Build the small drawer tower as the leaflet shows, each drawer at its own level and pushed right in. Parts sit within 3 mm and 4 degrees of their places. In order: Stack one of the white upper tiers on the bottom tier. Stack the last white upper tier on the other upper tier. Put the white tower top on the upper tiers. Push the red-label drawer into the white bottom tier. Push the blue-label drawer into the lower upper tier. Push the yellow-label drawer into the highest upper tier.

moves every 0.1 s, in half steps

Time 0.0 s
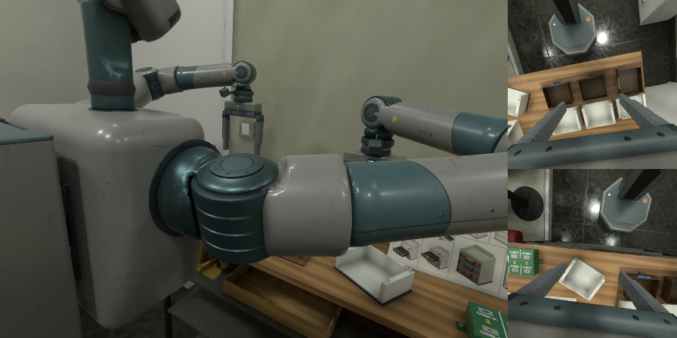C516 R572576403500600500418500557128e605520326 L491555486500600500418500557128e407501495

R498498499 L496498499
B500503501
B499512505
B497525510
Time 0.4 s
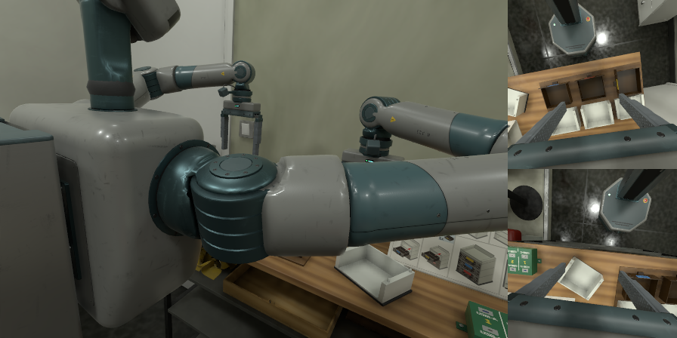C516 R571576405499600501417499556128e604520328 L489555488499600500417499556128e405501496

B496538515
B495548520
B494557523
R496498499 B493563526
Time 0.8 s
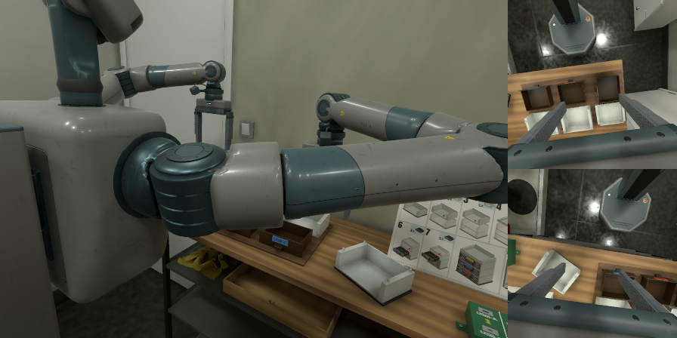C516 R547576424500600500414500551128e588520346 L460555501500600500414500551128e380501503

B492566527
L501498496 B492567528
B492566527
B493562526
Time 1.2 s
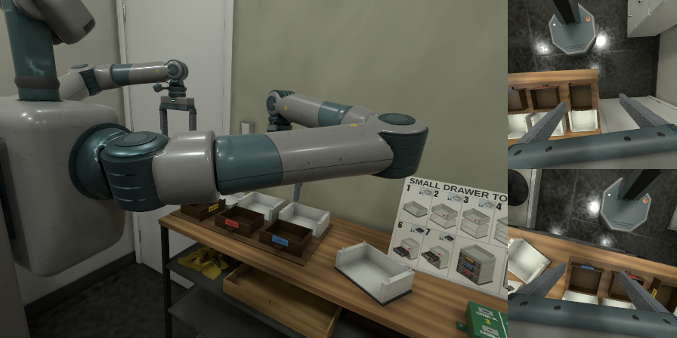C516 R516576444500600500410500544128e563520369 L423555514500600500410500544128e344501510

B494556523
B495547520
B496537515
B498524510
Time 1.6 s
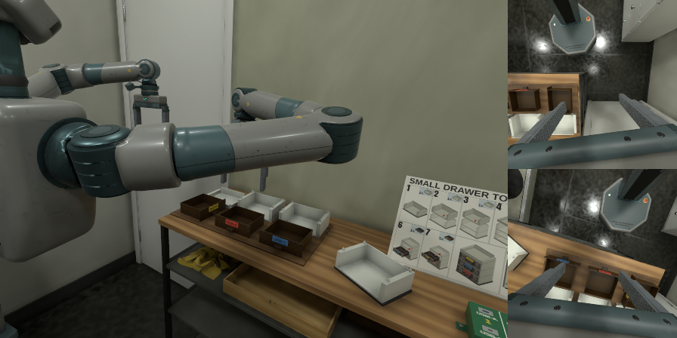C516 R494576457501600500408501539128e543520386 L397556522500600500408501539128e316501514

B499512505
hold
hold
hold
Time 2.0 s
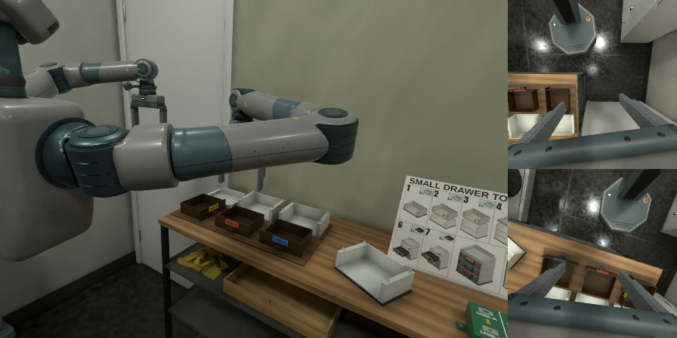C516 R493576457500600500408500539128e540520388 L397555522500600500408500539128e312501514

hold
hold
R496504520500500500460
R500514544500502500460
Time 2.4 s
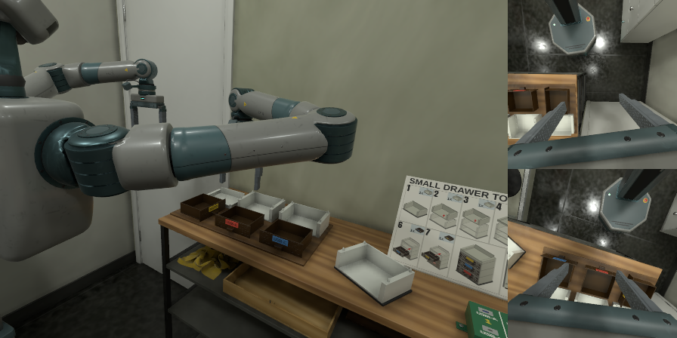C516 R492576459500600500408500539098e540520389 L396555523500600500408500539128e312501514

R502526578500504500460
R502534605500504500460
R501538623501504498460
R501540632501506498479e463512606
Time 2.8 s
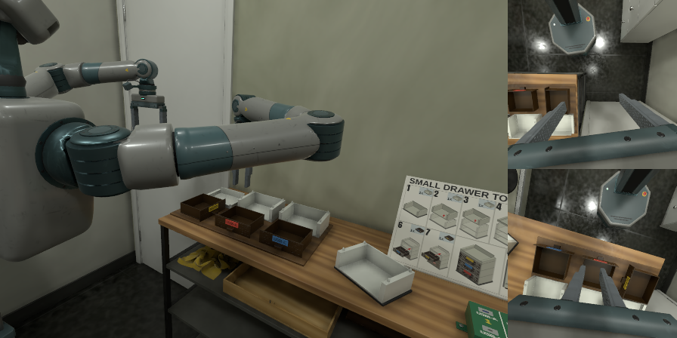C516 R493582475500600499409500541027e538522400 L396555523500600500408500539128e312501514

R500540635502506499500
R502540636502508499500
R501540638502508499500
R501542638502508499500
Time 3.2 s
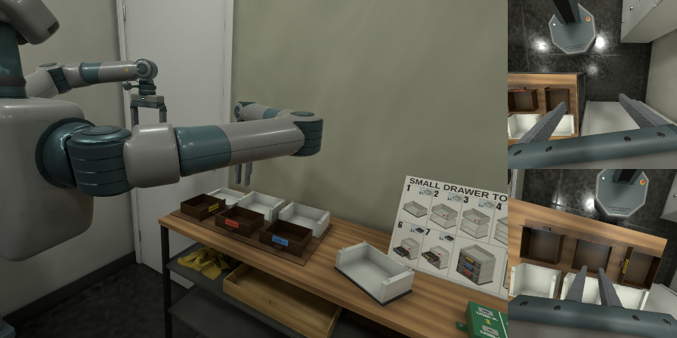C516 R494588496499600499410500544027e531525417 L396555523500600500408500539128e312501514

R501542638502508499500
R500544635502508499500
R501546632503508497500
R501548623503508497500
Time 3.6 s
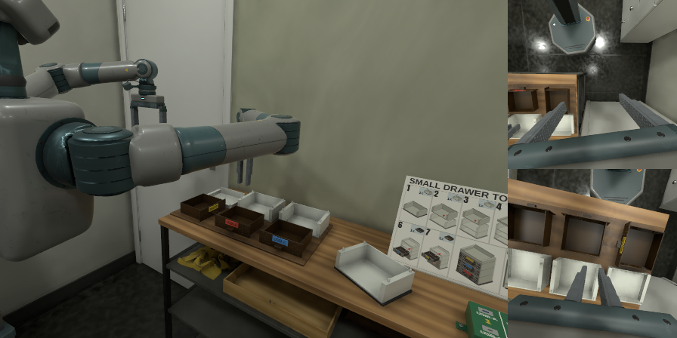C516 R494595517500600499412500548027e520528434 L396555523500600500408500539128e312501514

R500550604
R500550584502506499500
R500546556
R501538534
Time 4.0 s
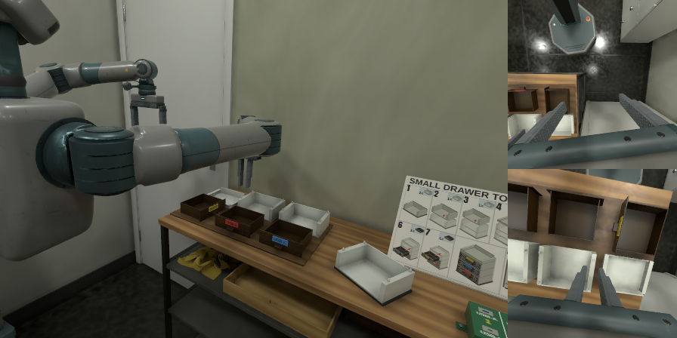C516 R494603530500600499414500551027e509533446 L396555523500600500408500539128e312501514

R500524515
hold
R500504500
hold
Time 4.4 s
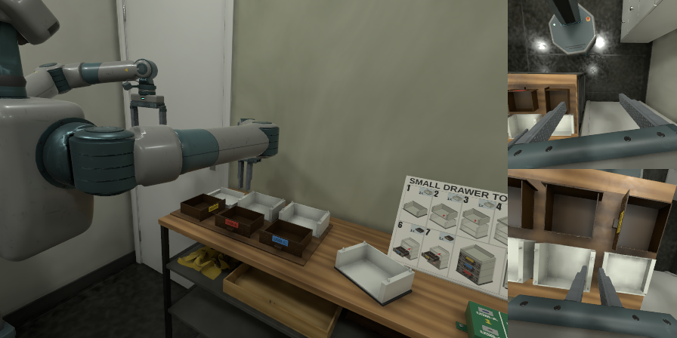C516 R494606532500600499414500551027e507535447 L396555523500600500408500539128e312501514

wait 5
R499496496
hold
hold
R499496496
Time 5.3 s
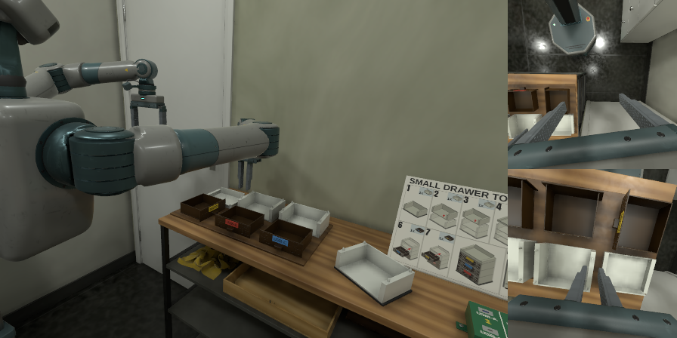C516 R494605531500600500414500551027e507535447 L396555523500600500408500539128e312501514

hold
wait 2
R501514496
R503532497502502501500
R504554495
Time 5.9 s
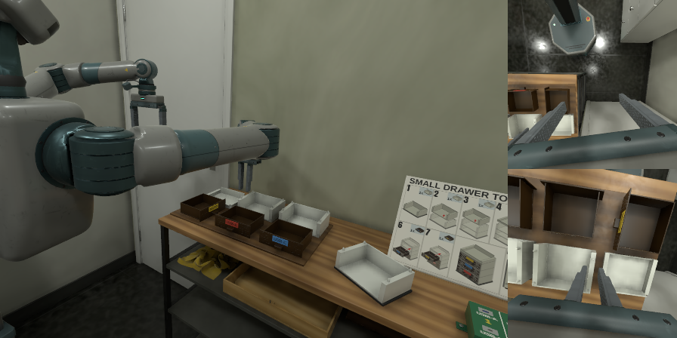C516 R495608531500600500414500551027e508536447 L396555523500600500408500539128e312501514

R503566497
R501568496
R499564496
R499552498
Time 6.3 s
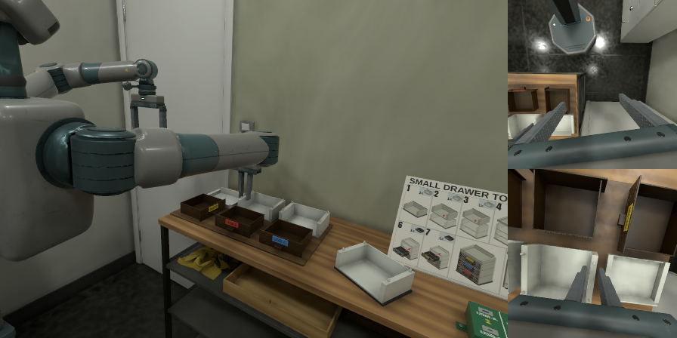C516 R495619531500600500414500552027e508541446 L396555523500600500408500539128e312501514

R499542498
R499526498
R499514498
hold
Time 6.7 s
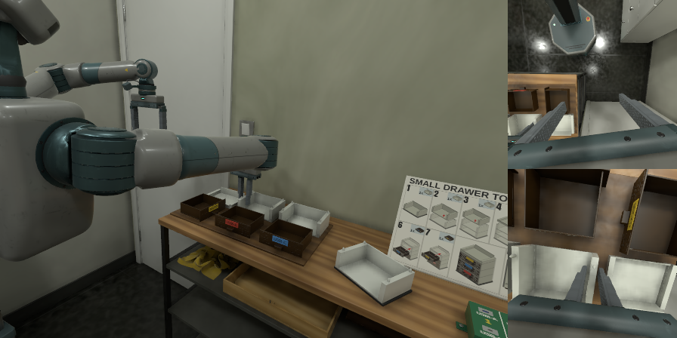C516 R495623531500600500414500552027e507544446 L396555523500600500408500539128e312501514

R499500498500500500473
hold
hold
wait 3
R499472498
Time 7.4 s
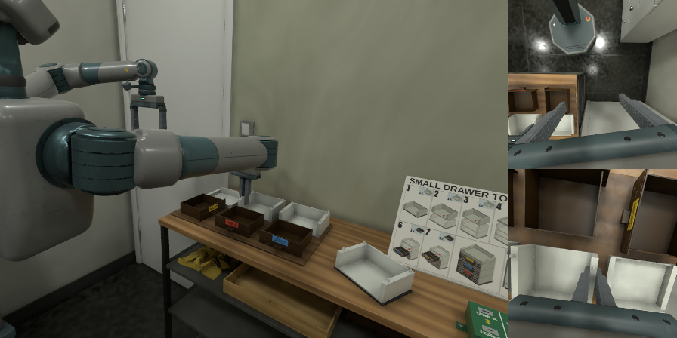C516 R495623531500600500414500552013e507545447 L396555523500600500408500539128e312501514

R499446498
R501406498
R502382494e504432501
R508378486e510434495
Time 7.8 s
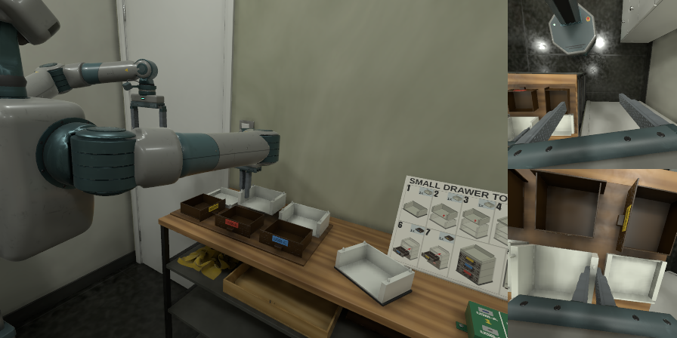C516 R495613531500600501414499552013e508539446 L396555523500600500408500539128e312501514

R519392472e518440482
R539418451
R561444428498502499500
R579462409500506500500
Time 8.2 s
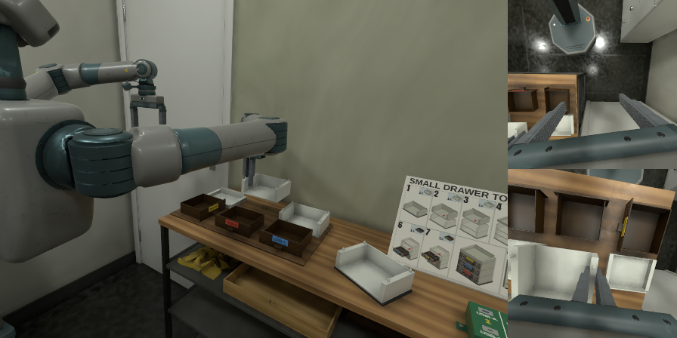C516 R500599525500600501414500552013e514530440 L396556523500600500408500539128e312501514

R592474394500510500500
R598484385500512500500
R601488384498514499500
R603490384498514499500
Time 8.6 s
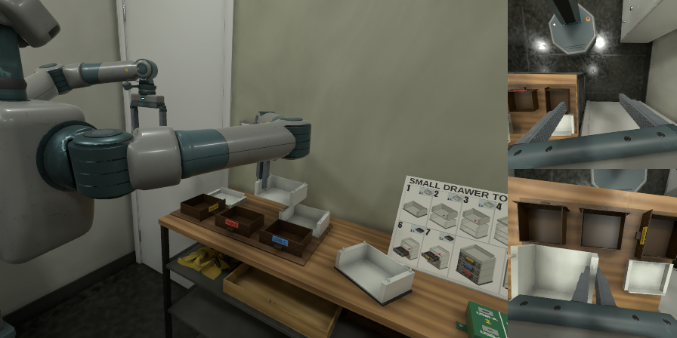C516 R515596509500600501418500557013e527529423 L396555523500600500408500539128e312501514

R603490384498516499500
R603490384498516499500
R603492384498516499500
R603492384498516499500e539498395
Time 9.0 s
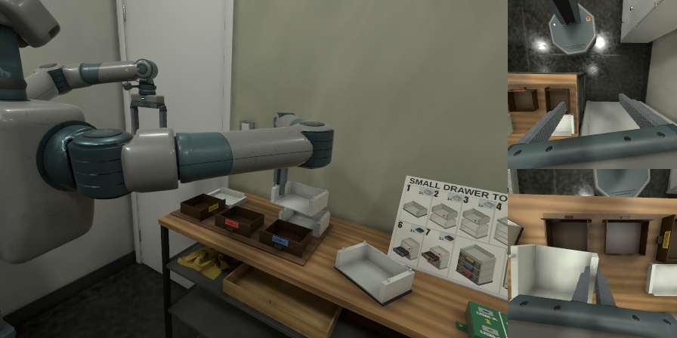C516 R531595491500600501423500563013e536529405 L396555523500600500408500539128e312501514

R603494384498518499500e534498393
R603494384500518500500e529496394
R603496384500518500500
R603494384500518500500
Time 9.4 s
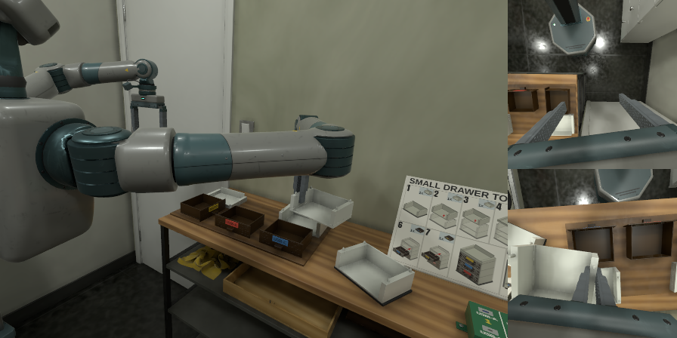C516 R547594474500600501429499570013e541529388 L396555523500600500408500539128e312501514

R603496384498518499500
R603496384498520499500
R602500386498522499500
R599504390499524498500
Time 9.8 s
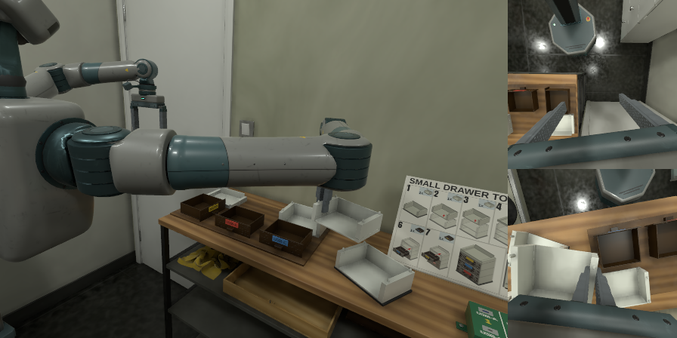C516 R564594456499600500437499577013e543530373 L396555523500600500408500539128e312501514

R594510394499526498500
R582518407499524498500
R568526424499522498500
R546532449
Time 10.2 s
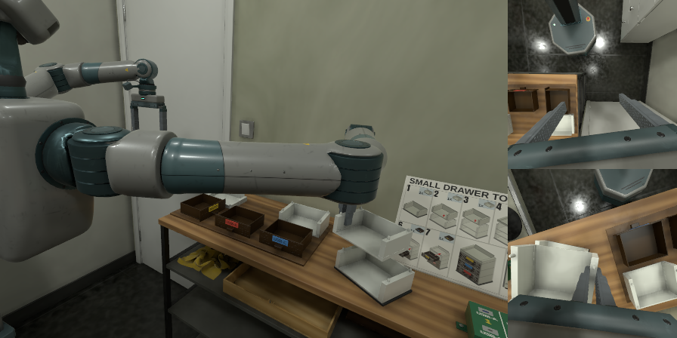C516 R578597441500600500447500585013e544532362 L396555522500600500408500539128e312501514

R529532467499510498500
R511522483
hold
hold
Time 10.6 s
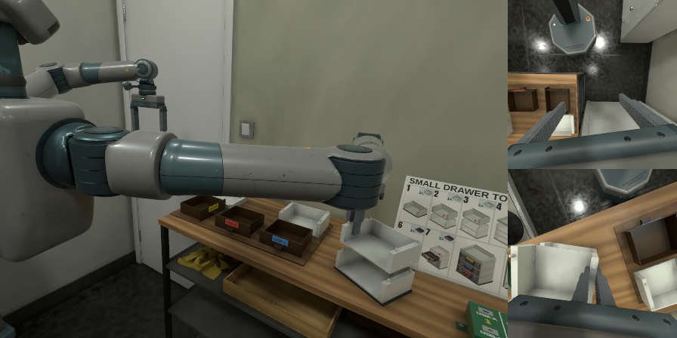C516 R582601437500600500451500587013e544533360 L396555523500600500408500539128e312501514

hold
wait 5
R496496501
R495496503
hold
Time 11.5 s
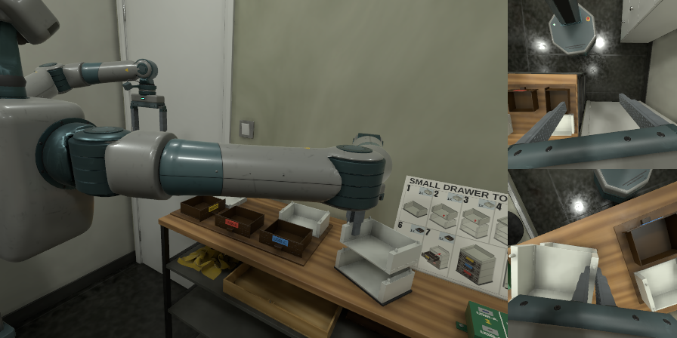C516 R581601437500600500451500587013e544533360 L396555523500600500408500539128e312501514

R496496501500500500500
hold
hold
R495510496
R495520496502500501500
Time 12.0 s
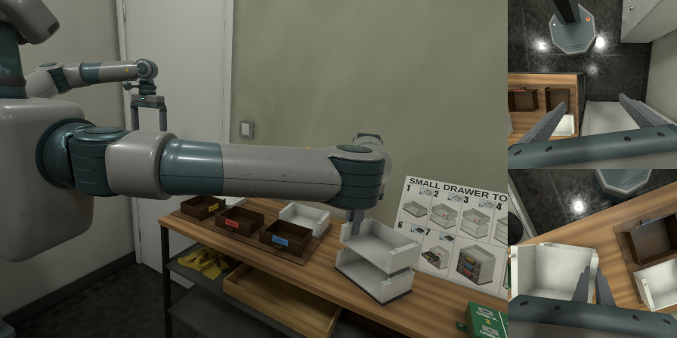C516 R581602437500600500451500587013e544533360 L396555523500600500408500539128e312501514

R495526496
R494524498
R496520499
R496518499
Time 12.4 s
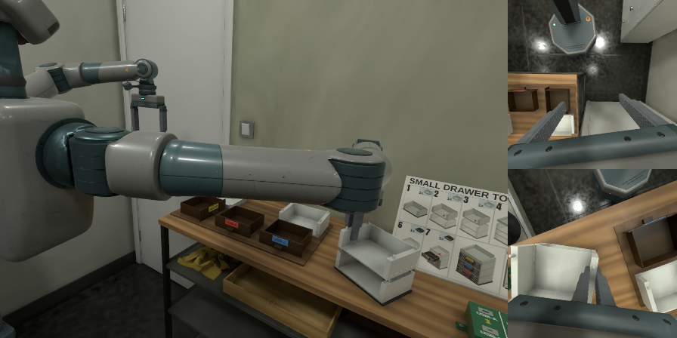C516 R581606437500600501451499587013e543535360 L396555523500600500408500539128e312501514

R496518499
R498518499
R496514499
hold
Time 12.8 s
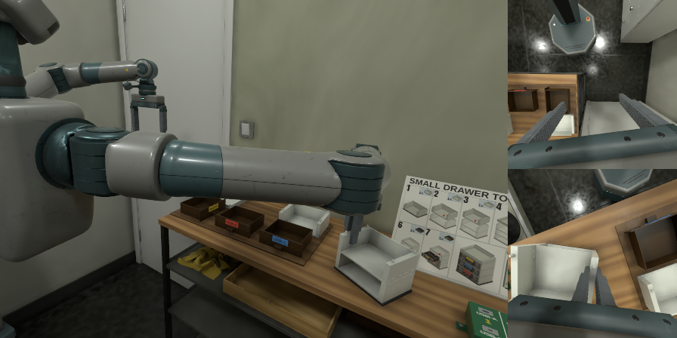C516 R581609437500600500451500587013e544536360 L396555523500600500408500539128e312501514

R496504499
hold
hold
R498498499500500500500
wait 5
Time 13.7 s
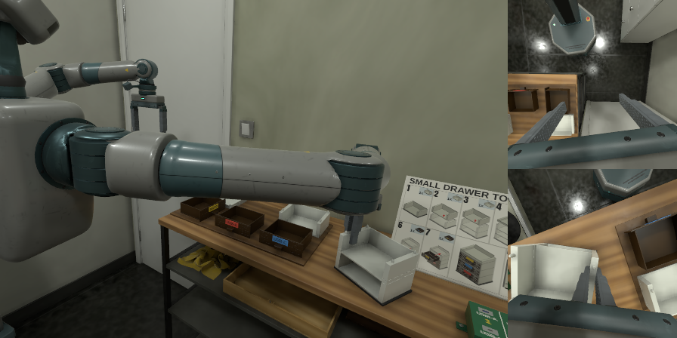C516 R581609437500600500451500587013e544536360 L396555523500600500408500539128e312501514

R496496499
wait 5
R498498499500500500513
hold
hold
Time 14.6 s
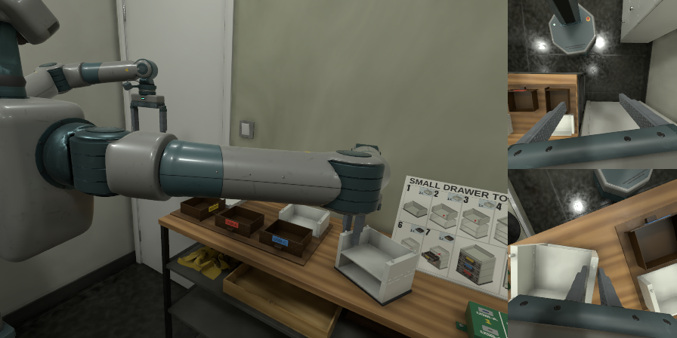C516 R581609437500600500451500587026e544536360 L396555523500600500408500539128e312501514

hold
R497494497
R497478497
R496458499
R496434501
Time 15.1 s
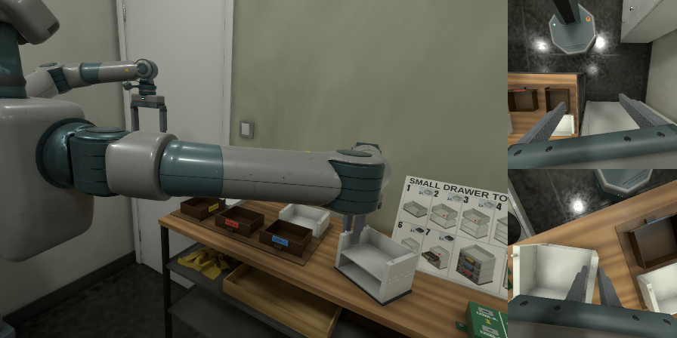C516 R581607437500600500451500587026e543535360 L396555523500600500408500539128e312501514

R494420505
R484422518500496500500
R472432538500490500500
R454452566500484500500
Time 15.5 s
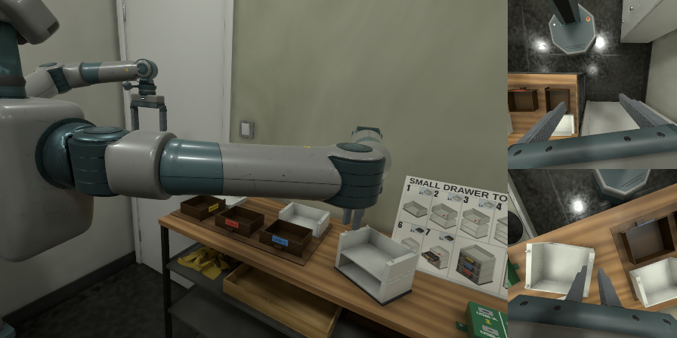C516 R579596439500600500449500586026e544533361 L396555522500600500408500539128e312501514

R437466592500478500500
R425482611500474500500
R420492622500474500500
R417502626500476500500e488492611
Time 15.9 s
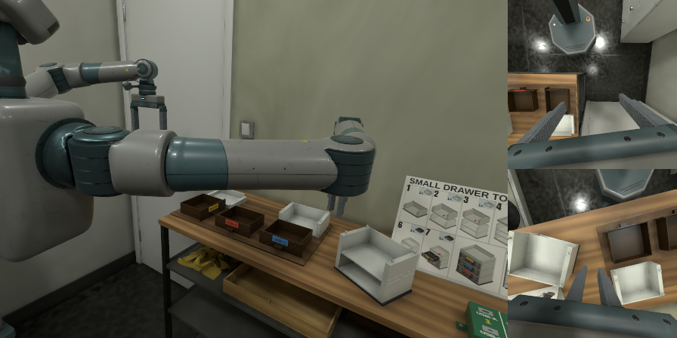C516 R570592455500600500439500579026e543531373 L396555523500600500408500539128e312501514

R417508626500476500500
R417510626500478500500
R417514626500478500500
R417518626500478500500
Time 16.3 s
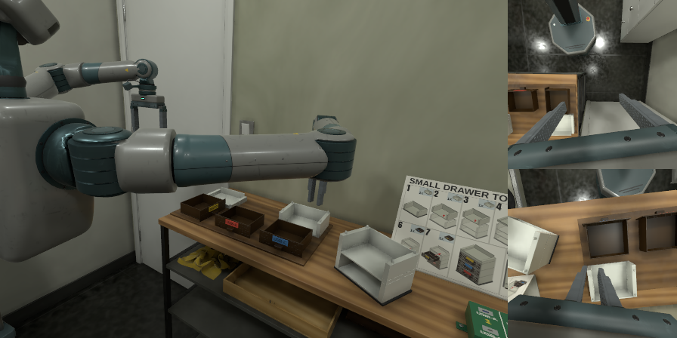C516 R558594475500600500430500571026e541531391 L396555523500600500408500539128e312501514

R418520624502476501500
R421524620502474501500
R425528613502472499500
R434534597502474499500
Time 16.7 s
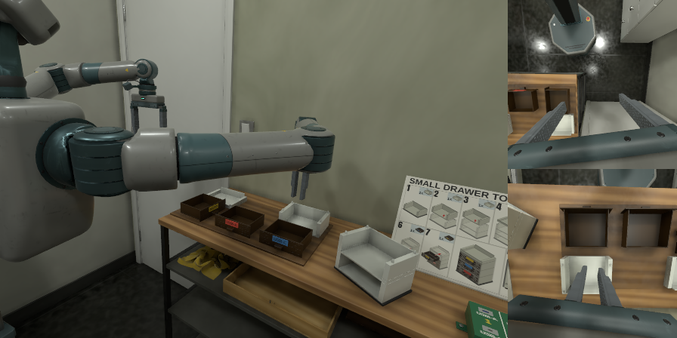C516 R546598494499600500421499561026e535532409 L396555523500600500408500539128e312501514

R445538580501476498500
R463538554
R476534532500488500500
R487524515
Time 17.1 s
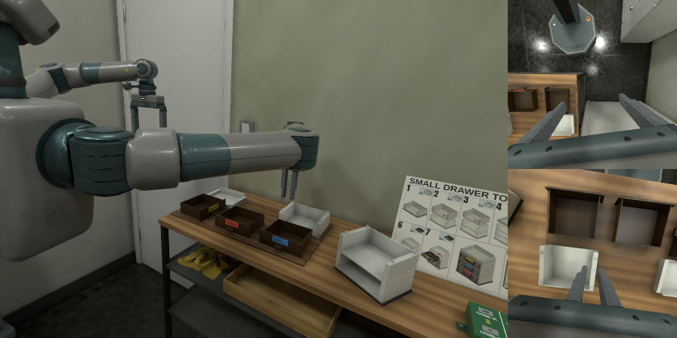C516 R539604505500600499415500553026e530535420 L396555523500600500408500539128e312501514

hold
R496504501
hold
hold
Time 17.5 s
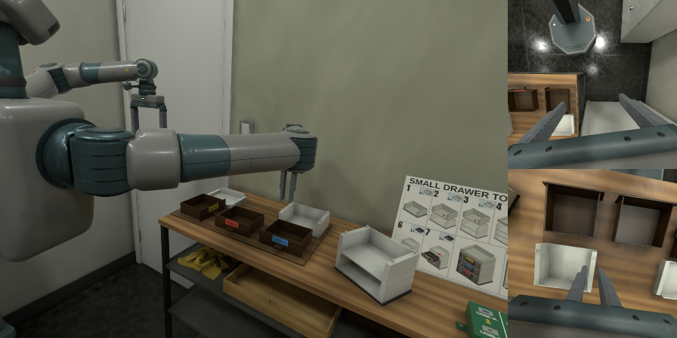C516 R538606506499600500414500551026e529536421 L396555523500600500408500539128e312501514

hold
hold
R498512499502500499500
R496530499
R497552497
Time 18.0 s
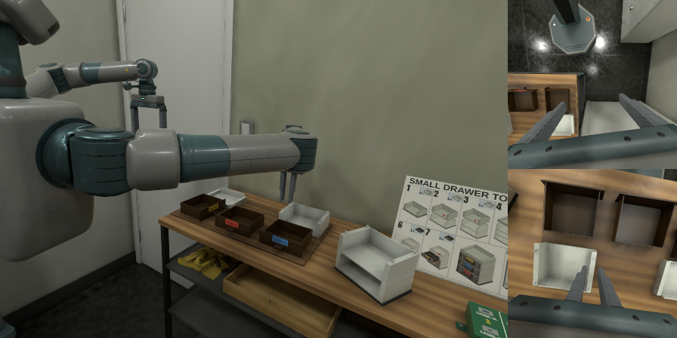C516 R538608506500600500414500551026e529537420 L396555523500600500408500539128e312501514

R497564497
R499566498
R498560499
R497550497
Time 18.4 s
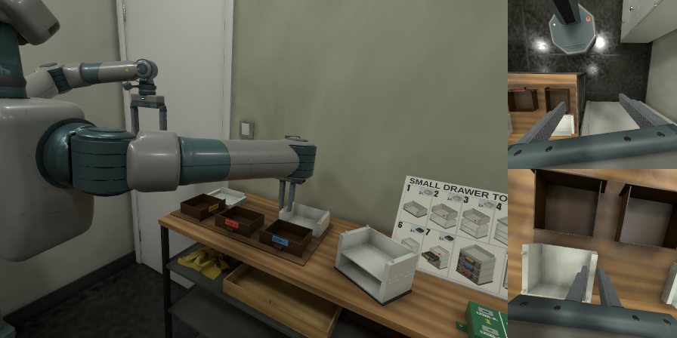C516 R538618506500600500414500551026e529542420 L396555523500600500408500539128e312501514

R497540497
R497526497
hold
hold
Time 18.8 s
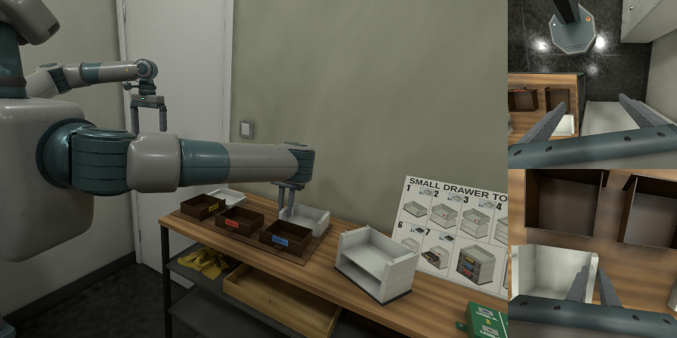C516 R538623506500600501414500551026e528545421 L396555523500600500408500539128e312501514

R499500498500502500474
R499498498
hold
R499498498500500500500
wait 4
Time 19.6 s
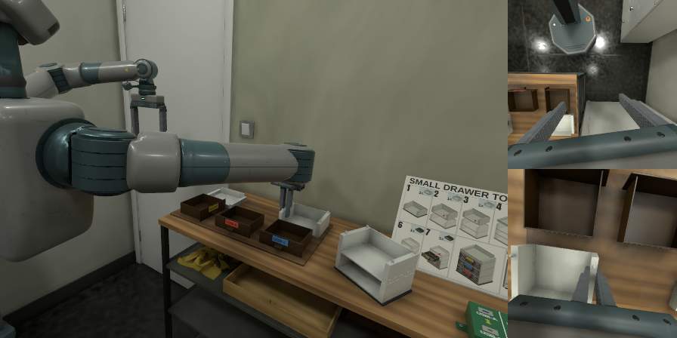C516 R538623506500600501414500552013e528545421 L396555523500600500408500539128e312501514

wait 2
R499474498
R499448498
R499420498
R500402492
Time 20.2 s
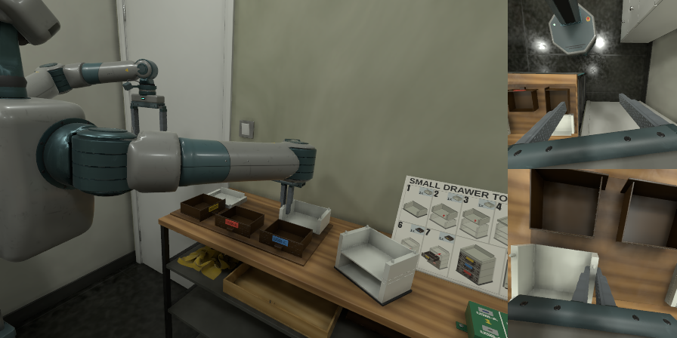C516 R538618505500600501414499552013e529542420 L396555523500600500408500539128e312501514

R510394472500504500500
R525392451500508500500e525446459
R541394425500514500500
R552398407498516499500
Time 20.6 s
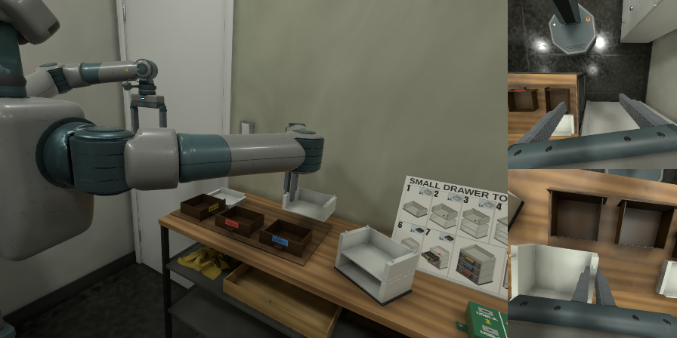C516 R541602500500600501416499554013e533534413 L396555523500600500408500539128e312500514

R561406393498518499500
R564414388498520499500
R570422383498522499500
R574430382498524499500
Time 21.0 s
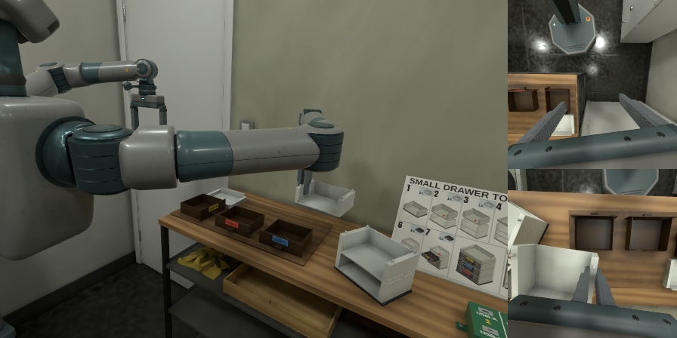C516 R551588483500600501422500563013e539528398 L396555523500600500408500539128e312500514

R577442379498526499500
R580452376500528500500
R582466372500528500500
R582478372500530500500
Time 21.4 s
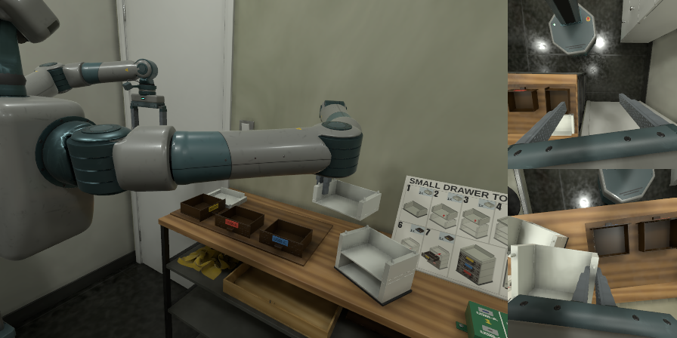C516 R564581464500600501432499573013e542527382 L396555523500600500408500539128e312500514

R580492371498530499500
R574506378498530499500
R563518391498526499500
R549528410498522499500
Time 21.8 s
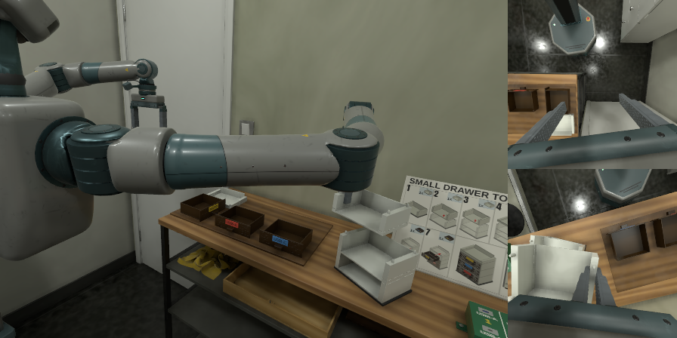C516 R576581445500600501445499583013e544528367 L396555523500600500408500539128e312500514

R533532437
R520532460498510499500
R508522479
hold
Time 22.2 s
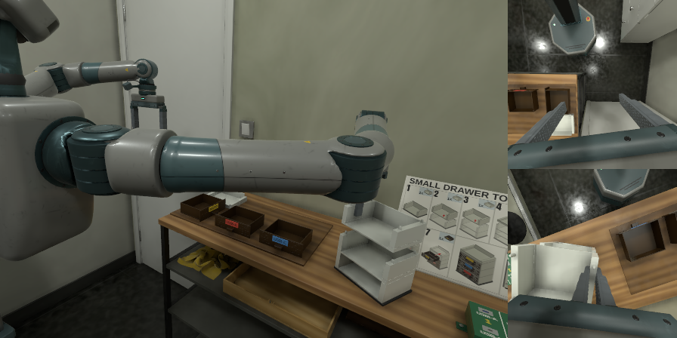C516 R581586437500600500450500587013e544530361 L396555523500600500408500539128e312500514

hold
R497498497501500498500
hold
hold
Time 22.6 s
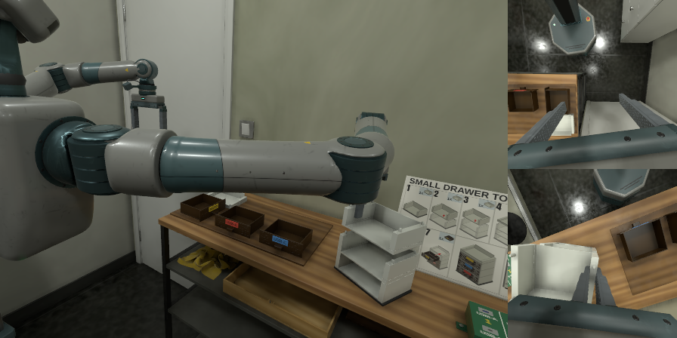C516 R581587437500600500451500587013e543530361 L396555523500600500408500539128e312500514

R498496499
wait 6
R496496499
hold
hold
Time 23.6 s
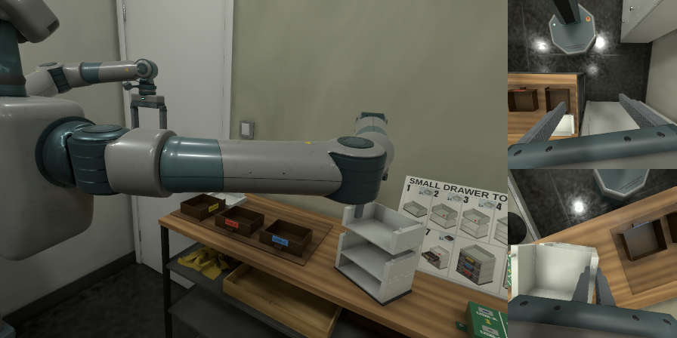C516 R581587437500600500451500587013e543530361 L396555523500600500408500539128e312500514

R496508499
R496520501
R496526501
R496524499
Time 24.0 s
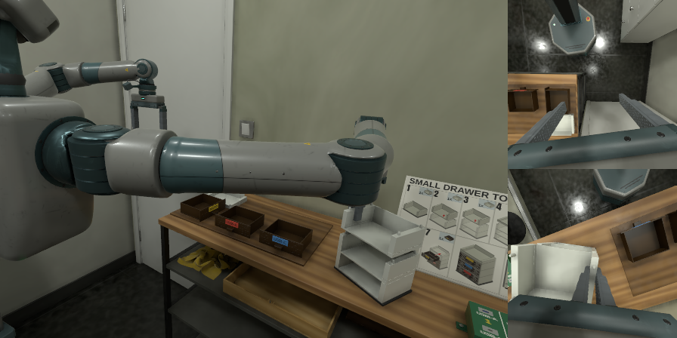C516 R581590437500600500451500587013e544531361 L396555523500600500408500539128e312500514

R496520499
R496516499
R496518499
R497518497
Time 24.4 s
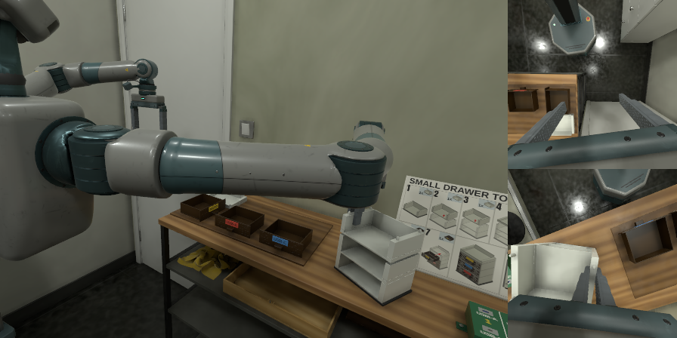C516 R581593437500600500451500587013e544532360 L396555523500600500408500539128e312500514

R496514499
hold
hold
hold
R498498499
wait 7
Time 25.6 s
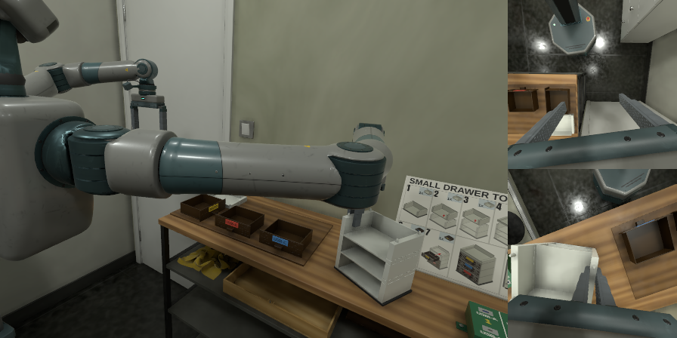C516 R581594437500600500451500587013e544532360 L396555523500600500408500539128e312500514

R496496499500500500513
hold
hold
R496484499
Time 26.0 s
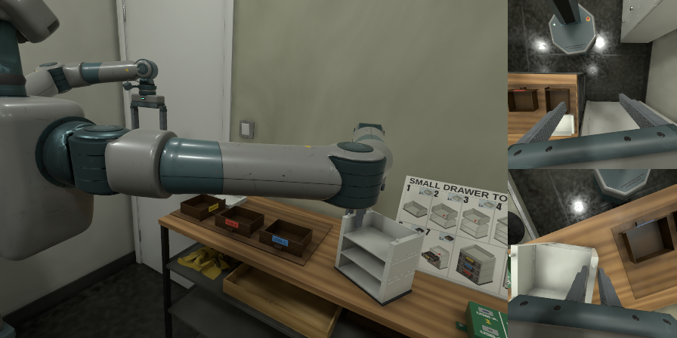C516 R581594437500600500451500587026e544532360 L396555523500600500408500539128e312500514

R497464497
R496442499
R496424501
R486422511500498500500
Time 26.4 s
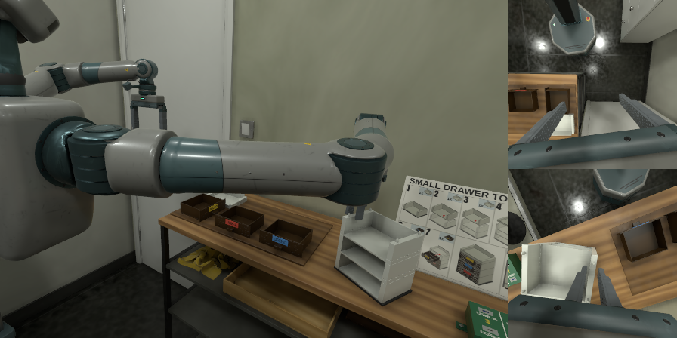C516 R581586437500600500451500587026e544531361 L396555523500600500408500539128e312500514

R472430525500494500500
R447450547500490500500
R423468571500486500500
R405488589500484500500
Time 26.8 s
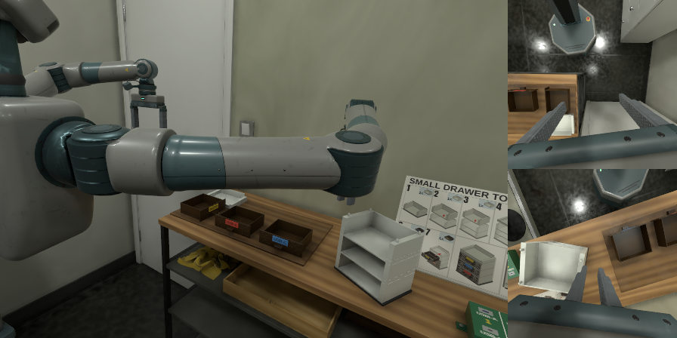C516 R573579445500600500446500584026e544529365 L396555523500600500408500539128e312500514

R397500601500484500500
R394512604500484500500e495498582
R394518606500484500500e492498591
R394522606499486502500e487498592
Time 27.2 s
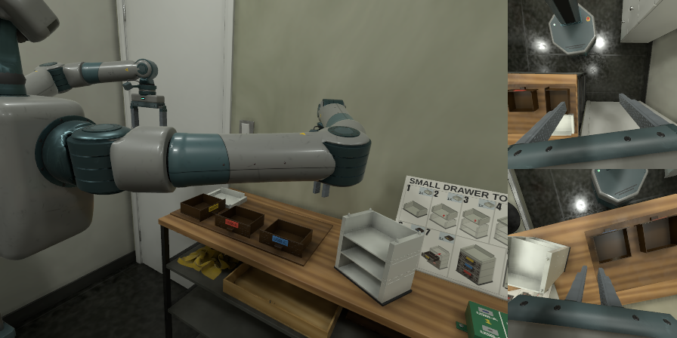C516 R557581461501600500439500579026e543528377 L396555523500600500408500539128e312500514

R392522606499486502500
R394522606502488501500
R394524606502488501500
R394526606502488501500
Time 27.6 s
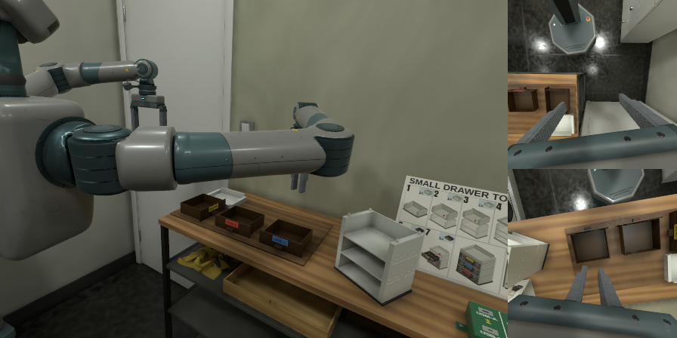C516 R542585478500600500434500575026e541528391 L396555523500600500408500539128e312500514

R394526606500488500500
R396528607500486500500
R396528607500486500500
R396530607502486501500
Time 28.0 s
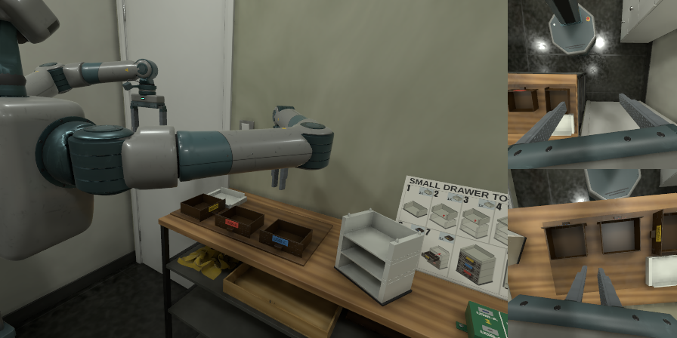C516 R526589495500600499429500570026e535530409 L396555523500600500408500539128e312500514

R396530605502486501500
R394532604502486501500
R396532605502486501500
R396534605502484501500
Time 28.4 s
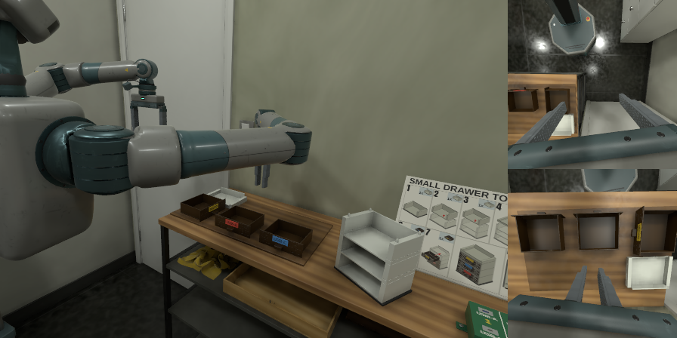C516 R510595512499600500424500565026e526533426 L396555523500600500408500539128e312500514

R397538603501484498500
R400542600501482498500
R403544596502480499500
R412546585502482501500
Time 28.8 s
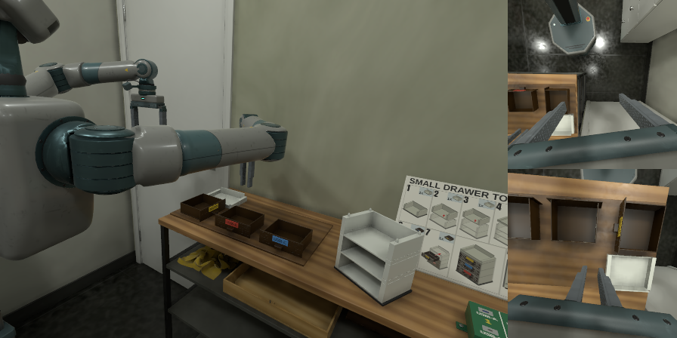C516 R495601528500600499418500557026e512536442 L396555523500600500408500539128e312500514

R425546572502484501500
R445544553502488499500
R463540533502492499500
R480528517
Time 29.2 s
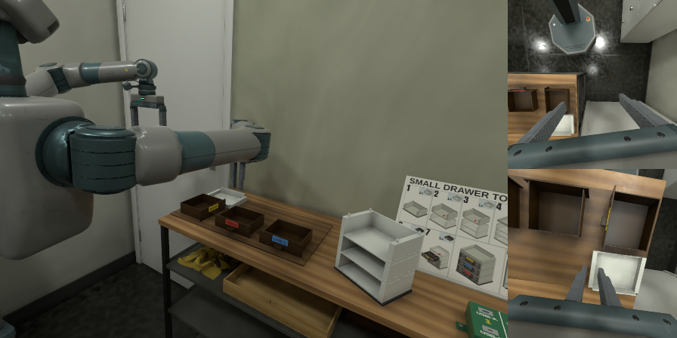C516 R486608537500600500414500551026e501539452 L396555523500600500408500539128e312500514

R490518505
hold
hold
hold
hold
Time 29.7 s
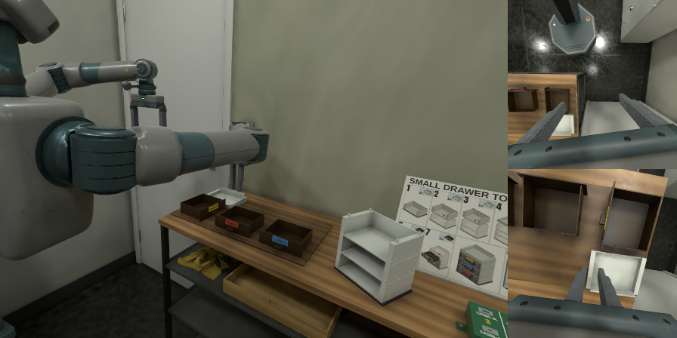C516 R485610537500600500414500551026e500540453 L396555523500600500408500539128e312500514

hold
hold
hold
R501498496
R503498497
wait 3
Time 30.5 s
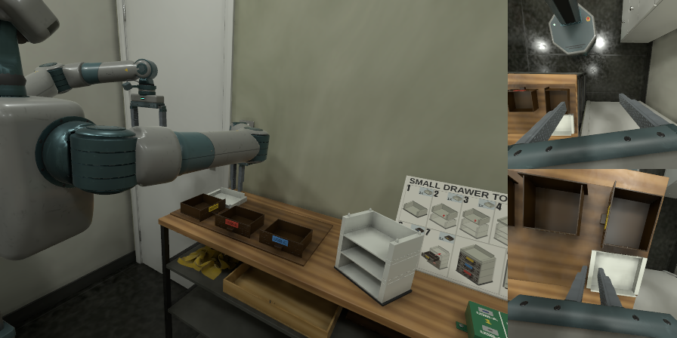C516 R486610537500600500414500551026e500541452 L396555523500600500408500539128e312500514

R499500496
R499514496
R502530494
R502552494
R501564496
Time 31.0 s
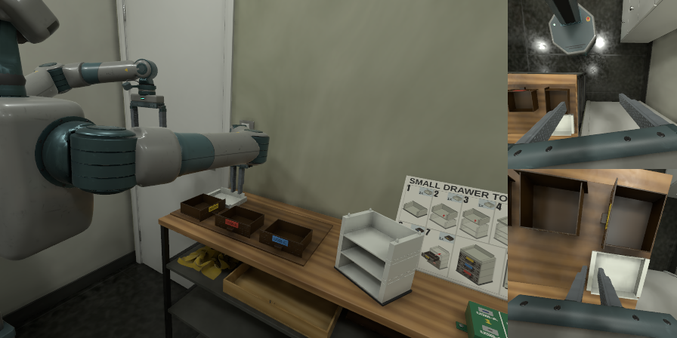C516 R486614537500600500414500551026e500543452 L396555523500600500408500539128e312500514

R501566496
R499562496
R499550498
R499542496
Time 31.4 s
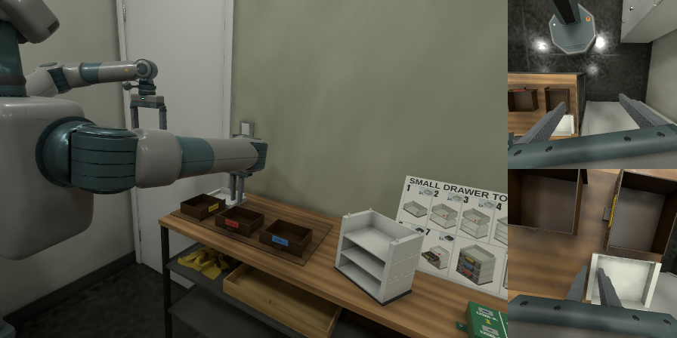C516 R486624537500600500414500551026e499548452 L396555523500600500408500539128e312500514

R501526498
hold
hold
R499500496500500500474
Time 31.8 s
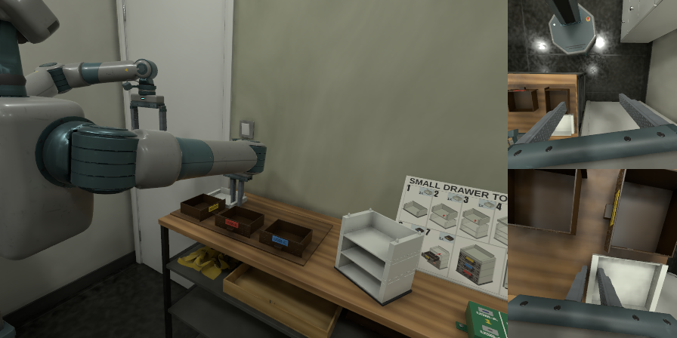C516 R486628537500600500414500551026e499550452 L396555523500600500408500539128e312500514

hold
hold
hold
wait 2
R501474498
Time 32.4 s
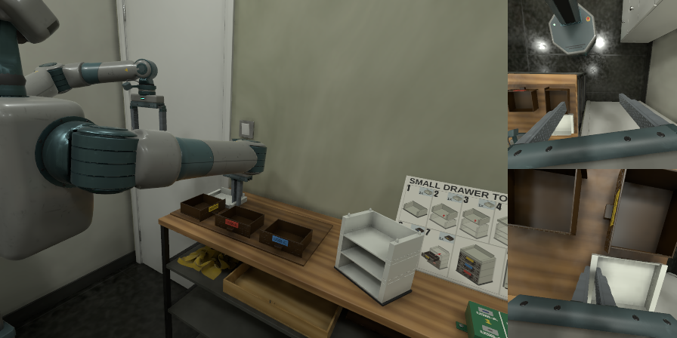C516 R486628537500600500414500551013e499550452 L396555523500600500408500539128e312500514

R501448498
R501424498
R502414492
R514414479
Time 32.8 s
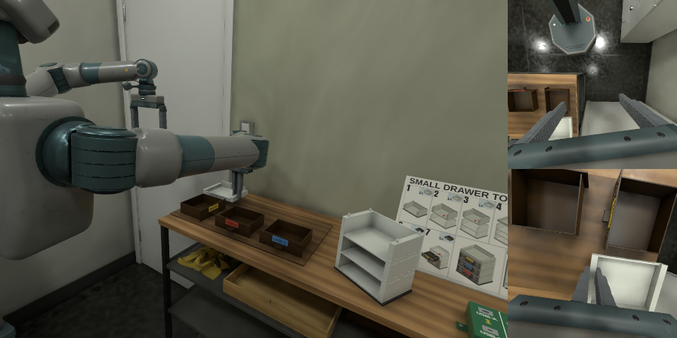C516 R486618536500600500414500551013e500545452 L396555523500600500408500539128e312500514

R531420459500502500500
R555426433500504500500
R574432411499506502500
R586436398499508502500e591466412
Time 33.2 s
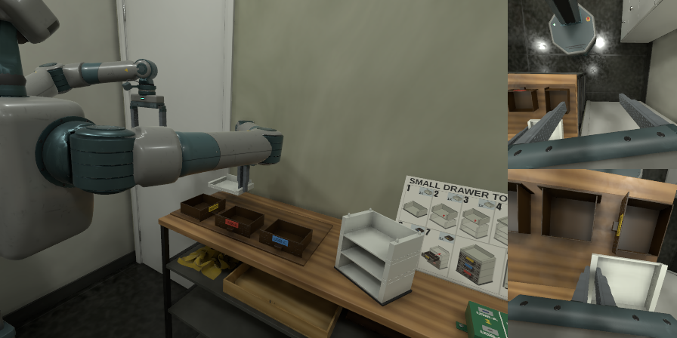C516 R495606527500600501415500553013e510539444 L396555523500600500408500539128e312500514

R591442389499510502500
R592446387499510502500
R594450386498510501500
R594452386498512499500
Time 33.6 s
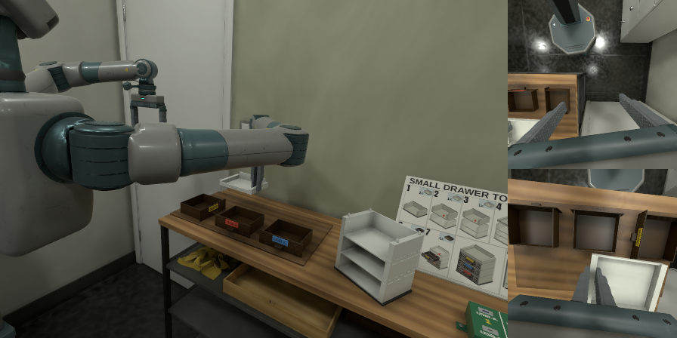C516 R509598510500600501418500557013e524534428 L396555523500600500408500539128e312499514

R596452387498512499500
R595454384498514499500
R595454384499514502500
R596456387499516502500
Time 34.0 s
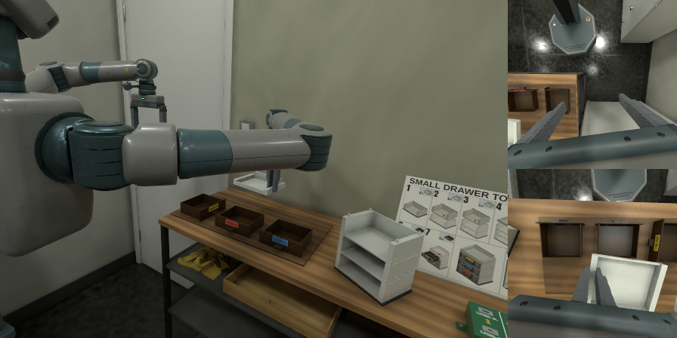C516 R524591492500600500422500563013e534532410 L396555523500600500408500539128e312499514

R596456387500516500500
R596458387498516499500
R594458386498518499500
R596458387498518499500
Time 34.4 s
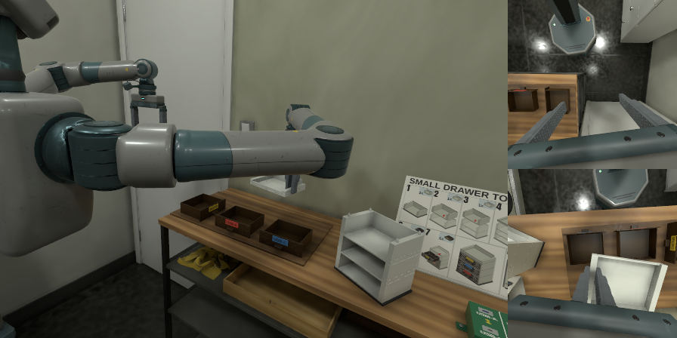C516 R539585475500600500428500570013e540530392 L396555523500600500408500539128e312499514

R596458387500518500500
R596458387500518500500
R596460387500518500500
R594460386500520500500
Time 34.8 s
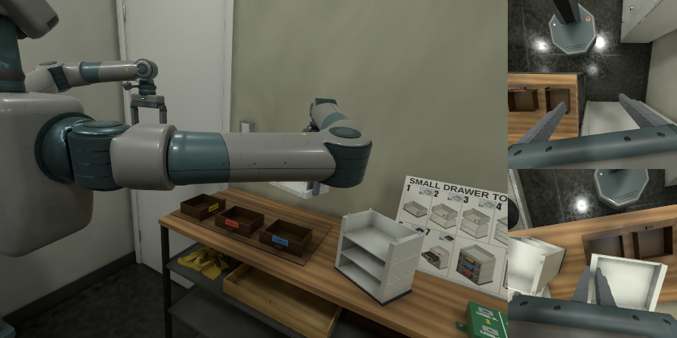C516 R555579457499600500436499576013e543528376 L396555523500600500408500539128e312499514

R594462386498518499500
R596462387499518498500
R596466387499518498500
R597468385501516498500
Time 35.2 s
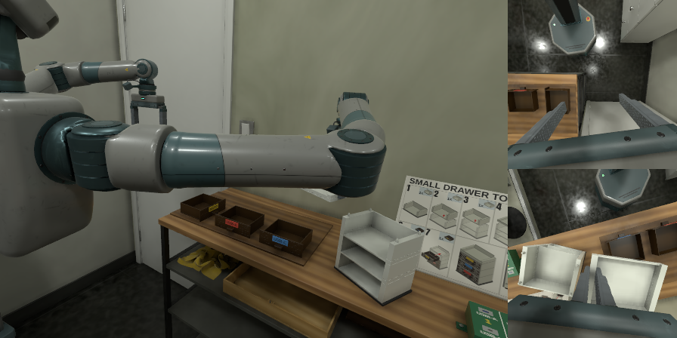C516 R570574440500600500443500582013e544528363 L396555523500600500408500539128e312499514

R595472382500516500500
R595476382500514500500
R593480382
R591490383499508498500
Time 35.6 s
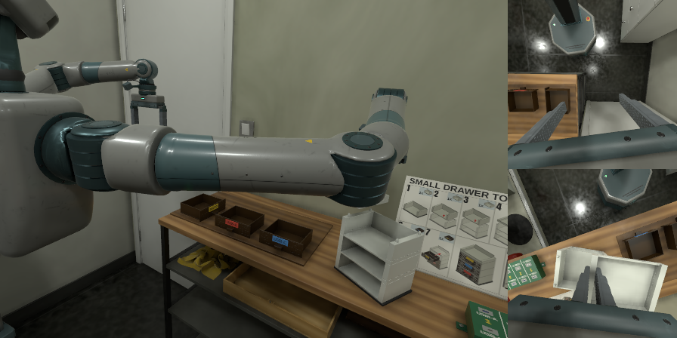C516 R585571422499600500449499586013e543528353 L396555523500600500408500539128e312499514

R588500386
R576512397
R563522412
R543528438
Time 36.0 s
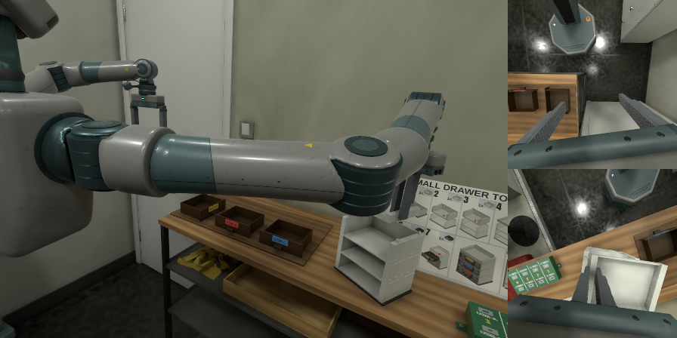C516 R597573406500600500451500587013e542528347 L396555523500600500408500539128e312500514

R526528460
R512520481
hold
hold
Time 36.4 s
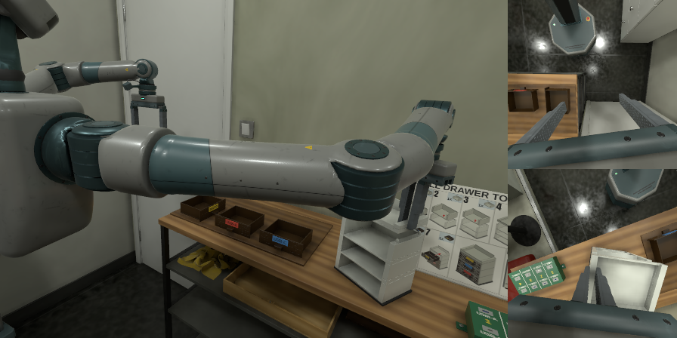C516 R600577403500600499451501587013e541529344 L396555523500600500408500539128e312500514

hold
hold
hold
R497496497502500501500
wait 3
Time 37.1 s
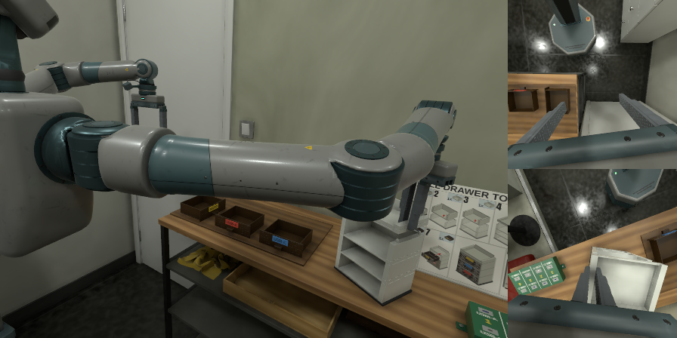C516 R600577403500600500451500587013e541529344 L396555523500600500408500539128e312500514

hold
hold
R496496501
R493496502
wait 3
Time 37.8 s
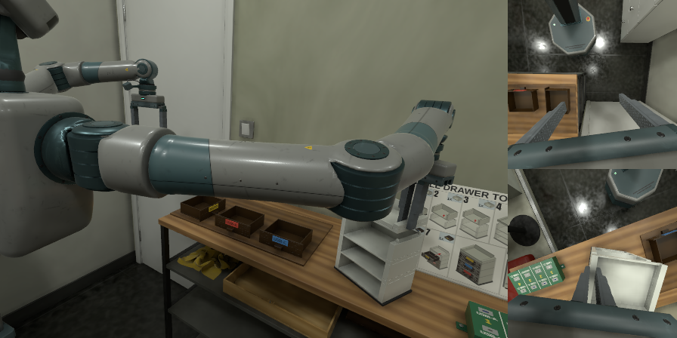C516 R600577403500600500451500587013e541529344 L396555523500600500408500539128e312500514

hold
R498510499500500500500e501516511 Le506512500
R498520499
R498526499
R498522499
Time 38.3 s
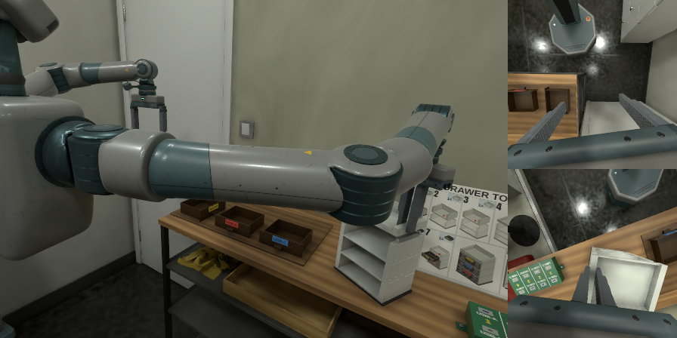C516 R600579403500600500451500587013e541531344 L396556523500600500408500539128e312501514

R496518499
R494516498
R496518499
R496520499
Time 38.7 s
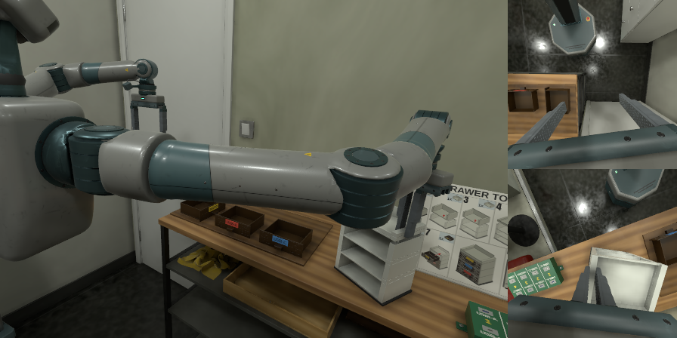C516 R600583403500600500451500587013e541532343 L396555523500600500408500539128e312501514

hold
R496508499
hold
hold
R498498499
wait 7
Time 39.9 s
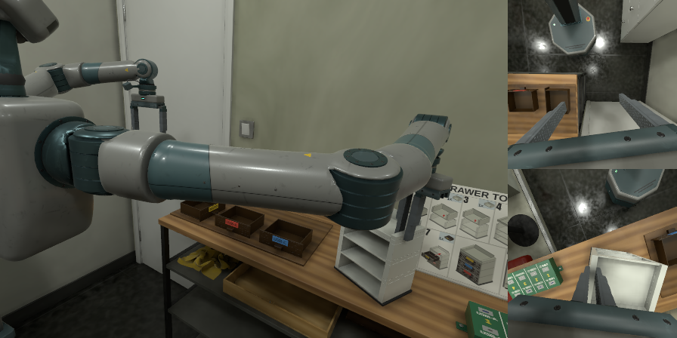C516 R600584403500600500451500587013e541532343 L396555523500600500408500539128e312501514

R496496499500500500513
hold
hold
hold
hold
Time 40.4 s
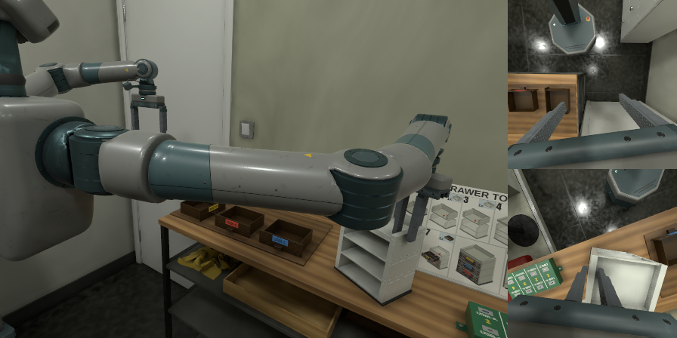C516 R600584403500600500451500587026e541532343 L396555523500600500408500539128e312501514

R496484499
R496464499
R494448500500502500500
R487442500498504499500
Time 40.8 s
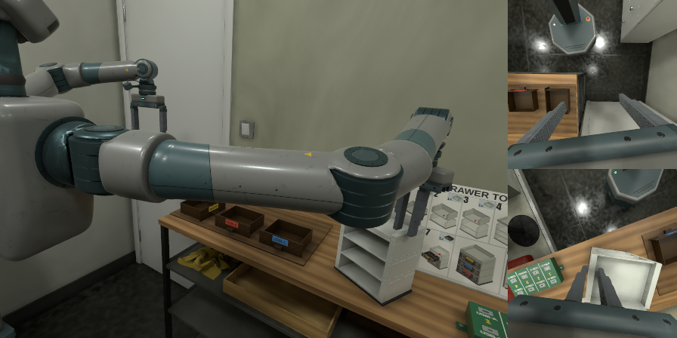C516 R600580403500600500451500587026e541532344 L396555523500600500408500539128e312501514

R463448504498512499500
R435460510498524501500
R397472516499538502500
R367484521499550504500
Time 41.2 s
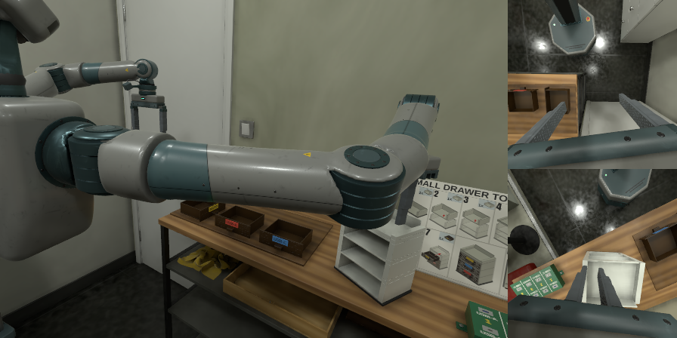C516 R590574405500600499463501593026e541531342 L396555523500600500408500539128e312501514

R345496531499560504500
R335506543500570506500
R336512556500576508500
R343518564502582509517
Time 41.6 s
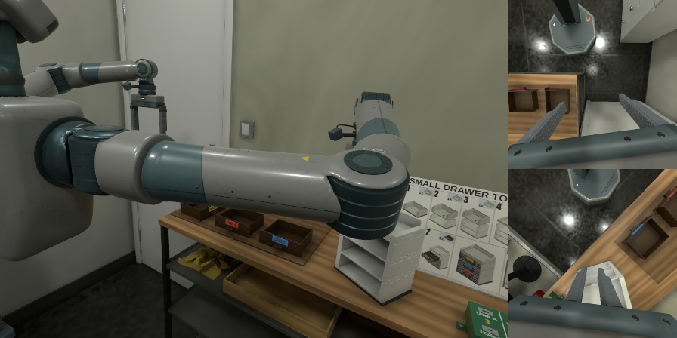C516 R566575412498600500499500600026e539531336 L396555523500600500408500539128e312501514

R354524572502584509500
R362526578502584509500
R369528582502584509500
R376530589504586507500e513502556
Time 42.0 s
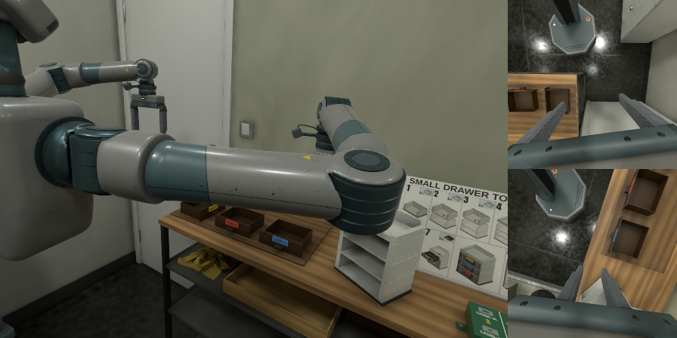C516 R546579424495600502542500591043e540532340 L396555523500600500408500539128e312501514

R382532590504586507500e513500562 Le504498501
R385532591505586506500
R388534590507586506500
R388534590507586506500
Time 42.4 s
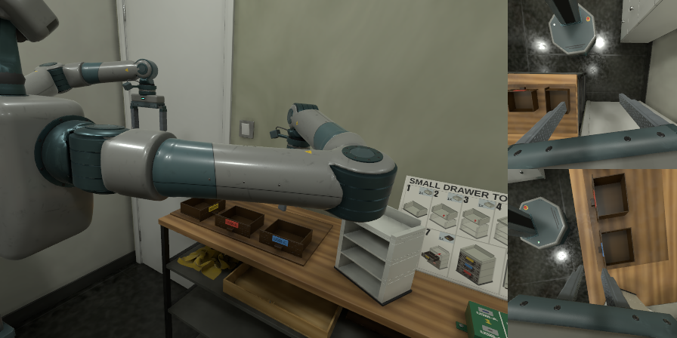C516 R529584439495600507578500562043e542532350 L396555523500600500408500539128e312500514

R388538590507584504500
R389540588507584504500
R387544588506584502500e504512607 Le504504501
R386546583508584502500
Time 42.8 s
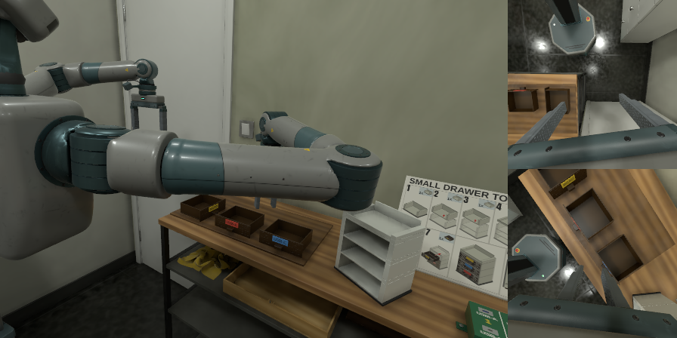C516 R512591452498599511598500521043e544535364 L396555523500600500408500539128e312500514

R386550581506584502500
R386554577508584500500
R392558570506580500500
R400558562506572500500
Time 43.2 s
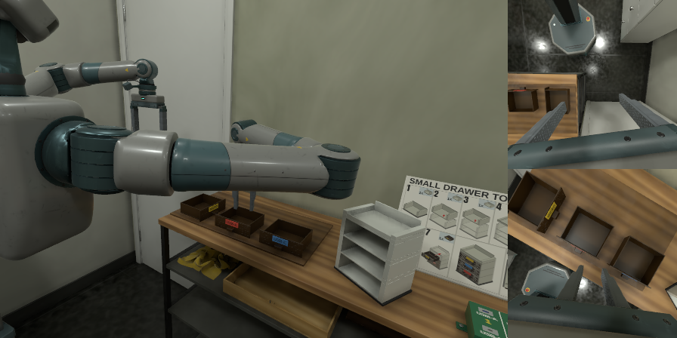C516 R495600465503599514597500478043e542538383 L396555523500600500408500539128e312501514

R414556552504562499500
R429552542504550499500e472530594
R447546532504538499500
R466540523504526499500
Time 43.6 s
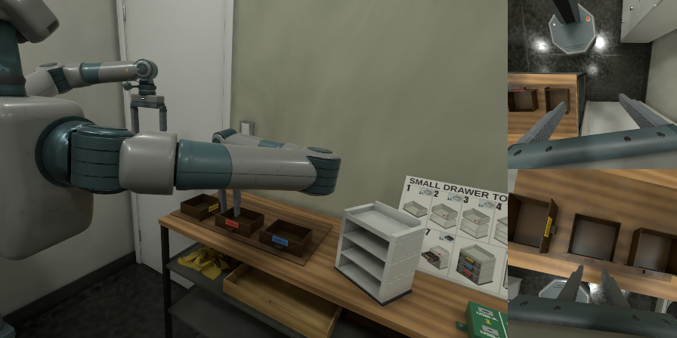C516 R484608471508599515588500453043e538543399 L396555523500600500408500539128e312501514

R480530513
hold
hold
R498500499
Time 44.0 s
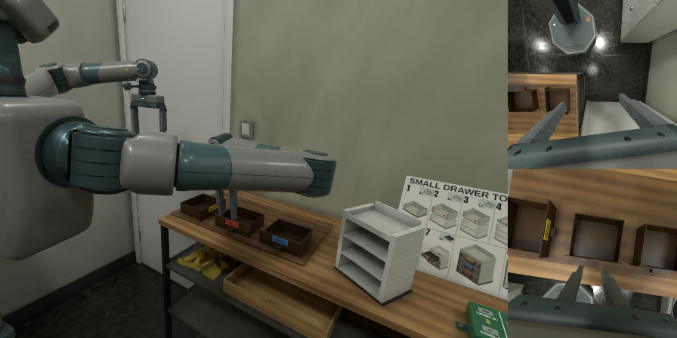C516 R483611473508598515586501449043e537545402 L396555523500600500408500539128e312501514

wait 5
R501498498
hold
hold
hold
R500514500
R501532502498500499500
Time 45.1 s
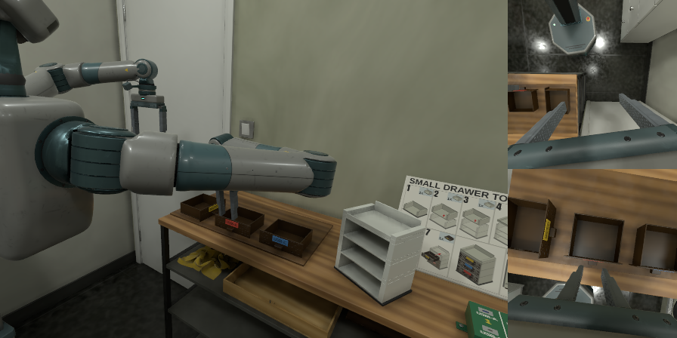C516 R483612473508598515586501449043e537545402 L396555523500600500408500539128e312501514

R505552506
R506564508
R504566507
R504562507
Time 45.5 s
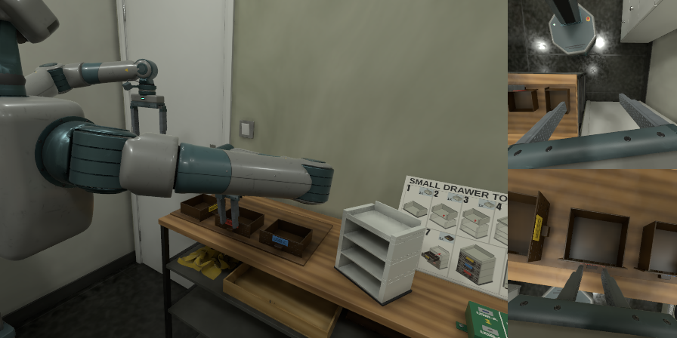C516 R484622474508599514586500449043e536550402 L396555523500600500408500539128e312501514

R503552505
R501540504
R501524502
R499512502
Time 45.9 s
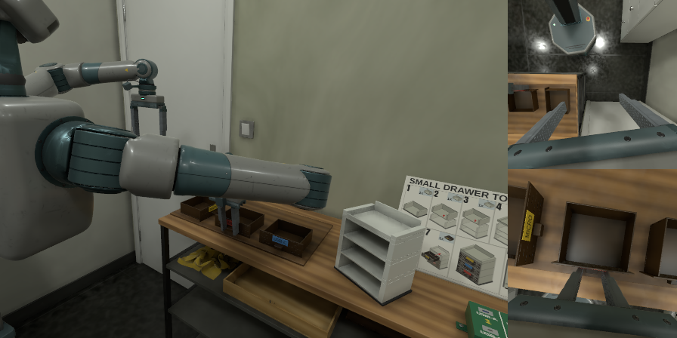C516 R485628475509599514586500449043e535554402 L396555523500600500408500539128e312501514

hold
R499500498500500500460
R499498498500500500460
R499498498500502500471
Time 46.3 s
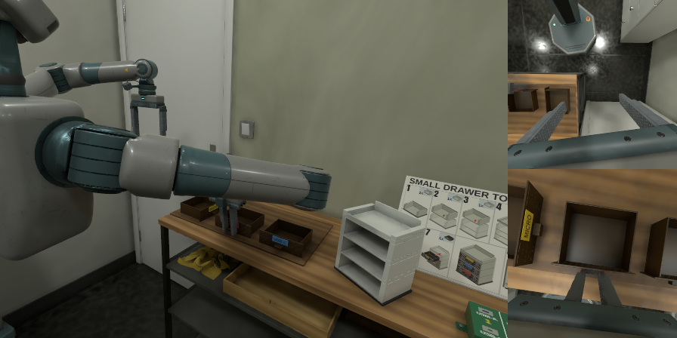C516 R485628475508599514586500449027e535554402 L396555523500600500408500539128e312501514

hold
hold
hold
R498474499
R498448499e505468506
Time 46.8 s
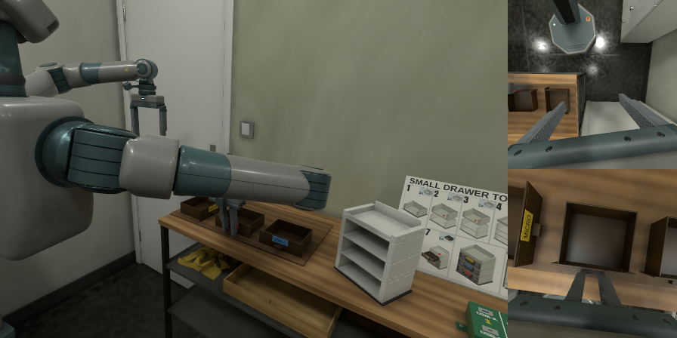C516 R485628475509599514586500448027e535554402 L396555523500600500408500539128e312501514

R499420498
R502408492
R513410477500506500500
R528420456500514500500
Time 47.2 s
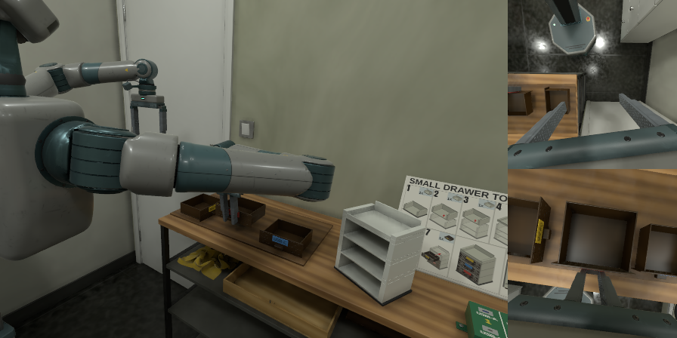C516 R485616474509599514585500448027e537547402 L396555523500600500408500539128e312501514

R549438427500522500500
R566454403500528500500
R580466386498530499500
R586474379498528499500
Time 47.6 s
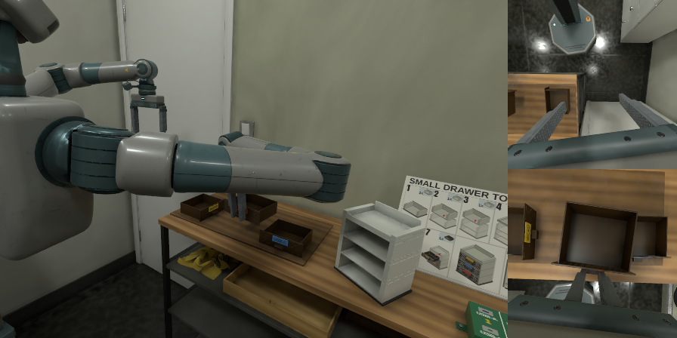C516 R494607462510599514578501437027e541543387 L396555523500600500408500539128e312501514

R589482376498526499500
R589486376498522499500
R589488376498520499500
R589490376498518499500
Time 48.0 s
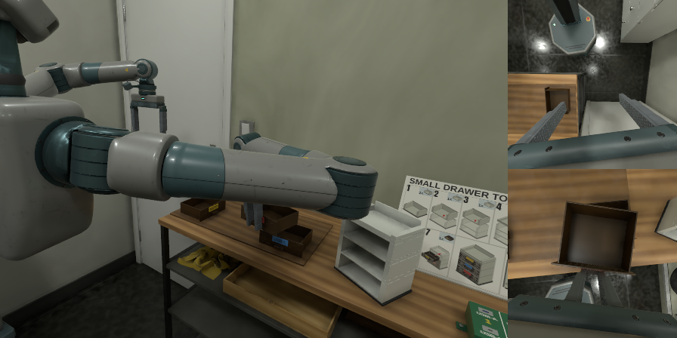C516 R508605443512599512569500428027e543540362 L396555523500600500408500539128e312501514

R589494376500518500500
R589498376501518498500
R589506376501518498500
R586518377499516498500
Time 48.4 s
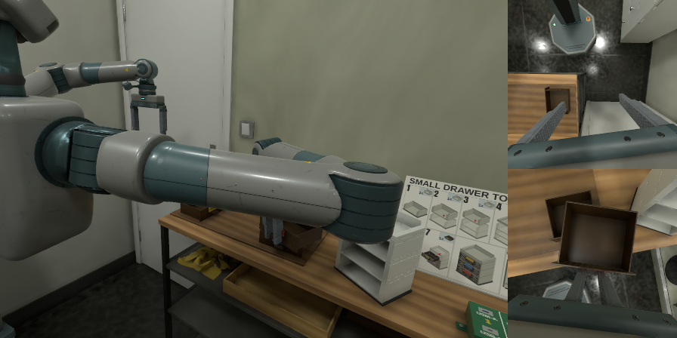C516 R522605424512599510562501421027e539535336 L396555522500600500408500539128e312501514

R586534379498516499500e451474369
R580550384498516499500e451480383
R574568397500516500500
R566580409501514498500
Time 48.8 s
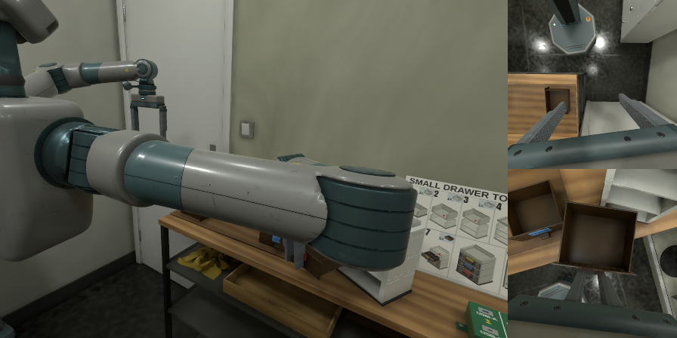C516 R535612406513599509555500416027e531531316 L396555523500600500408500539128e312501514

R561582428501512498500
R555574447501510498500
R549552469
R539532487
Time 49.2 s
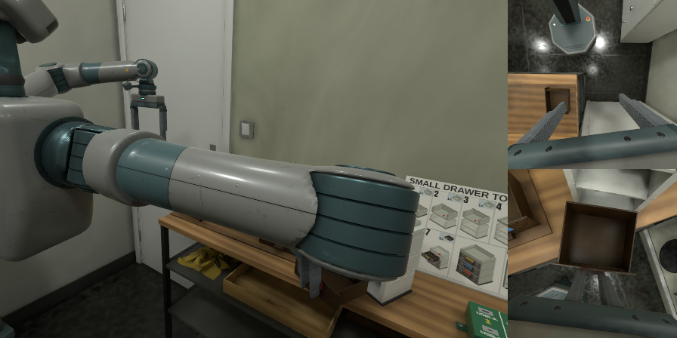C516 R545625397513599508550500413027e528530311 L396555523500600500408500539128e312501514

R526514495501502498500
hold
hold
hold
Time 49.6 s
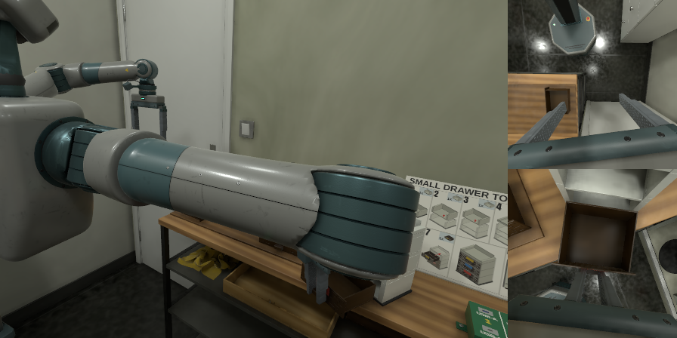C516 R548627396514599508549500413027e529530311 L396555523500600500408500539128e312501514

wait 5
R496496501
hold
hold
hold
hold
R508496507
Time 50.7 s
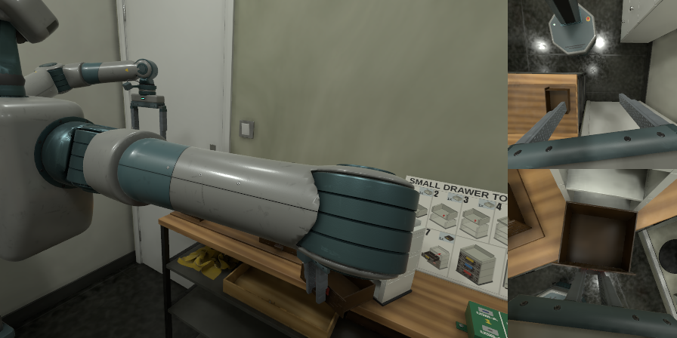C516 R548627396514599508549500413027e529530312 L396555523500600500408500539128e312501514

R521494514500502500500
R533494522
R539496524
R536496521
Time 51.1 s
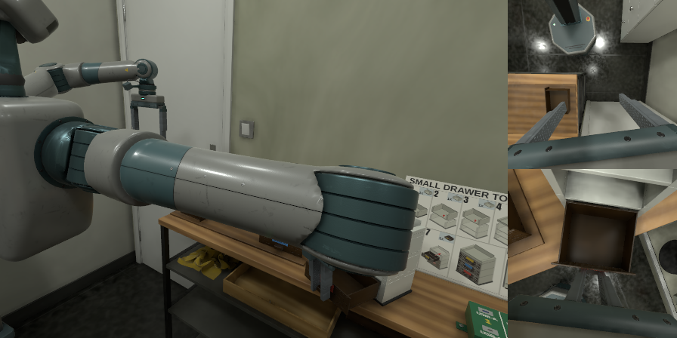C516 R552626399514599508548500412027e530531314 L396555523500600500408500539128e312501514

R527498516
R516496509
hold
hold
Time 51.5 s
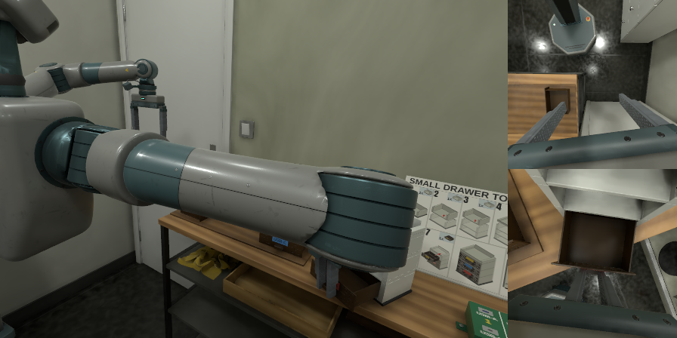C516 R556626401514599508548500412027e532531317 L396555523500600500408500539128e312501514

hold
R516498509
R534498520
R557498533
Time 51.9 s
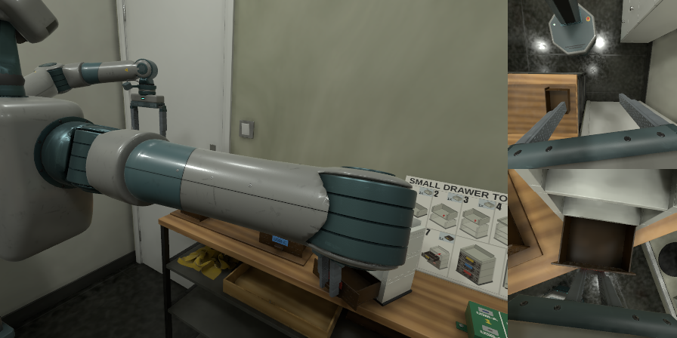C516 R559626403514599508548500412027e532532318 L396555522500600500408500539128e312501514

R573498542
R580498547
R578498546
R564498538
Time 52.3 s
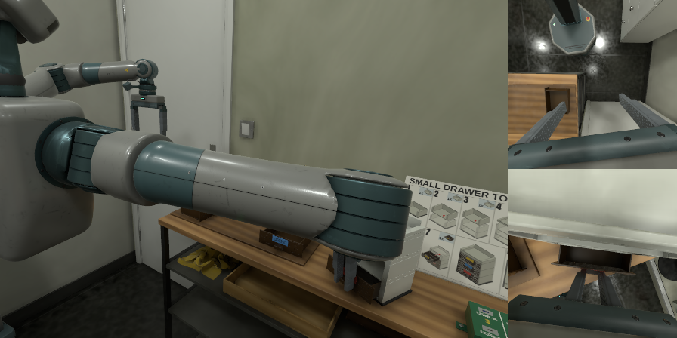C516 R571627410513599507548500412027e536534326 L396555523500600500408500539128e312501514

R548498529
R536498521
R525498516501498498500
R516498511
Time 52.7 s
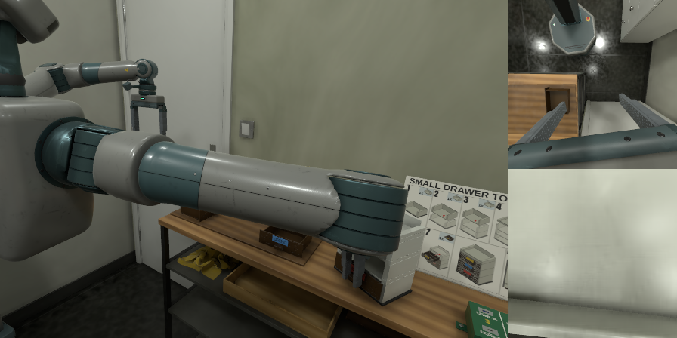C516 R578627413514599508549500413027e538536331 L396555523500600500408500539128e312501514

hold
hold
hold
hold
R500498500500500500516
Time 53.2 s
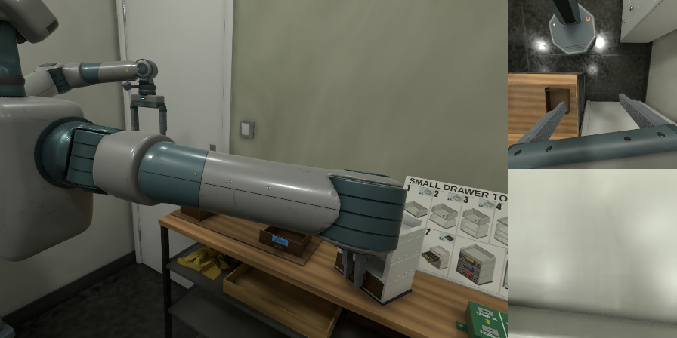C516 R578627414514599508549500413027e538536332 L396555523500600500408500539128e312501514

hold
R498498499
hold
R491488495
R481472488
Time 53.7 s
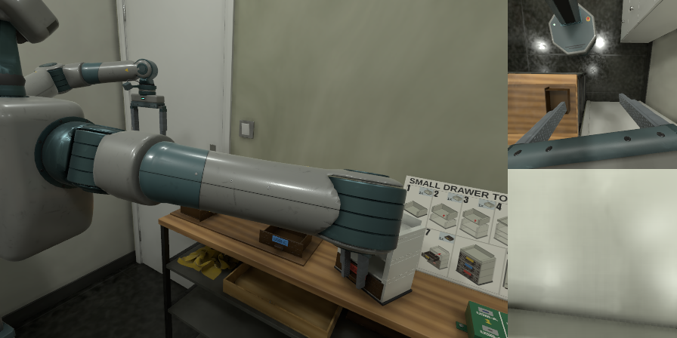C516 R578627414514599508549500413043e538536332 L396555523500600500408500539128e312501514

R467456484500498500500
R456446485500496500500
R439442501500490500500
R421444520500482500500
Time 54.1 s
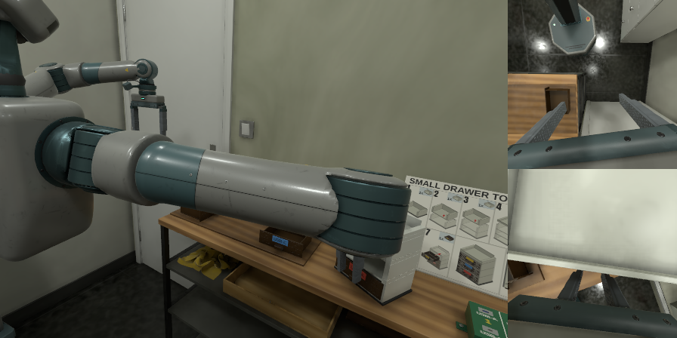C516 R573620412514599508550500414043e536534328 L396555522500600500408500539128e312501514

R405446545500476500500
R394450563500472500500
R389454574500470500500
R386458581500470500500
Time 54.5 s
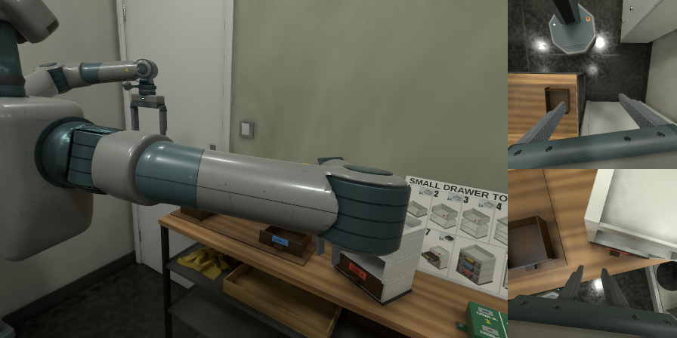C516 R558612420513599510562500421043e537534330 L396555523500600500408500539128e312501514

R387462586502468501500
R387466588502468501500e524510580
R391474587502466501500e523508586
R397484582500466500500e521504590
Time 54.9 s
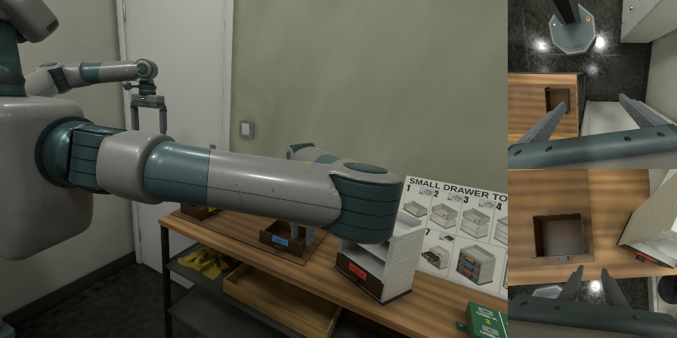C516 R541607434512599513574500433043e541536341 L396555523500600500408500539128e312501514

R408496573500468500500e516508586
R423508563500472500500
R442518548502478501500
R463526533502484501500
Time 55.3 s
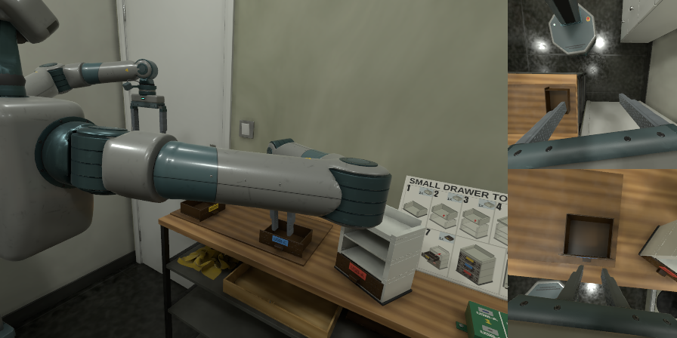C516 R528608445510599514584500446043e543537353 L396555523500600500408500539128e312501514

R480524519
hold
hold
hold
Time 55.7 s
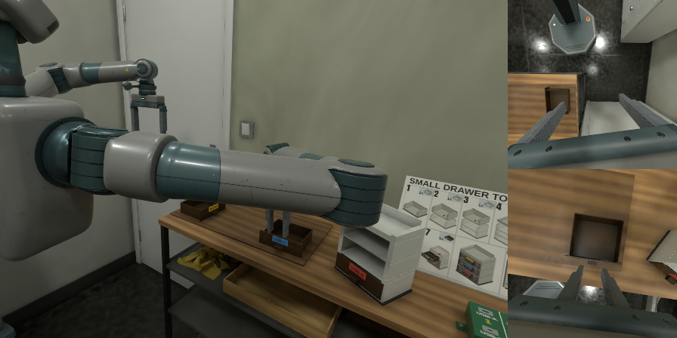C516 R526611447509598515586500449043e543539355 L396555523500600500408500539128e312501514

hold
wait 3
R499514502
R499530504
R500550506
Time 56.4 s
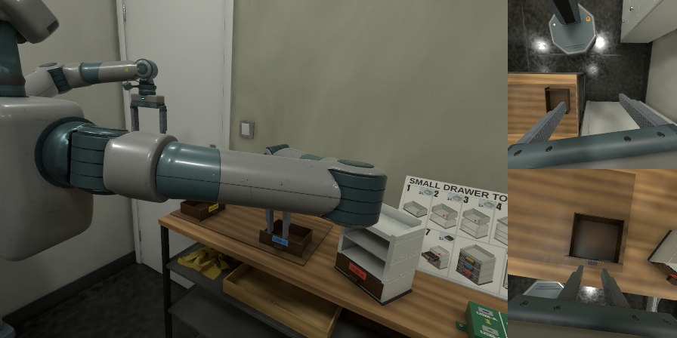C516 R526613447509598515586500449043e543539356 L396555523500600500408500539128e312501514

R502562507
R504566507
R504560507500502500500
R502550507
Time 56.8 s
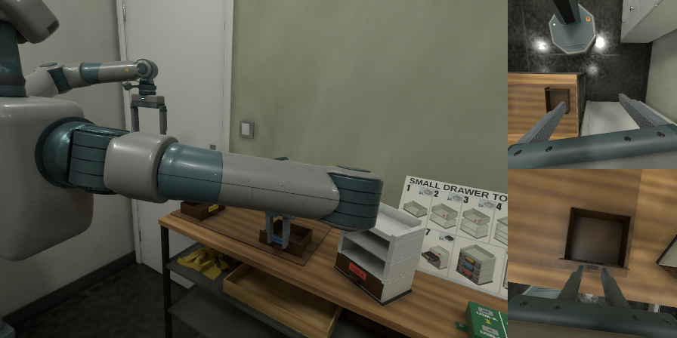C516 R527623449509599515586500449043e543542358 L396555523500600500408500539128e312501514

R501538504
R499524504
hold
R498504499
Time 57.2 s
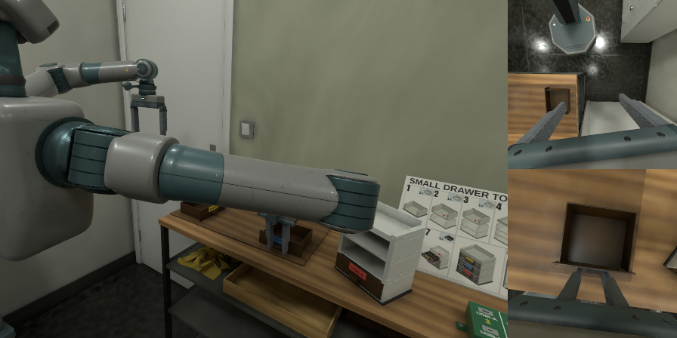C516 R527628450508599515586500448043e543544359 L396555523500600500408500539128e312501514

R499500498500498500460
R499498498500498500460
R498498499500500500473
hold
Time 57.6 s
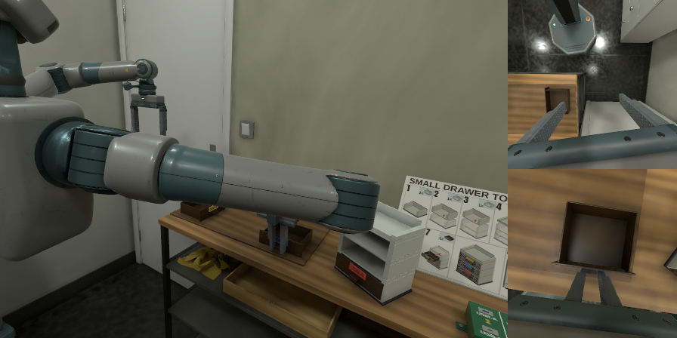C516 R527628450508599515586500449027e543544359 L396555523500600500408500539128e312501514

hold
hold
R496474499
R497454497
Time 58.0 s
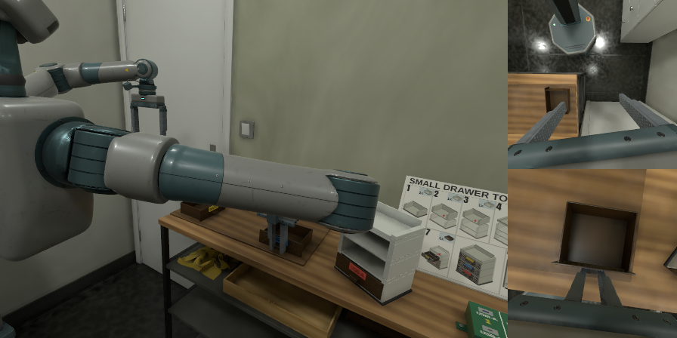C516 R527627450508599515586500448027e543544359 L396555523500600500408500539128e312501514

R497438491
R496436478
R494442448500502500500
R492450414500506500500
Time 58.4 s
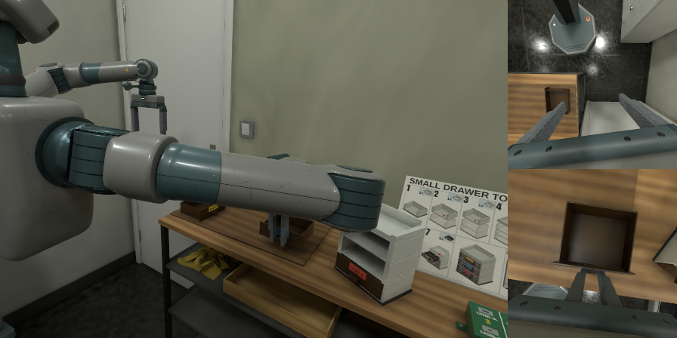C516 R527618446508599515585500448027e543541355 L396555523500600500408500539128e312501514

R495458384500516500500
R495466367500526500500
R498476366500538500500
R504484372498544499500
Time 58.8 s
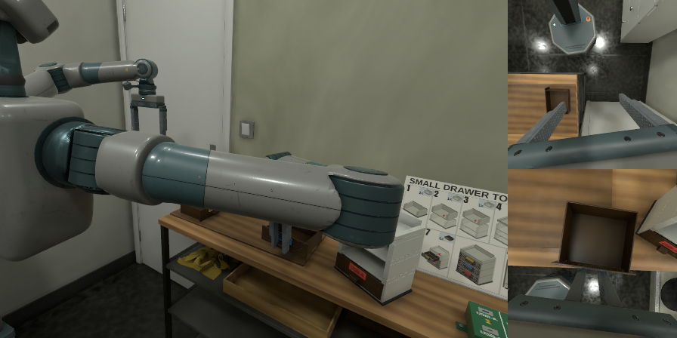C516 R527613426511598514577501436027e539537337 L396555522500600500408500539128e312501514

R522488377498548499500
R542490379498548499500
R562490381500542500500e449476389
R575492389500536500500
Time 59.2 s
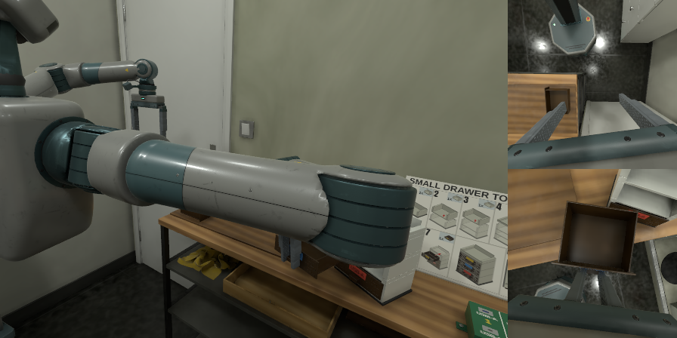C516 R533612408514599510559500420027e533532319 L396555523500600500408500539128e312501514

R580494407501526498500
R577496431499520498500
R566496459499512498500
R551496482498508499500
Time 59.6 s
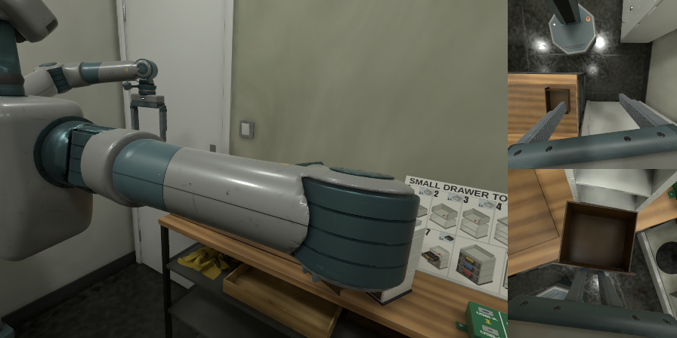C516 R545612397515599509551500414027e526529308 L396555522500600500408500539128e312501514

R531496494
hold
hold
R501496498501500498500
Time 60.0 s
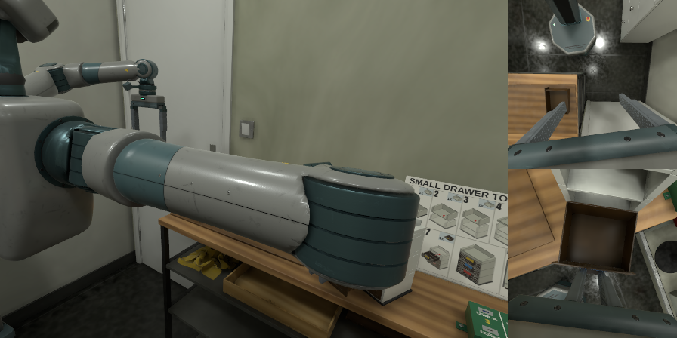C516 R548612397515599508549500413027e527529308 L396555523500600500408500539128e312501514

hold
hold
hold
R508496507
R519496512502502501500
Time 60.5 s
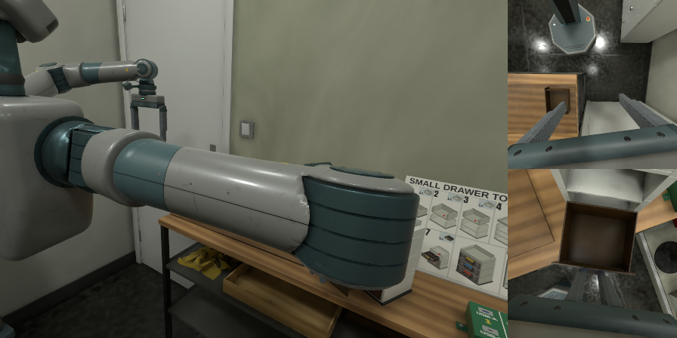C516 R549612397515599508549500413027e527529308 L396555523500600500408500539128e312501514

R532496520
R537496521
R536496521500500500500
R527496516
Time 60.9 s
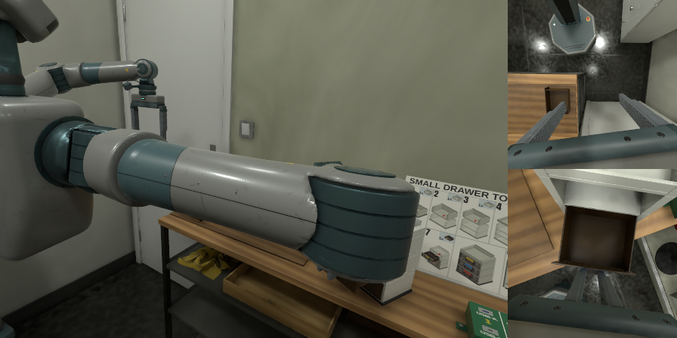C516 R555612400514599508549501413027e529530312 L396555523500600500408500539128e312501514

R516498511
hold
hold
hold
hold
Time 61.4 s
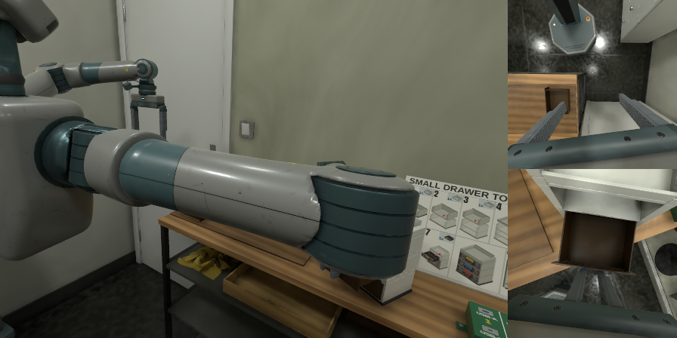C516 R556612401514599508549500413027e530530313 L396555523500600500408500539128e312501514

R514496508
R534496518
R557498532
R574498540
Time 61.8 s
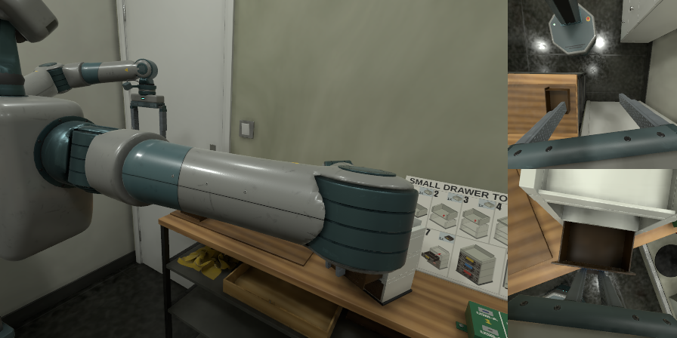C516 R562612404514599508549500413027e531531316 L396555523500600500408500539128e312501514

R581498545
R579498544
R565498536
R548498527
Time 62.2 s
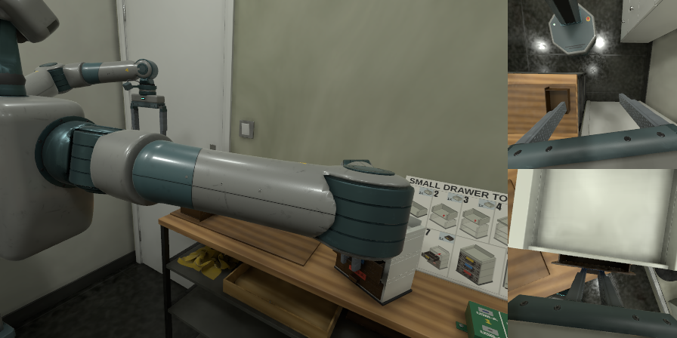C516 R574612411514599508549500413027e535533325 L396555523500600500408500539128e312501514

R534498520
R525498516
R516496509
R509496505
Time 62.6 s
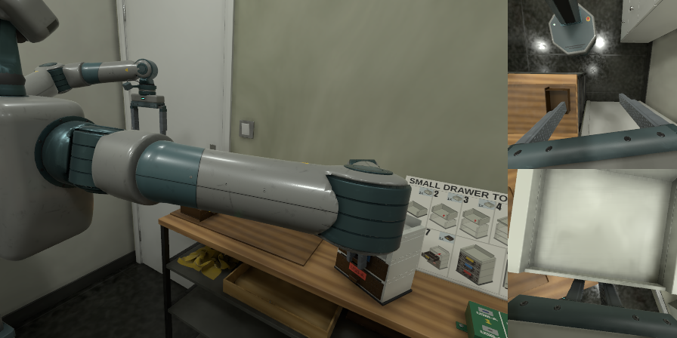C516 R578612413514599508549500413027e537534329 L396555523500600500408500539128e312501514

hold
hold
hold
R500498500500500500516
hold
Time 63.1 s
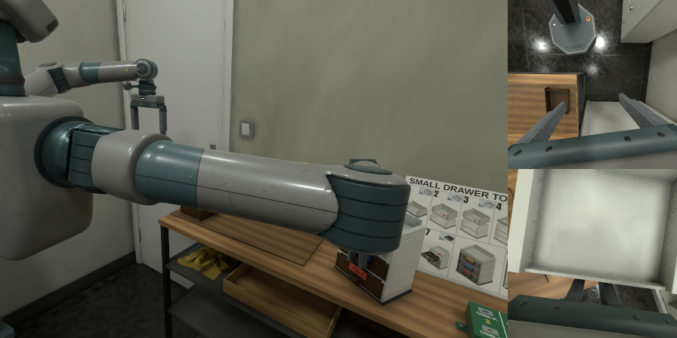C516 R579612413514599508549500413032e537534329 L396555523500600500408500539128e312501514

hold
hold
R496494499
R485480494
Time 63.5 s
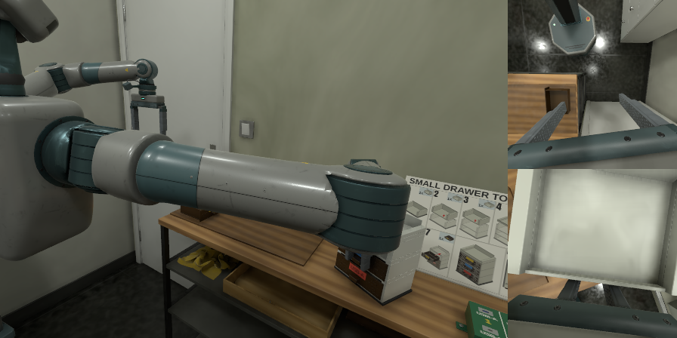C516 R579612413514599508549500413043e537534330 L396555523500600500408500539128e312501514

R472464488
R458452486500496500500
R448450493500490500500
R432456511500480500500
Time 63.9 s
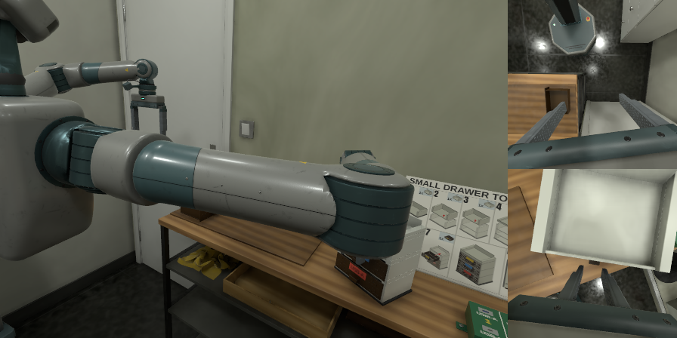C516 R573605412514599509551500414043e536533326 L396555522500600500408500539128e312501514

R418466532500468500500
R407476554500458500500
R403484567500452500500
R402490577499448502500
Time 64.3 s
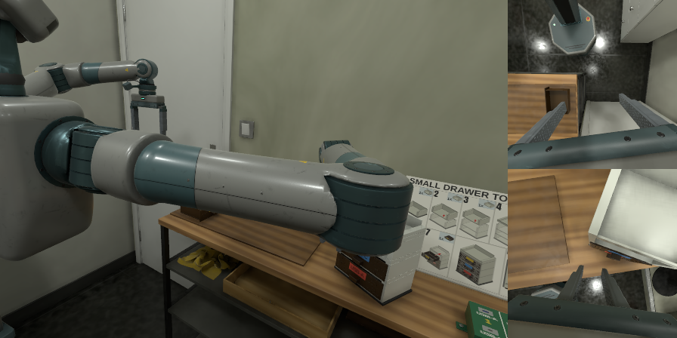C516 R559602420512599511569500427043e536533327 L396555523500600500408500539128e312501514

R403492580499448502500
R404494584501448502500
R406496585502448501500
R406498585502448501500e522510580
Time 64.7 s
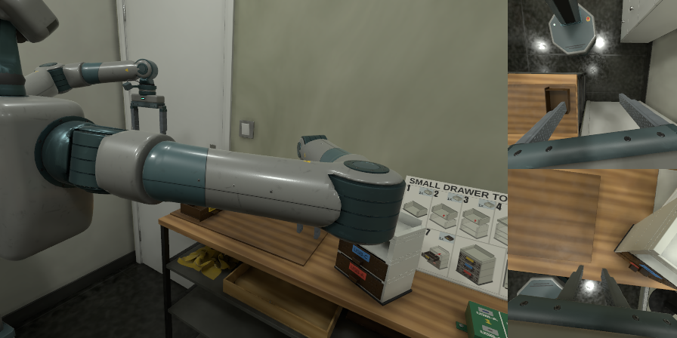C516 R545602433508599514586500449043e540535337 L396555523500600500408500539128e312501514

R406498585500448500500e522508588
R408496587500448500500
R408496587500448500500
R408496587500448500500
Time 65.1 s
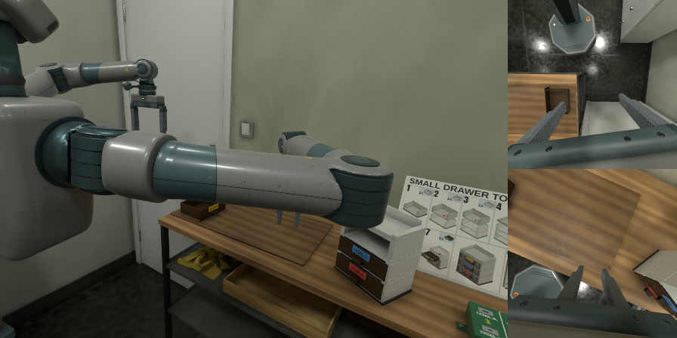C516 R531602447504599516597500475043e543536350 L396555523500600500408500539128e312501514

R408498587502448501500
R408500585502448501500
R408500585502448501500
R408500585500448500500
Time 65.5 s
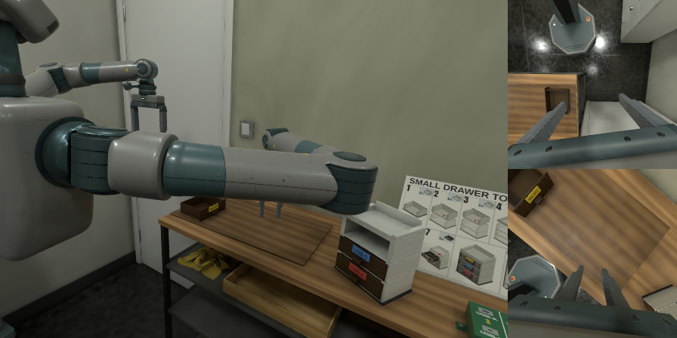C516 R517602461499599517600500503043e544538366 L396555523500600500408500539128e312501514

R406500587500448500500e493504617
R408500585500450500500e486506619
R408500585502450501500e480506617
R408500585502450501500e477508614
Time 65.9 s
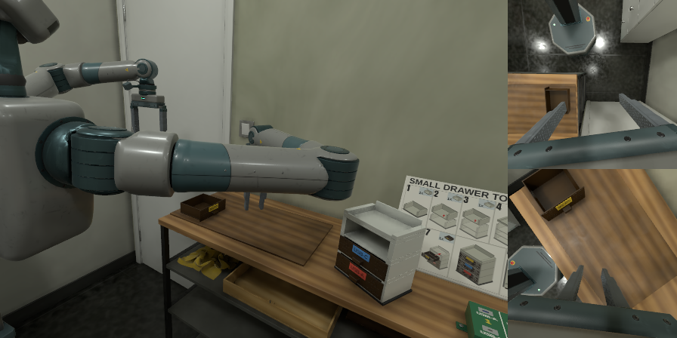C516 R503602474495599515595500530043e542539384 L396555523500600500408500539128e312501514

R409504584502448501500
R409504584502448501500
R411502584502448501500
R411504582502448501500
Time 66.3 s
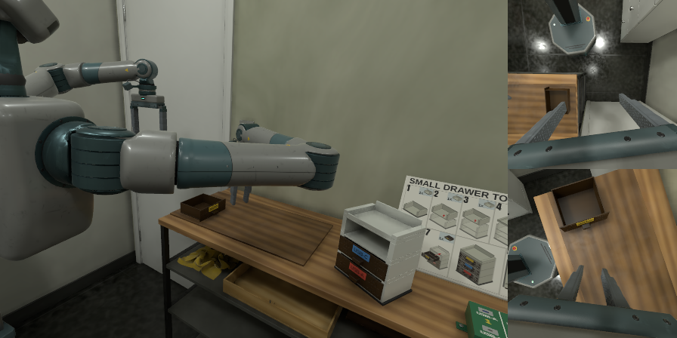C516 R490603488490599514583500555043e538540401 L396555523500600500408500539128e312501514

R412508580500448500500
R414514579500450500500
R418518574500452500500
R426524566502458501500
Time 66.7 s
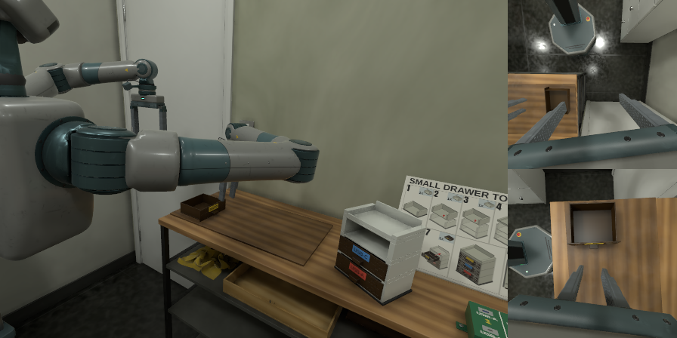C516 R477605500487599510565501576043e530542418 L396555523500600500408500539128e312501514

R436526554502464501500
R453528538502474501500
R468528524502482501500
R484520512
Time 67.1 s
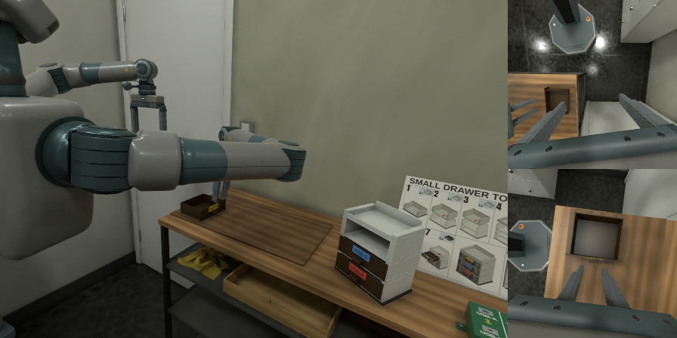C516 R470610507485599508554501584043e524545427 L396555523500600500408500539128e312501514

hold
R498502501
hold
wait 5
R501498496
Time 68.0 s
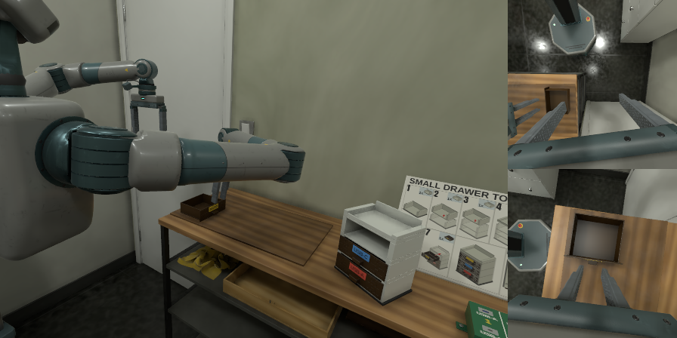C516 R469611507485598509553500585043e523546428 L396555523500600500408500539128e312501514

hold
hold
hold
hold
R496514499e497504503
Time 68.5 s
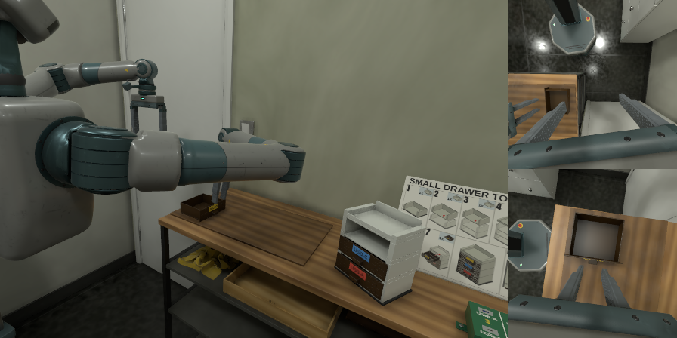C516 R470611507485598509553500585043e523546428 L396555523500600500408500539128e312501514

R494532500e494512505
R491552502
R489564503
R489566503
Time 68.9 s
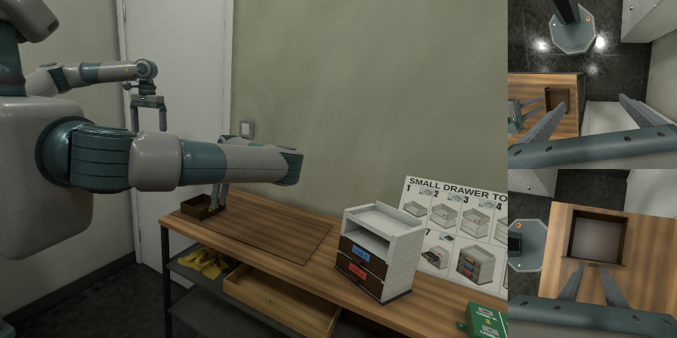C516 R468619507485599509553501585043e523549429 L396555523500600500408500539128e312500514

R490560505
R491550503
R493540502
R496526501
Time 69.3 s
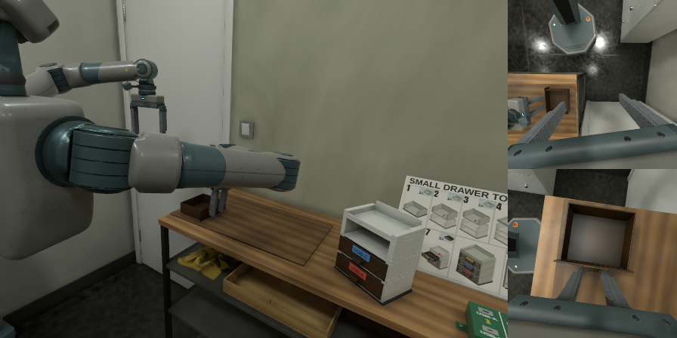C516 R467627508485599509553501585043e521553429 L396555523500600500408500539128e312501514

R496514499
hold
R499500498500502500460
R499498498500502500460
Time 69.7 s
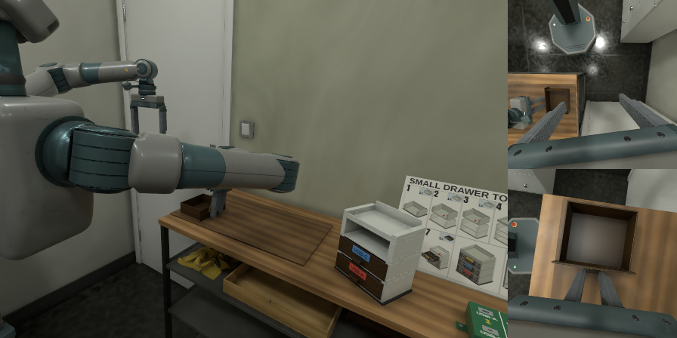C516 R467628508485598509553500585027e521555430 L396555523500600500408500539128e312500514

R499498498500500500472
hold
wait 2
R501476498
R501454498500502500500
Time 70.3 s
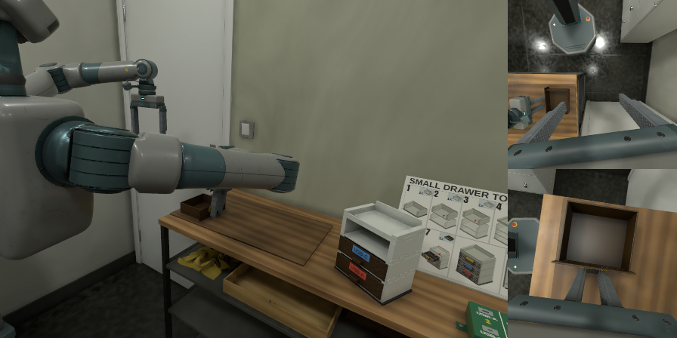C516 R467627508485599509553500585027e521554430 L396555523500600500408500539128e312501514

R504440493500504500500
R507438483500510500500
R519444464500522500500
R530446446500534500500
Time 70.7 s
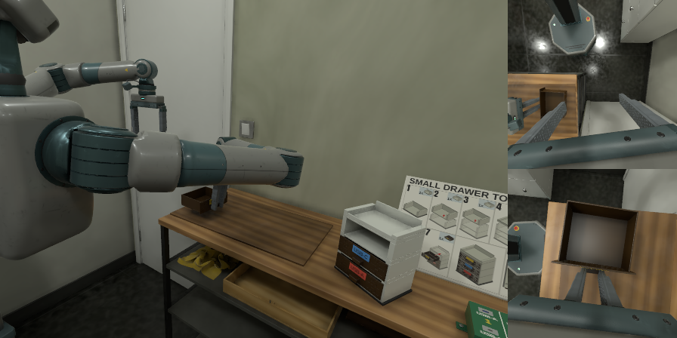C516 R469618506486599510559500581027e523550428 L396555523500600500408500539128e312501514

R542452429500542500500
R547458420500548500500
R550462415500550500500
R551466413500552500500
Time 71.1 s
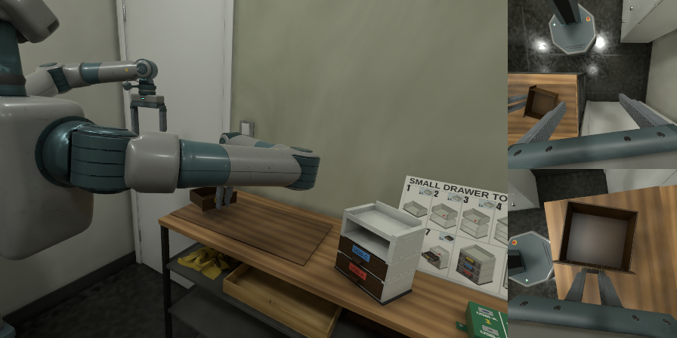C516 R476612494489598514577500563027e531547416 L396555523500600500408500539128e312501514

R554470410500552500500
R555472406499552502500e540482406
R558476402498550501500e537482403
R561478399498550499500e534482398
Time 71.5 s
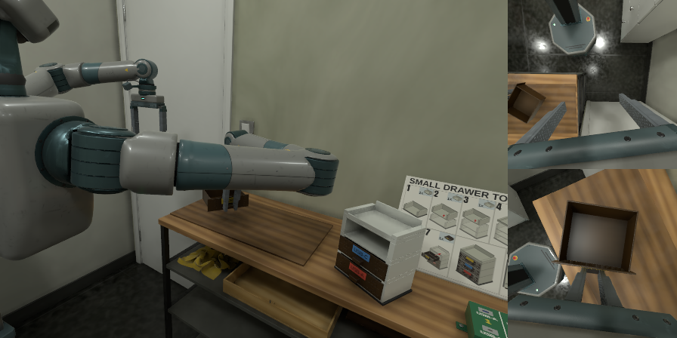C516 R485608480493598516592500540027e537544401 L396555523500600500408500539128e312501514

R564482398498550499500e532480391
R564484396500552500500e528484383
R567486395500552500500
R567486393498552499500
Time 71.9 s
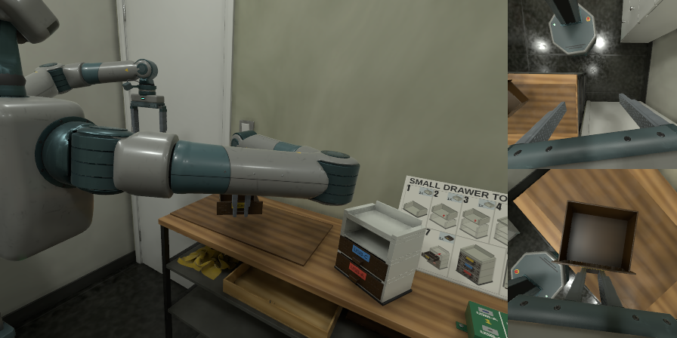C516 R495606464498598518599500513027e542541382 L396555523500600500408500539128e312501514

R568486391498552499500
R568488389498552499500
R568488389500552500500
R570488389500550500500
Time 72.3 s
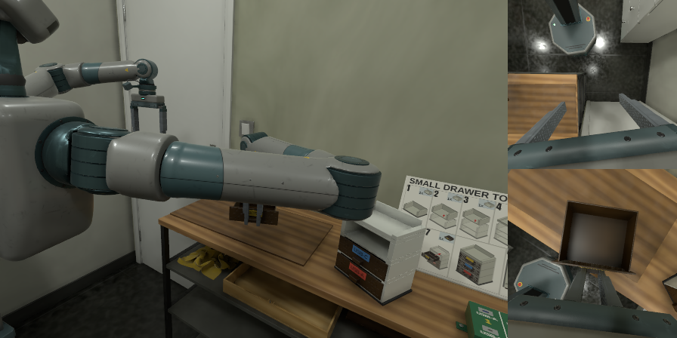C516 R506604447503598517599500485027e543539362 L396555523500600500408500539128e312501514

R570486391500550500500
R570486391498550499500
R572486392498552499500
R572486392498552499500
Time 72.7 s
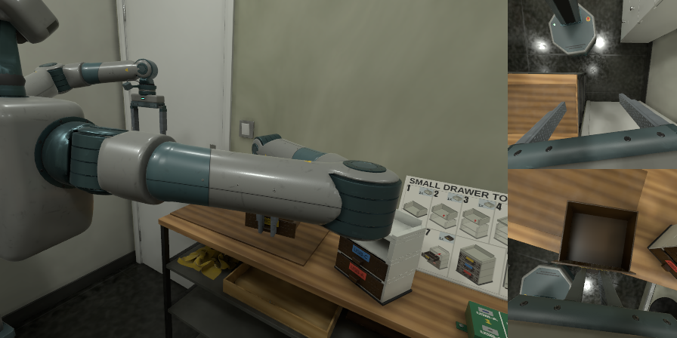C516 R518603430507599516591500458027e541536341 L396555523500600500408500539128e312501514

R573484394500552500500
R575484395501552498500
R576482397501552498500
R576482399499552498500e457486404
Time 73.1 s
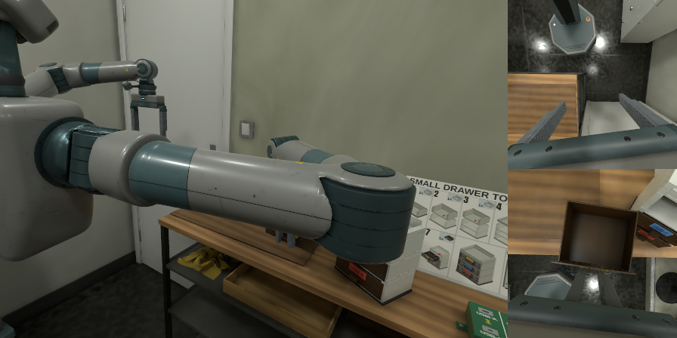C516 R529600414511598514576501435027e534532322 L396555522500600500408500539128e312501514

R576482404498550499500
R577482410498548499500
R573484421498542499500
R568486439501536498500
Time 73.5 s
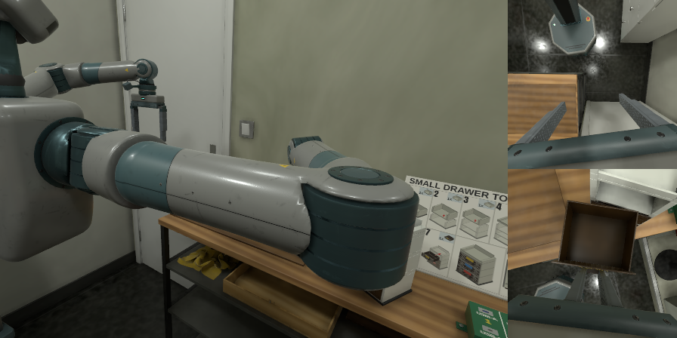C516 R541598400513599510557500418027e527530310 L396555523500600500408500539128e312501514

R556488460501526498500
R544492479501516498500
R528494491
hold
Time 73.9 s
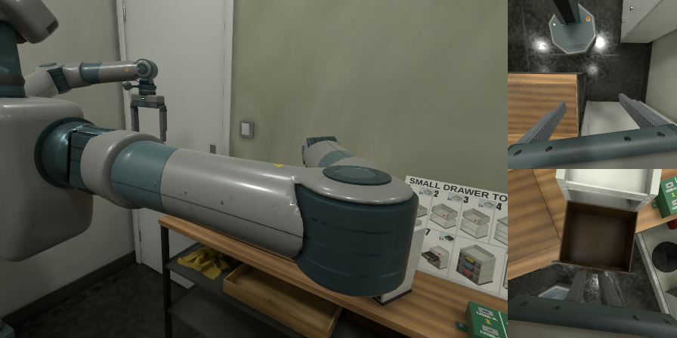C516 R548597397515599508549500413027e525529307 L396555523500600500408500539128e312501514

hold
hold
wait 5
R496496501
hold
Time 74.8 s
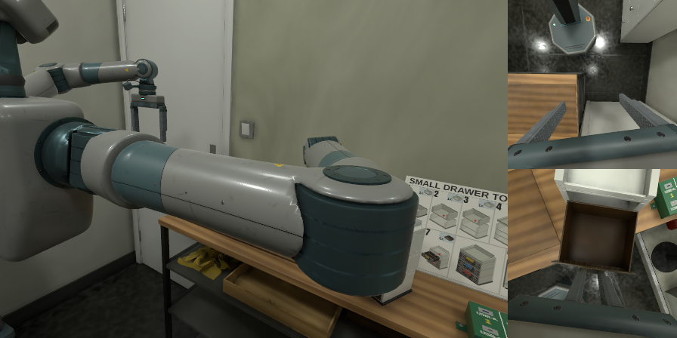C516 R549597397515599508549500413027e526529307 L396555523500600500408500539128e312501514

hold
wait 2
R507498506
R517496513
R529496521
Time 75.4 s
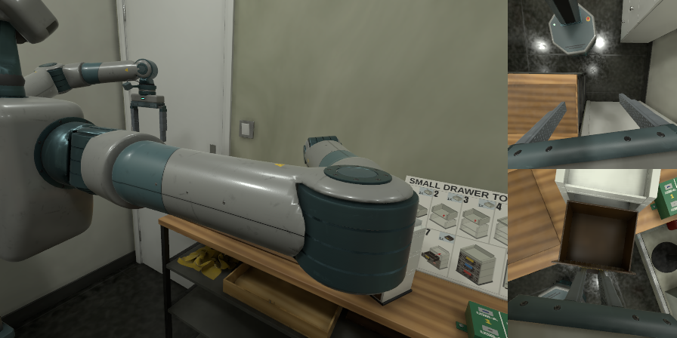C516 R550597398515599508549500413027e526529308 L396555523500600500408500539128e312501514

R535496523500500500500
R532498520
R525498516
hold
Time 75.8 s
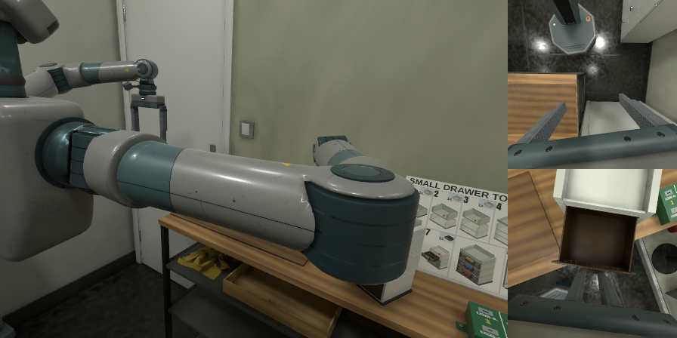C516 R555597401514599508549500413027e529530312 L396555523500600500408500539128e312501514

R505496504
hold
hold
hold
R514496508
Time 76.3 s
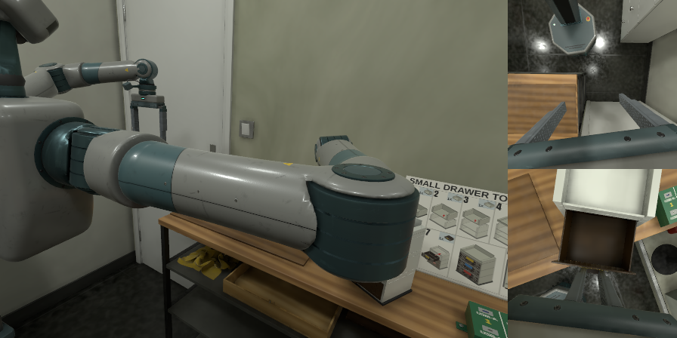C516 R556597402515599508549500413027e529530312 L396555523500600500408500539128e312501514

R534496518
R557498533502500501500
R573498542
R580498547
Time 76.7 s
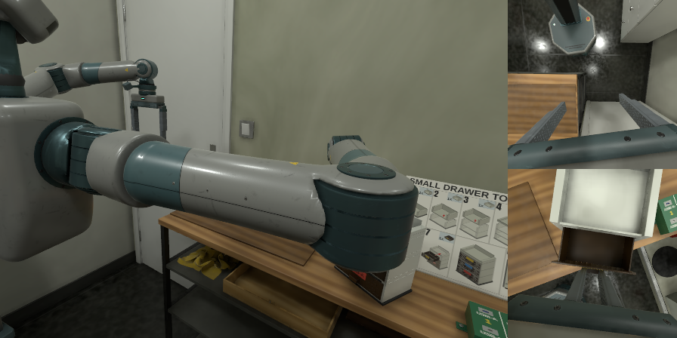C516 R565597406513599509549501413027e532531317 L396555523500600500408500539128e312501514

R579498544
R565498536
R548498527
R534498520
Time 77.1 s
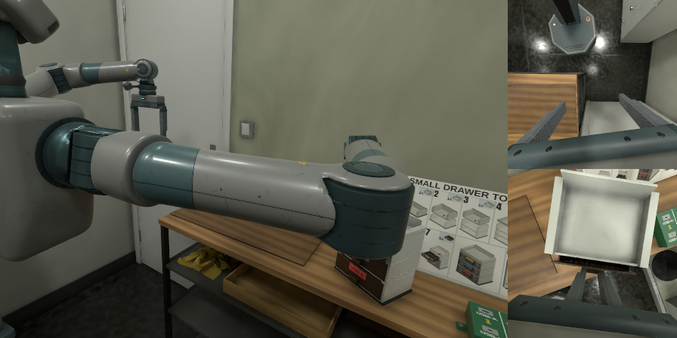C516 R575598412514599509549501413027e536532326 L396555523500600500408500539128e312501514

R525498516
R516498511
hold
R502496501
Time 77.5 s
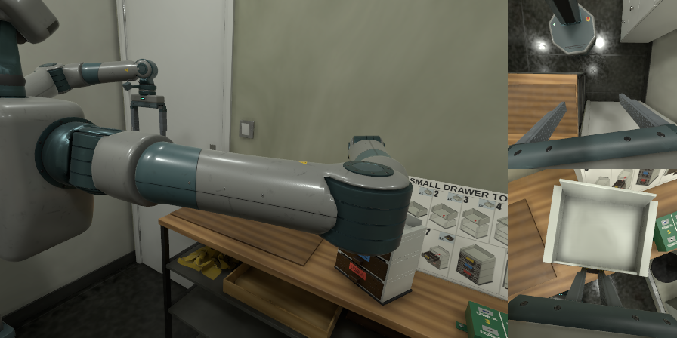C516 R578598414514599509549501413027e537533328 L396555523500600500408500539128e312501514

hold
hold
R498498499500500500516
hold
R498498499
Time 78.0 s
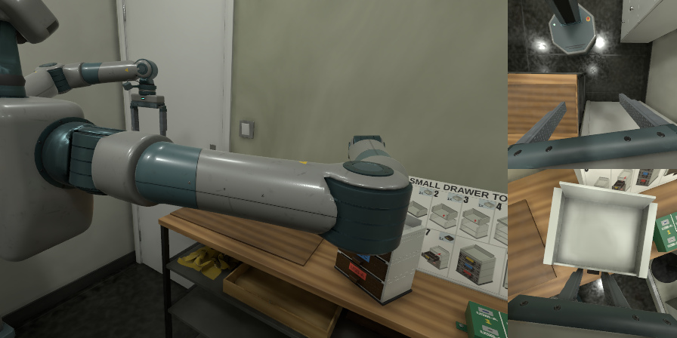C516 R578598414514599509549501413043e537533329 L396555523500600500408500539128e312501514

hold
R491488495
R479472487
R459456477
R439446465
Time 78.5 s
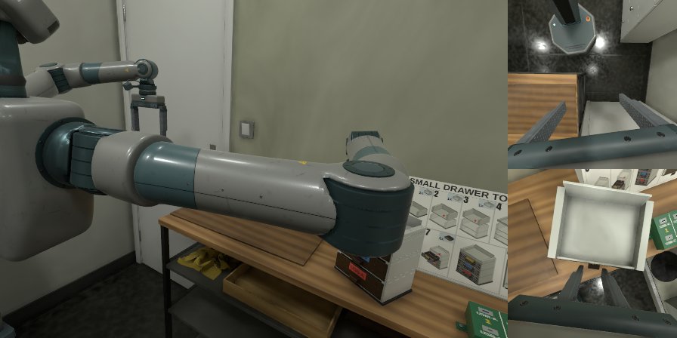C516 R575594412514599509549501413043e536533327 L396555523500600500408500539128e312501514

R421442456500500500537
R411442449e477494445
R411448449e476500447
R422456454e477498458
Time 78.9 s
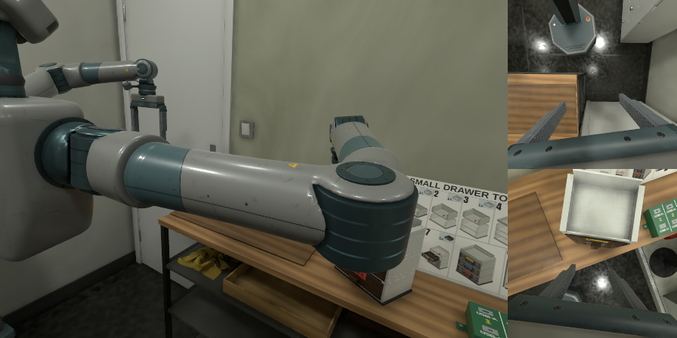C516 R562586405515598509549501413080e532531318 L396555523500600500408500539128e312501514

R441468466e484500468
R463482479
hold
hold
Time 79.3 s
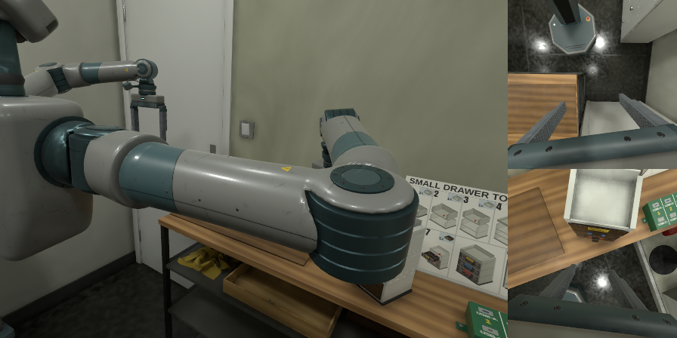C516 R557583402514599509549501413080e530531313 L396555523500600500408500539128e312501514

hold
R496496499
hold
hold
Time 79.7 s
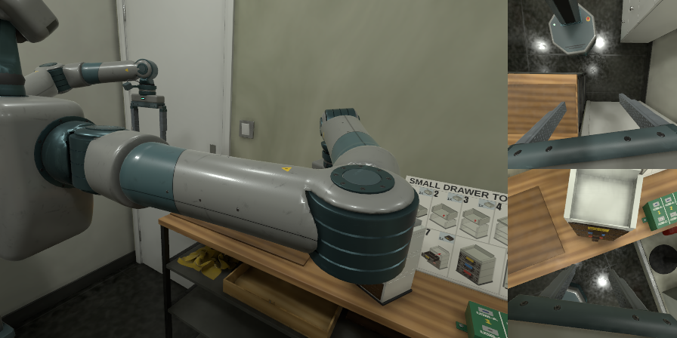C516 R557583401514599509549501413080e530531313 L396555523500600500408500539128e312501514

hold
hold
hold
hold
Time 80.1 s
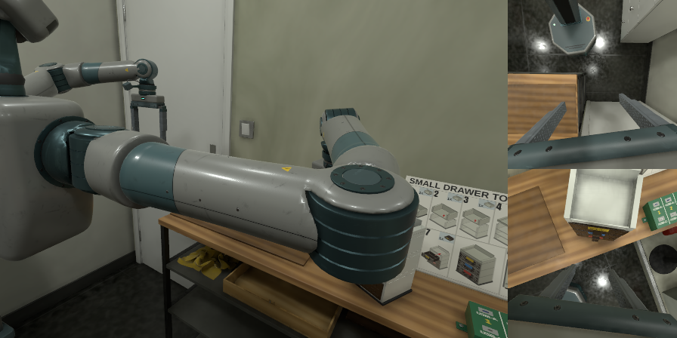C516 R557583401514599509549501413080e530531313 L396555523500600500408500539128e312501514

done
